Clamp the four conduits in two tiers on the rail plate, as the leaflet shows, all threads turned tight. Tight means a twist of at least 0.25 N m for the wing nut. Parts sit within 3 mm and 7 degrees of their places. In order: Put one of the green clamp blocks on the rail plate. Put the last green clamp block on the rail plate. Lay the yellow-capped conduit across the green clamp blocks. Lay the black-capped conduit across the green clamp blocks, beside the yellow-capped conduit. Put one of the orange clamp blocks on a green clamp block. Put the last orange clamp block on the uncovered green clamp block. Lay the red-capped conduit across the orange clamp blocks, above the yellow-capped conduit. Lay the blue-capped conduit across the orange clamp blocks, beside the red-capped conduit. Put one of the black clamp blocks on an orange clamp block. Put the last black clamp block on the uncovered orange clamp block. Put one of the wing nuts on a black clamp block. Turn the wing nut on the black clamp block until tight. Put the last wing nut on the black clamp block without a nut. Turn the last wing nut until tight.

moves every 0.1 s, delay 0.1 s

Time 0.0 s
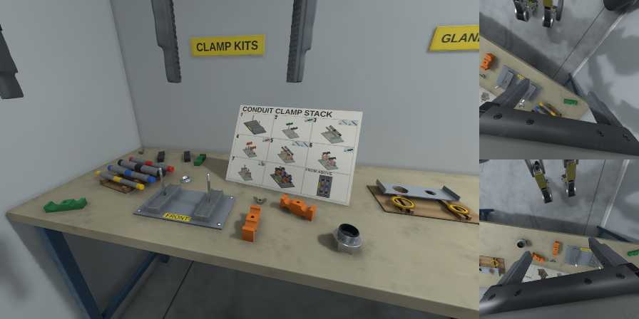C523 R497499303500600500401500486110e556469268 L413504312500600500401500485110e400481248

hold
B502500503
B507500513
B514500525
B520501538
L499501500 B526501548
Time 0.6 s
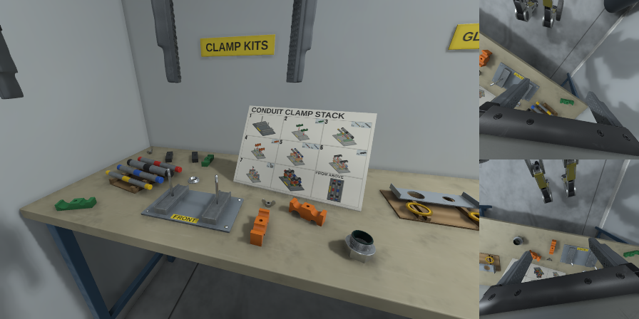C523 R497499303500600500401500486110e556469268 L413504312500600500401500485110e400481248

R499500500 B531502558
L499500500 B536502566
B539502571
B540503575
R499500500 B541503577
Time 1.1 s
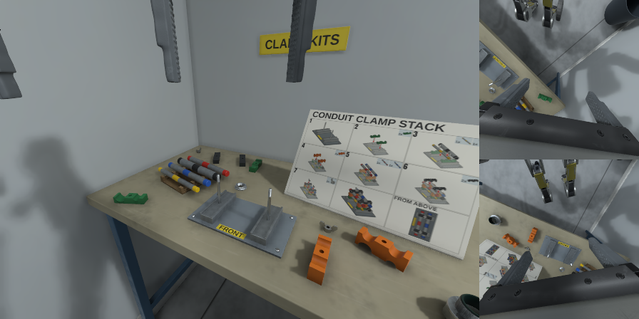C523 R497499303500600500401500486110e556468268 L413504312500600500401500485110e400481248

L499500499 B541503576
B539503572
L500500500 B536503567
B532502561
B528501553
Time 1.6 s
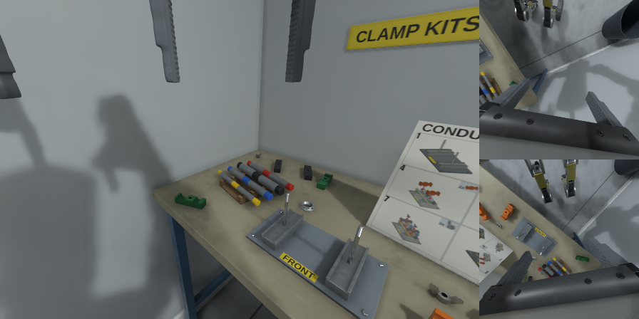C523 R497499303500600500401500486110e556468268 L412504312500600500401500485110e400481248

B523501542
L501500500 B516500530
R501500499 B509500518
hold
L502499500
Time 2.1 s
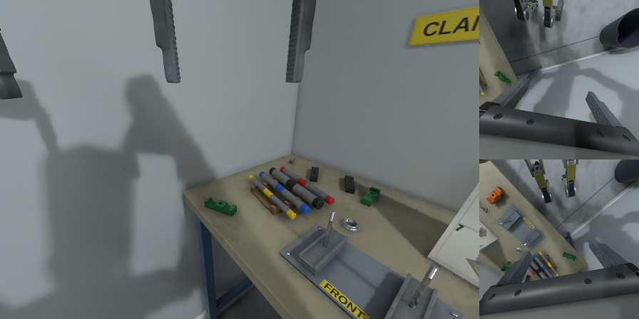C523 R497499303500600500401500486110e556469268 L413504312500600500401500485110e400481248

hold
hold
hold
R499504504500504500460
R499510508499508500460
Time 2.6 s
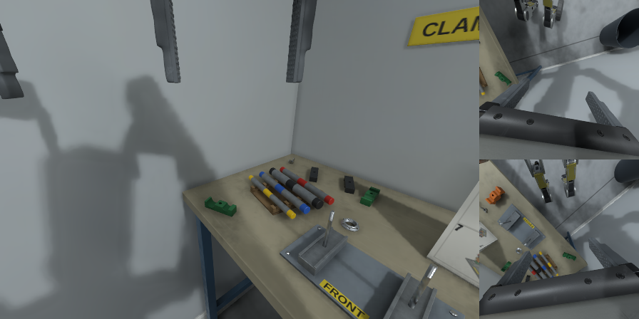C523 R497500304500600500401500488106e556469268 L413504312500600500401500485110e400481248

R497519516498516500460e498507514
R495527524497524500479e496509519
R494534531496530500500e494512523
R492539535496535501500e493515526
R492542538496537502500e493517526
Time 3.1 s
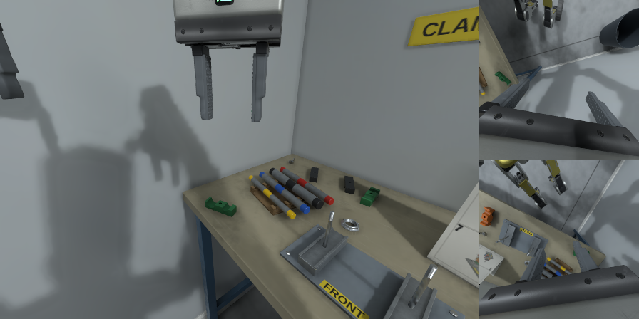C523 R495515317498600494406500534054e553474279 L413504312500600500401500485110e400481248

R492542538497537502500e494520527
R491542538497537503500e496523528
R491542538497537503500e496524527
R492541539498537504500e497526526
R491541539499538504500e497528524
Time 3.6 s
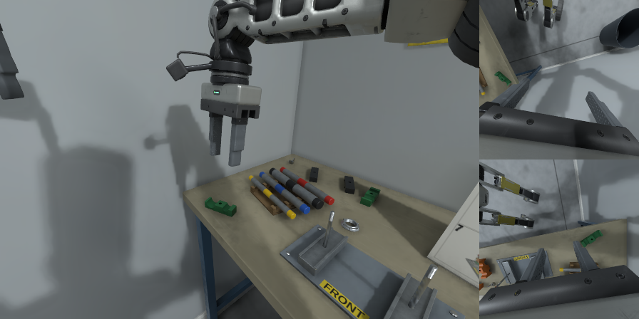C523 R490538338488599493450500587054e550487294 L413504312500600500401500485110e400481248

R491542539499538504500e497529523
R491542539500537504500e495530521
R491541540501537505500e493529518
R492540540501536505500e491529515
R493535536501533504500e490527513
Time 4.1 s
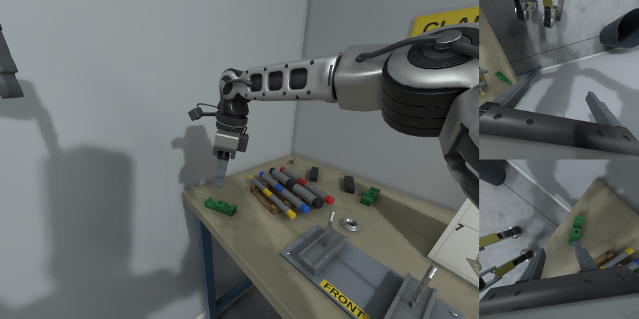C523 R486561360478598504518500598054e547503305 L413504312500600500401500485110e400481248

R494530530502528503500
R496520521502519502500
R498512513501511502500
R499505506501505501500
hold
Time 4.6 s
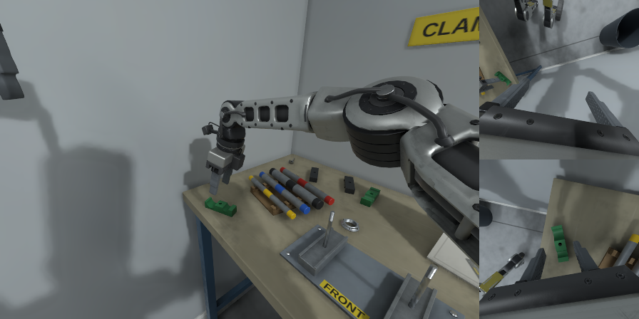C523 R484572370477597512548500588054e542511308 L413504312500600500401500485110e400481248

hold
R500499500500500500500
hold
hold
hold
R500503500
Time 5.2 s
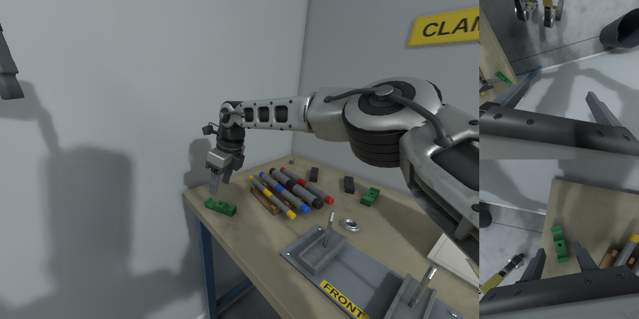C523 R484571370477597512548500588054e542511308 L413504312500600500401500485110e400481248

R500508499
R500515499
R500520499
R500524499500501500500
R500524499e504514505
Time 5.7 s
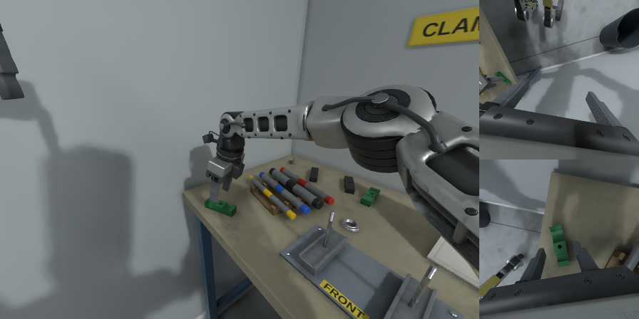C523 R484580369477597513548500588054e543514309 L413504312500600500401500485110e400481248

R500521500e504515505
R500515500e503511503
R500509500
R500505500
hold
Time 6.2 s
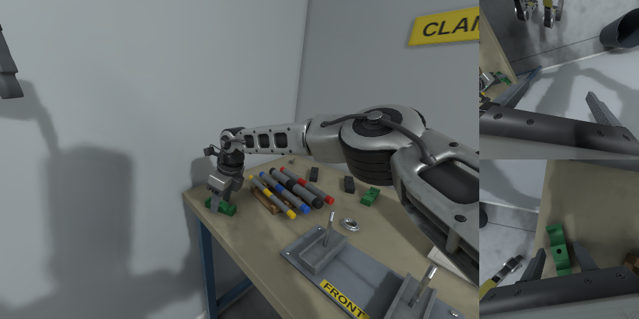C523 R484587369477597513549500587054e544519310 L413504312500600500401500485110e400481248

hold
R500500500500500500460
R500500500500500500460
R500500500500500500460
hold
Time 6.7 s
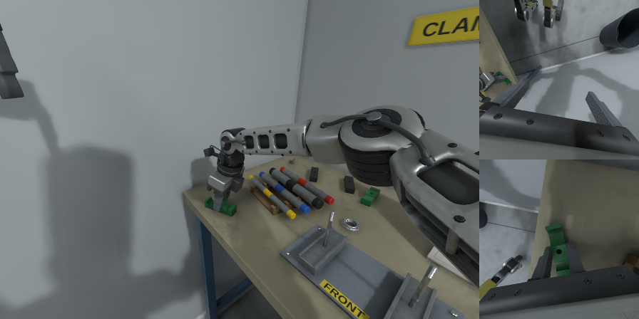C523 R484587369478597513549500587028e544519310 L413504312500600500401500485110e400481248

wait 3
L499499499
L497498498501500500500
L495497496502499500500
L493495495503499500500
L491494493503499500500e497497487
L490493492504499499500e497496485
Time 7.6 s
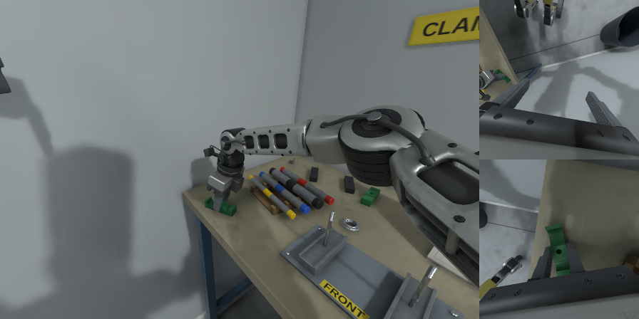C523 R484587369478597513549500587028e544519310 L410502310500600504401501484110e399480244

L489492490505499499500e496498482
L487492488505499500500e494499481
L485492486505499499500e493499479
L484492485506499499500e493500476
L483493484507499499500e492502474
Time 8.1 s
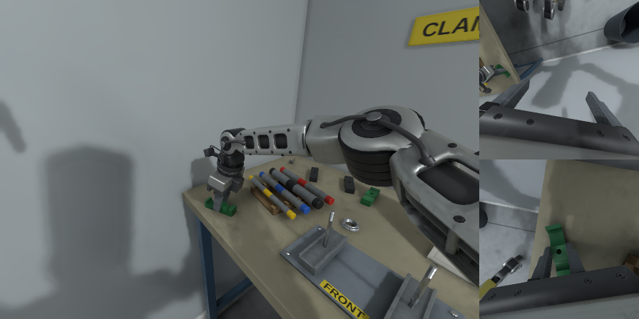C523 R484587369477597513549500587028e544519310 L402498303502599514402504482110e396480233

L483493483507499498500e491504473
L482494482508500497500e491506472
L482496480508500497500e491509470
L482498480509500497500e490511470
L484499481509501496500e490513470
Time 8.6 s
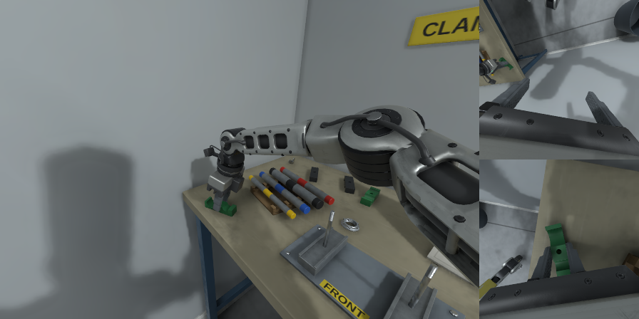C523 R484587369477597513549500587028e544519310 L393495293507595529402512483110e390484217

L485501481509502496500e489516471
L486504482510502496500e489519472
L488506484510503495500e489522473
L491507485510505494500e489524476
L494509488511506494500e489526478
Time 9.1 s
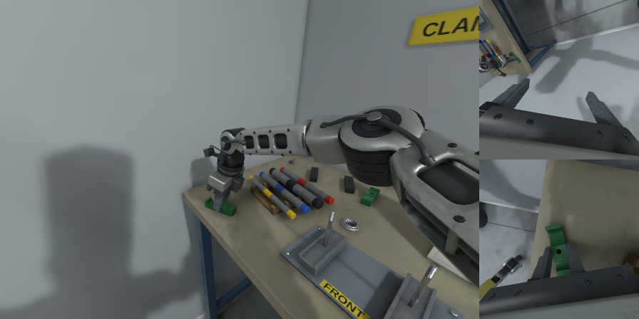C523 R484587369477597513549500587028e544519310 L386498284518587546403524492110e384495203

L498510491511507495500e489529481
L501510494511508495500e489530485
L505510497511509495500e489531489
L509510500512510495500e488532494
L512510503511511495500e489531497
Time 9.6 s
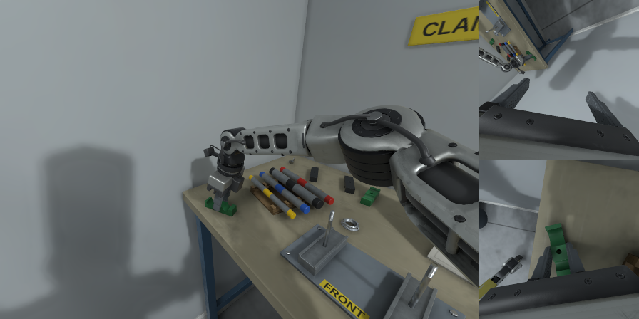C523 R484587369477597513549500587028e544519310 L387503281534573560406533514110e378511196

L514510505510511494500e489530503
L516511507508510493500e488530510
L517513510504509492500e488529515
L518516514500509491500e488526522
L519518517496508490500e488523529
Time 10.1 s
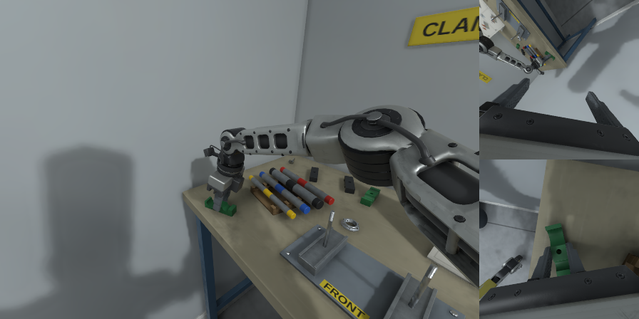C523 R484587369477597513549500587028e544519310 L396510286555559559416543535110e371527202

L522520519491507490500e490519532
L525521519488506492500
L527520519486506495500e495510539
Re500499499 L529518519485506497500e497503540
L530515517484505500500e501495537
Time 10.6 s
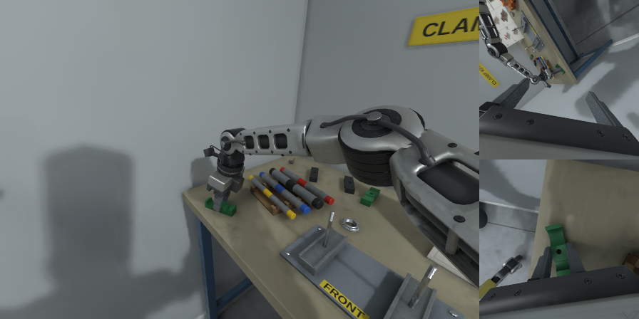C523 R484587369477597513549500587028e544519310 L409521296568562539427560533110e368534220

L533514516484505504500e502490539
L533513514484504507500e504486537
L528511510486502509500e506482531
L524510507488501511500e508479528
L522509506489500512500e510477526
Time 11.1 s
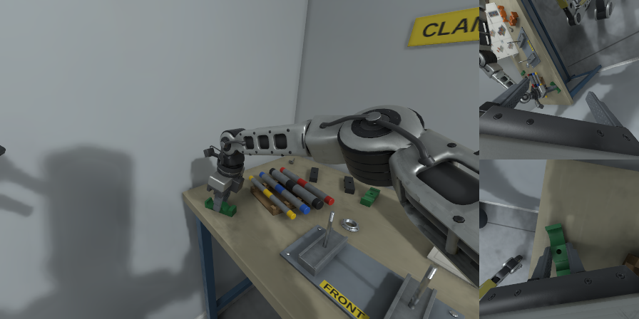C523 R484587369478597513549500587028e544519310 L425527302560578515420557520110e370526239

L518508505489498513500e511474521
L514506504491497514500e512474518
L511505503492496514500e512475515
L508505502493495514500e512475511
L505504501495495514500e513475508
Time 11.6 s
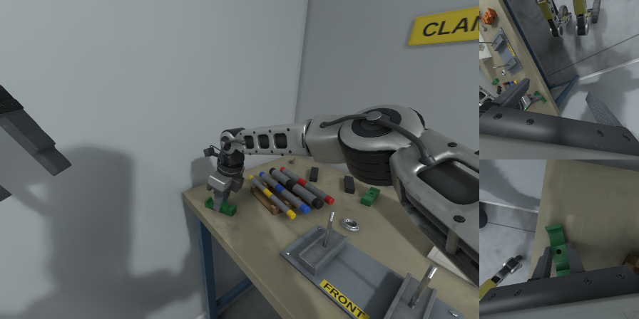C523 R484587369478597513549500587028e544519310 L433531304537593504407537507110e377512248

L502502500496494514500e513477506
L500501500496494513500e512478504
L498500501497494512500
L497500501498494511500e511482501
L497499500499494510500
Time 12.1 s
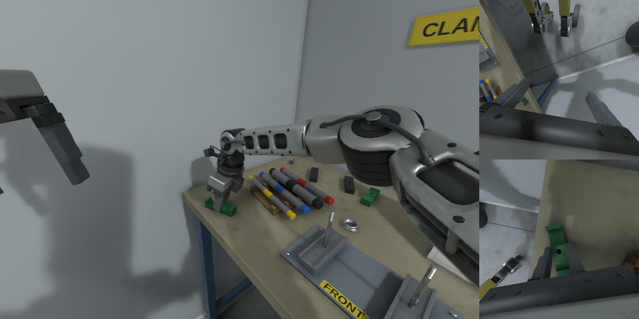C523 R484587369478597513549500587028e544519310 L433531304513599500401513494110e383501251

L497498499499495509500e509486498
L496499499499496507500
L497498500500496505500e505491498
L498499500500497504500
L499499500
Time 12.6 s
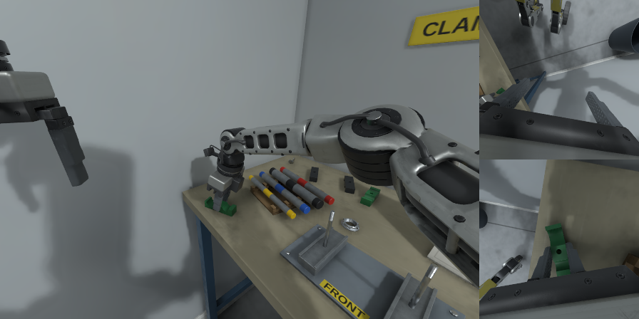C523 R484587369477597513549500587028e544519310 L431530304501600500401501486110e387495250

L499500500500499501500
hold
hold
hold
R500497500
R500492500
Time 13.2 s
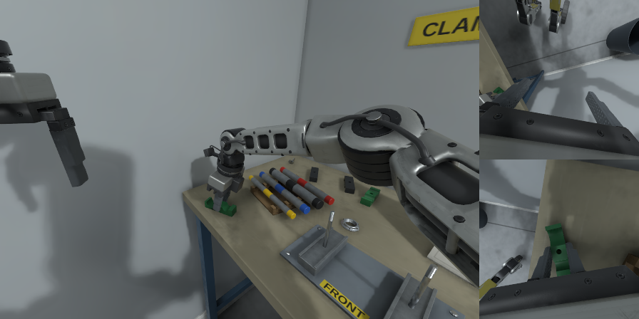C523 R484587369478597513549500587028e544519310 L431530304500600500401500485110e387495250

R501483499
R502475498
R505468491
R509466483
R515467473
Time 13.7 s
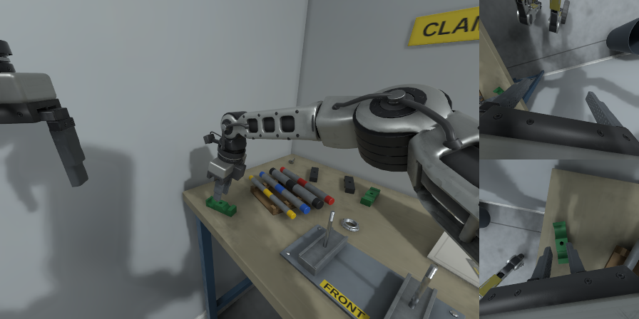C523 R486573365477597513549499587005e549510308 L431530304500600500401500485110e387495250

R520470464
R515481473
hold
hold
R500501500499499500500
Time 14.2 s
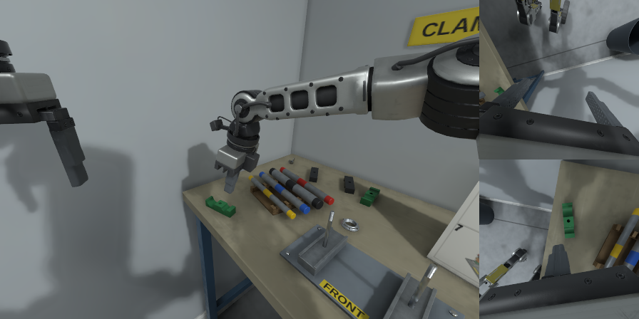C523 R492565355478597513549500587000e560501303 L431530304500600500401500485110e387495250

hold
R500500500
R500500500500500500540
R498502504500501500540
R495504510500503500539
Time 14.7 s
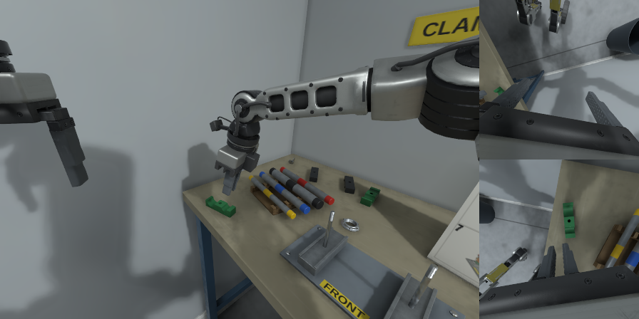C523 R491565356477597513548500587040e559501304 L431530304500600500401500485110e387495250

R489509519500505500500
R484514529500507500500
R484514529500507500500
R488511522500506500500
R494505512
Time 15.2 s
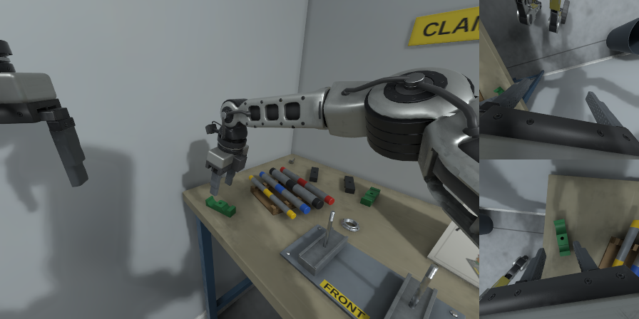C523 R485571368479597514558501582054e546510308 L431530304500600500401500485110e387495250

R497502504501501500500
R499500501
hold
hold
hold
R500503500
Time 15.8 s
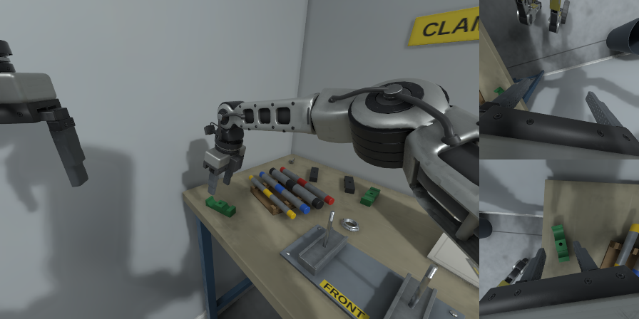C523 R484571369479597515559500581054e544511308 L431530304500600500401500485110e387495250

R500508501
R500515501500501500500
R500520501
R500523500
R500525500
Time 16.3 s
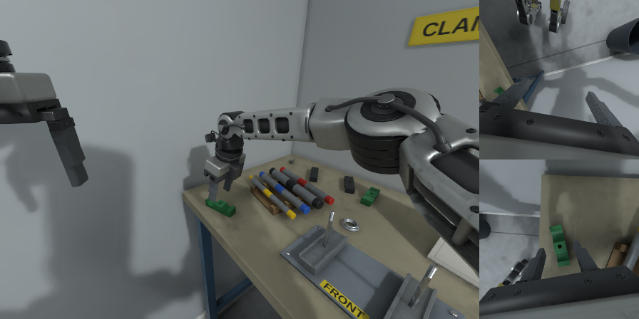C523 R484580370479597515559500581054e544515309 L431530304500600500401500485110e387495250

R500521500
R500515500
R500509500
R500505500
hold
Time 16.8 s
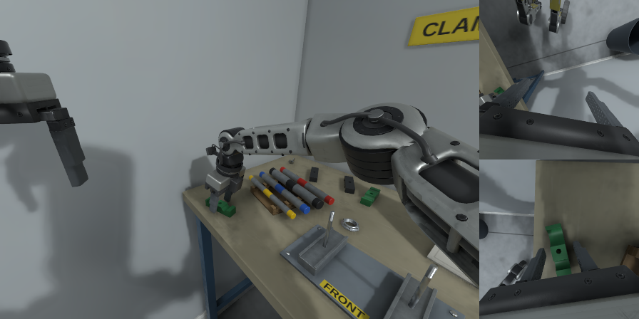C523 R484587370479597515559500581054e544518310 L431530304500600500401500485110e387495250

hold
R500500500500500500460
R500500500500500500460
R500500500500500500460
R500500500500500500473
hold
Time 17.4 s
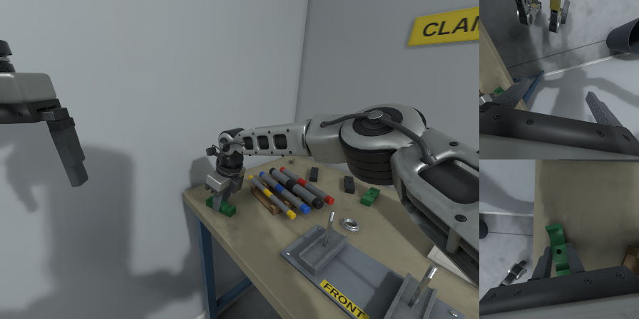C523 R484587370479597515559500581028e544518310 L431530304500600500401500485110e387495250

hold
R500497500
R500493500
R500483499
R501474498
R505468491
R510466482e518469490
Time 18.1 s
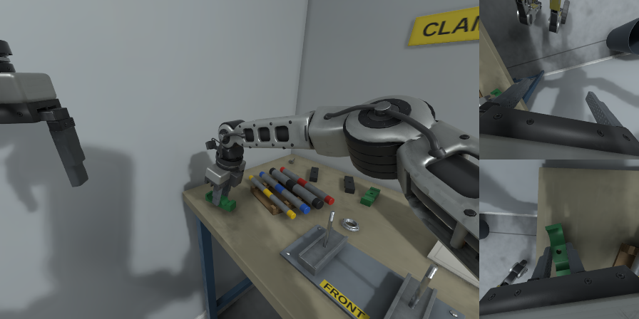C523 R484579369479597516559500580028e547513309 L431530304500600500401500485110e387495250

R516466472
R520469464
R523472459
R524473456
R525473455
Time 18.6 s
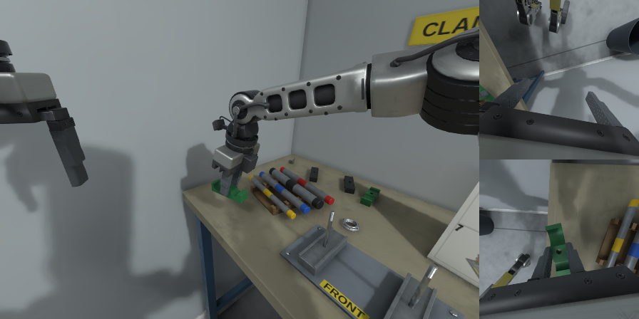C523 R494562351479596516559500580028e565494298 L431530304500600500401500485110e387495250

R524473456
R522475459e530481473
R520479465e525485475
R514485475
R509491485
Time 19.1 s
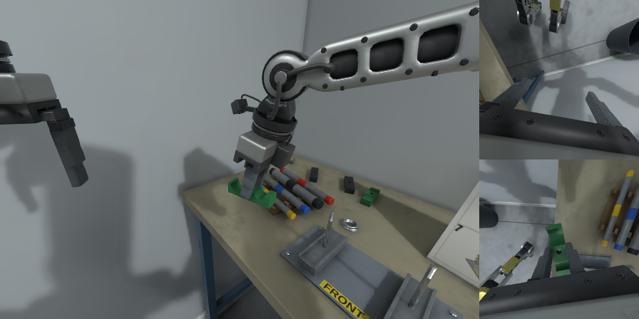C523 R506549330479596516559500580028e580486285 L431530304500600500401500485110e387495250

R504496493
hold
hold
hold
B503500495
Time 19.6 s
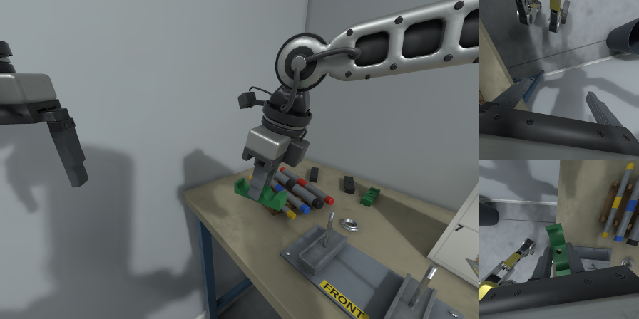C523 R507547327479597515559500581028e581485284 L431530304500600500401500485110e387495250

B512500482
R501500501 B523499464
L501501503 B533498449
B537498441
B537498442
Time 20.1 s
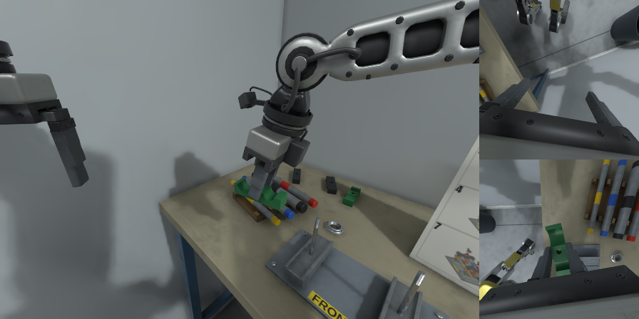C523 R507547327479597515559500581028e582486284 L431530304500600500401500485110e387495250

B531499452
B521500467
B508500485
R499499498 L499499497 B500500492
B497500487
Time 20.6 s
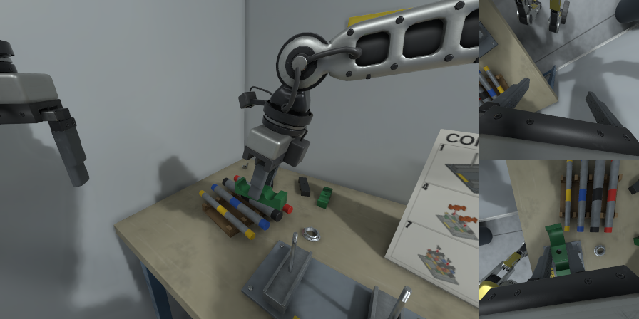C523 R507547327479597515559500581028e582486284 L431530304500600500401500485110e387495250

B498500474
B499500462
R501500500 L501500501 B499500452
B499500444
R501499500 B498500437
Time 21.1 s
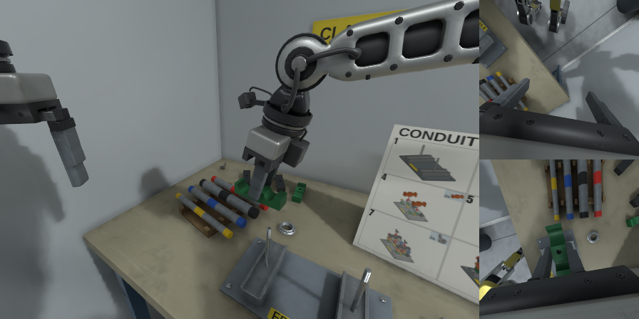C523 R507547327479597515559500581028e582486284 L431530304500600500401500485110e387495250

R501500500500501500500 B498500430
L501500500 B498500425
B498500422
B498500421
B497500422
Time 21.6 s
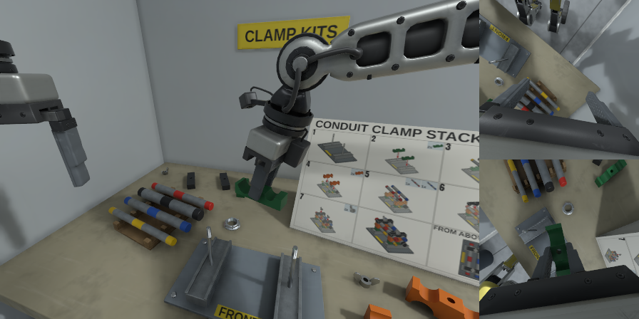C523 R507547327479597516560500580028e582486284 L431530304500600500401500485110e387495250

B497500424
B498500427
B498501432
B498500439
B498500447
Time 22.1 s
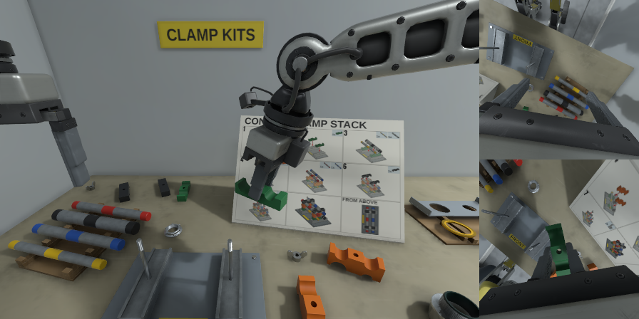C523 R507547327479597516560500580028e582486284 L431530304500600500401500485110e387495250

B499500455
L499500500 B499500465
B499500476
R499499500 B499500488
L499500499
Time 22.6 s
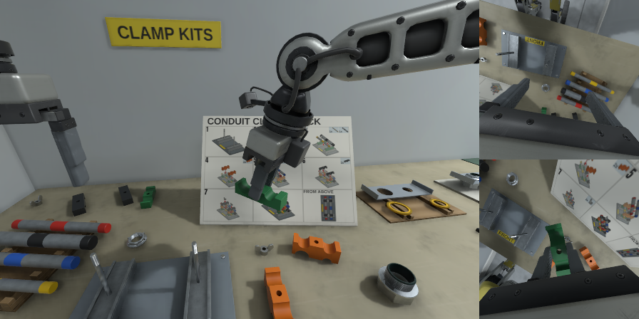C523 R507547327479597516560500580028e582485284 L431530304500600500401500485110e387495250

R499500500
R500500500500499500500
R500500500
R500500500500500500500
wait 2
R496501497500503500500 L500503505501500500460
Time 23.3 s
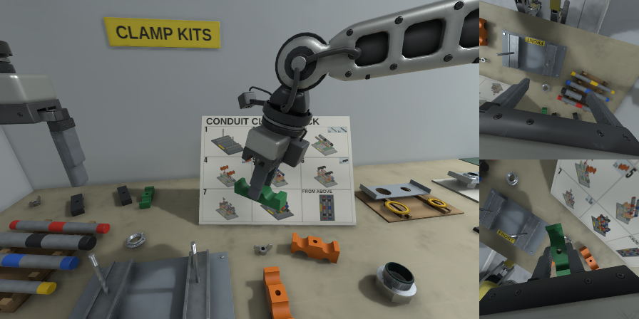C523 R507547327479597515559500580028e582486284 L431530304500600500401500485110e387495250

R490502494500508500500 L499506512502500500460
R481505489500516500500 L498512523504499501460
R472507483500523500500e469484497 L497518534506499501484
R463508478500529500500e457483496 L496524543508499501500
R459510475500533500500 L495526549509498502500
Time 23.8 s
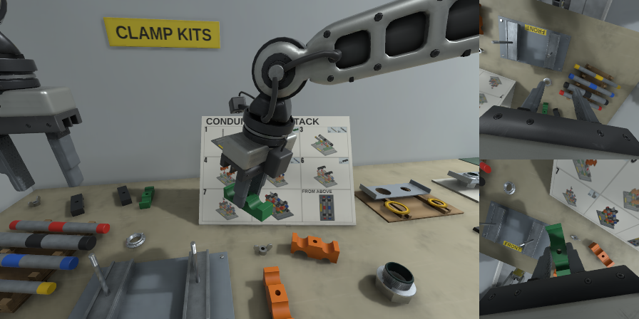C523 R497550321484597521579500561028e568479283 L430537316499600507401500484054e389497256

R462510476500532500500 L495527552510498502500e510508523
R468508479500528501500 L495527553510499502500e511508523
R478505485500519501500 L496528553510499502500e513510524
R487503491500511501500 L496528553510498502500e514513525
R494501497500505501500 L496527553510498502500e515515525
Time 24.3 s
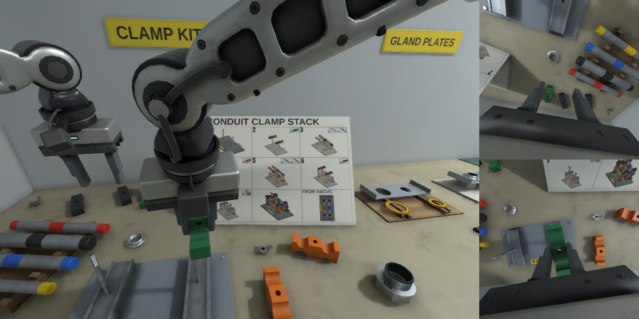C523 R481554310496596526598500518028e546473276 L428552344495597523402500481054e396503270

R498500499499502500500 L495527553510498502500e517517526
R500500500 L495527553510499502500e519519526
L495526552510499502500e521521526
L496523547509499502500e522521523
L497520539508499501500
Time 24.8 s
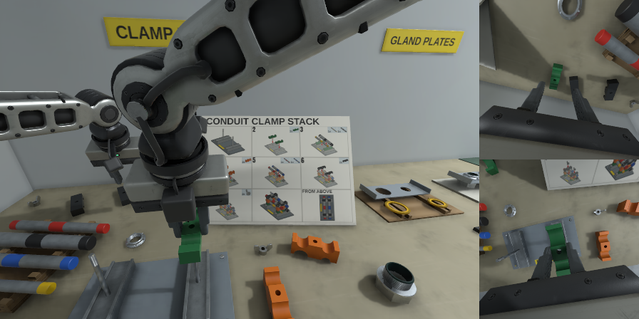C523 R479554310496597525599500514028e545473276 L425566372491592539402500478054e407513284

L498514528506499501500
L499507517504499501500
L500502508
hold
hold
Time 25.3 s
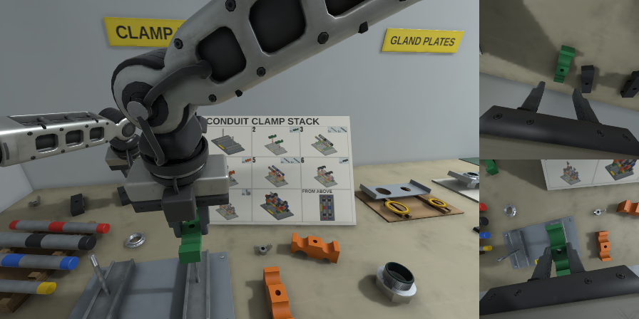C523 R479554310496597525599500514028e545473276 L424571382489588545403500477054e412518288

hold
L500500500
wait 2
R500501500 L500504500
R499502500 L499508500
R499504499 L499515501
R499506499501500500500 L499520501
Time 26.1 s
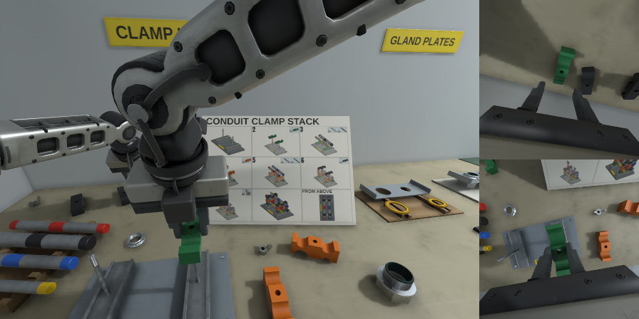C523 R479555310496597525599500514028e544473276 L424575383489588546403500477054e411520288

R500510500 L500524500
R500513500 L499525500
R500514500 L499521500
R500514500 L500515500e501504501
R500511500 L500509500
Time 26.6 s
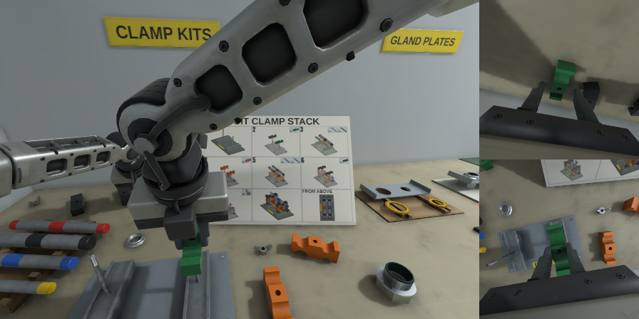C523 R479562310496596526599500514028e542474277 L424586383489588546403500477054e411525289

R500507500 L501504500
R500503500 L500502500
hold
hold
hold
R500503500 L500500500500500500460
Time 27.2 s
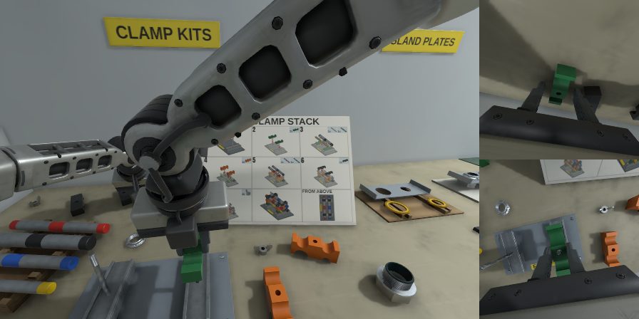C523 R479564310496596526599500514028e541474278 L424587383489588546403500477054e411525289

R500508500 L500500500500500500460
R500515500 L500500500500500500460
R500522500
R500526499
R500526500
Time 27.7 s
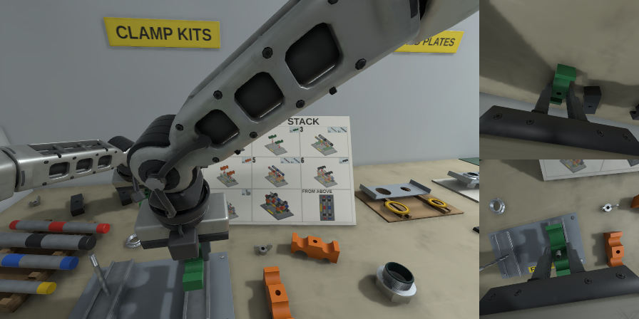C523 R479571310496596526599500514028e537477279 L424587383489588546403500477028e411525289

R500521500
R500515500
R501509500
R500504500
hold
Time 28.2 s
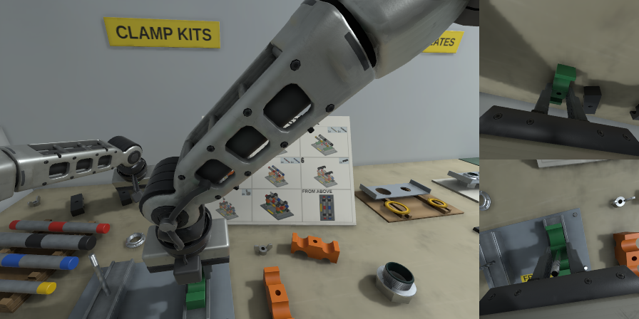C523 R479580310496597526599500514028e533479281 L424587383489588546403500477028e411525289

hold
R500500500500500500511
hold
hold
hold
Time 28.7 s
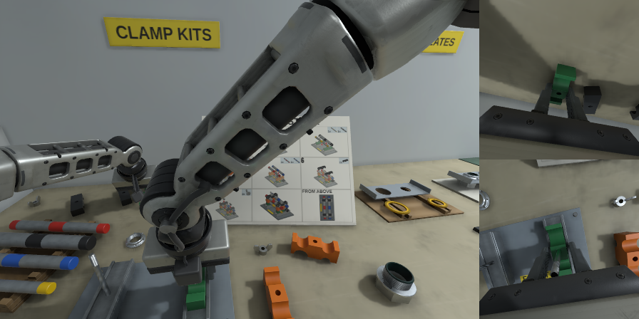C523 R479580310496597526599500514039e532479281 L424587383489588546403500477028e411525289

R500498500 L500499500
R500493500 L500496500
R500485500 L500489500
R500477500 L500481499500501500500
R501468500 L502474496500505500500
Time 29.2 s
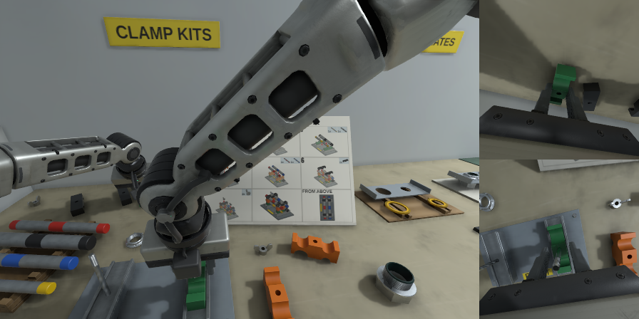C523 R479574310496597526599500514039e536477280 L424583383489588546403500477028e411524289

R501461500 L504469491500512500500
R506460501499500500500 L507470483500522500500e476484482
R515466503498500500500 L510474475500532500500e469488477
R526475505497500499500e537501506 L512479469500540500500e467496475
R538483508496500499500e546507510 L513481464500544500500e470502476
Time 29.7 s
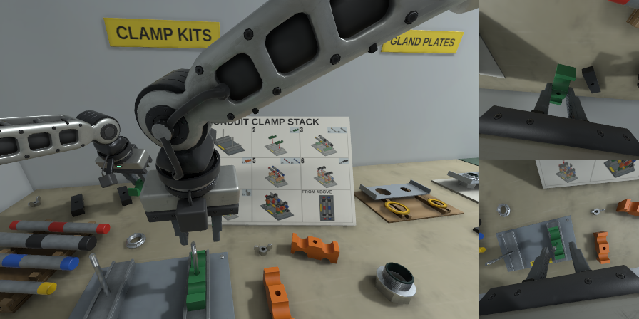C523 R486556311497597524599500514039e551474279 L428569372511588546403499524028e398517279

R547490511495500499500e553513512 L514482462499546500500e475506480
R553494511495500499500e555516508 L514482461499547500500e482506485
R555496511495500499500e555520505 L513483460499547499500e488505490
R556497511494500499500e553524502 L512483459499547499500e493504494
R556497512494500499500e549524498 L511483458499547500500e498502498
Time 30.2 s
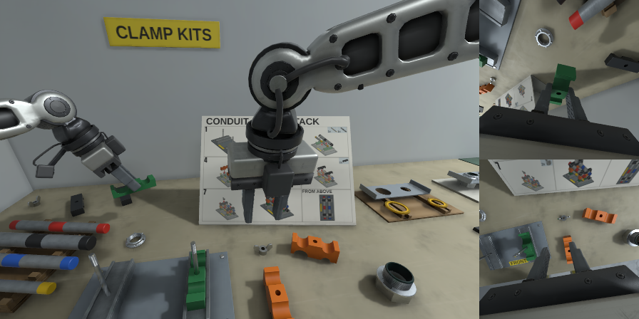C523 R514552316497599514599501515039e581483282 L435558351542588521455500589028e389520271

R556497512495500498500e546528497 L511483458500547500500e502500502
R556496512495501498500e541530495 L510483458500547500500e504498504
R556496512494501498500e537531494 L509484458499547500500e507497506
R551496511495500499500e530526492 L508486458499547500500e508496507
R544497510496500499500 L507491459499547500500e507498506
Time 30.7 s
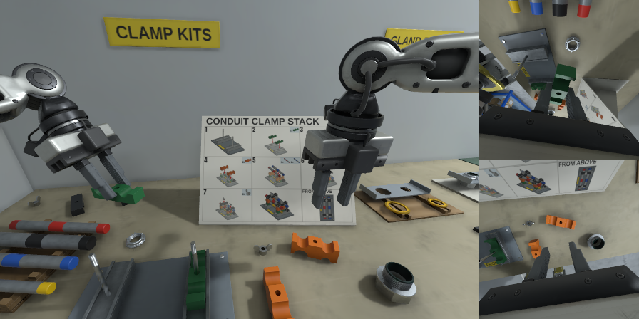C523 R544550322499600504599501514039e603499278 L440550328543588482540499592028e390519273

R533497507497500499500 L505499459499547500500e506500506
R521498505498500499500 L505507460499546501500e504499503
R511499503499500499500 L504510463499543501500e503494500
R504499501 L503510468500539500500e503488498
L502509476500530499500e503485497
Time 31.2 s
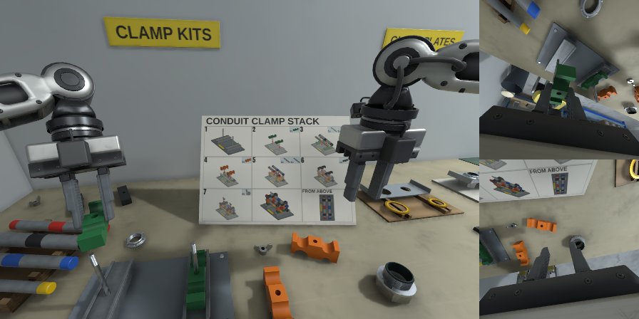C523 R554549324500600500599500514039e607503276 L442552308515589456594500533028e392516274

L501506485500519500500e503489498
L501504492500510500500e502496500
hold
hold
L500499500499500500500
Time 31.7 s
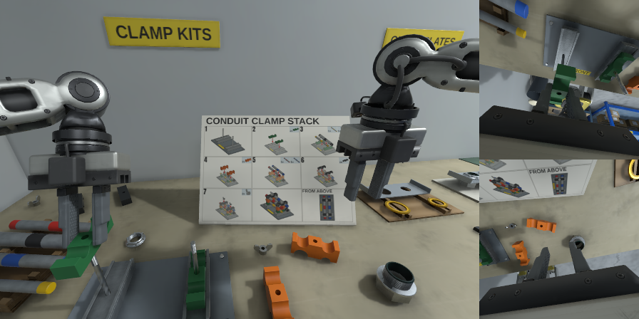C523 R554549325500600500599500514039e607502276 L442554303507588454599500515028e393513273

hold
L500500500500500500500
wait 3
L500501500
L500502500
L500504500
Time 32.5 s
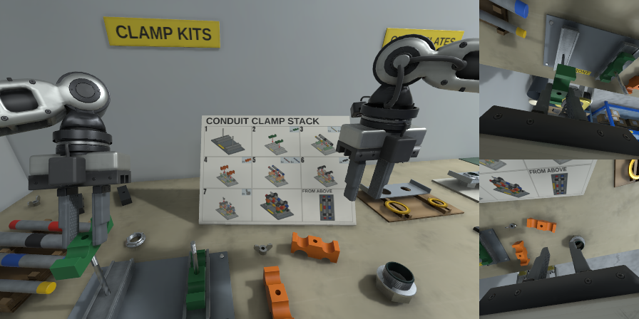C523 R554549325500600500599500514039e607502276 L442555303507588453599500514028e393513273

L500507499
L500510499
L500513500
L500515501
L500514500
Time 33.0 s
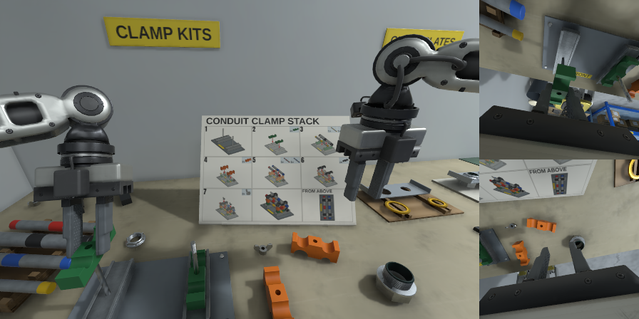C523 R554549325500600500599500514039e607502276 L442560303507588453599500514028e392516274

L500511500501499500500
L500507500
L500506501
hold
L500506501500500500500
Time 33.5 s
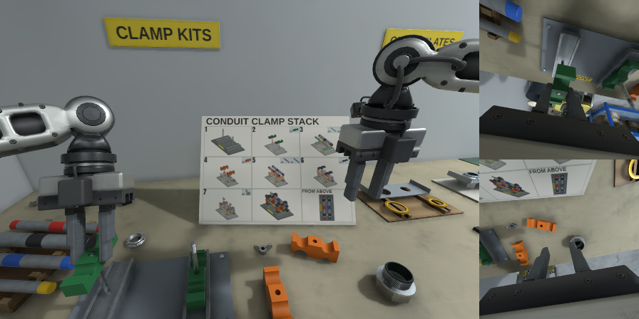C523 R554549325500600500599500514039e607502276 L442562303507588453599500515028e392517274

hold
R500500501
L499504501499500499500
L499502502499500498500
L499500501e498497497
L499498501502499499500
L499498500503500500500
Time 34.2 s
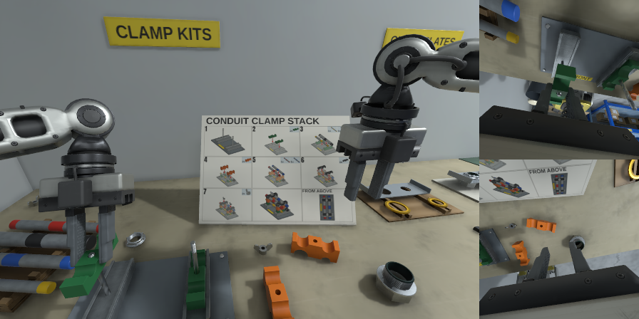C523 R554549325500600500599500514039e607502276 L442563303509588453599498515028e391517273

L500499499503500501500
L500499499502500502500
L501499500501500503500
L502500501499500503500
L502500501497500502500
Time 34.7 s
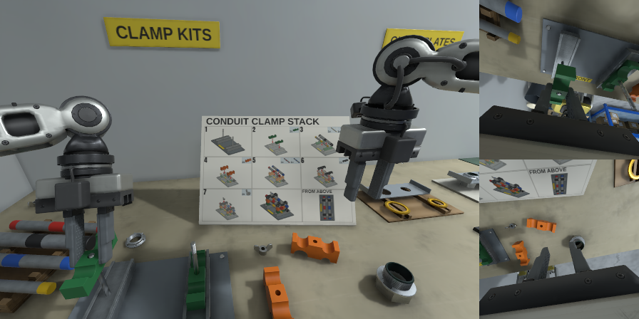C523 R554549325500600500599500514039e607502276 L442563303506590456599500515028e392516273

L500500501497500500500
L500500502497500499500
L499500502498500498500
L499500502500500497500
L499502501502500498500
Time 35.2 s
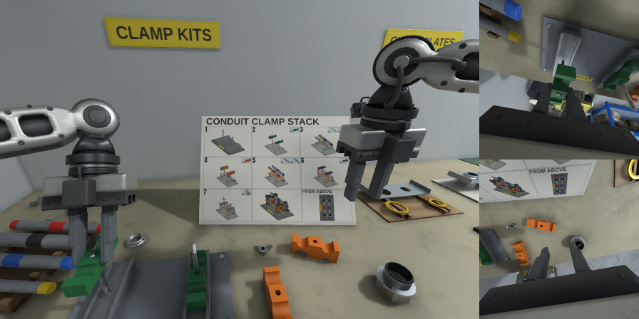C523 R554549325500600500599500514039e607502276 L442563303507587451599500515028e392517274

L499504501503500500500
hold
hold
hold
L500504501
L500508500
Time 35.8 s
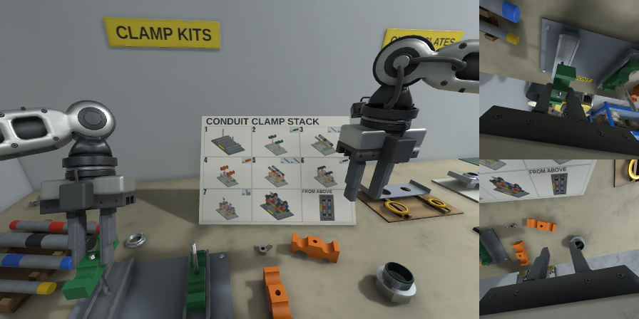C523 R554549325500600500599500514039e607502276 L442564303508588453599499515028e392518274

L500515500
L500522500
L499526501e499509502
L500526501e500507502
L500522501
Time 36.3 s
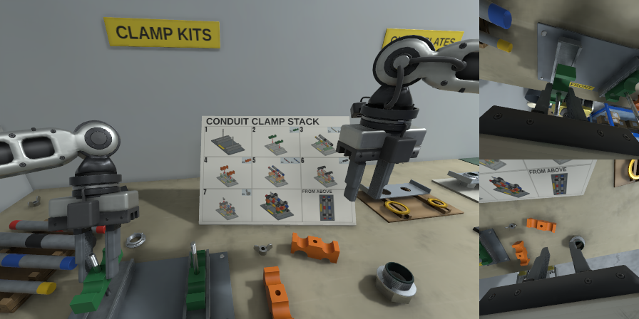C523 R554549325500600500599500514039e607503276 L442575303508588453599499515028e391522274

L500516501
L500509501
L500504501
hold
hold
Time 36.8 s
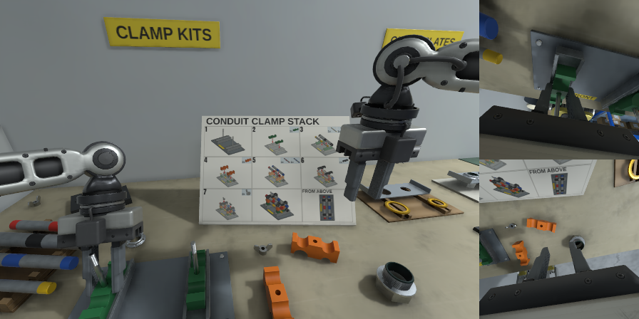C523 R554549325500600500599500514039e607502276 L442580303507588453599499515028e391524275

L500501501500500500512
hold
hold
hold
L500497499
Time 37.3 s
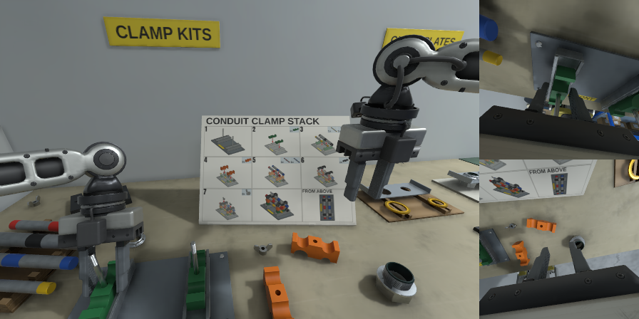C523 R554549325500600500599500514039e607502276 L442581303507588453599500515040e391524275

L500494499
L500488500
L500480500
L500471500
L499463500501499500500e501484496
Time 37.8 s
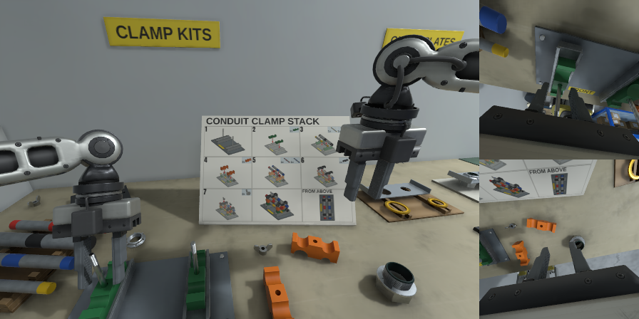C523 R554549325500600500599500514039e607502276 L442572303507588454599499515040e391521274

L495462501502496501500e499481492
L489465501503492501500e495483488
L480474502504485501489
L470484503507478502500
L460496504509472504500
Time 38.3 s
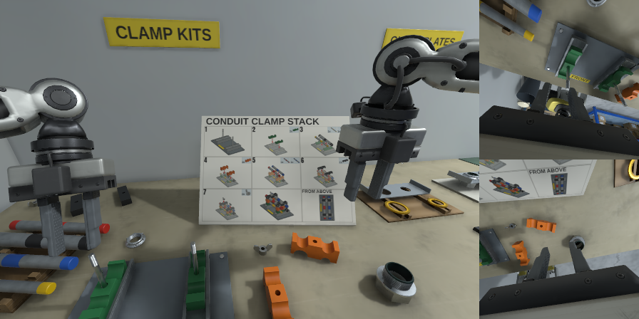C523 R554549325500600500599500514039e607502276 L434556304515592463593500536029e385515265

L452505505510466507500
L447513506510463509500e476509460
L445517506510463510500e480510462
L445519505508464511500e485511468
L446519505506464511500
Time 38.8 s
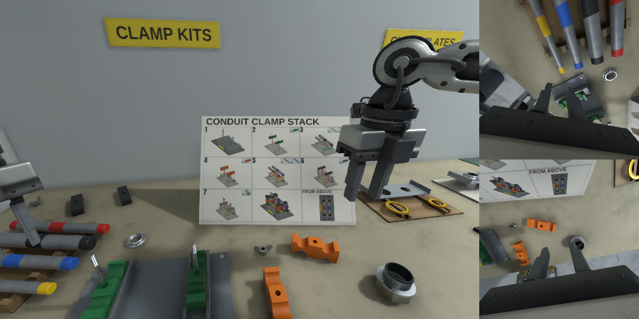C523 R554549325500600500599500514039e607503276 L406563307514599492550500586029e373520245

L452517504504468511500
L460514502503474510500
L470510501502481507500
L481506501501487505500
L490503501500493503500
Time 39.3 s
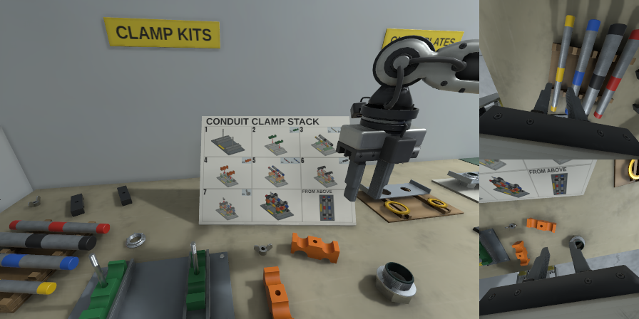C523 R554549325500600500599500514039e607502276 L386569308501600501508499600029e371524238

hold
L499501499
hold
L500500500
hold
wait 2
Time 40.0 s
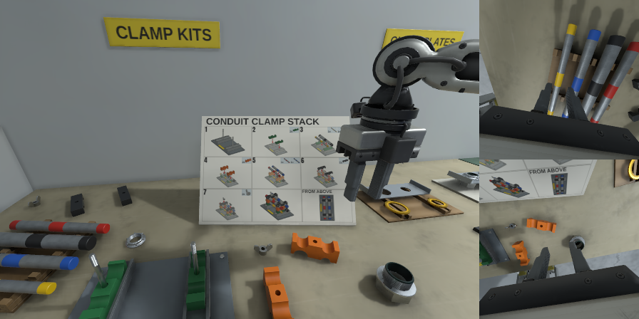C523 R554549325500600500599500514039e607502276 L385570308500600500506500600029e370524238

L501503500
L501508500
L500515500
L500520501
L501524501
L501525500
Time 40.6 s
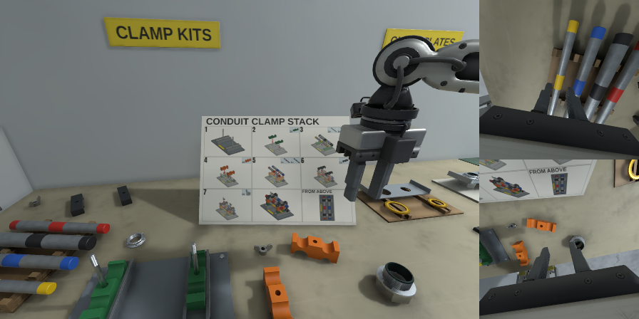C523 R554549325500600500599500514039e607502276 L385577309500600500506500600029e370527238

L500521500e500501500
L500515500
L500508500
L500505500
hold
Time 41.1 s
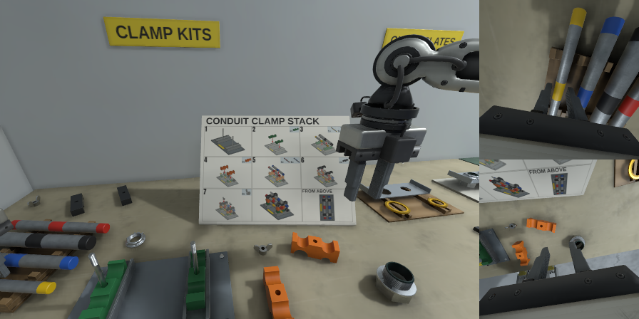C523 R554549325500600500599500514039e607502276 L385585309500600500506500600029e370527238

hold
L500500500500500500471
hold
hold
hold
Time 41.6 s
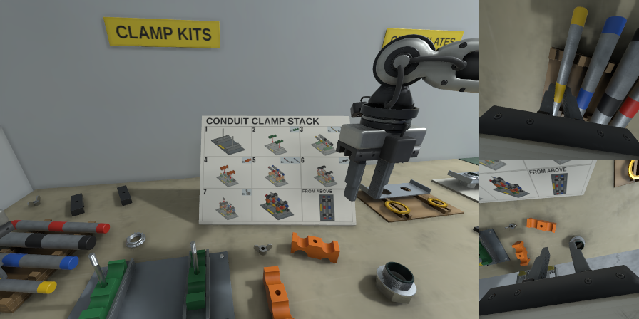C523 R554549325500600500599500514039e607502276 L385586309500600500506500600017e370527238

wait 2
L500498500
L500494500
L501487500
L502481499
L507473499
L514468499
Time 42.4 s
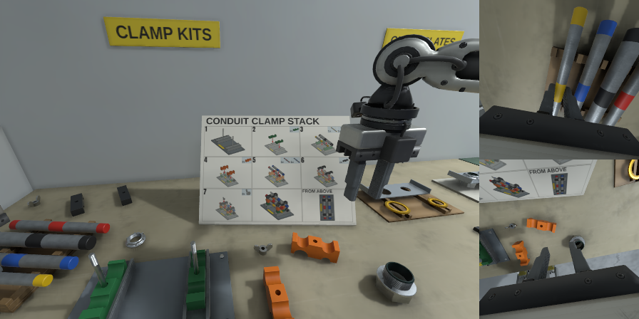C523 R554549325500600500599500514039e607502276 L387578308500600500506500600017e370526238

L523465498
L531465497
L539466496
L545468495500499500500e508481513
L548472495500498500500e511477515
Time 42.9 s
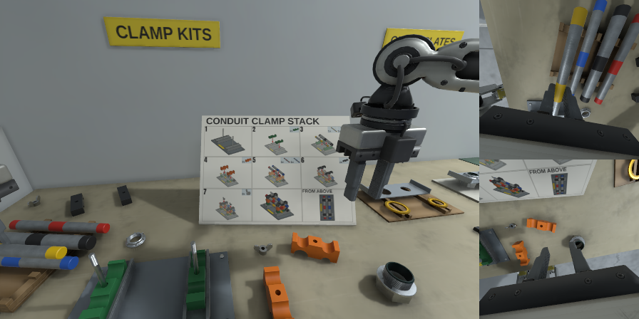C523 R554549325500600500599500514039e607502276 L405559307500600501505499600017e373518243

L549476495499498500500
L551483495499497499500
L552491494500496499500
L554499494500494499500e517482521
L555505494500493500500e521482524
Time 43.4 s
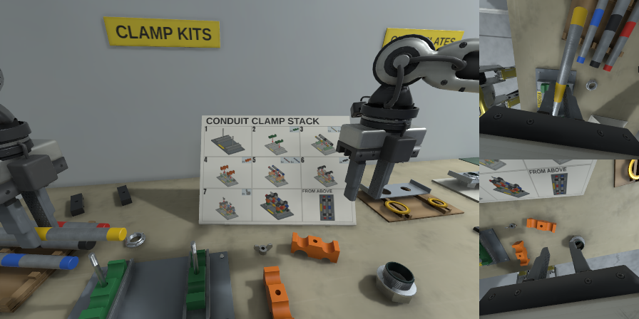C523 R554549325500600500599500514039e607502276 L433552303500600500498500600017e381508254

L554508495500493500500e524484526
L552509495500494499500e525486526
L544507496500494499500e524488522
L535506496500495499500e521491517
L523504498
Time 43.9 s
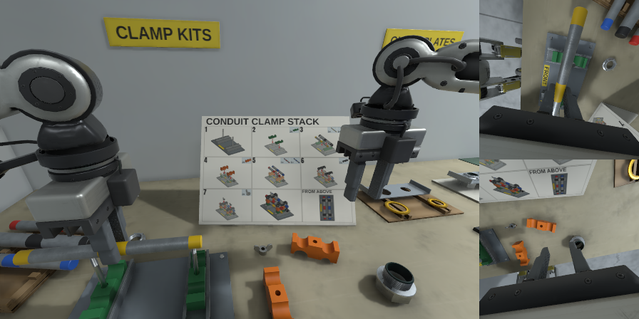C523 R554549325500600500599500514039e607502276 L458556300500600500487500599017e394500266

L514502499500499499500
L507501500500499500500
hold
hold
L499500500
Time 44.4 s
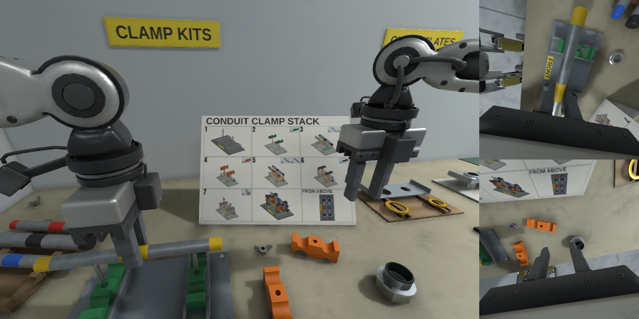C523 R554549325500600500599500514039e607502276 L462557300500600500485500599017e397499268

hold
hold
L500501500
L500504500
L499510500
L499515499
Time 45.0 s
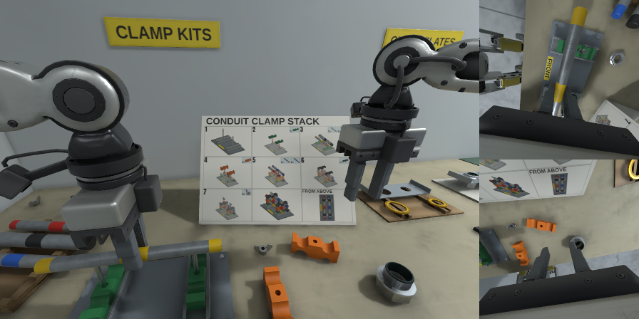C523 R554549325500600500599500514039e607502276 L462559300500600500485500599017e397500269

L499521499
L500525500
L500527500e499508505
L500526500e500507505
L500523500e500507505
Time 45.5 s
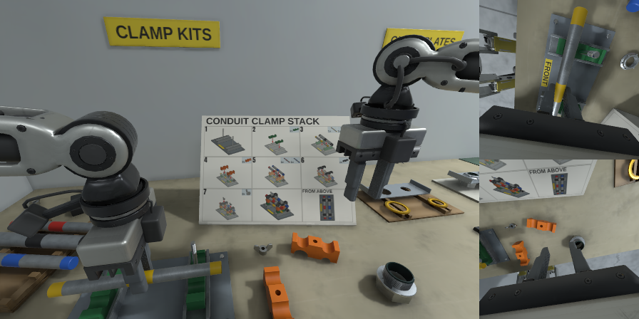C523 R554549325500600500599500514039e607502276 L461572300500600500485500599017e396505272

L500519500
L500513500
L500508500
L500505500
hold
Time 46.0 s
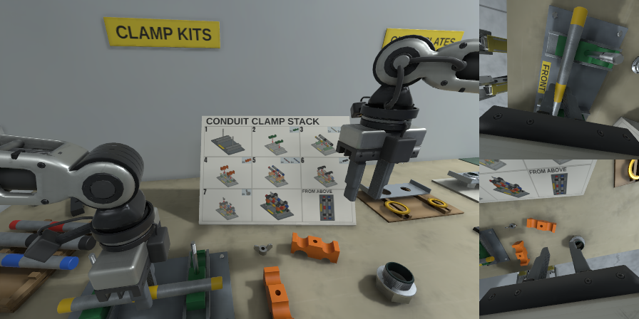C523 R554549325500600500599500514039e607502276 L461579300500600500485500599017e396508274

hold
L500500500
hold
hold
L500500500500500500512
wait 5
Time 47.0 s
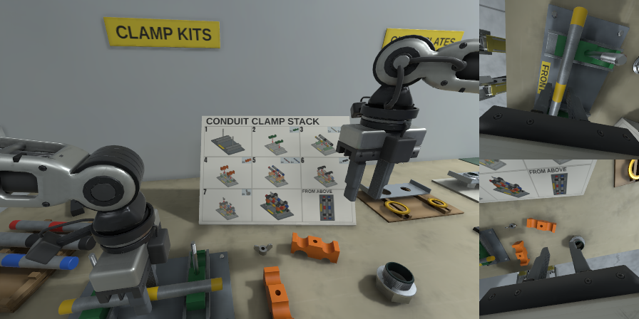C523 R554549325500600500599500514039e607502276 L461579300500600500485500599029e396508274

L500499500
L500494500
L501488500
L500478500
L499468500
L498461501e499484489
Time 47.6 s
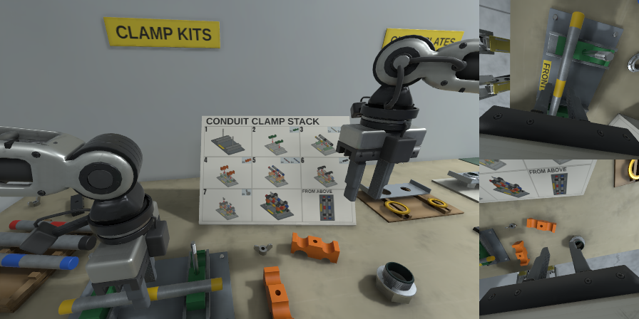C523 R554549325500600500599500514039e607502276 L461572300500600500486500599029e396505271

L495460502500500500511e499485488
L486467506e493492487
L474477511e487500486
L461488516500501500500e481507484
L452496520e479513484
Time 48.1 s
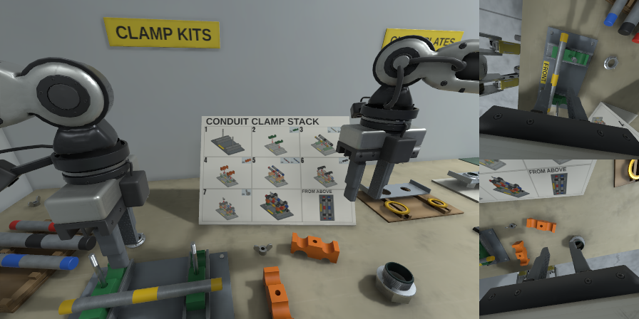C523 R554549325500600500599500514039e607502276 L453555303500600500486500599029e391502264

L448501522500501500500e480515485
L448503522500502500500e483515487
L448505522500503501500e486514489
L448509522500504501500e489513492
L449512522500505501500e491513494
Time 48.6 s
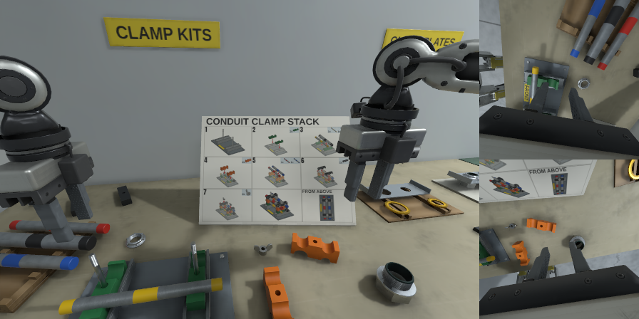C523 R554549325500600500599500514039e607502276 L425556315500600500490500599040e382510257

L449515521500506501500e493513497
L449516521501506500500e495512499
L450516522501506500500
L454515520500506501500
L460513518500506501500
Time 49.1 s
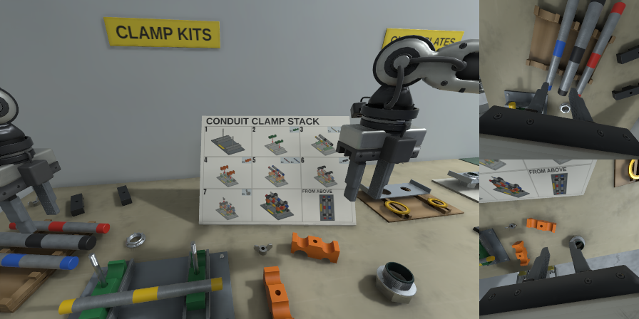C523 R554549325500600500599500514039e607502276 L398564327501600500500500600040e380516258

L472509513501504501500
L483506508501503500500
L493502504
L498501502
hold
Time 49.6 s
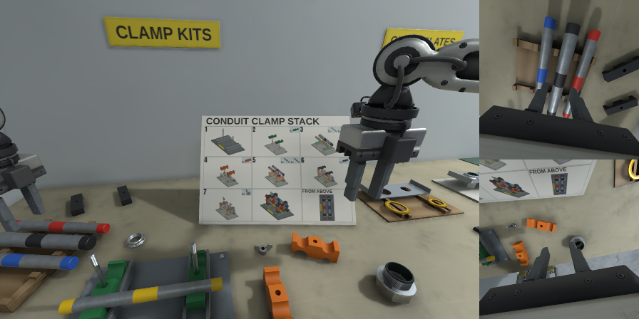C523 R554549325500600500599500514039e607502276 L386568332501600500506500600040e381519260

hold
hold
L501503501
L501507501
L501514501
L500520501
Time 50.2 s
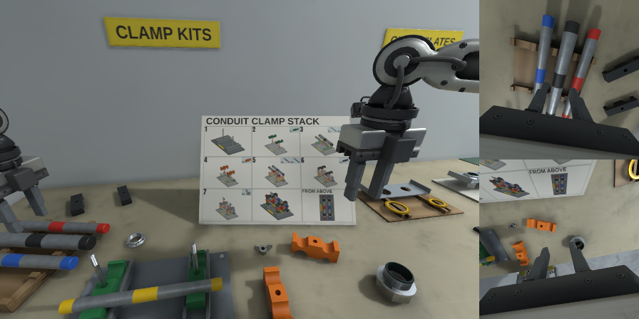C523 R554549325500600500599500514039e607502276 L387571332500600500506500600040e380520261

L500524501e499505500
L500525500
L500520500
L500515500
L500509501
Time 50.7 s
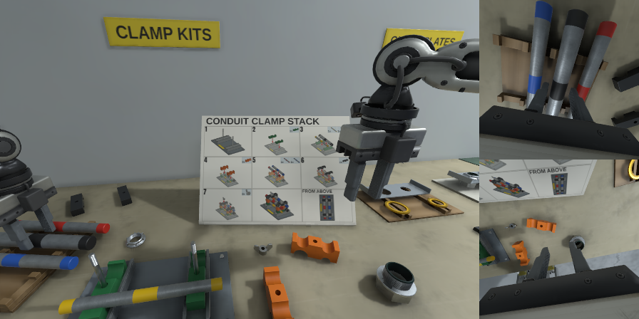C523 R554549325500600500599500514039e607502276 L387583333500600500506500600040e380523261

L500505500
L500502500
hold
hold
L500500500500500500460
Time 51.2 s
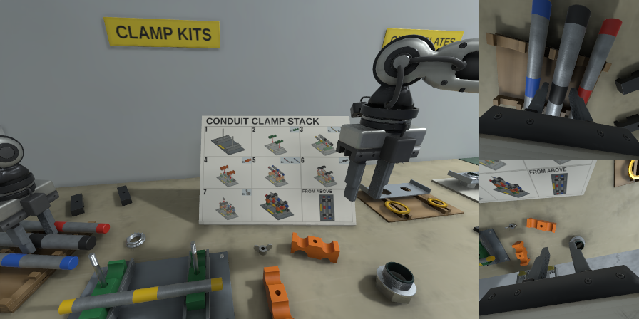C523 R554549325500600500599500514039e607502276 L387584333500600500506500600040e380524261

hold
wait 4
L500497500
L500493500
L501484500
L503477499
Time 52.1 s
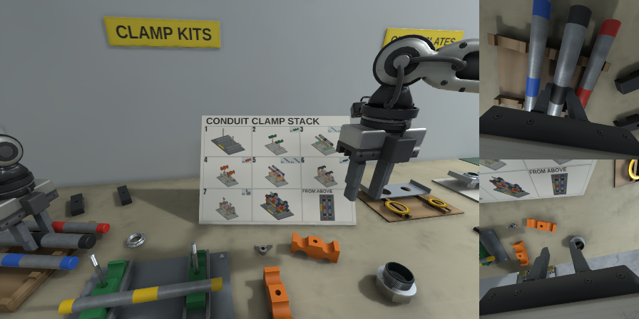C523 R554549325500600500599500514039e607502276 L387582332500600500506500600029e380523261

L510472498500499501500
L519471495
L532475492500498500500e502486497
L542480489500496499500e503486498
L549484487500496500500e504488500
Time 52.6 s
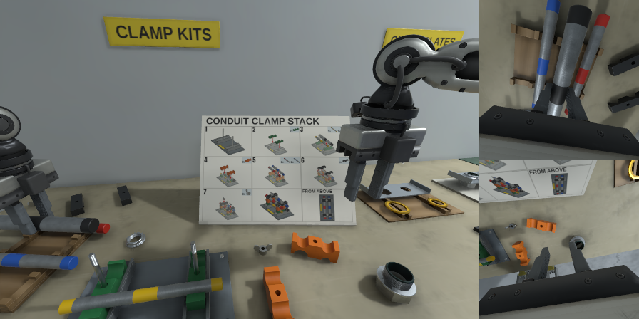C523 R554549325500600500599500514039e607502276 L397569330500600500503500600029e381517260

L553487486500496500500e506490504
L554488486500496499500e508489507
L554489486499495499500e511488510
L555488486500495500500e514486512
L555488486500496500500e517485513
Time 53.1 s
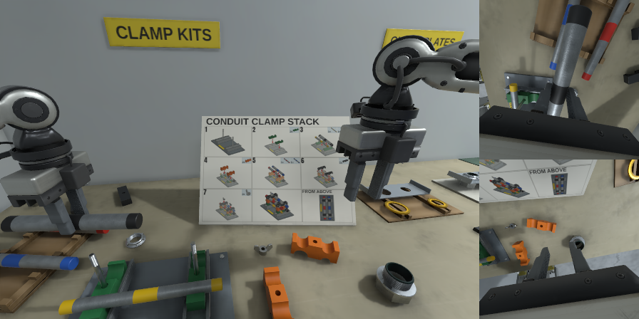C523 R554549325500600500599500514039e607502276 L426562322500600500495500600029e386510264

L555488486500496499500e520485515
R500500500 L553488486500496499500e522485515
L547489487500496500500e522485514
L539491490500496500500e521487512
L527494493
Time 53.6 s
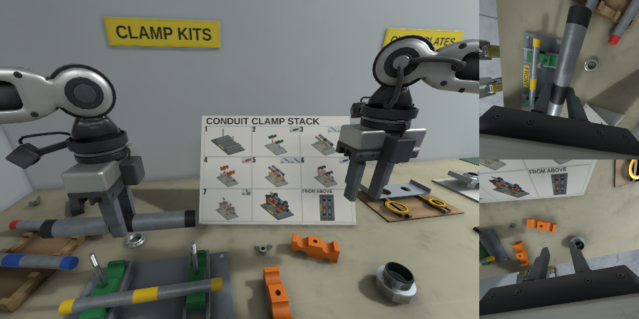C523 R554549325500600500599500514039e607502276 L454556314499600500487499599029e398502271

L516496496
L507498498
hold
L500499500
hold
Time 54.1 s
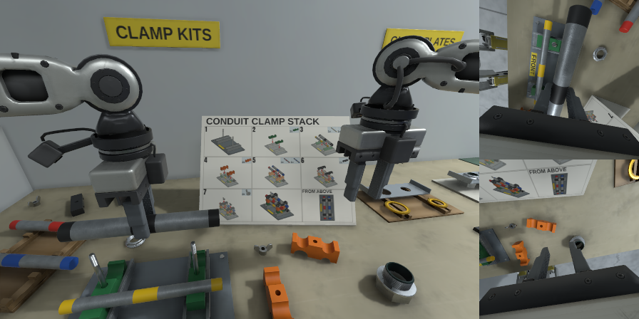C523 R554549325500600500599500514039e607502276 L460555313500600500486500599029e400501272

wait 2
L500502500
L500505500500499500500
L500510500
L500516500
L499523500
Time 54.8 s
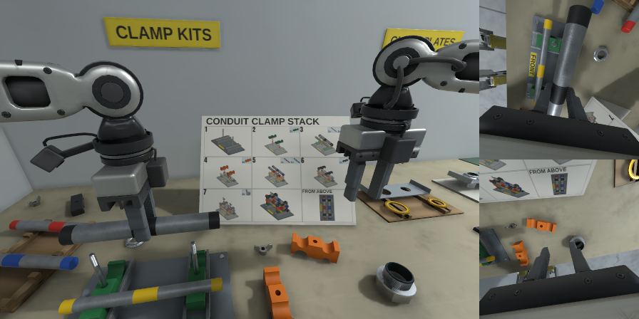C523 R554549325500600500599500514039e607502276 L460559313500600500485500599029e400503273

L499527500e498509504
L500528499e499509504
L501526500e499509505
L500523500e499509505
L500519500e499507503
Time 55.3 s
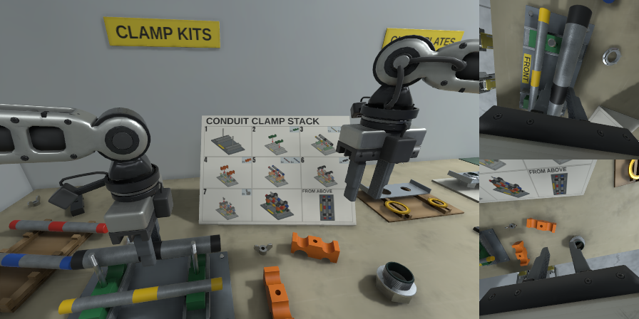C523 R554549325500600500599500514039e607502276 L460573313500600500485500599029e399508276

L500514500e499506502
L500508500e500504502
L500504500e500502501
L500502500e500501500
hold
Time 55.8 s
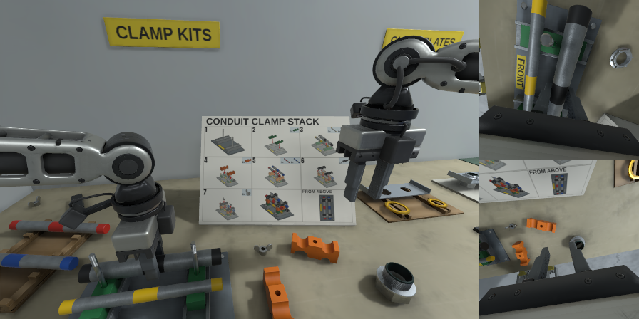C523 R554549325500600500599500514039e607503276 L460579313500600500485500599029e399510277

L500499500
hold
hold
L500500500500500500512
hold
hold
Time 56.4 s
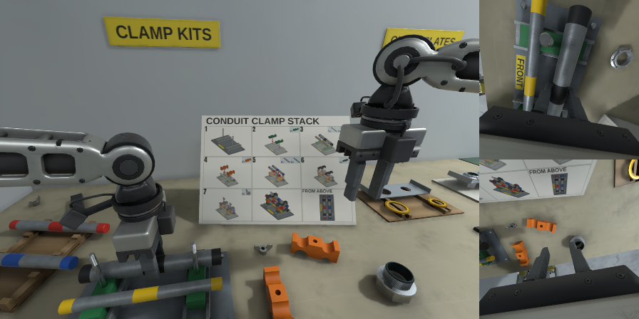C523 R554549325500600500599500514039e607502276 L460579313500600500485500599041e399510277

hold
R508500501 L500497500
R521499504 L500492500
R532499505 L500483500
R535499505 L500473500
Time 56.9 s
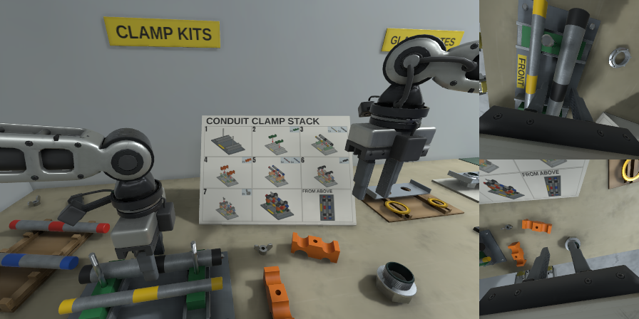C523 R562548326500600500599500514039e610506273 L460575313500600500485500599041e399509276

R526500504 L501465499500501500500e502484493
R512500502 L503461499500503500500e504482493
L510465499500508500513e509486499
R500500500 L520477497499517500500e514491506
L533491494499528500500e521496513
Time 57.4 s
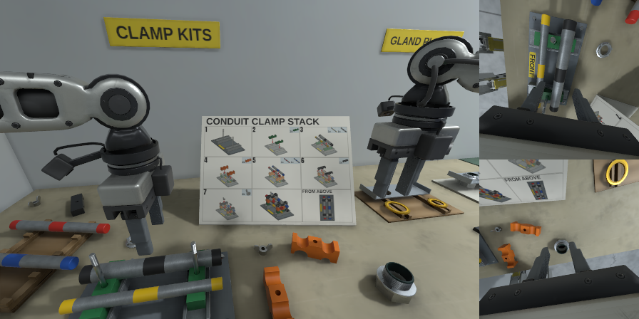C523 R569549327500600500599500514039e613509271 L464558312500600500499500600054e403502275

L544504492500538500500e529502520
L551512491500543500500e535506524
L554514490500545500500e539509524
L554514490500546499500e542510522
L554515490500546499500
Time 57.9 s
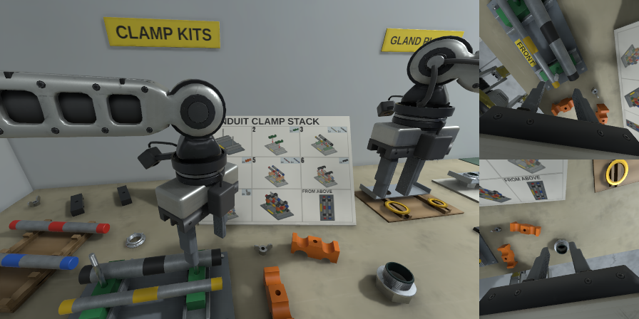C523 R569549327500600500599500514039e613508271 L491563307500600500570501571054e422505287

L551514491500544499500
L547513492501540500500
L537510494501532500500e534509507
L525506495500522499500e522504503
L513503498500512499500
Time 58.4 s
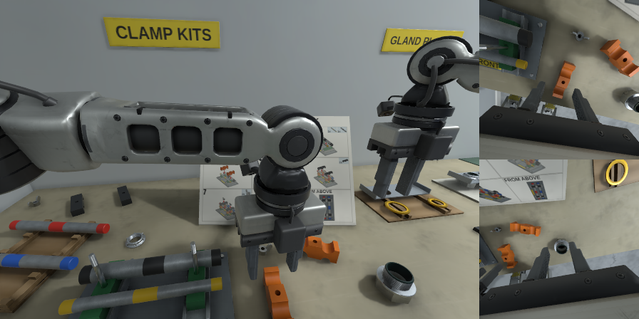C523 R569549327500600500599500514039e613509271 L513569303500600500599500513054e442511292

hold
hold
hold
hold
hold
L500504500
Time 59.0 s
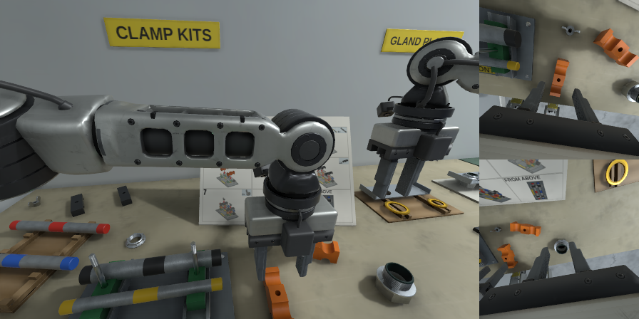C523 R569549327500600500599500514039e613509271 L514569303500600500600500509054e443511292

L500508500
L499515499
L499520499
L499524500
L500525500
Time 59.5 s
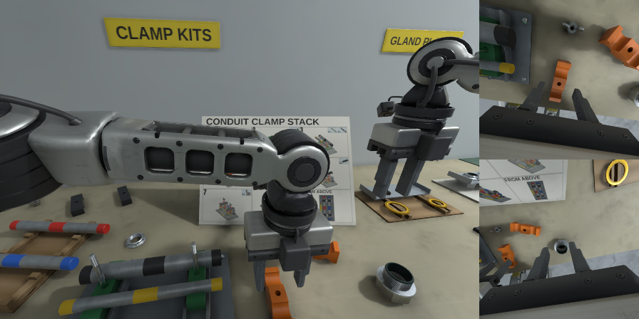C523 R569549327500600500599500514039e613509271 L514578302500600500600500510054e443516294

L500521500
L500515500
L500509500
L500505500
hold
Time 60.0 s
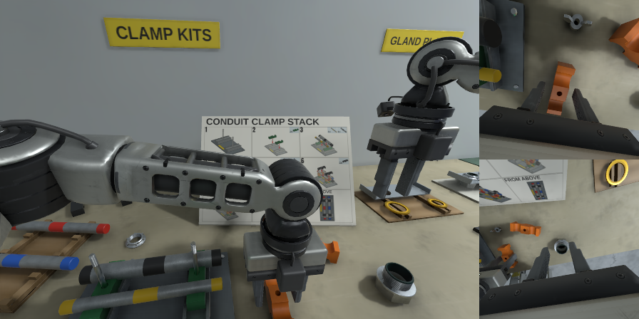C523 R569549327500600500599500514039e613509271 L514586302500600500600500510054e443520295

hold
L500500500500500500460
L500500500500500500460
L500500500500500500463
hold
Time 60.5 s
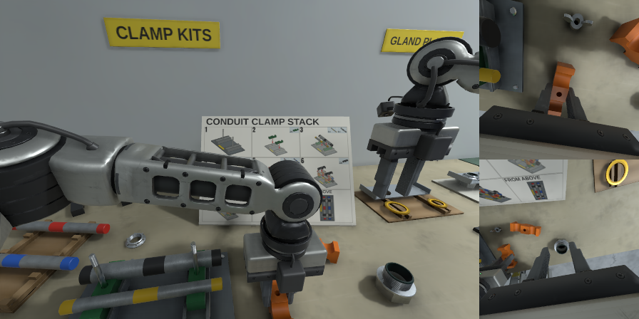C523 R569549327500600500599500514039e613509271 L514586302500600500600500510028e443520295

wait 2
L500498500e502496499
L500494500e501493498
L500485500
L499478499500498500500
L494472497500492500500
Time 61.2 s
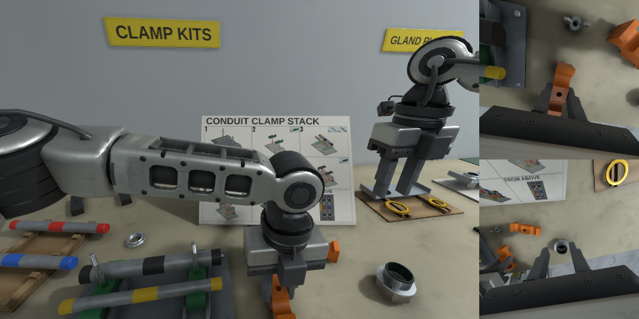C523 R569549327500600500599500514039e613508271 L514580302500600500599500511028e443516294

L488469494500484500500
L481471490500474500500e481477491
L475474485500465500500e476475488
L471477482499459500500e472477486
L468480481499456500500e469477483
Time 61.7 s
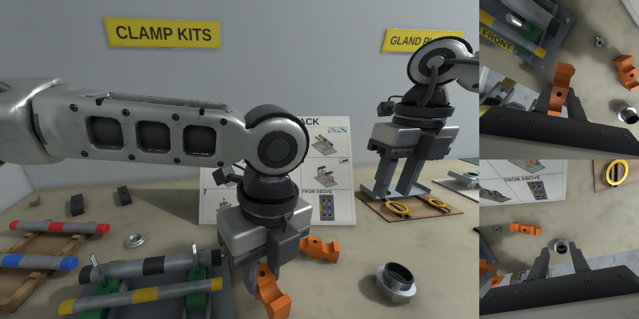C523 R569549327500600500599500514039e613509271 L503565296501600500580499559028e431504289

L467481481499454501500e469476479
L467481481499453501500e469477476
L467481482500453500500e469480474
L466483486500454500500e468482472
L464487493499454500500e470486471
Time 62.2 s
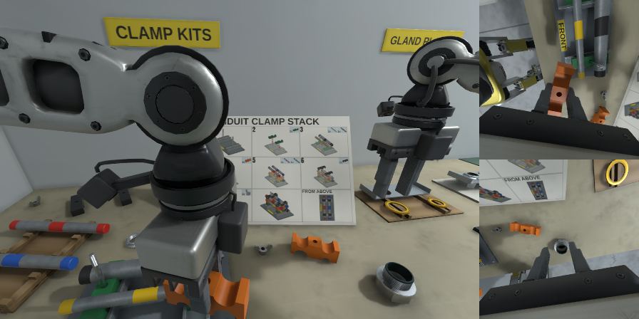C523 R569549327500600500599500514039e613509271 L485555287501600501507499600028e413493275

L463491501499453500500e471491472
L463495510500453501500e473496475
L462497516500454501500e476499478
L461499520500454500500e478501479
L461500521500454500500e480502480
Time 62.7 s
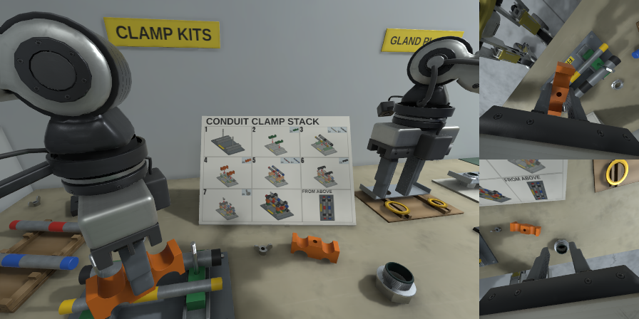C523 R569549327500600500599500514039e613509271 L464552292500600500428500569028e399491262

L461500520500454500500e484503482
L462499520500455501500e486502484
L466499518500460501500e490502488
L472500515500467500500e492502491
L481500510500477500500
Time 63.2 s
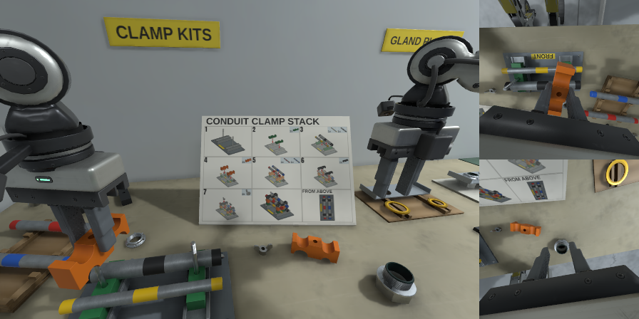C523 R569549327500600500599500514039e613509271 L445552302500600500400500499028e392492254

L488500506500486501500
L495500503500494501500
hold
hold
L500500499500500500500
hold
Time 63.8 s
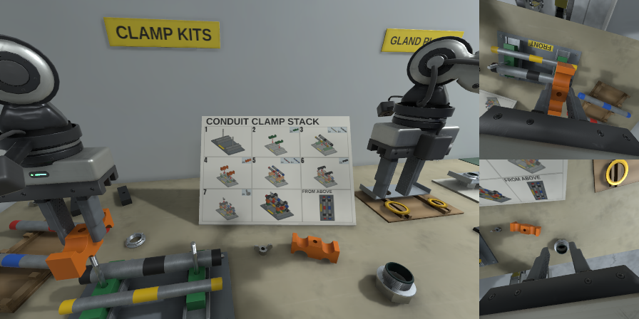C523 R569549327500600500599500514039e613509271 L442552304500600500401500486028e391493254

hold
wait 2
L500502500
L500504499500499500500
L500507499
L500510499
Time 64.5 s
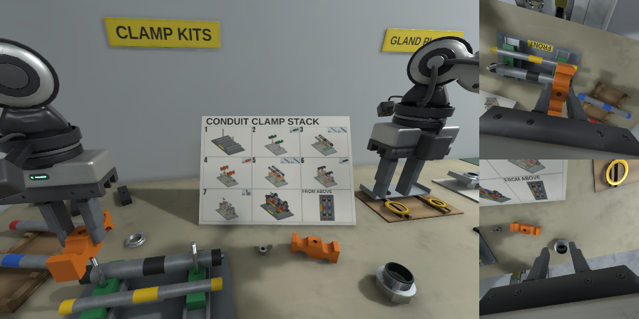C523 R569549327500600500599500514039e613509271 L442553304500600500401500485028e391493254

L500513500
L500515500
L500515500
L500511500
L500506500
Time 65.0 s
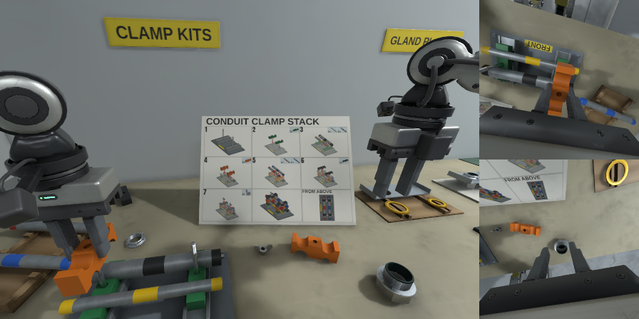C523 R569549327500600500599500514039e613509271 L442561304500600500401500485028e390496255

L500503500
hold
hold
L500499500
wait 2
L500504500e502498500
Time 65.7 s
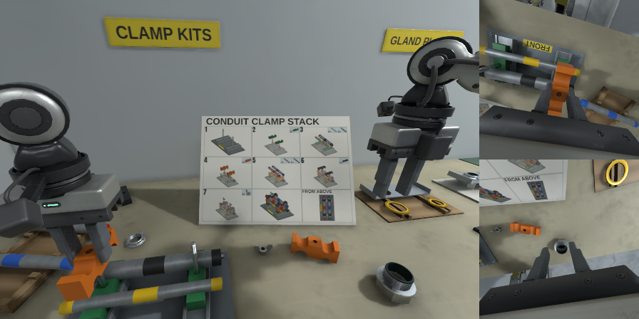C523 R569549327500600500599500514039e613509271 L442562304500600500401500485028e390496256

L500509500
L500515499
L500520500e496511507
L500520500e494515508
L500516500e496512507
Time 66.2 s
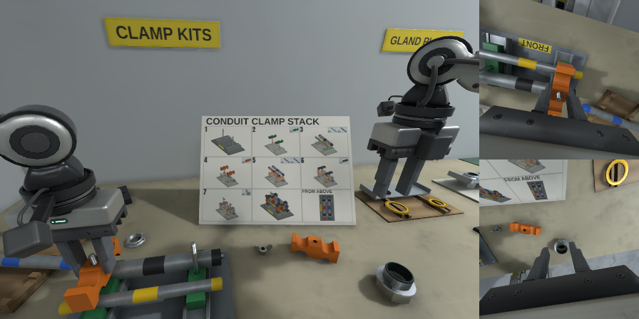C523 R569549327500600500599500514039e613509271 L442570304500600500401500485028e389499258

L500510500
L500505500
hold
hold
L500500499500500500511
hold
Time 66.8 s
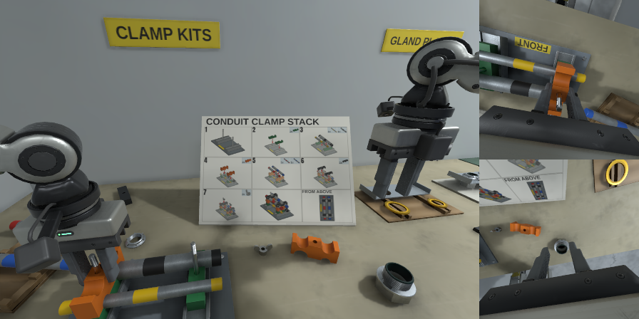C523 R569549327500600500599500514039e613509271 L442573304500600500401500485028e388501259

L500500500
hold
R500500500500500500515
R497502501500497500500 L500496500
R493505501500492500500 L500491500
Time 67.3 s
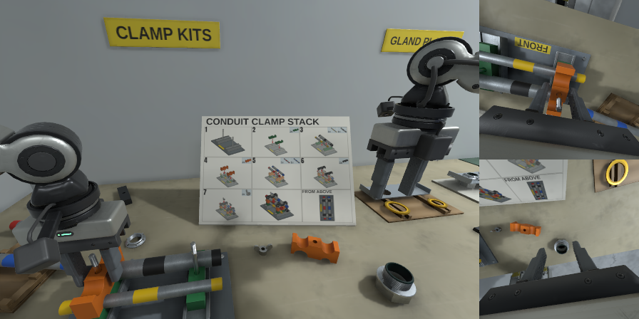C523 R569549327500600500599500516054e613509272 L442573303500600500401500485039e388501259

R486510501500484500500 L500482500
R479515502500477500500 L499475500
R471520503500468500500e488496515 L493470502
R466524503500462500500e485495518 L485469503
R463526503500459500500 L474473505
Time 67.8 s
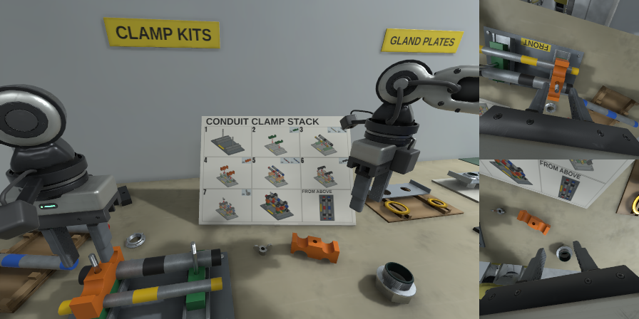C523 R556558328500600500580500561054e608507278 L439559304500600500401500485039e387498254

R463525503500460500500 L465480507
R469522503500465500500 L455488509e487508483
R476517502500472501500 L447492510e487510483
R484512501500482501500 L444494510e487513486
R490507501500489501500 L444495510e489512489
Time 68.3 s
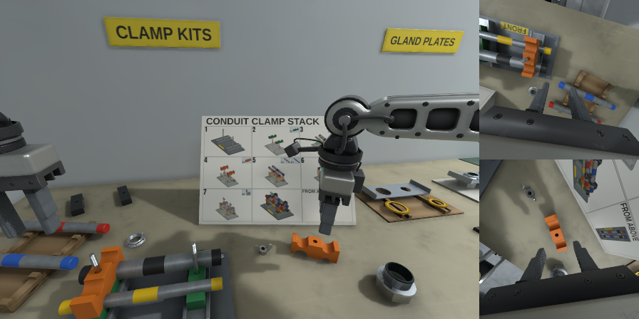C523 R541569330500600500533500594054e600508288 L414552309501600500401501485039e380503246

R495503501500495500500 L445495510e492510492
L447495510e495508496
L453496509e498505499
L462497508
L475497505
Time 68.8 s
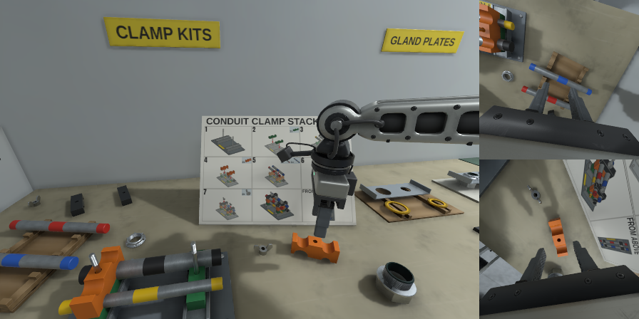C523 R540569330500600500529500596054e599508289 L388549314501600500401501485039e377507244

L485498503
L493499502
hold
hold
hold
R500503500
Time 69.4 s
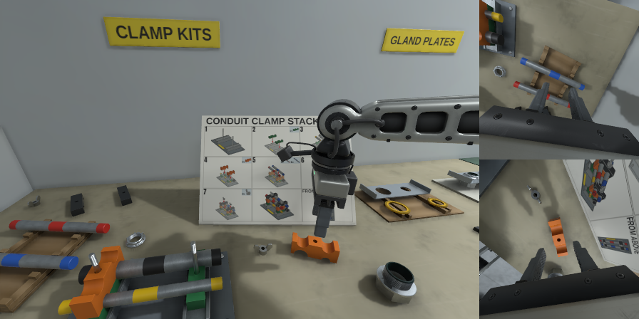C523 R540569330500600500529500596054e599508289 L384549315500600500401500485039e377507244

R500508499
R500515499
R501520500
R501524500
R500525499e500505503
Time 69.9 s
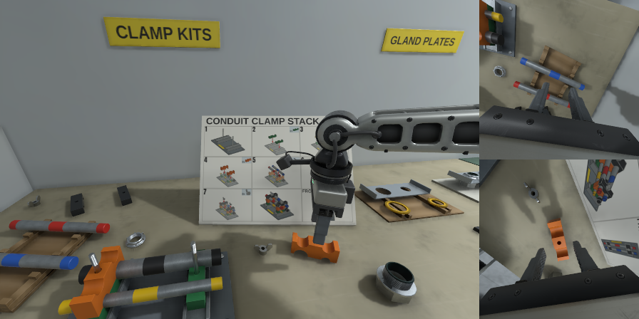C523 R540576330500600500529500596054e599511291 L384549315500600500401500485039e377507244

R500520500
R500514500
R500509500
R500505500
R500502500
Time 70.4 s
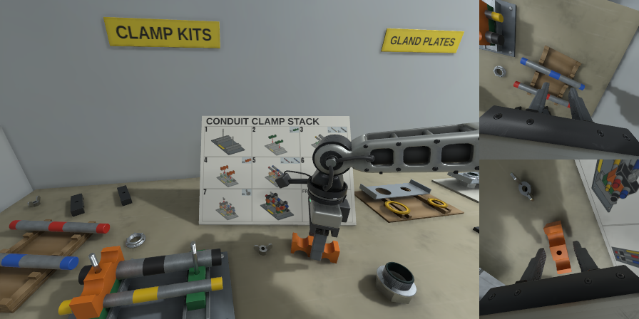C523 R540585330500600500529500596054e599513292 L384549315500600500401500485039e377507244

hold
R500500500500500500460
R500500500500500500460
R500500500500500500460
R500500500500500500490
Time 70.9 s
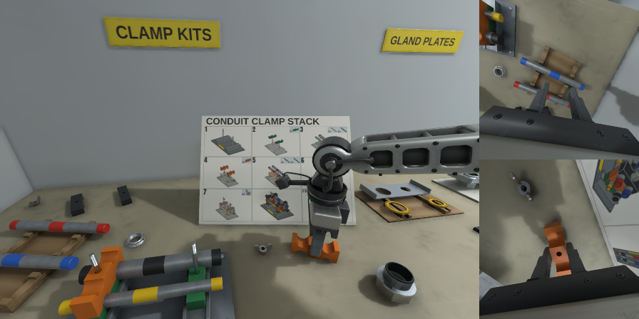C523 R540586330500600500529500596028e599513292 L384549315500600500401500485039e377507244

R500500500500500500490
R500500500500500500490
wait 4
R500497500 L500503503500495500496
R500493500 L501506508500489500500
R499484500 L502510515500480500500
R497476499500502500500 L502514522500471500500
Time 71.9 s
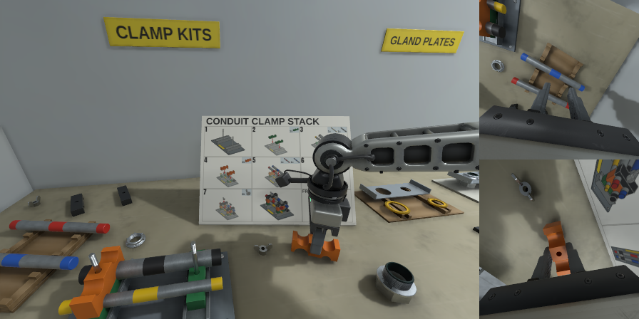C523 R540582329500600500529500596028e599512291 L384551318500600500405500468035e379507247

R490471497500506500500 L503520528500462500500
R480469494500510500500 L504523532500457500500
R468473489500517500500e479478505 L503524534501455500500e512511531
R458478485500523500500e470476508 L503523533501455500500e513514531
R452481483500526500500e464476509 L503521530501459500500
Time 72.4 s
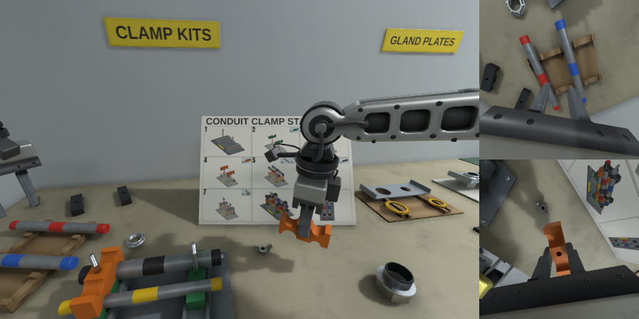C523 R526568325500600500552500585028e590502293 L386563335500600500455500411035e385511263

R449483483500527500500e460477508 L503517525500465500500
R448483482500528501500e457477505 L502512517500476500500
R448483482500528501500 L501507510501486501500
R448483481500528500500 L501502505501493500500
R449484482500527500500
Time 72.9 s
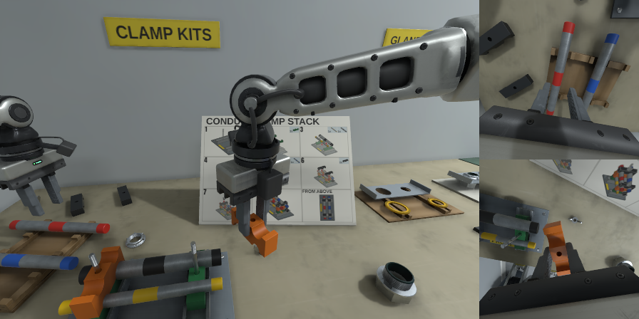C523 R498558315500600500588500548028e566490295 L387569344500600500494500400035e391514272

R454485484500525501500 L500500500500500500500
R461487486500522501500
R472490490500516500500
R482494494500510500500
R492497498
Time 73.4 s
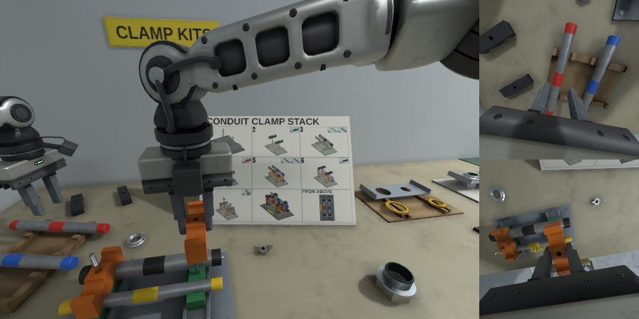C523 R480552309500600500599500515028e549485292 L388569344500600500494500400035e391514272

hold
L500500500
hold
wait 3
R500501500 L500504500
R500503500 L500508501
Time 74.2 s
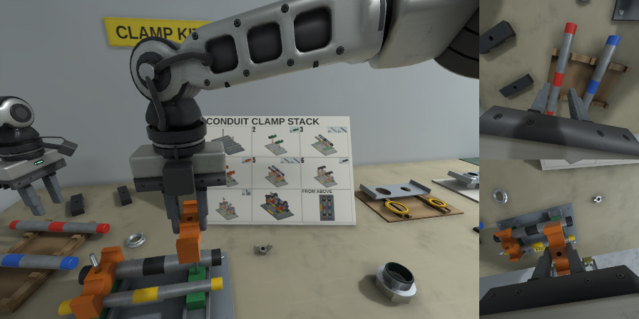C523 R479552309500600500599500515028e548485292 L387569344500600500494500400035e391514272

R500505500 L500514501
R500507500 L500520501
R500510499e498500500 L500525500
R500513500 L500525501
R500514500 L500521500
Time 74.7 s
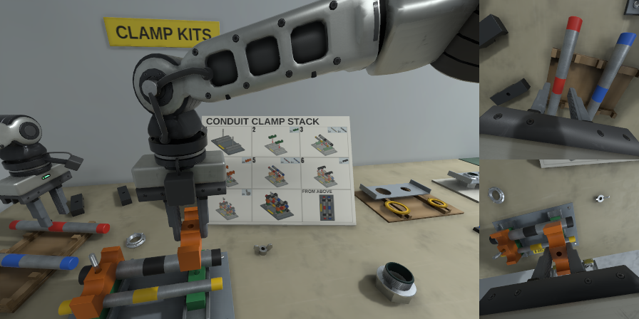C523 R479557309500600500599500515028e548486293 L387580344500600500494500400035e390519272

R501515500 L500515500
R500511500 L500509500
R500507500 L500505500
R500504500
hold
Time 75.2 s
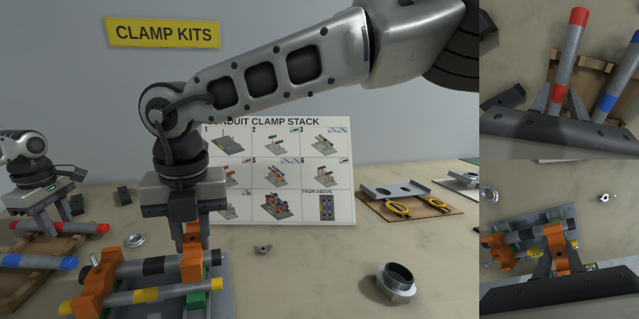C523 R479562309500600500599500515028e547488294 L387585344500600500494500400035e390521273

hold
hold
R500503500 L500500500500500500465
R500508500
R500516500
R500521500
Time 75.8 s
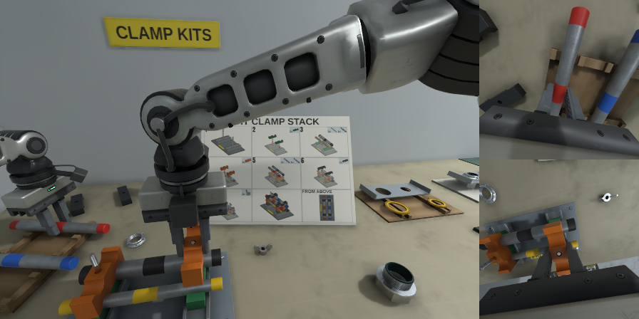C523 R479566309500600500599500515028e547489295 L387585344500600500494500400023e389521273

R500520500
R500516499
R500509500
R500504500
hold
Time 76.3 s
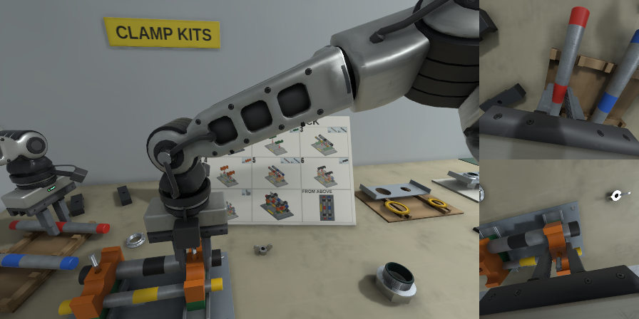C523 R479573309500600500599500515028e545491297 L387585344500600500494500400023e389521273

R500501500
hold
hold
R500501500500501500511
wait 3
R500497500 L500499500
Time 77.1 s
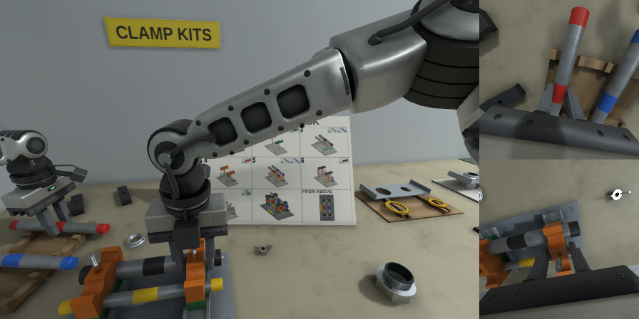C523 R479573309500600500599500514039e545492297 L387585344500600500494500400023e389521273

R500493500 L500496500
R500484500 L500488500
R500474500 L501478500500501500500
R505468501 L505471497500506500500e502485496
R512467502 L512468493500513500500
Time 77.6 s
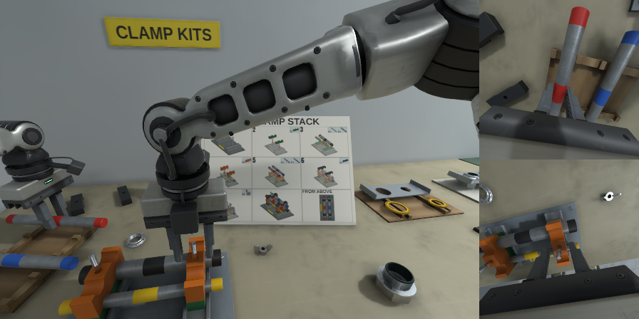C523 R480563309500600500599500514039e548488295 L388577344500600500490500400023e390517272

R524472505 L521470488500523500500
R536481508e534492492 L530476483500534500500
R546489510 L536480479500541500500
R552493511 L539482477500544500500e494489486
R555495512 L541483476499545500500e497490490
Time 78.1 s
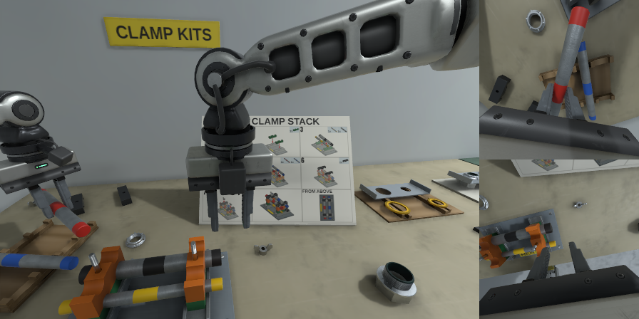C523 R500553313500600500599500514039e568486290 L404564334500600501433500426023e387510264

R557496512 L541483476499546500500e498492492
R556496512 L541483476500546499500e499493494
R556496512 L541484476500546499500e501493496
R556495512 L540483476499546500500e504493500
R556495512 L541483477499546500500e506492502
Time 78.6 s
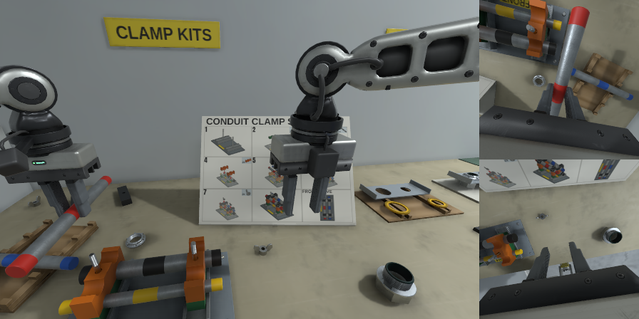C523 R531551320499600500599501514039e593492282 L426555321500600500400500504023e386506261

R552496511e536526487 L541485477500546500500e507493504
R547497510 L541489476500546500500e508494506
R537497509 L540496476499546500500e509496509
R524497506 L540503476499546500500e510498512
R512499503 L538509478500543499500e510501513
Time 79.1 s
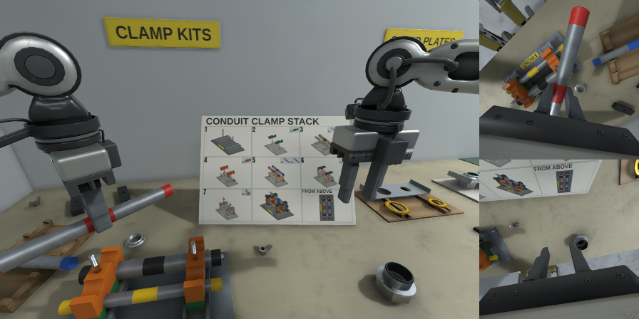C523 R553549324500600499599500514039e606502276 L448552308499600500439500579023e391503265

L535511480500539499500e511502514
L528511484500531500500e510502513
L518507490500521500500e508501509
R500500500 L509503495500511500500
L504501498500504500500
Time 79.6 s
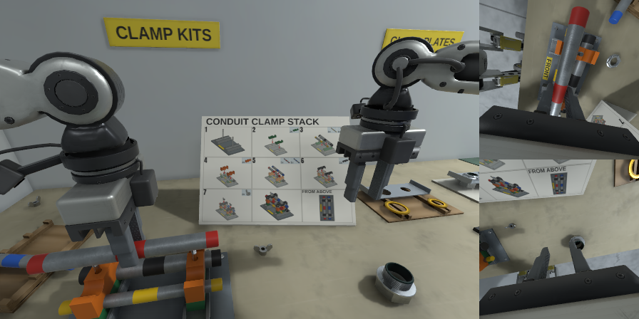C523 R554549324500600500599500514039e607502276 L461556300500600500485500599023e396504270

hold
hold
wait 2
L500501500
L500503500
L500508499
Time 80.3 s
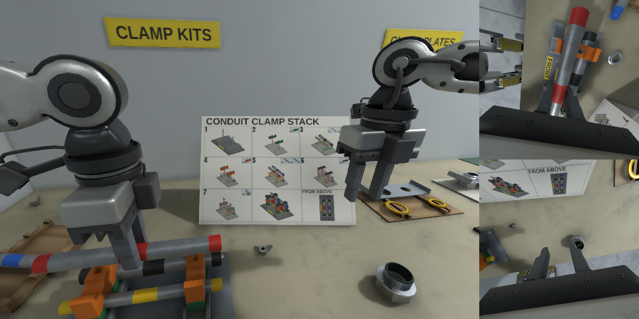C523 R554549325500600500599500514039e607502276 L462557300500600500485499599023e396504271

L500513499
L500518499
L500520500
L500518500
L500516500
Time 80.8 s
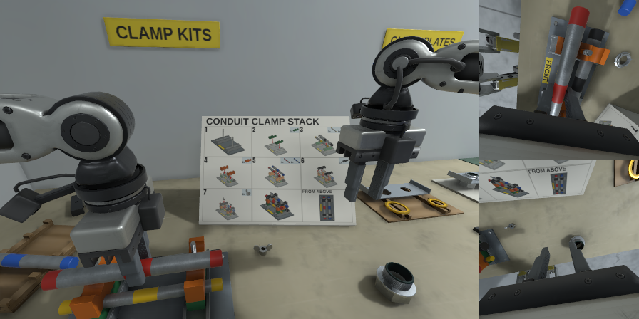C523 R554549325500600500599500514039e607502276 L462566300500600500485500599023e395508272

L500511500
L500507500
L500504500
hold
hold
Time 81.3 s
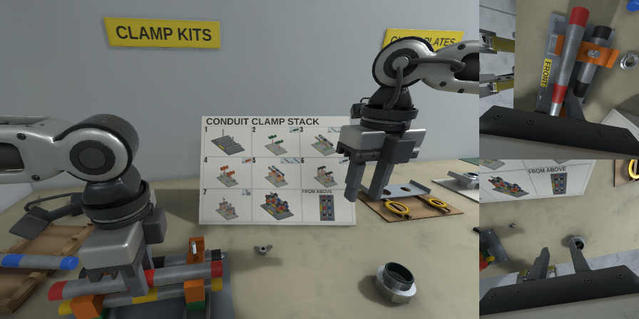C523 R554549325500600500599500514039e607502276 L462570300500600500485500599023e395510273

L500500500
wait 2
L500500499499500499512
hold
L500500500500500500500
hold
L500499500
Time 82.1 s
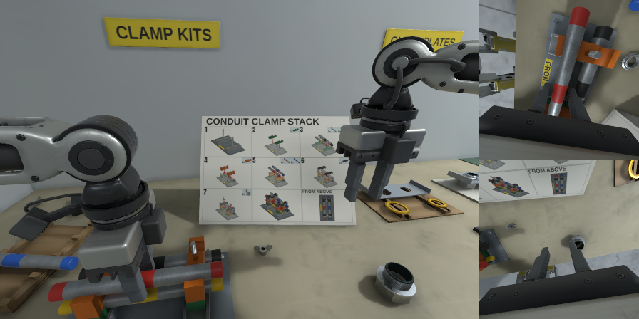C523 R554549325500600500599500514039e607502276 L462570300500600500485500599035e395510273

L500495500
L500489500e502492497
L499480500
L496472501
L487472504
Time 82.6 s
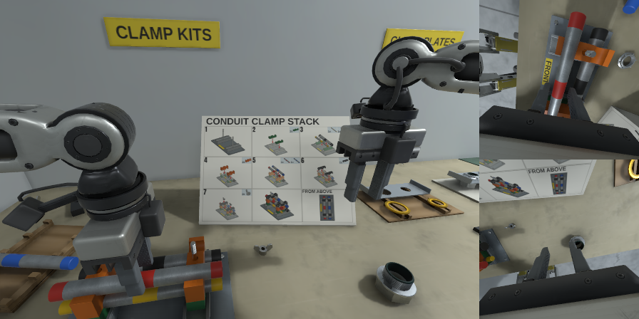C523 R554549325500600500599500514039e607502276 L461564300500600500485500599035e395507271

L477476506
L464484509500501500500
L453493512e477509477
L447499514500501500500e477512476
L445502515500502501500e479514478
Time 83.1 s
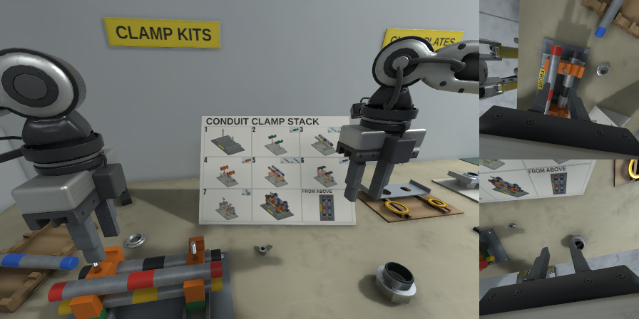C523 R554549325500600500599500514039e607502276 L443555305501600500486500599035e384510261

L445506514500503501500e482515480
L446509514500504500500e484515481
L447513514500505500500
L447516514500506501500
L447518514500506501500
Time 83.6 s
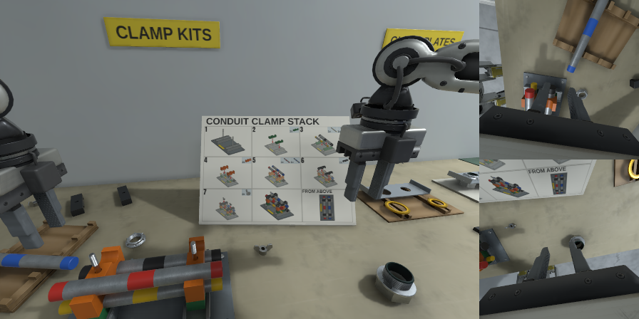C523 R554549325500600500599500514039e607502276 L414560313501600499494501600035e376518252

L448517514501507501500
L453516513501506501500
L460513511500505500500e498505497
L472509508500504500500e500501500
L483505505
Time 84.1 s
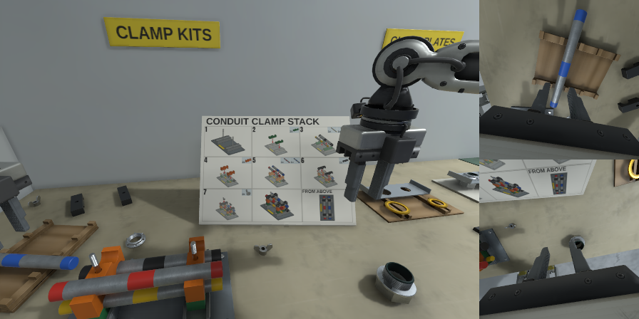C523 R554549325500600500599500514039e607502276 L389568319501600499504501600035e374523250

L493502502501501501500
hold
L500500500
hold
hold
L500503500
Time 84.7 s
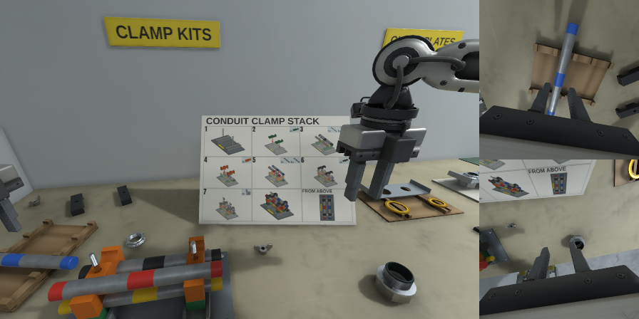C523 R554549325500600500599500514039e607502276 L386569320500600500506500600035e374523249

L501508501
L500515501500501500500
L500520501
L500524500
L500525500
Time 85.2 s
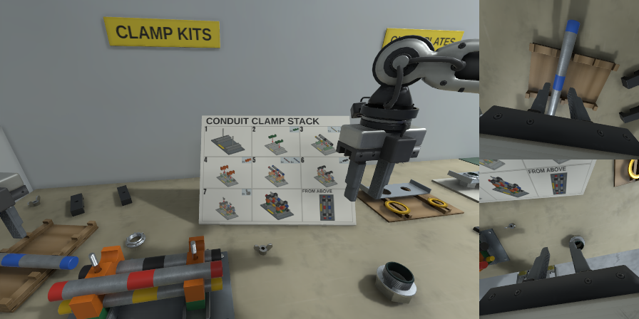C523 R554549325500600500599500514039e607502276 L386576321500600500507500600035e374526249

L500521500
L500515500
L500509500
L500505500
hold
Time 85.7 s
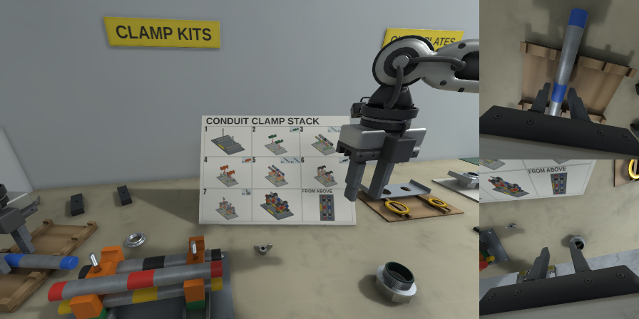C523 R554549325500600500599500514039e607502276 L386584320500600500507500600035e373528249

hold
L500500500500500500465
hold
hold
hold
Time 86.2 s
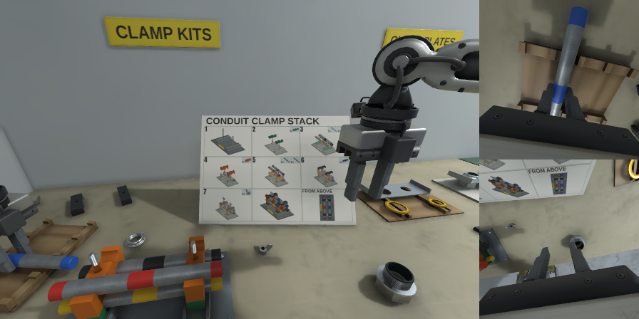C523 R554549325500600500599500514039e607502276 L386585320500600500507500600023e373528249

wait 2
L500497500
L500493500
L501485500
L503477500e502489502
L510470500500499500500
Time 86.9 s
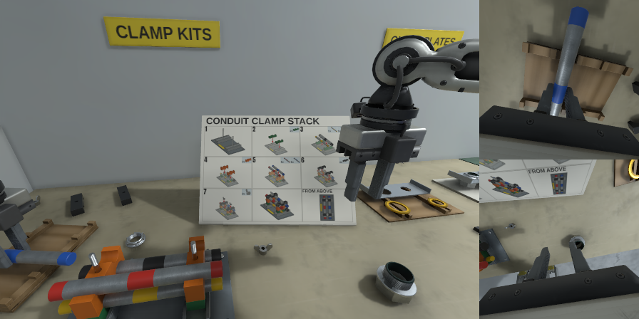C523 R554549325500600500599500514039e607502276 L386579320500600500507500600023e374526249

L518467499
L531469497500498500500
L541472496500496500500
L548476495499496500500
L551478495499496500500e511484514
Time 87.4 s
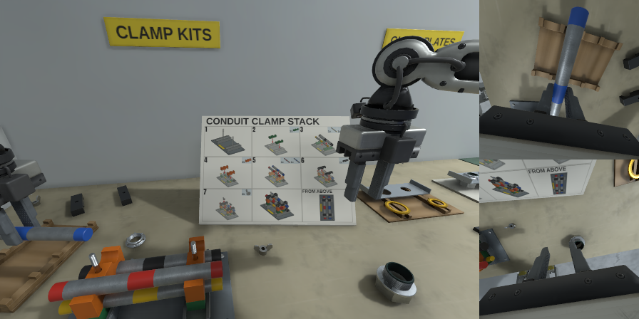C523 R554549325500600500599500514039e607502276 L404564319500600500501500600023e376520253

L553481495500496499500e513483516
L554483495500496499500e515484518
L555488495500495499500e517486520
L556493495500495500500e520486522
L557497494500495500500e523487524
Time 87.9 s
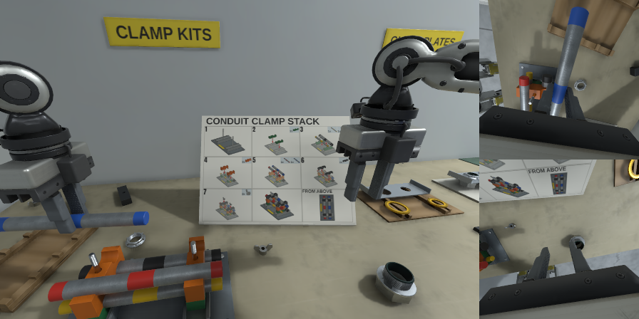C523 R554549325500600500599500514039e607502276 L434556316500600500493500600023e385511263

L556498495500496500500e525488524
L549500495500496499500e525489521
L541500496500496499500
L529499497
L517499499
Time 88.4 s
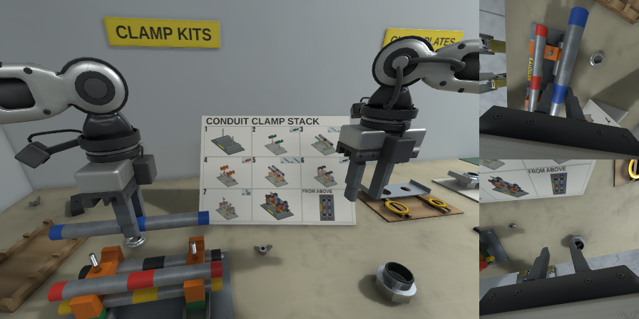C523 R554549325500600500599500514039e607502276 L458556313500600500486500599023e398506274

L508500499
hold
L500500500500499500500
hold
L499499500500500500500
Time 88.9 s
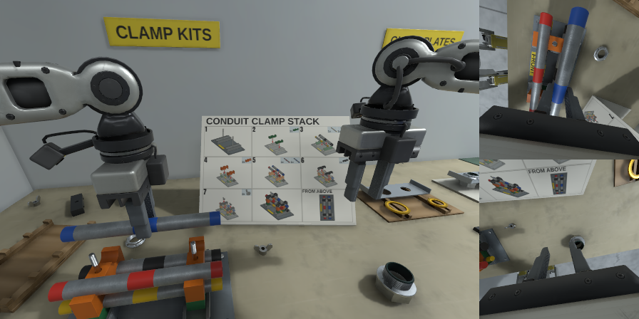C523 R554549325500600500599500514039e607502276 L460556313500600500485500599023e399506275

hold
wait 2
L500501500
L500503500
L499508500
L499513500500501500500
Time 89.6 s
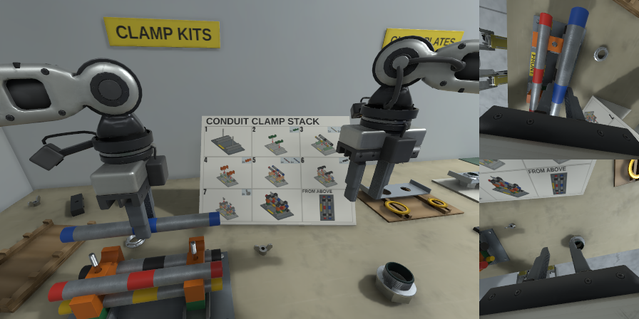C523 R554549325500600500599500514039e607502276 L460557313500600500485500599023e399507275

L499517500
L499520500
L500519500e499505502
L500517500
L500512500
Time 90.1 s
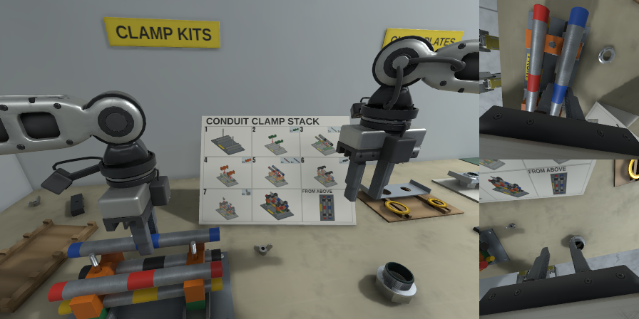C523 R554549325500600500599500514039e607502276 L460567313500600500486500599023e398511276

L500508500
L500503500
L500501500
L500501500
hold
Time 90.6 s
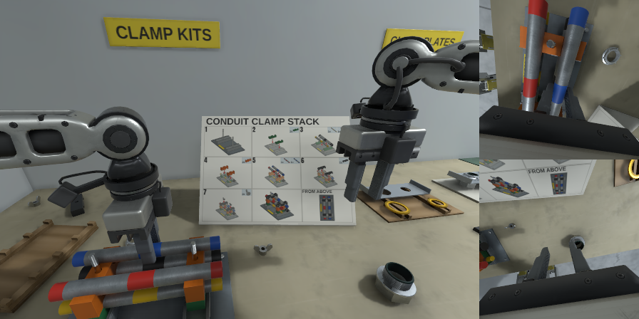C523 R554549325500600500599500514039e607502276 L459570313500600500486500599023e397512276

hold
hold
L500499500500500500512
hold
hold
hold
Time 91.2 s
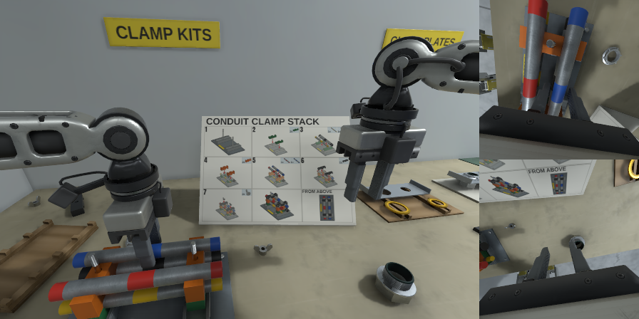C523 R554549325500600500599500514039e607502276 L460570313500600500486500599035e397512276

L500498500
L500493500
L500485500
L500475500
L500468500
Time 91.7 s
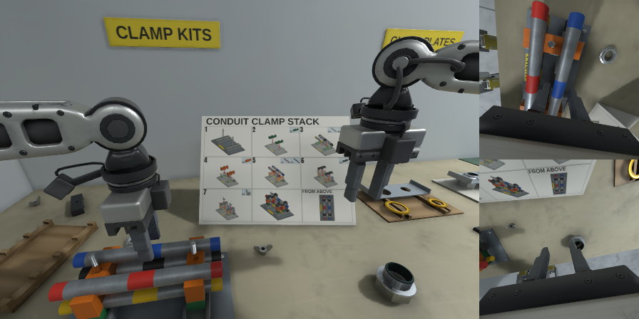C523 R554549325500600500599500514039e607502276 L459564313500600500486500599035e398509275

L500465500e505484495
L500470499e505485495
L500479499
L500489500
hold
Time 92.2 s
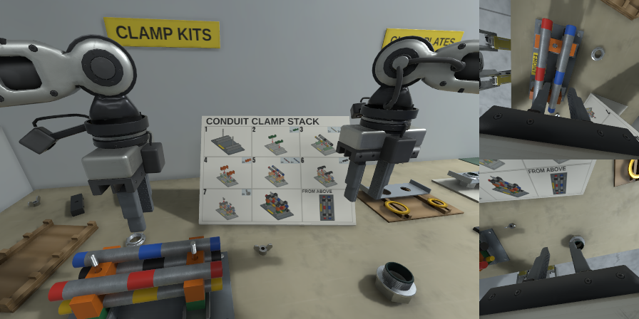C523 R554549325500600500599500514039e607502276 L459550313500600500486500599035e399504274

hold
hold
B500500498
B500500491
B501500480
L501500500 B502500468
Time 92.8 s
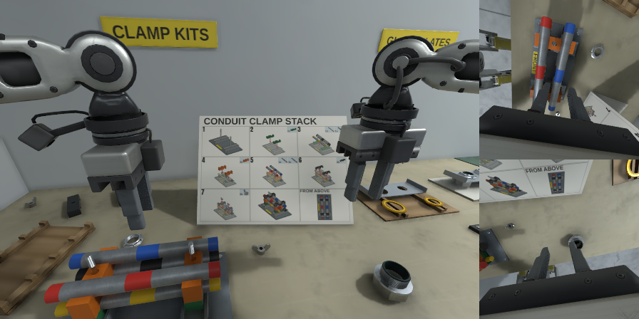C523 R554549325500600500599500514039e607502276 L460550313500600500486500599035e400504274

R501500500 B502500459
B502500450
R501500499 B502500442
L501500501 B502500435
B503500429
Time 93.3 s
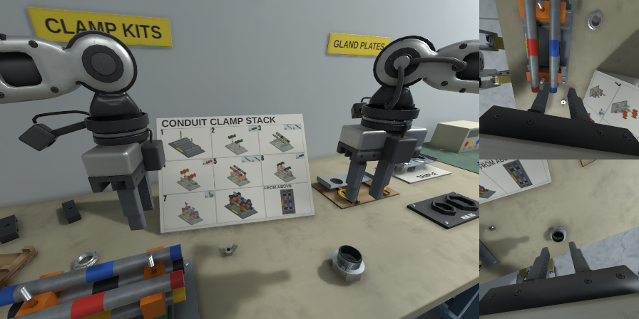C523 R555549324500600500599500514039e607503276 L460550313500600500486500599035e400503274

B503500425
B503499422
B503499421
R501500499 B503500421
B503500423
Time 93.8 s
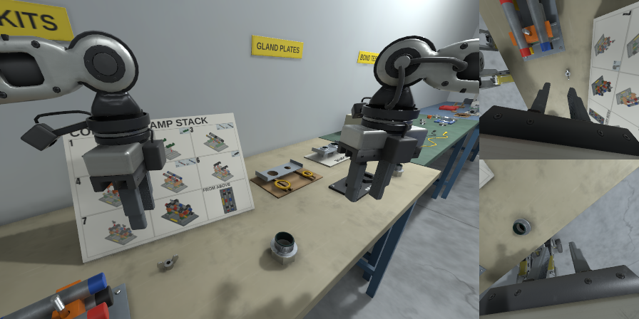C523 R555549324500600500599500514039e607503275 L460550313500600500486500599035e400503274

B503500426
B503500431
B503500437
B502500444
R499500501 B502500452
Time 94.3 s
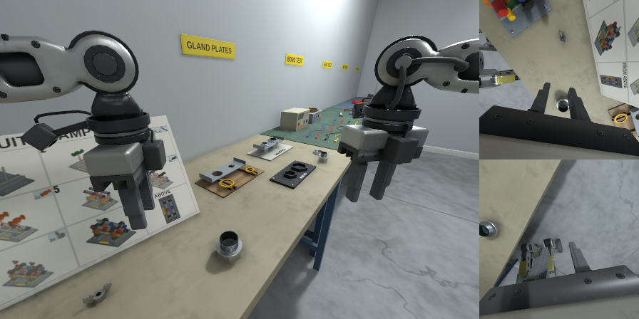C523 R555549324500600500599500514039e607503275 L460550313500600500486500599035e400503274

B502500461
L499500500 B501500471
B501500481
L499499499 B500500492
R499500501 B494500499
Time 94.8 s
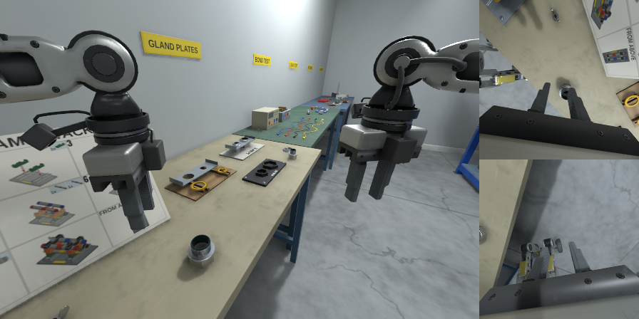C523 R555549324500600500599500514039e607503276 L460550313500600500486500599035e400503274

B483500501
B471500500
L500499498 B459500500
L500500499 B449500500
B442500500
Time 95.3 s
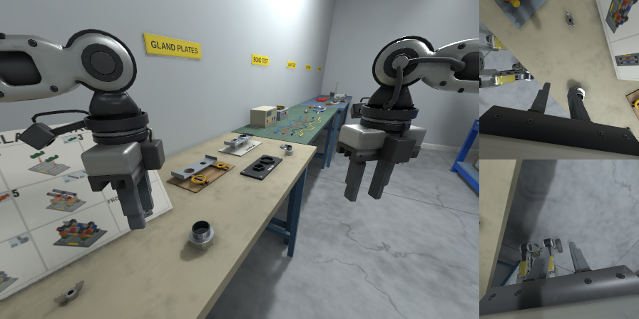C523 R554549324500600499599500514039e607502276 L459550313500600500486500599035e400503273

B438500500
B436500500
B437500500
B441500500
B448500500
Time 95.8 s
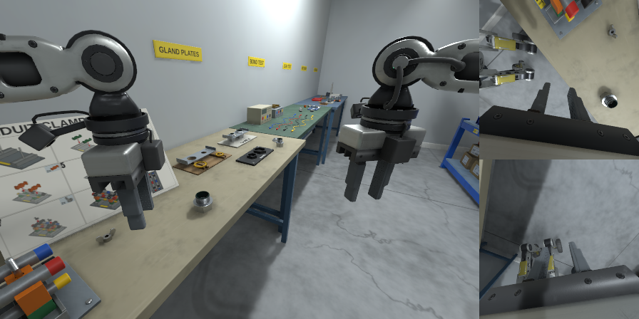C523 R554549325500600500599500514039e607502276 L460550313500600500486500599035e399504274

B456500500
B467500500
B478500500
B491500501
B503500507
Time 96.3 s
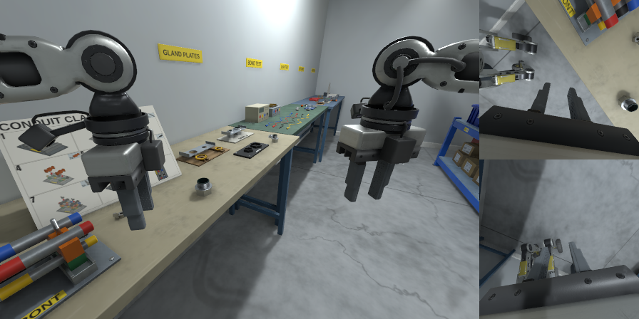C523 R554549325500600500599500514039e607502276 L460550313500600500486500599035e399504274

B512500518
B519500532
R499500500500499500500 L499500500 B526501546
R498500501 B532502557
B537502565
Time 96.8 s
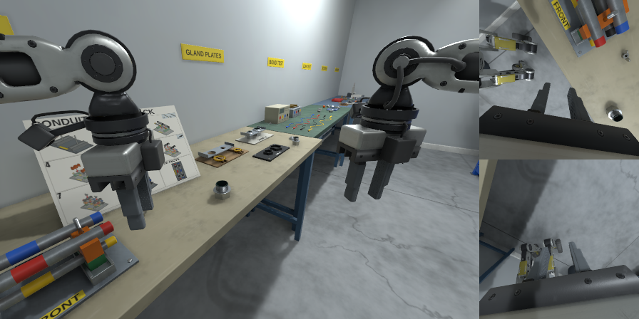C523 R554549325500600500599500515039e607502276 L459550313500600500486500599035e399504274

L499501500 B540503571
B542503573
L499500500 B541503573
B539502570
B536502563
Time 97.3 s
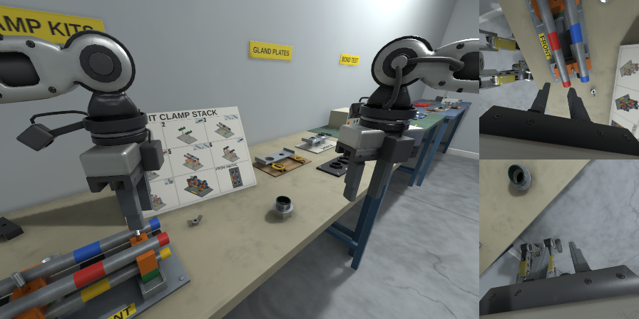C523 R554549325500600500599500515039e607502276 L459550313500600500486500599035e399504273

B531502554
B524502543
B517501531
B509500516
R502500499 L502500500
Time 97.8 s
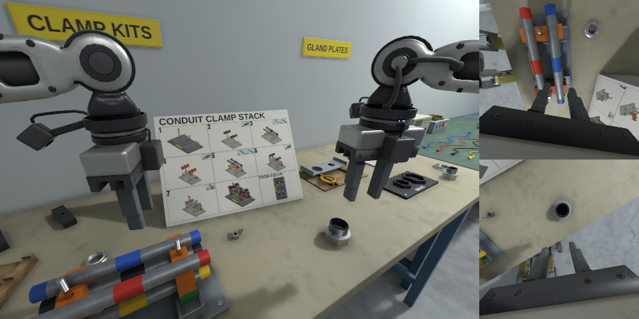C523 R554549325500600500599500515039e607502276 L459550313500600500486500599035e399504273

hold
hold
hold
hold
hold
L495501501500501500519
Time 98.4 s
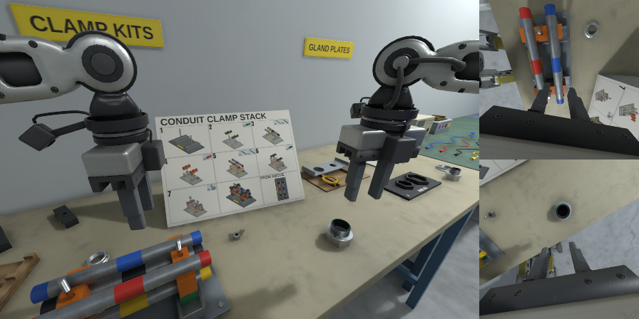C523 R554549325500600500599500515039e607502276 L460550313500600500486500599035e400504274

L488503503500502501500
L476505505500505502500
L466507508500507502500
L455509510500509503500
L448511512500510504500e480511485
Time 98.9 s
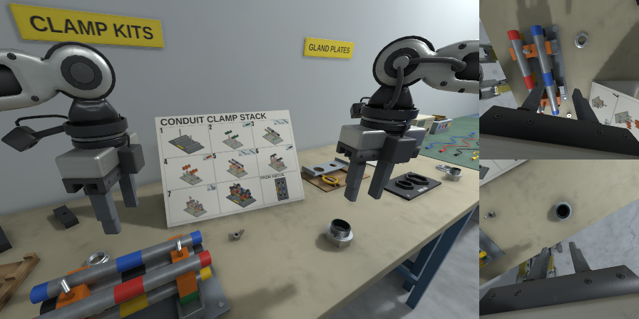C523 R554549325500600500599500515039e607503276 L445553316497600500497500600054e392508270

L445512513500511504500e481510484
L445511513500511505500
L444511514500511505500
L444512514501511504500
L444512513501511504500
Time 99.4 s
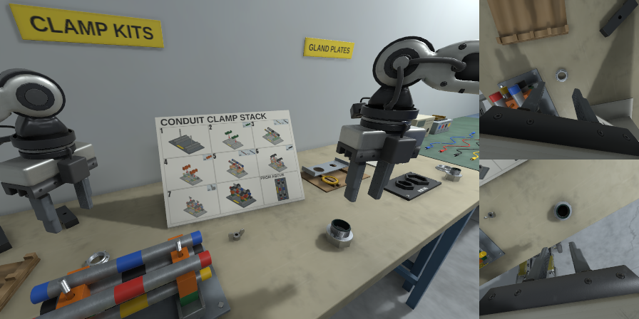C523 R554549325500600500599500515039e607503276 L415559324490599502517500599054e383515262

L445512513501511505500e491508490
L445511514501511505500e493506491
L445511514502511504500e493507491
L445511514502512504500e494509493
L445511514502512504500e496508497
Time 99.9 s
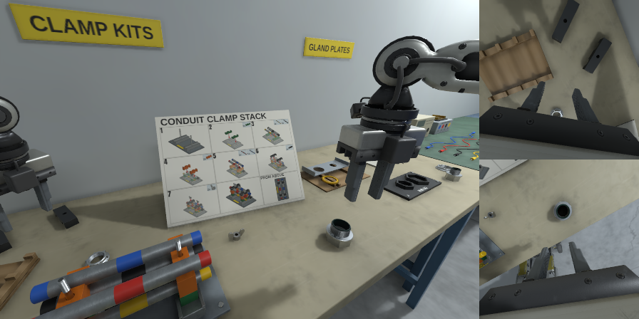C523 R554549325500600500599500515039e607503276 L384566331483598506537500593054e379520258

L446511515502511504500e499506500
L447511514502511504500
L453509513502510503500
L462507511502508503500
L474505508502506502500
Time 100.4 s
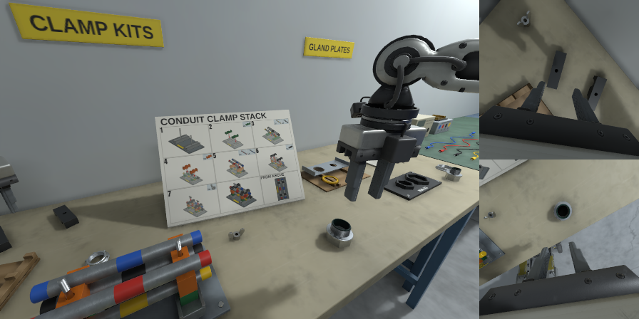C523 R554549325500600500599500515039e607502276 L358571338479597512554501584054e379523260

L485503506
L494501503501501501500
L499500502
hold
hold
hold
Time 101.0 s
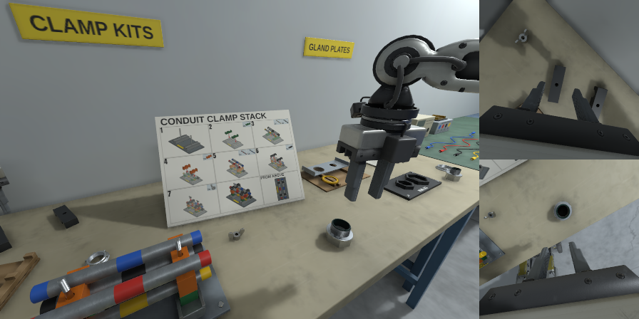C523 R554549325500600500599500515039e607502276 L354572339478597514556500583054e380524261

L500503500
L499508499
L499515499
L499520499
L499525499
L499526500
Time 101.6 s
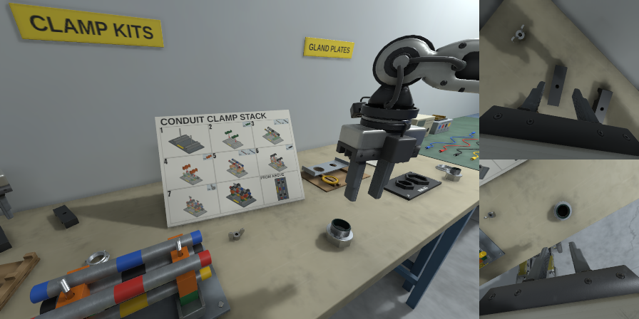C523 R554549325500600500599500515039e607502276 L353579339478597514556500583054e379528260

L499521500
L500515500e500501500
L500509500
L500504500
L500502500
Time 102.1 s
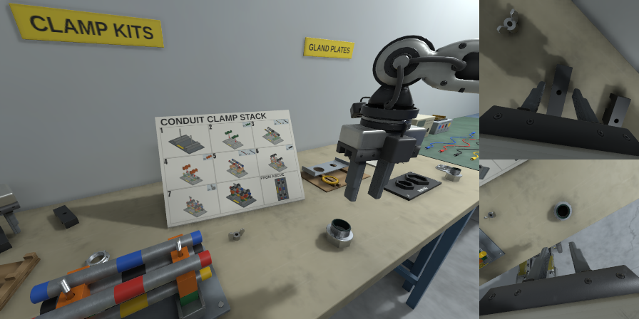C523 R554549325500600500599500515039e607502276 L353588339478597514556500583054e378530260

hold
L500500500500500500460
L500500500500500500460
L500500500500500500460
L500500500500500500473
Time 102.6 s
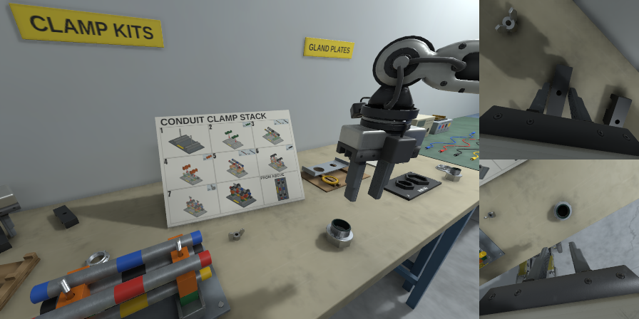C523 R554549325500600500599500515039e607502276 L353588339478597514556500583027e378530260

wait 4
L500497500
L500494500
L501485500
L502478498
L508472494500501500500
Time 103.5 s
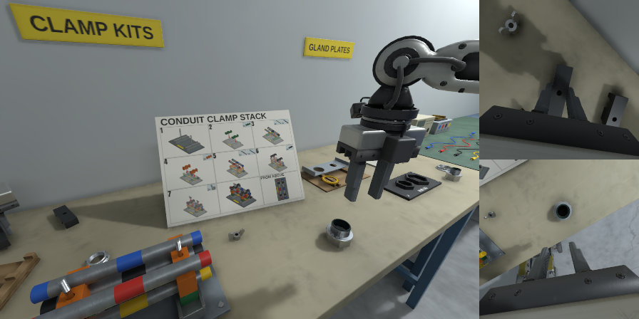C523 R554549325500600500599500515039e607502276 L353584339478597514556500583028e378528260

L515470488500502500500
L525473481500503500500
L534477474500505499500
L539481469500506499500
L542483467499506500500
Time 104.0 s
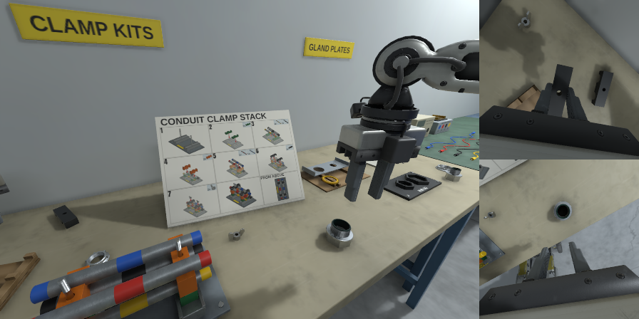C523 R554549325500600500599500515039e607502276 L366570329479596517561500579028e373525247

L544484467499506500500
L545484467499506499500e495497479
L545484466499507499500
L545484466499507499500
L545485468499507499500
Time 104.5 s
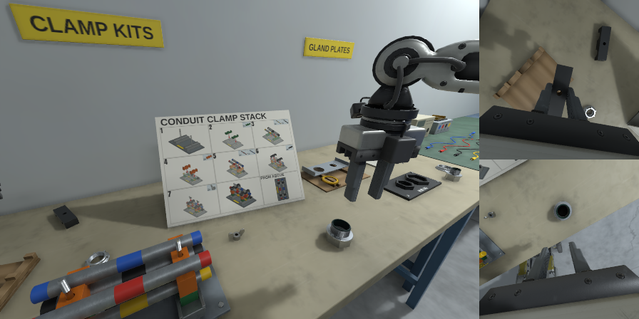C523 R554549325500600500599500515039e607502276 L389561311481596519570500571028e370524236

L547487471499507499500
L550491476499508499500
L553493482500510500500e506484513
L555496487499512500500
L556499491499512499500
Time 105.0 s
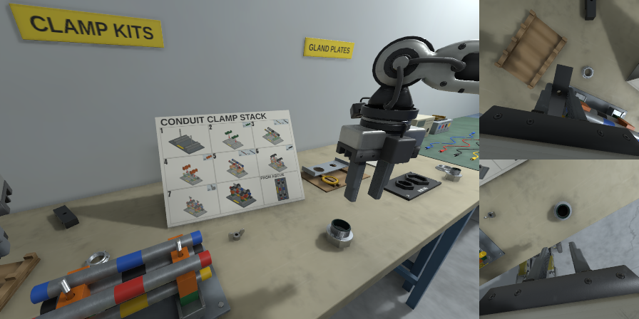C523 R554549325500600500599500515039e607502276 L415555298484596522581500559028e373518240

L552501494499511499500
L544501495499510499500
L532501497500507499500
L519500498500504499500e508491510
L509500499e504493503
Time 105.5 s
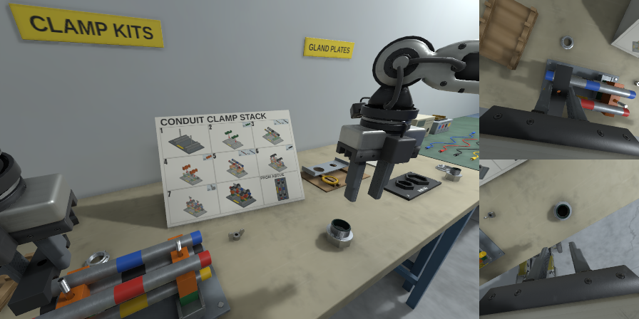C523 R554549325500600500599500515039e607502276 L438555294488596524589500545028e379510252

hold
hold
hold
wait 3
L500501500
L499502500
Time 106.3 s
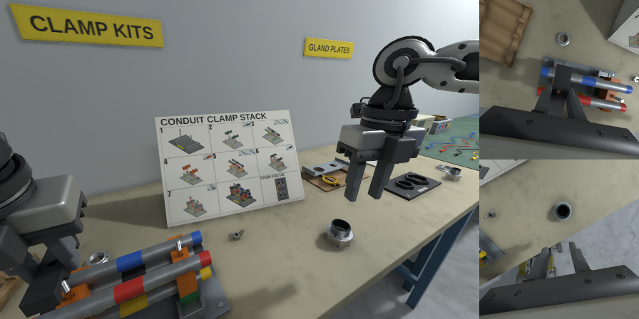C523 R554549325500600500599500515039e607502276 L439555294489597523590500544028e380510252

L499504500
L499507501
L500510501
L500513500
L500515499
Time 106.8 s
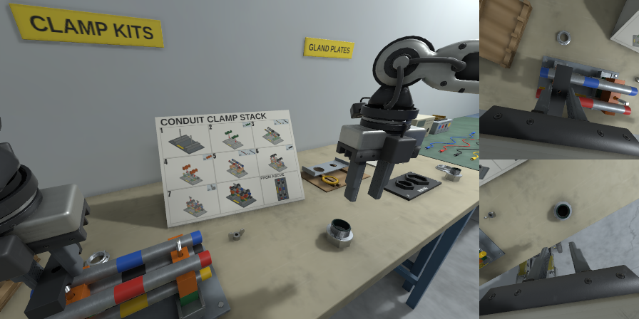C523 R554549325500600500599500515039e607502276 L439560295488597523590500544028e379512253

L500514500
L500511500
L500507500
L500503500
hold
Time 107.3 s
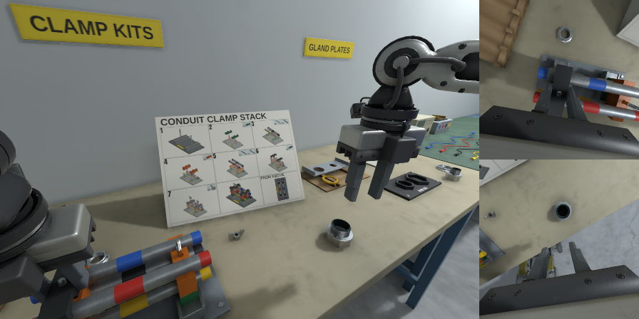C523 R554549325500600500599500515039e607502276 L439565294488597523590500544028e379514254

hold
L500502500
L500504500
L500505500
L500504500
hold
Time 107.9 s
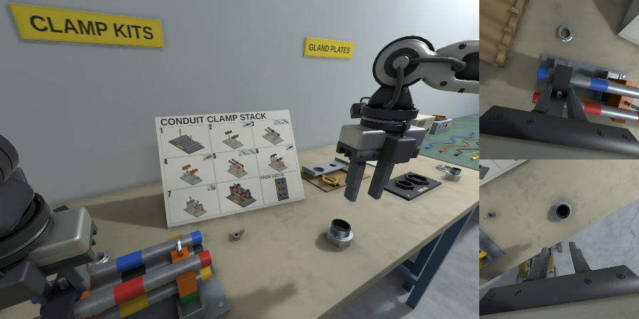C523 R554549325500600500599500515039e607502276 L439567294489597523590500544028e378515254

L500501500
hold
hold
L500500500500500500512
hold
hold
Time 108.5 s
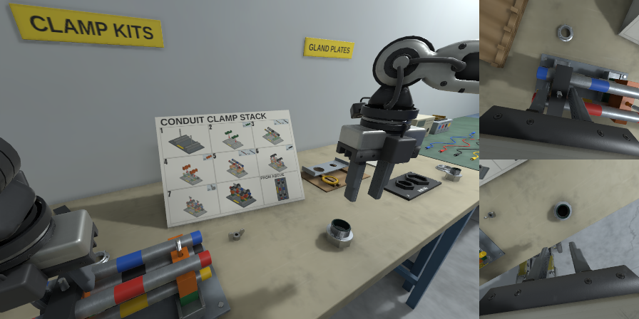C523 R554549325500600500599500515039e607502276 L439567294488597523590500544040e378515254

hold
L500498500
L500494500
L499488501
L497482503500499500500
L493481507500498500514
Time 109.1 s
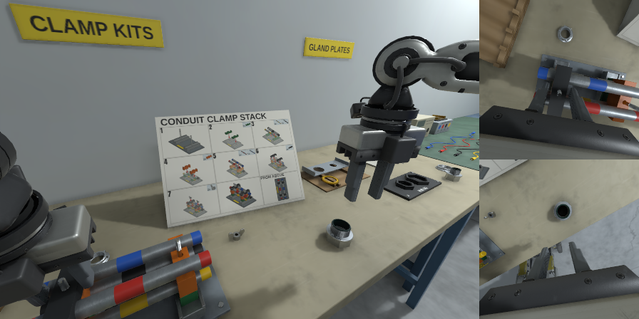C523 R554549325500600500599500515039e607502276 L438563295488597523590500544040e379513253

L486482514500497500500
L478488523500495500500e498499495
L471498530500493500500
L465506536500492500500
L462510539500491500500
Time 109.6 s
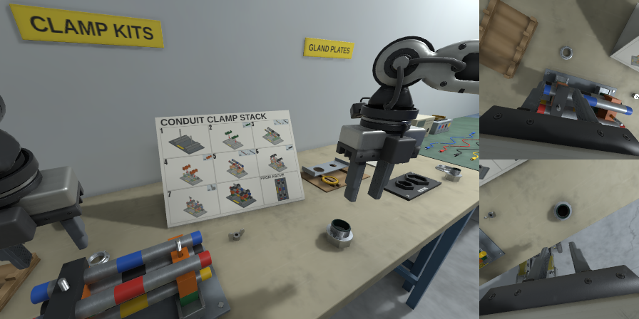C523 R554549325500600500599500515039e607503276 L427558306487597522585500552054e377515252

L461512540500491501500
L461512540501491501500
L461512541501491500500e505503511
L461512541501491500500
L461511541501491501500
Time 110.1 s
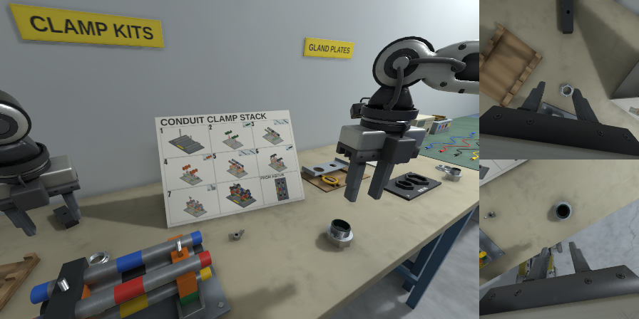C523 R554549325500600500599500515039e607502276 L406564328483597519575500566054e379518257

L461512541500491501500
L461512541500491500500
L462512540501491500500
L466510536501492501500
L472508531501494501500
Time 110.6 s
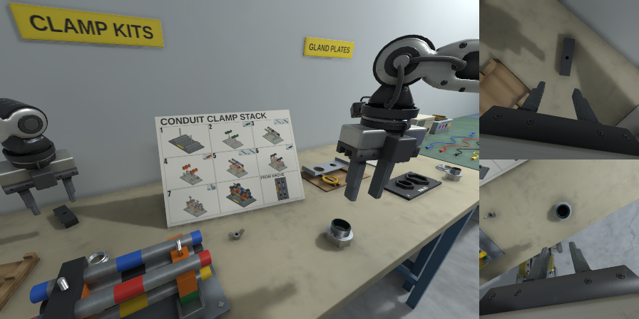C523 R554549325500600500599500515039e607502276 L385570350480597515563500578054e388522271

L480506524501495501500
L487504516
L494502509501499500500
L498501504
hold
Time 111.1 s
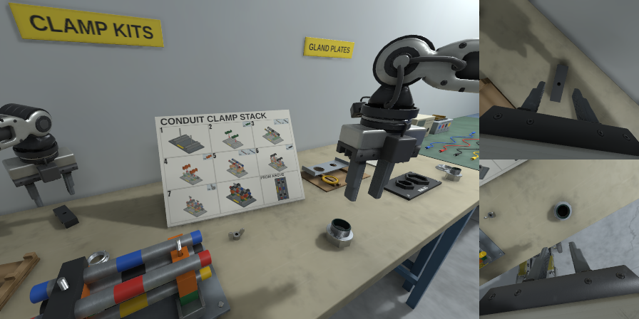C523 R554549325500600500599500515039e607502276 L377572359479597515558500582054e395524279

hold
hold
hold
L500503500
L500508500e499500500
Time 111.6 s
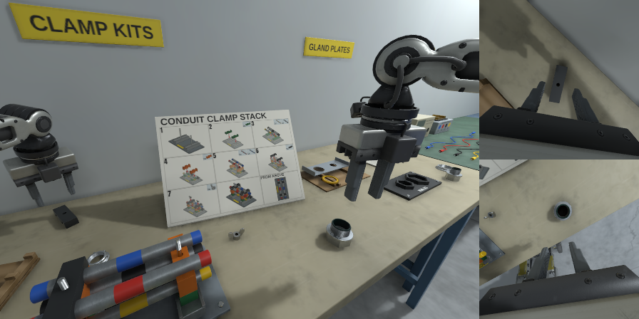C523 R554549325500600500599500515039e607502276 L377573359479597515558500582054e395525279

L500515501e499504499
L500520501e499506500
L500525501e499510500
L499525500
L500521500
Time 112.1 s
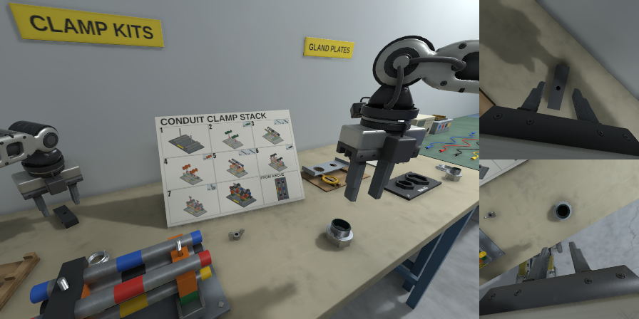C523 R554549325500600500599500515039e607502276 L377584359479597515558500582054e395528279

L500516500
L500509500
L500505500
hold
hold
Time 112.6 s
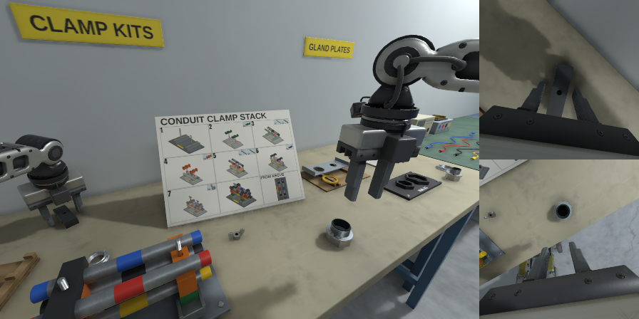C523 R554549325500600500599500515039e607502276 L377589359479597515558500582054e394531279

L500500500500500500460
L500500500500500500460
L500500500500500500460
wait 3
L500497500
L500494500
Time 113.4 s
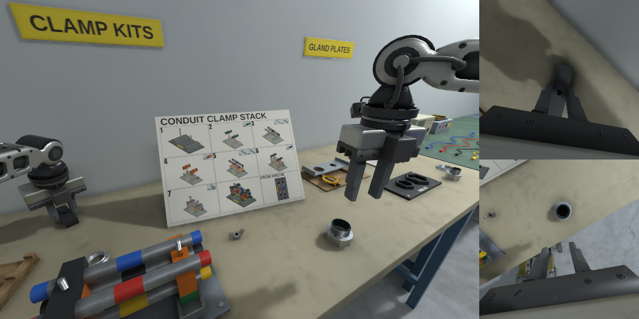C523 R554549325500600500599500515039e607502276 L377589359479597515558500582028e394531279

L500487500
L502480499500501500500
L508473496
L515470492500502500500
L526472487500504500500
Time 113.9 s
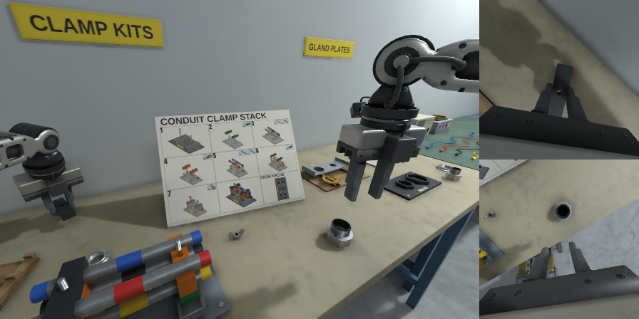C523 R554549325500600500599500515039e607502276 L379578358479597515559500581028e393525277

L534475483500505500500e489482486
L542478479499506500500e491482485
L547480477499507500500
L549482476499507500500
L550482475500507499500
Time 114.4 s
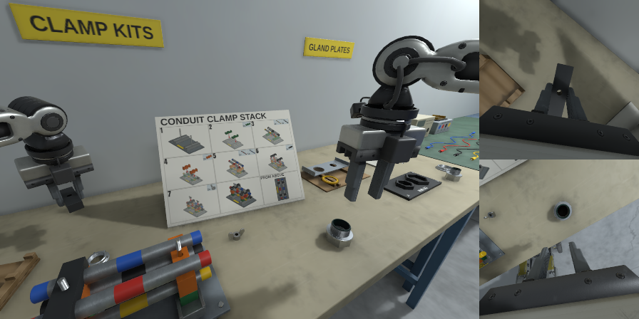C523 R554549325500600500599500515039e607502276 L400566348480596518567500574028e388517269

L550482475500507499500
L550482476499507499500e505486499
L550482476499507500500e508484502
L550482476499508500500e510485504
L549483476499508499500e512487506
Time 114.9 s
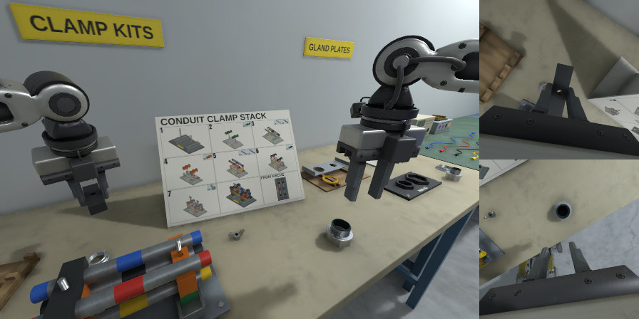C523 R554549325500600500599500515039e607502276 L427556334483596520576500564028e390510269

L550485476499507499500e515486507
L550490475500507500500
L549496475500507500500
L549503476500507500500
L548508477500507499500e523492514
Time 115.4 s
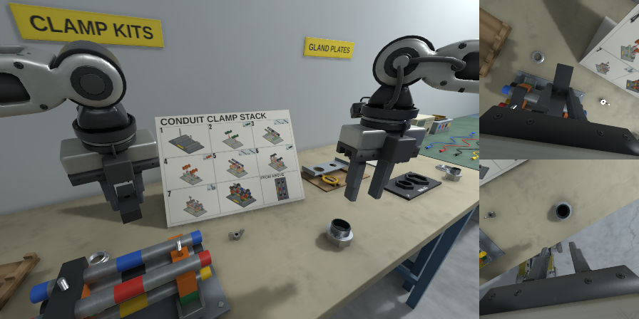C523 R554549325500600500599500515039e607502276 L453551320486596522585500553028e400504274

L541510480499506499500e522493512
L533509484499505500500
L523507489500504500500
L514505493
L506502497
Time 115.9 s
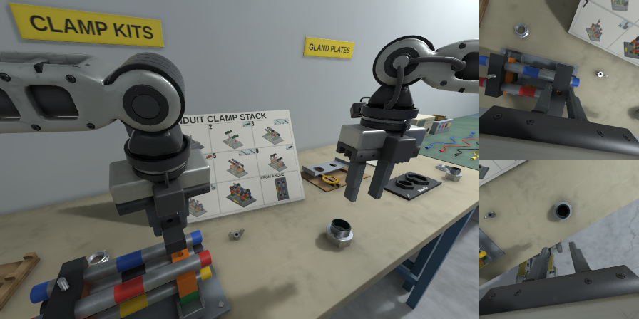C523 R554549325500600500599500515039e607502276 L471555311488596523589501545028e409502279

hold
hold
hold
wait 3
L499501500
L499502500
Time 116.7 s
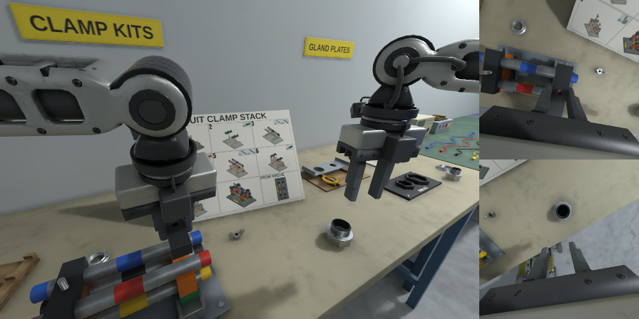C523 R554549325500600500599500515039e607502276 L472556311488597523589500545028e409502279

L500504500
L500507500
L500511500
L500513499
L500514499
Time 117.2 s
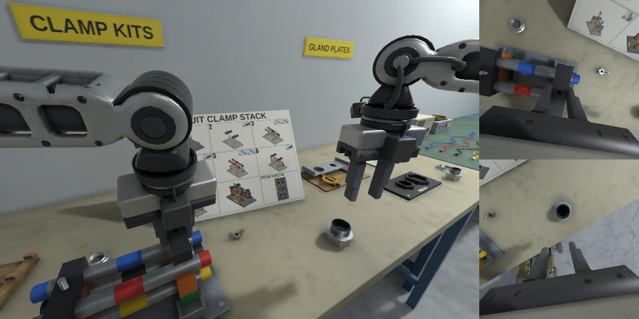C523 R554549325500600500599500515039e607502276 L472560311488597523589500545028e409504280

L500513500
L500511500
L500507500
hold
hold
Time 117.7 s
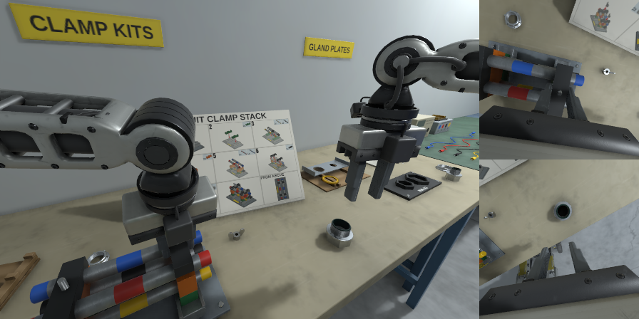C523 R554549325500600500599500515039e607502276 L472565311488597523589500545028e409506282

hold
L500502500
L500504500
L500505500
L500504500
L500503500
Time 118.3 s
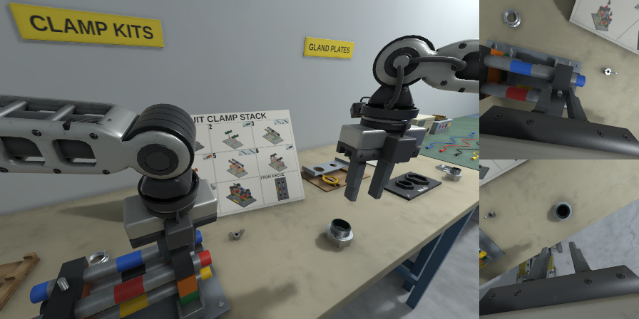C523 R554549325500600500599500515039e607502276 L472567311488597523589500545028e409507282

hold
hold
hold
L500500500500501500512
hold
hold
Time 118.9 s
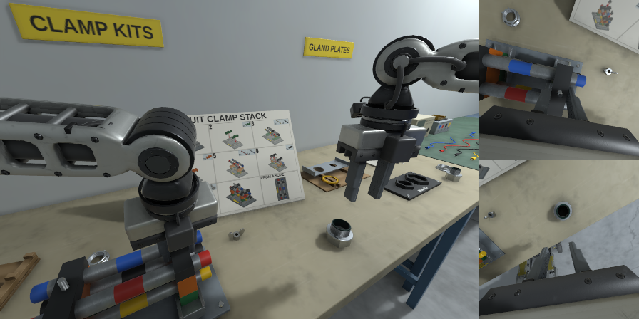C523 R554549325500600500599500515039e607502276 L472567311488597523590500544040e409507282

hold
L499497500
L499494500
L499487500e499492496
L497480501500499500500e498489493
L490477502500499500503e492490490
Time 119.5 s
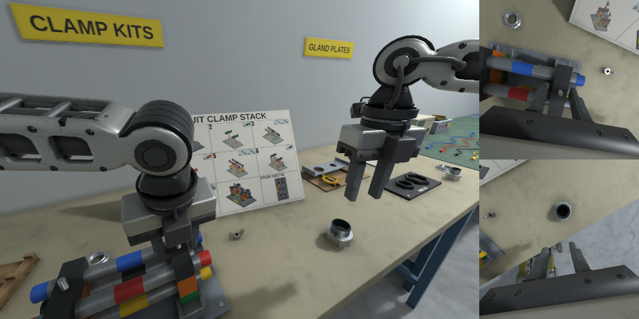C523 R554549325500600500599500515039e607503276 L472563311488597523590500545040e408505280

L479478502501499500500
L467482504502498501500
L456489505501497501500
L448495507501496501500
L444499507502496502500e465511471
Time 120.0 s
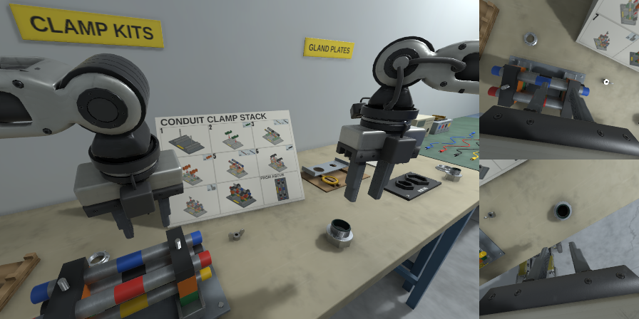C523 R554549325500600500599500515039e607503276 L455554313487596525588500548043e394506270

L443502507502496502500e468511469
L443503507502496502500
L443505507502496502500
L443507507502496501500
L443508507502496501500
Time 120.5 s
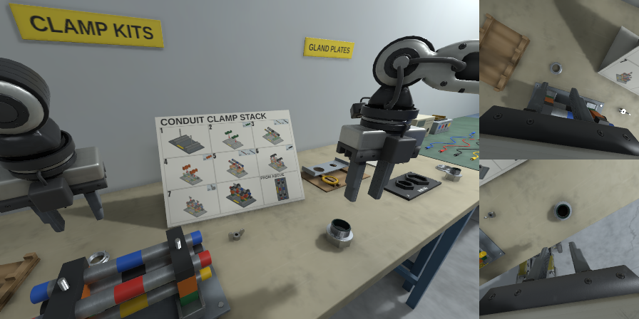C523 R554549325500600500599500515039e607502276 L424556317482595527584500554043e379514254

L443508507502496502500
L443509507502496502500e487513475
L443509507503495502500e490511477
L443508507503495502500
L444508507502496502500
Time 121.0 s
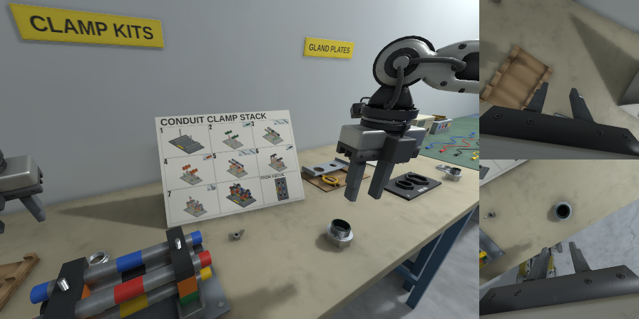C523 R554549325500600500599500515039e607502276 L393560321478593529579500561043e372522241

L444509507502496502500
L444509507502496502500
L443509507502496502500
L443508507502496502500e499502497
L444508507502496502500
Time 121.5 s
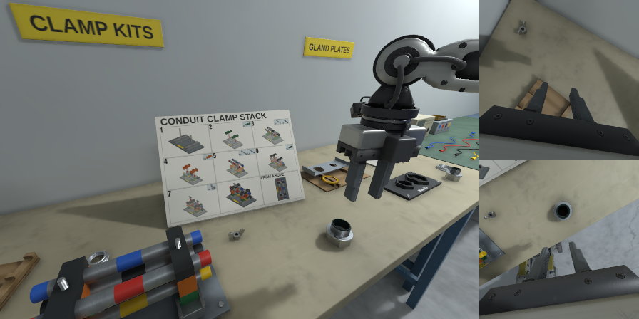C523 R554549325500600500599500515039e607502276 L362565325473591530574500567043e370526238

L444508507502496503500
L444509507502496503500
L445508508503496502500
L450507508502497502500
L457506507502497502500
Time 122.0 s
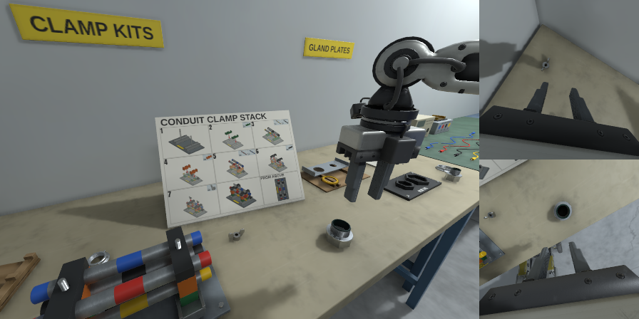C523 R554549325500600500599500515039e607503276 L331570329468589531569500572043e372528244

L468504505
L480502504501499501500
L491501503501499501500
L497500502
hold
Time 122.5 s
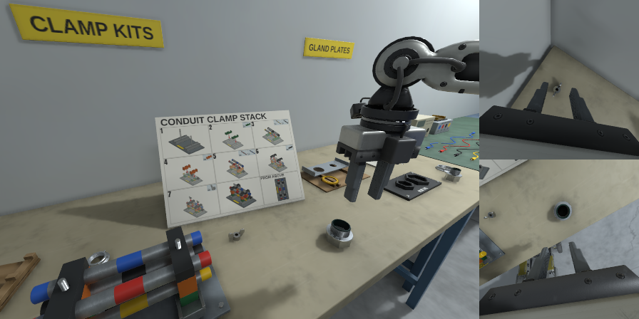C523 R554549325500600500599500515039e607503276 L319572330465588531567500574043e374529250

hold
hold
hold
hold
L500503501
L500508501500501500500
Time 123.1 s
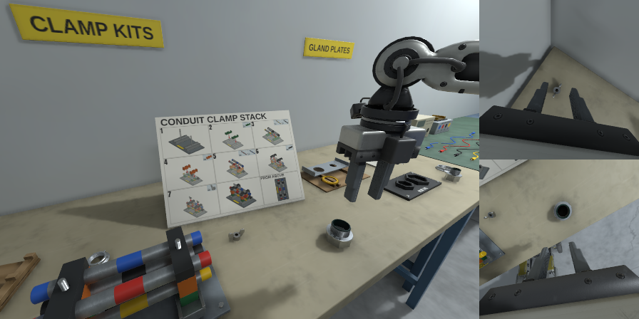C523 R554549325500600500599500515039e607503276 L319572330465588532567500574043e374529251

L500515501e500501500
L500520501
L501523502500501499500
L500526501
L500521500
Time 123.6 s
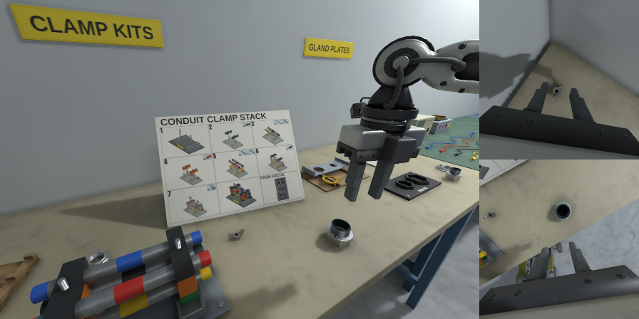C523 R554549325500600500599500515039e607502276 L319582331466588532568500573043e374532251

L500515500
L500509500
L500505500
hold
hold
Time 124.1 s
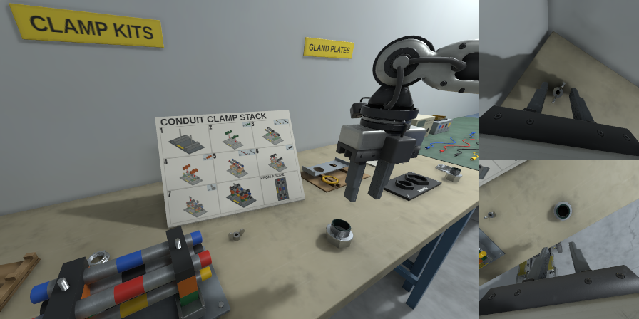C523 R554549325500600500599500515039e607502276 L319588331466588532568500573043e374534251

L500500500500500500460
L500500500500500500460
L500500500500500500460
hold
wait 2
R494502502500504500503 L500498500
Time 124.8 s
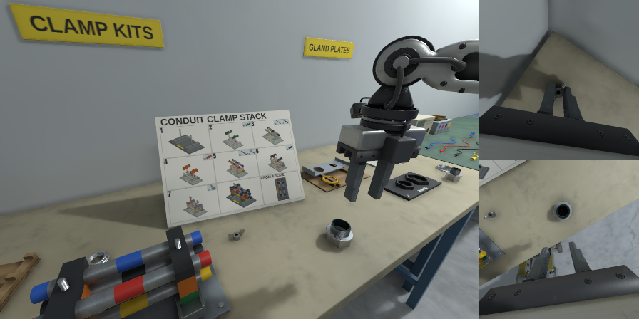C523 R554549325500600500599500515039e607502276 L319588331466588532568500573017e374534251

R486506504500509500500 L500494500
R474511507500516500500 L500486500
R463516510500523500500 L502478499500499500500
R455519512500529500500 L509472497500495500500
R450521513500532500500e458486525 L518470494500491500500
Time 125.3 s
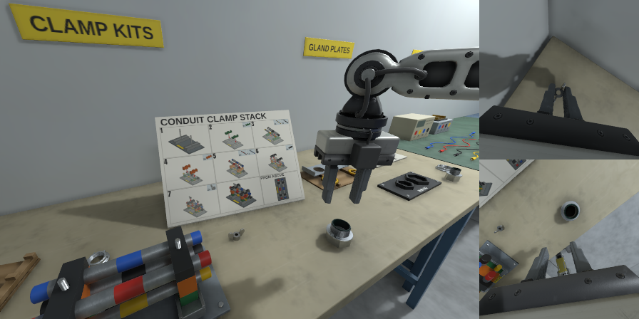C523 R541555328500600500599500486042e595498285 L319581331466588532567500574017e373531249

R449521514500533500500e453488525 L530473490500486500500
R448521514501533501500e451492524 L540478487500481500500
R448521515501533501500 L547482485499478500500
R449521515501533500500 L551484483499476500500
R452520513500531500500 L553485483500475499500e502490501
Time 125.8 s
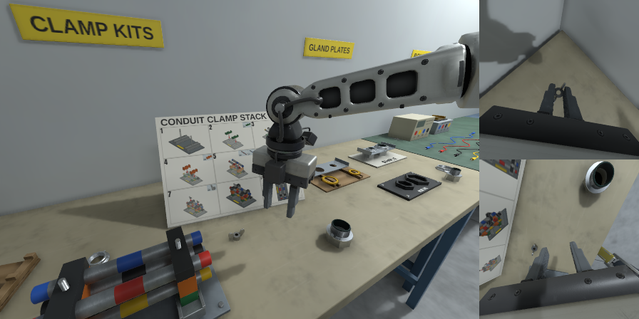C523 R514566336500600500573500432042e568495298 L339568324457588519541500591017e371526242

R458517511500527501500 L553485483500475499500
R470512509501519501500e474513511 L554485482499475499500
R481507506501512500500e486511508 L554485482499475499500
R491503503500506500500 L555485483499475499500
L556485483499475499500e513479519
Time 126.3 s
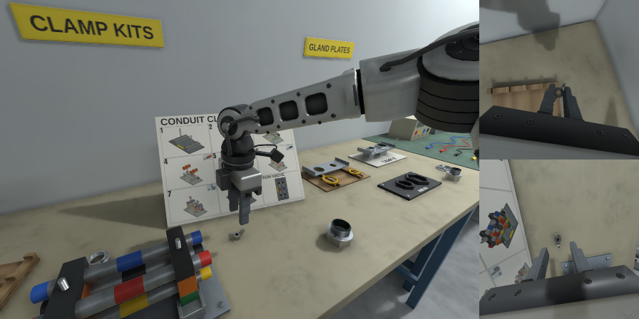C523 R497573341501600500542500409042e554499303 L368559315453588499496499600017e374520248

L556485483499475499500e516471517
L556484482499475500500e520466517
L556486482499475499500e523464515
L556488483499474499500e526465514
L556493483499474499500e524474515
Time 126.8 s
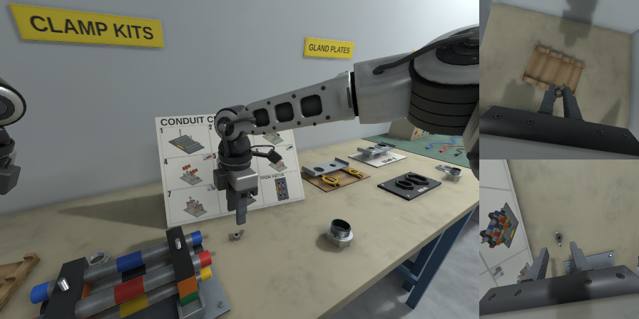C523 R496573341500600500542500409042e555499303 L397551305458588478452499588017e385502256

L557499483500475499500e521483516
L558506483500475499500e519489516
L557510484500475499500e519492517
L551511486499477499500e517495515
L544510488499481498500e514496512
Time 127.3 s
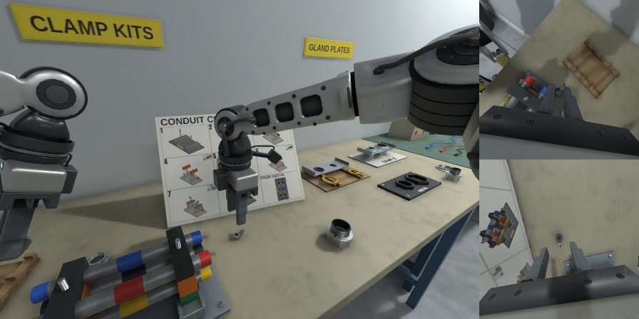C523 R496573341500600500542500409042e554499303 L426553296472588462418498557017e395496264

L532508492500486498500
L520505495500491499500
L509503498
hold
hold
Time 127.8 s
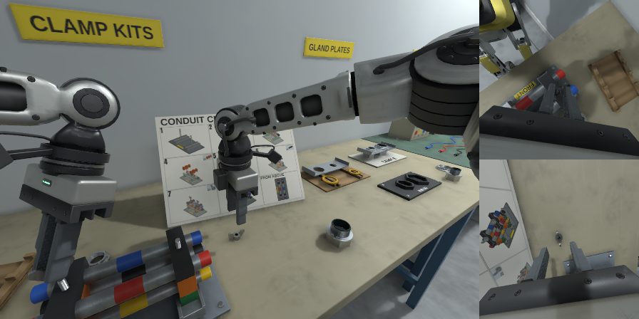C523 R496573341500600500542500409042e555499303 L438555293480588457409500542017e398495266

L500500500
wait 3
R500504500 L500500500500499500500
R500508500 L501501500
R500515500 L501504500499499500500
R500521500 L501505500
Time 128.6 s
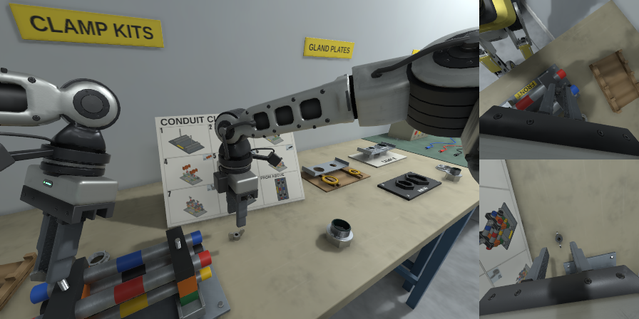C523 R496576341500600500542500409042e554501304 L439556293481588457409500540017e398496266

R501525500 L500506500
R501525500500501500500 L500507500
R500521500 L500507500
R500516500e501509504 L500506500
R500509500e504509504 L500505500
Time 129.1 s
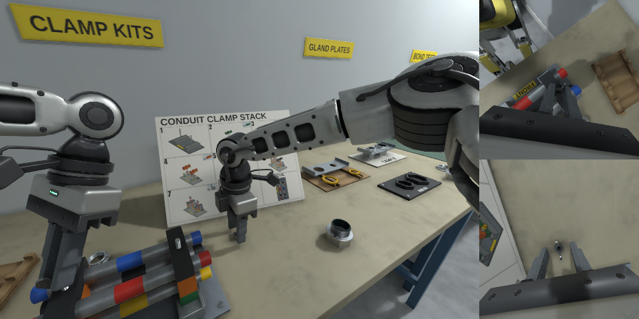C523 R497588341500600500541500409042e554506306 L439560293481588456408500540017e398497267

R500504500500500501460e504507503 L500503500500501500500
R500501500500500500460e503503501 L500501500500507500500
R500501500500500500465 L500501500500515500500
L500501500500518500500
L500501500500519500500
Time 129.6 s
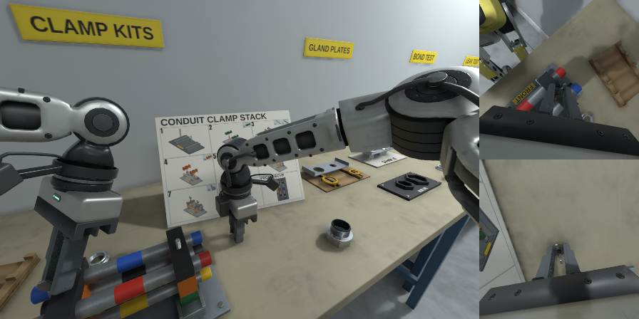C523 R497590341500600500541500409018e555508307 L438560293473588460417500556017e399497269

L500501500500519500500e504497501
L500501501500519500500
L500501501500518500500
L500501501500519499500
L500501501500519499500
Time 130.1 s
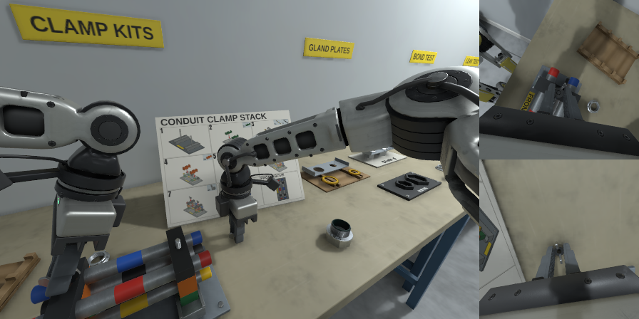C523 R497589341500600500541500409018e555508307 L438560293462588472441500581017e401497269

L500501501500519500500
L500501501500519500500e501497498
L500501501500517500500
L500501501500511500500
hold
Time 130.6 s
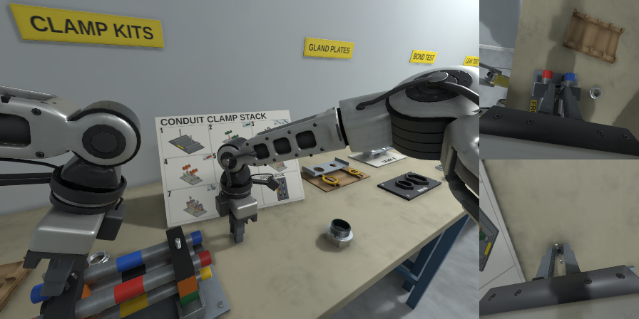C523 R497589341500600500541500409018e555508307 L438560293455588485468500595017e401496269

hold
L500501500500500499529
hold
hold
hold
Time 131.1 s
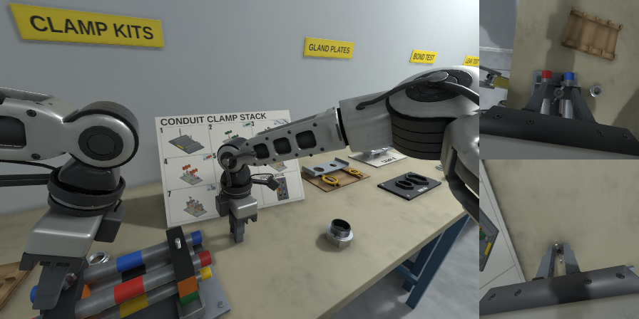C523 R497589341500600500541500409018e555508307 L438561293455588485468500595046e400496269

L500499500
L500498500500501499500
L500498501501502497500
L501499501503508490500
L501499501504514482500
L501501501504518476500
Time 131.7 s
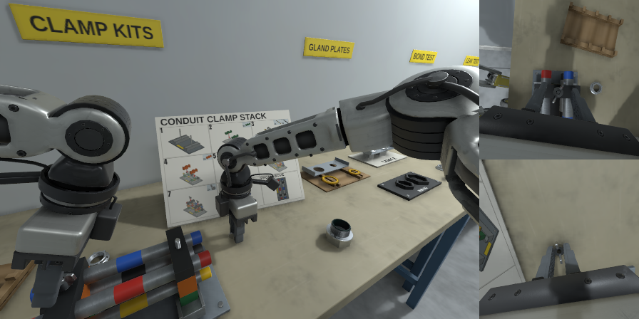C523 R496589341500600500541500409018e555508307 L438560294464593491476501597046e393499263

L503502501504520473500
L503502501503516478500
L501501500501511486500
L501500500500505493500
L501500500e499499497
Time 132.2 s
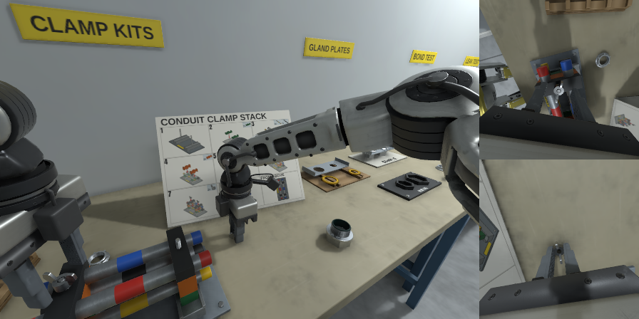C523 R497589341500600500541500409018e555508307 L439560294499600501504499600046e380510253

hold
hold
hold
L500498504
L499496508
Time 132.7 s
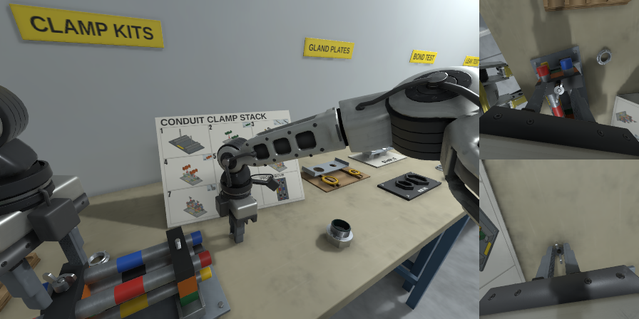C523 R497589341500600500541500409018e555508307 L439561294500600500504500600046e380509253

L489497510499497500500
L480499511500494500500
L484500516500492500500
L494500519500492500500
L507500519500492501500
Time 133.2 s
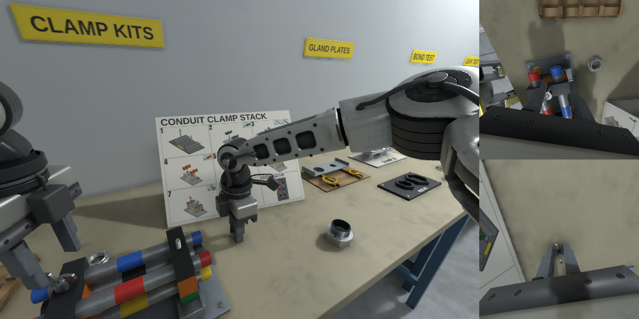C523 R497590341500600500541500409018e555508308 L433559301500600500495500600047e380510254

L517500516501492501500e514489517
L524500507501492500500e514489514
L525500497501492499500e511491509
L517500486500492500500
L505500480500492500500
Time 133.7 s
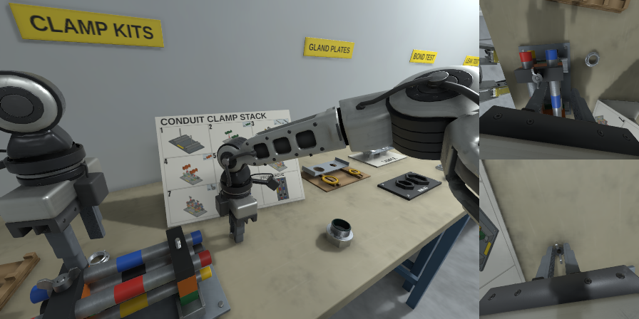C523 R497589341500600500541500409018e555508307 L443559304500600500481500598046e386505259

L492500479500492499500
L482500481500493500500
L475500489499493500500
L472500498499492500500
L477500509499492500500
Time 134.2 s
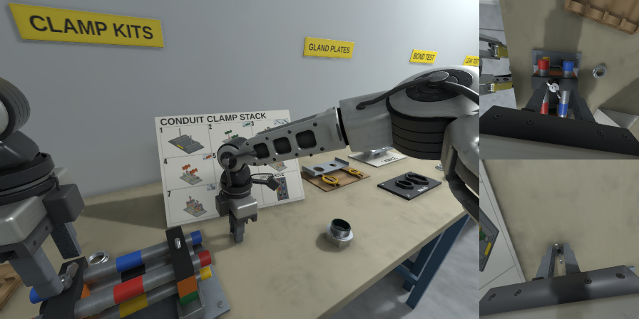C523 R497589341500600500541500409018e555508307 L435559296500600501467500594046e378509250

L488500517500493500500
L501500521500492501500e509492513
L512500521500492501500e514488519
L521500514500492500500e514489518
L524500504501492500500
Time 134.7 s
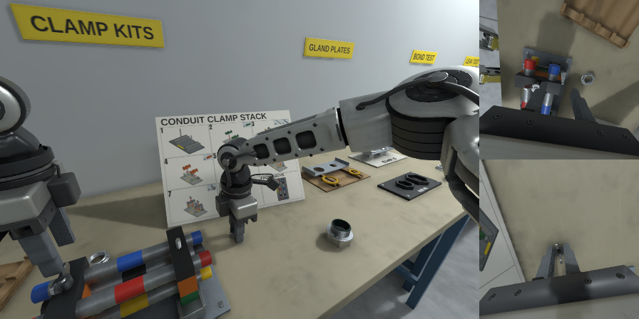C523 R497589341500600500541500409018e555508307 L434559304500600500453500588046e383507256

L520500492501492500500
L511500483500492500500
L499500478500492499500
L489500477500493499500
L479500481499493500500
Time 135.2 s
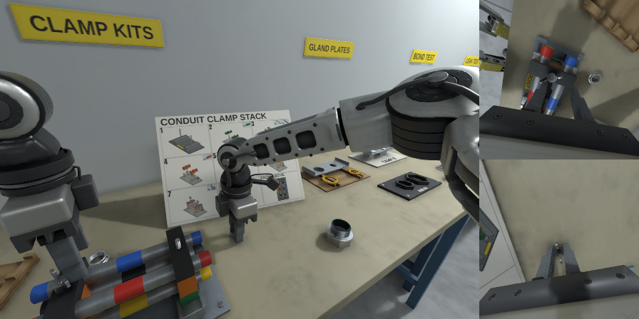C523 R496589341500600500541500409018e555508307 L439559298500600501441499580045e381506252

L474500489499492500500
L477500502500492500500
L484501513500492500500e499501498
L495501521499492501500e506493509
L505500524500493501500
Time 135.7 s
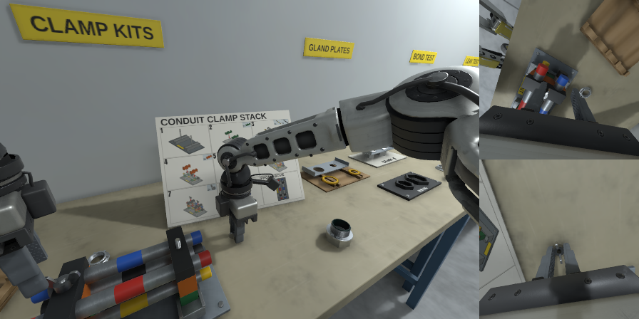C523 R497589341500600500541500409018e555508307 L429559297500600500429500571047e378509248

L515500520501493500500
L521500512501492500500
L521500498500492500500
L516500487500492500500
L506499478500492499500
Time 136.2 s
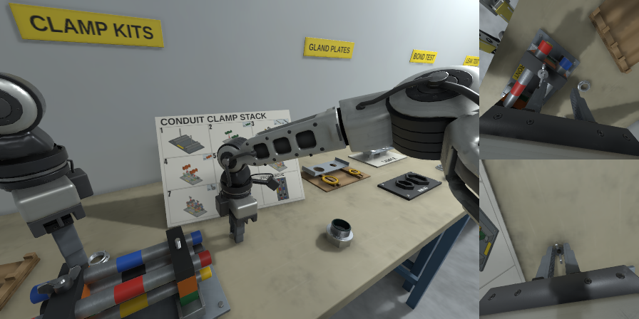C523 R497589341500600500541500409018e555508307 L437559302500600500420500560045e383504254

L496499474500492499500
L486500476500492500500e486506476
L479500482499493500500e487508476
L478500494499493500500
L481501507500492500500
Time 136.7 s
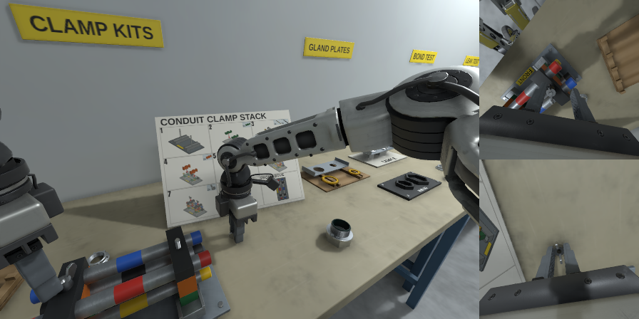C523 R497589341500600500541500409018e555508307 L432559292500600500412500548046e377508244

L489500518500492501500
L498500525500492501500
L509500524500492500500
L516500518500492500500
L520500504500492500500
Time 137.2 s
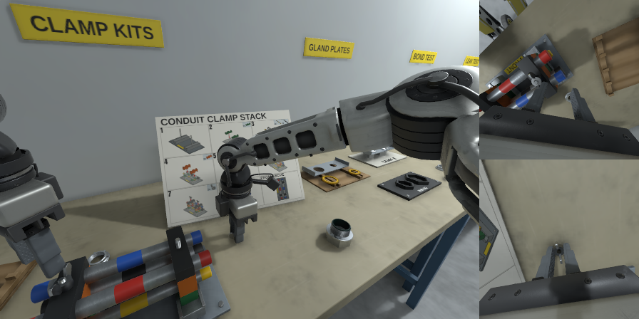C523 R497589341500600500541500409018e555508307 L431559301500600500406500534046e381506251

L519500492501492500500
L513500481501492500500e500494493
L505500473500493500500e494497484
L494500472500493499500
L489501478499493499500
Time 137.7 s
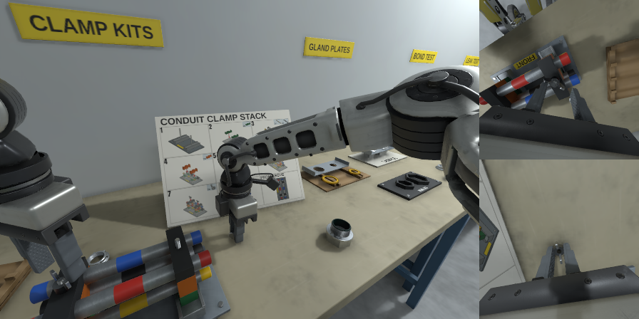C523 R496589341500600500541500409018e555508307 L437559293500600501402499521046e380504246

L501502496499495500500
L516505513
L516508514
L506510506
hold
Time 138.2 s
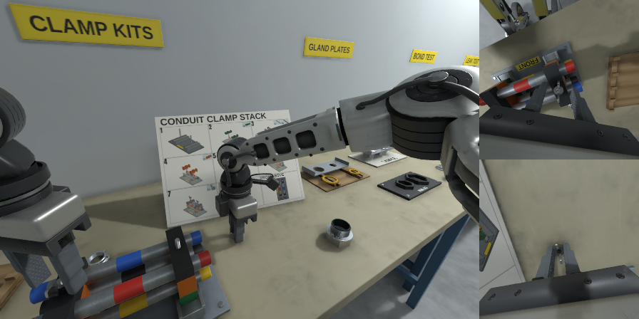C523 R496589341500600500541500409018e555508307 L439562294500600500401500515046e382504251

hold
L500500500
L500500500500500500460
L500500500500500500460
L500500500500500500471
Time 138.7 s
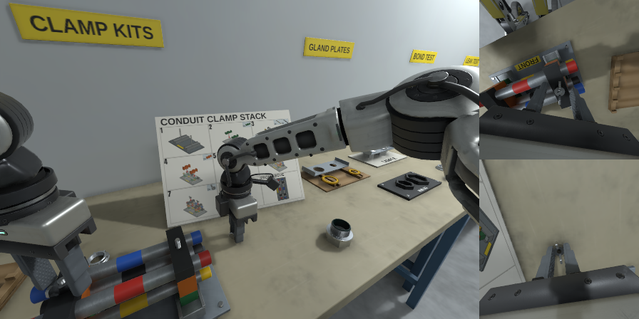C523 R497589341500600500541500409018e555508307 L439563294500600500401500515018e382504251

hold
L501500500500512500500
L501500500500534500500e498504501
L501500500500549499500
L501500500500554499500e497507502
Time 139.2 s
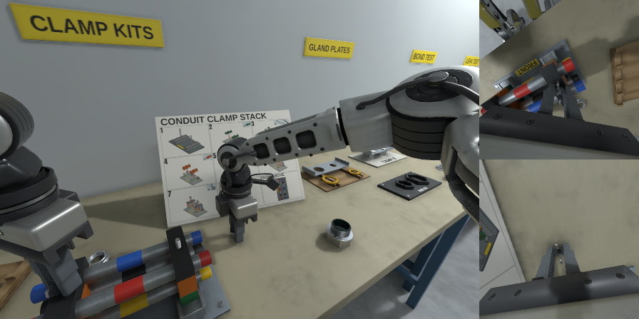C523 R497589341500600500541500409018e555508307 L439563294499600500411499545017e381506251

L500500500500554500500
L500500500500554500500
L500500500500554500500e499507503
L500500500500554500500
L500500500500542500500
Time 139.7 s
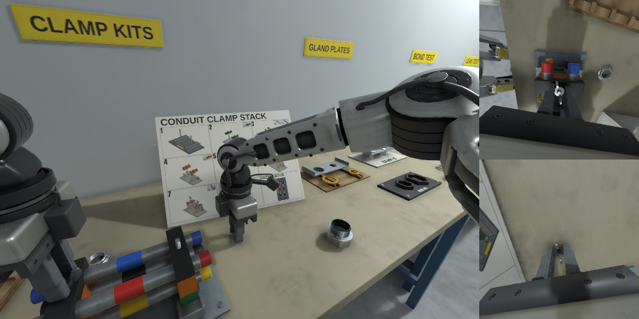C523 R497589341500600500541500409018e555508307 L439563294500600500490500599018e380510253

L500500500500521500500
hold
hold
L500500500500502500527
hold
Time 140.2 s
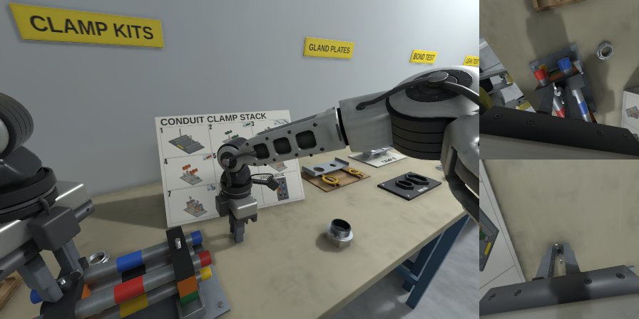C523 R497589341500600500541500409018e555508307 L439563294500600500517500599019e380511253

hold
hold
R500500500
R500498500 L500496500
R500494500 L500490500
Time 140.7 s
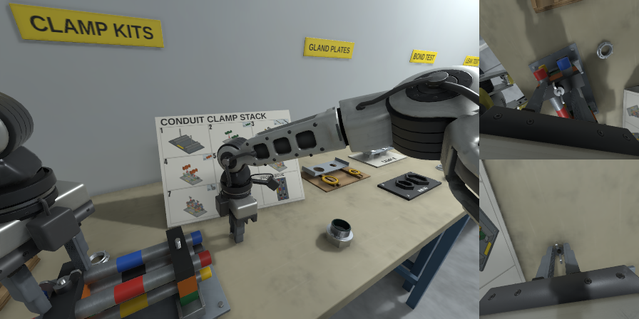C523 R497589341500600500541500409018e555508307 L439562294500600500519500598046e380511253

R500486500501499500500 L496482502
R500479499501498500500 L491478504e500492493
R498473497500492500500 L480478507
R496471496499485500500 L469482511
R494473493500475500500 L458488516
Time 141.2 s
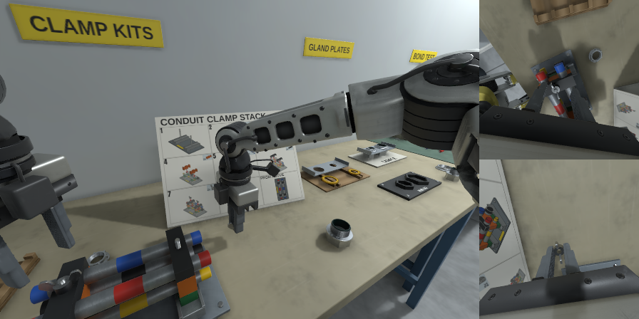C523 R496578340500600500552500415018e556504305 L431552297500600500519500598046e378509249

R492477490500467500500 L450494519
R490480488500460500500 L447497519
R489483487500455499500 L446498520e495507492
R489484486500454499500 L446498520e497504495
R489484485500454500500 L447497520e499502499
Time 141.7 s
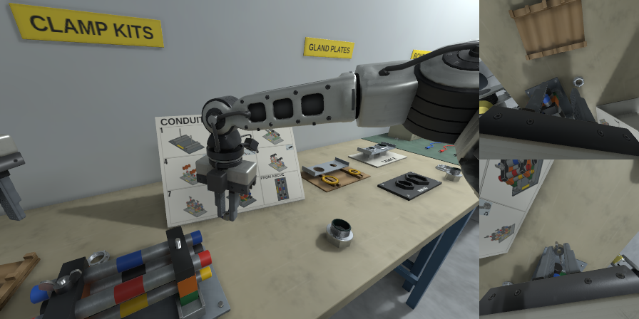C523 R491567334500600500596500473018e556502304 L403549308501600500519500598046e375514244

R489484485500453500500 L452498518
R490485486500453500500 L460498515
R490484487499454500500 L472499511
R489484486499454500500 L484500507
R489484486500454500500e493498499 L493500503
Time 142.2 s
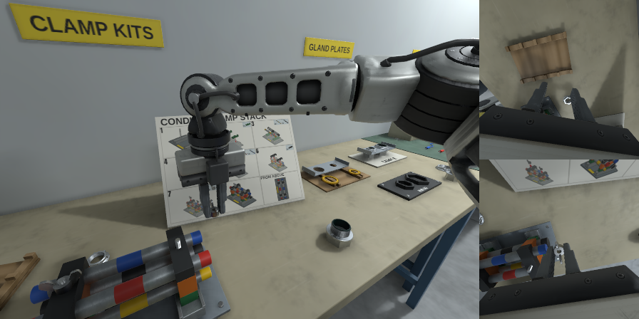C523 R485558326500600500582500557018e554503305 L384549315501600499519500598046e375515246

R489484486500454500500e493498499 L498500501
R489485486500454500500e492499500
R489489486500453500500e491502501
R489494486500453500500e492504501
R489499486500454500500
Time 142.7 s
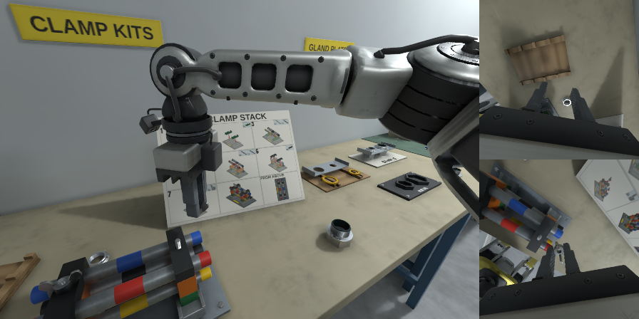C523 R479551318500600500510500600018e549503305 L384549315500600500519500598046e375515246

R489505486500454500500
R490510487500455500500
R491511489499461500500
R492509490500468500500
R495506493500477500500
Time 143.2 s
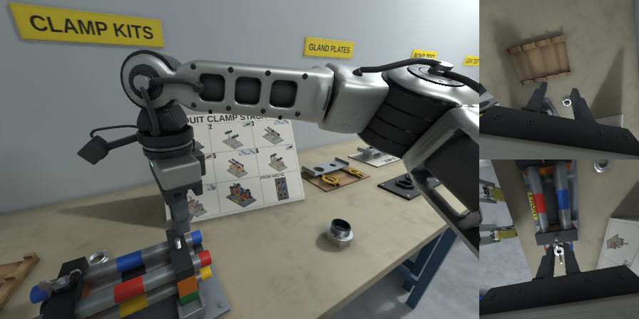C523 R473555312500600500438500579018e545508307 L384549315500600500519500598046e375515246

R497504496500486500500
R499502498500494500500
hold
R500500500500500500500
hold
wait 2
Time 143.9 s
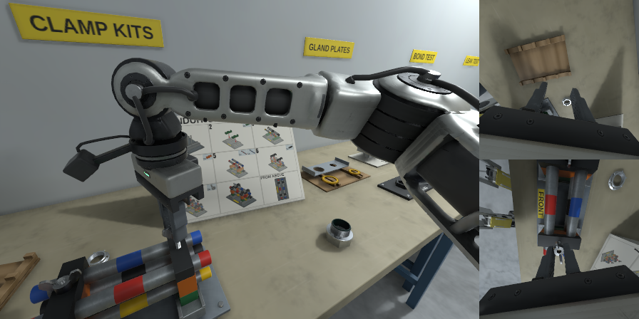C523 R473556310500600500429500570018e544509307 L384549315500600500519500598046e375515247

hold
R500501500
R500502500
R500504500
R499505500
R499506500
R500507500
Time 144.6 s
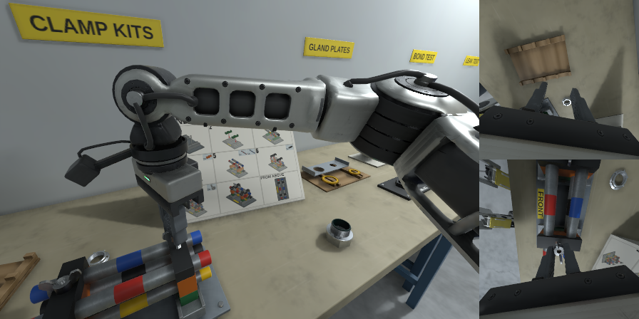C523 R472559310500600500429500570018e544510308 L384549315500600500519500598046e375515246

R500507500
R500508500
R500505500
R500503500500504501500
R500501500500523501500
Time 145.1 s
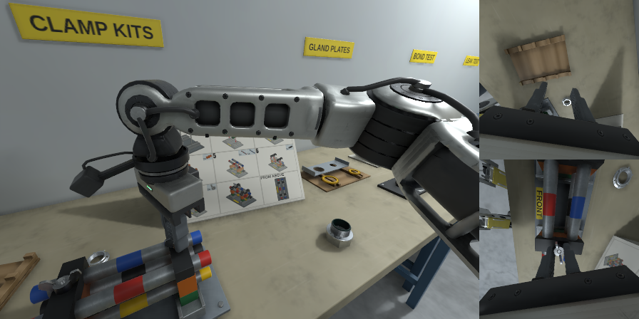C523 R472561311500600500430500572018e545511308 L384549315500600500519500598046e375515247

R500501500500544500500e500489496
R500501500499554500500
R500501500499552500500
R500501500500533500500
hold
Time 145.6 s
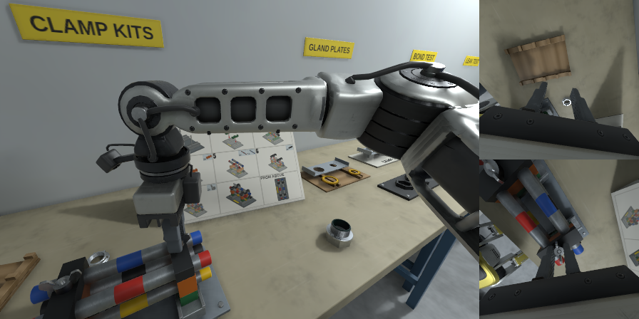C523 R472562311499600500503500600018e545507306 L384549315500600500519500598046e375515247

hold
R500501500500500500500
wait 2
R500500500500500500528
R500499499
R500496496
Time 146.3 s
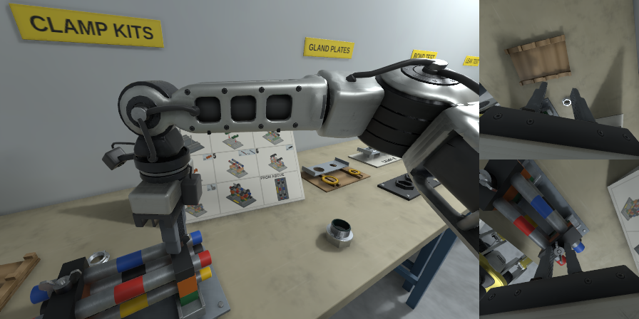C523 R472562310499600500505500600046e545507306 L384549315500600500519500598046e375515246

R502492493500499499500
R511493491500496499500
R520497489500493500500
R517500485500492500500
R506500481500492500500
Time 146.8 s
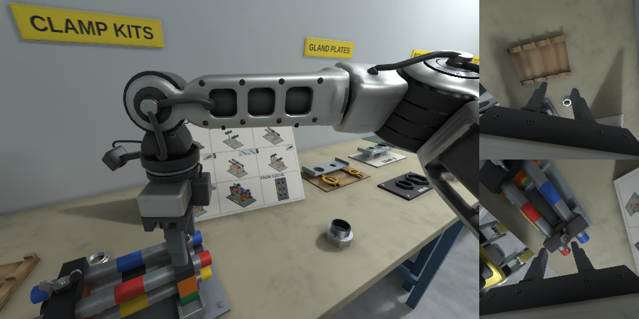C523 R478559305500600501496499600047e550505306 L384549315500600500519500598046e375515246

R492500481499492500500
R482500484499492500500
R476500493500492500500
R475500502500492500500
R482500513500492500500
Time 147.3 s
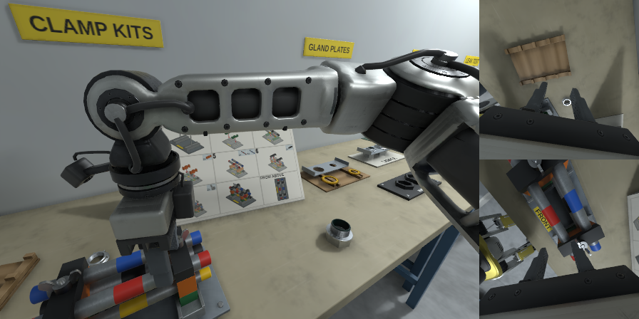C523 R470559300500600500482500598046e542505305 L384549315500600500519500598046e375515247

R494501520500492500500
R508500522500492501500
R518500520500492501500e520502504
R526500512500492500500e526500503
R529500503501493500500
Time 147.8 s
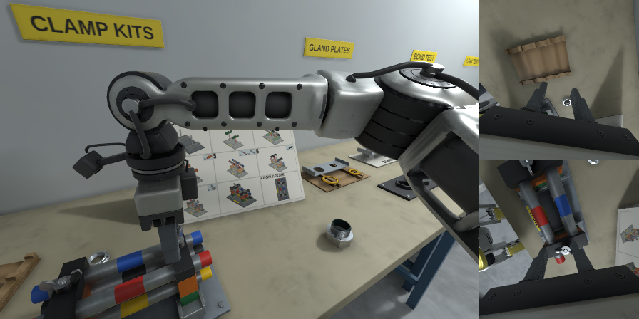C523 R475559308500600500467500594046e547508307 L384549315500600500519500598046e375515246

R523500491501493500500
R512500483500492500500
R499500479500492499500
R488500480499492499500
R479500486499492499500
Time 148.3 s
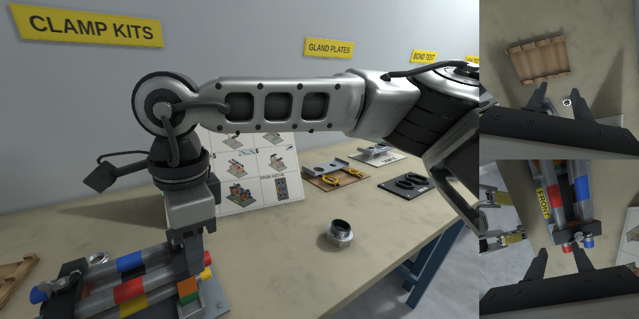C523 R479559301500600501454500589047e551507307 L384549315500600500519500598046e375515246

R475500494499492500500
R480500506500492501500
R489500517500492501500
R501500523500492500500
R511500525500492500500
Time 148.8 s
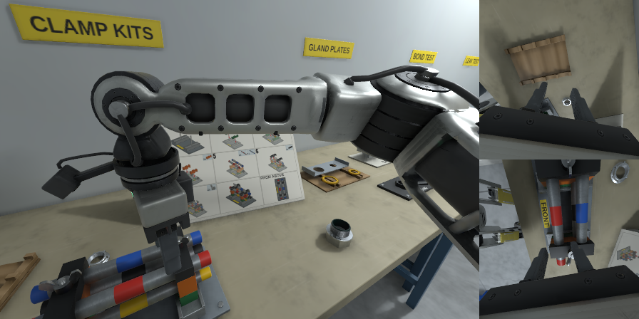C523 R472559305500600500441501581045e544509307 L384549315500600500519500598046e375515247

R521500519501493500500
R527500511501493500500
R524500499500493500500
R516500488500492500500
R505500480500492499500
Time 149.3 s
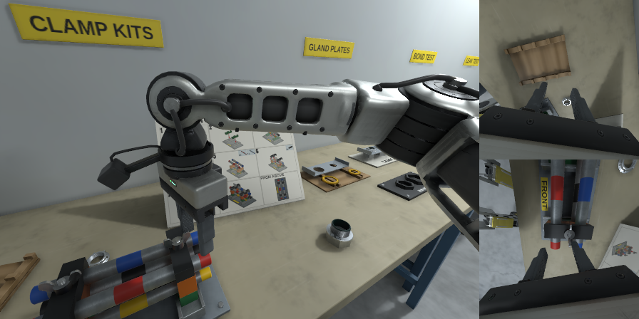C523 R482559308499600500430499572047e554511308 L384549315500600500519500598046e375515246

R495500477500492499500e493494498
R485500480500492500500
R478500487499492500500
R478500501499492500500
R484500513500492500500
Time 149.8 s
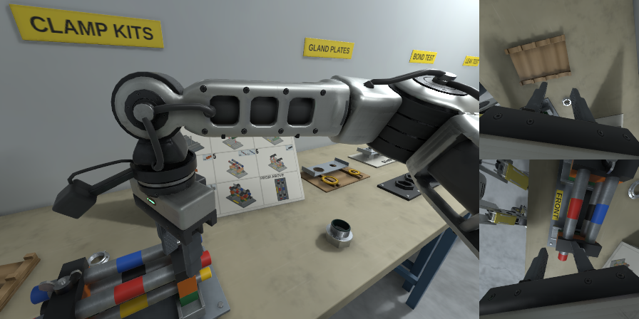C523 R475560302500600500421500561045e547510308 L384549315500600500519500598046e375515247

R494500522500492500500
R504500527500492500500
R515500525500493501500
R522500518501493501500
R523500505501492500500
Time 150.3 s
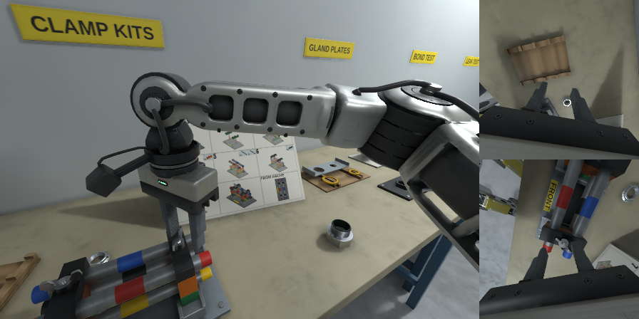C523 R479560312499600500413500549046e551513309 L384549315500600500519500598046e375515246

R519500493500492499500
R512500482500493499500
R503500476500493500500
R491500477500492500500
R482500482499491499500
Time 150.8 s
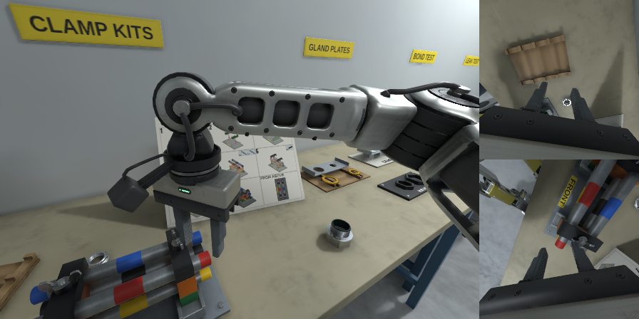C523 R482560305499600501407499536046e554513309 L384549315500600500519500598046e375515246

R479500494499492499500
R481500507500492500500
R487500519500492501500
R495500527500492501500
R506501527500492501500
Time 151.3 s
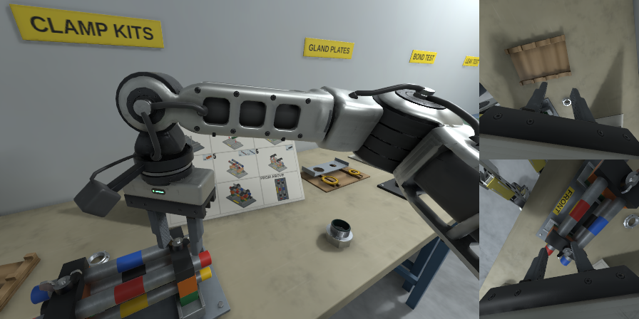C523 R475559310500600500402500521046e546514309 L384549315500600500519500598046e375515247

R511501522500493500500
R499502504
R484505487501499500500e485498498
R484508486e487498498
R494509495
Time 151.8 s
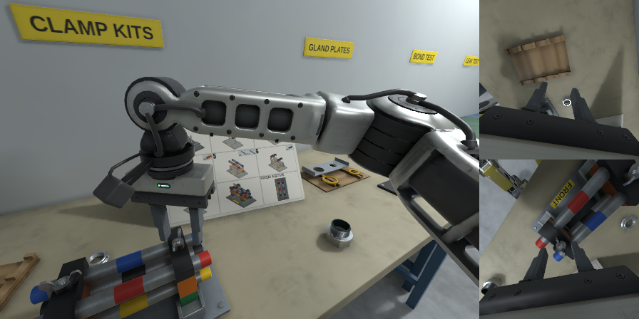C523 R473562311500600500401500514046e545515309 L384549315500600500519500598046e375515247

R500506500
hold
hold
R500500500500500500460
R500500500500500500460
R500500500500500500460
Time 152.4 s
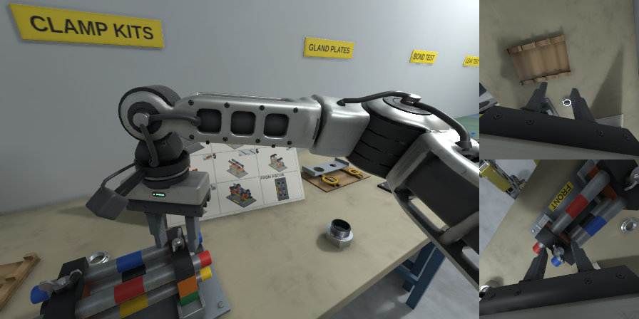C523 R473563311500600500401500514029e544515309 L384549315500600500519500598046e375515246

R500500500500500500482
R500500500500504500500
R499500500500522500500
R499500500500542500500
R499500500500552501500
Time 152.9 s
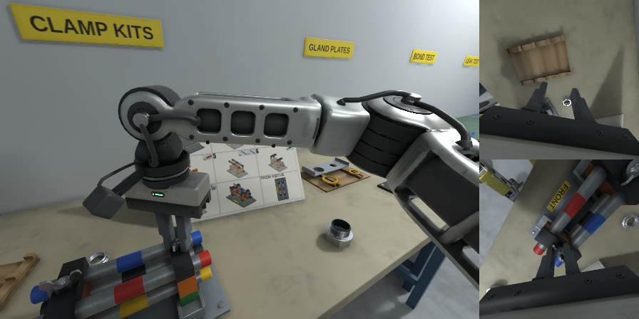C523 R473563311500600500407500536017e544514309 L384549315500600500519500598046e375515246

R499500500500554501500
R499500500500554500500e501489496
R499500500500554500500
R499500500500554500500
R500500500500550501500
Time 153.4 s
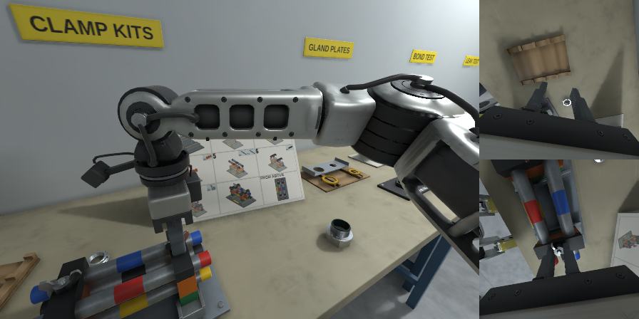C523 R472563311500600500480500598017e544509307 L384549315500600500519500598046e375515247

R500500500500532500500
R500500500500513500500
hold
hold
R500500500500501500527
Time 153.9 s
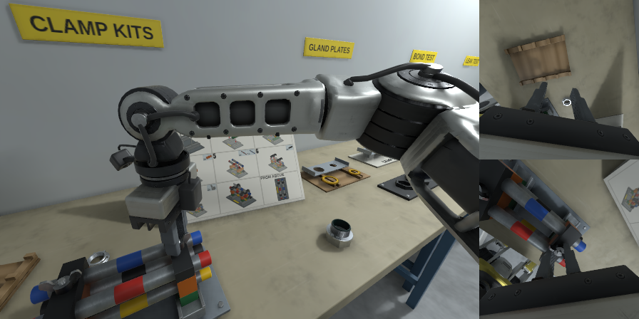C523 R472563311500600500517500599019e545508307 L384549315500600500519500598046e375515246

hold
hold
hold
R500499500
R500496500
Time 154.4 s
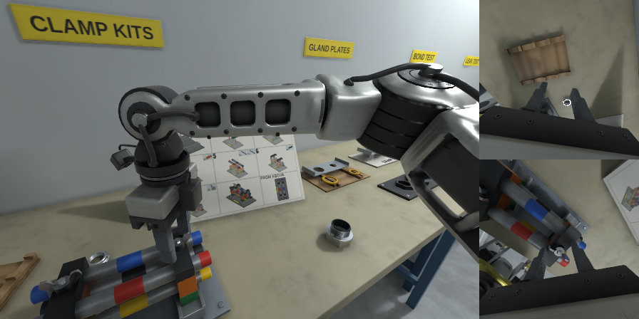C523 R472563311500600500518500598046e545508307 L384549315500600500519500598046e375515246

R500491499
R502483497
R504476493500500500524
R508471485
R512470477
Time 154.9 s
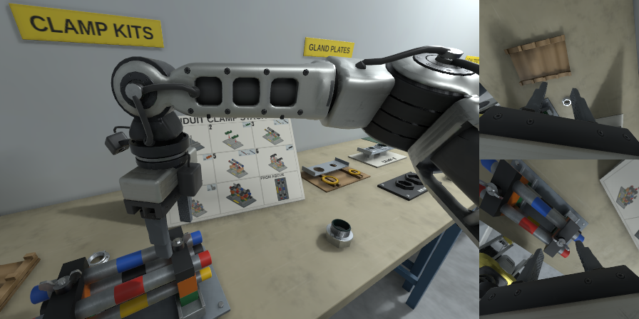C523 R474553307500600500518500598070e546503304 L384549315500600500519500598046e375515246

R514474473e512481490
R513481474
R510488480
R507493487
hold
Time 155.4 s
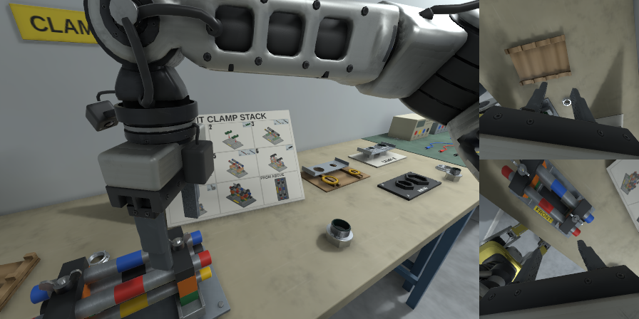C523 R480543295499600500518500598070e552496301 L384549315500600500519500598046e375515247

R501499499
R500500500
hold
hold
hold
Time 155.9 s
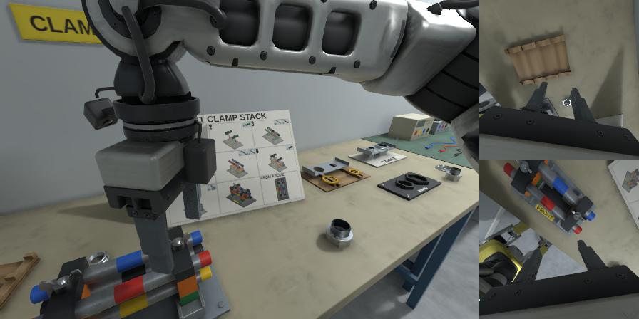C523 R480543295500600500518500598070e552496301 L384549315500600500519500598046e375515247

hold
hold
hold
hold
hold
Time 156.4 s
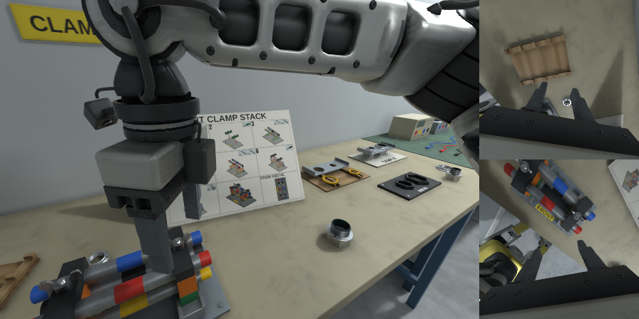C523 R480543295500600500518500598070e552496301 L384549315500600500519500598046e375515246

done
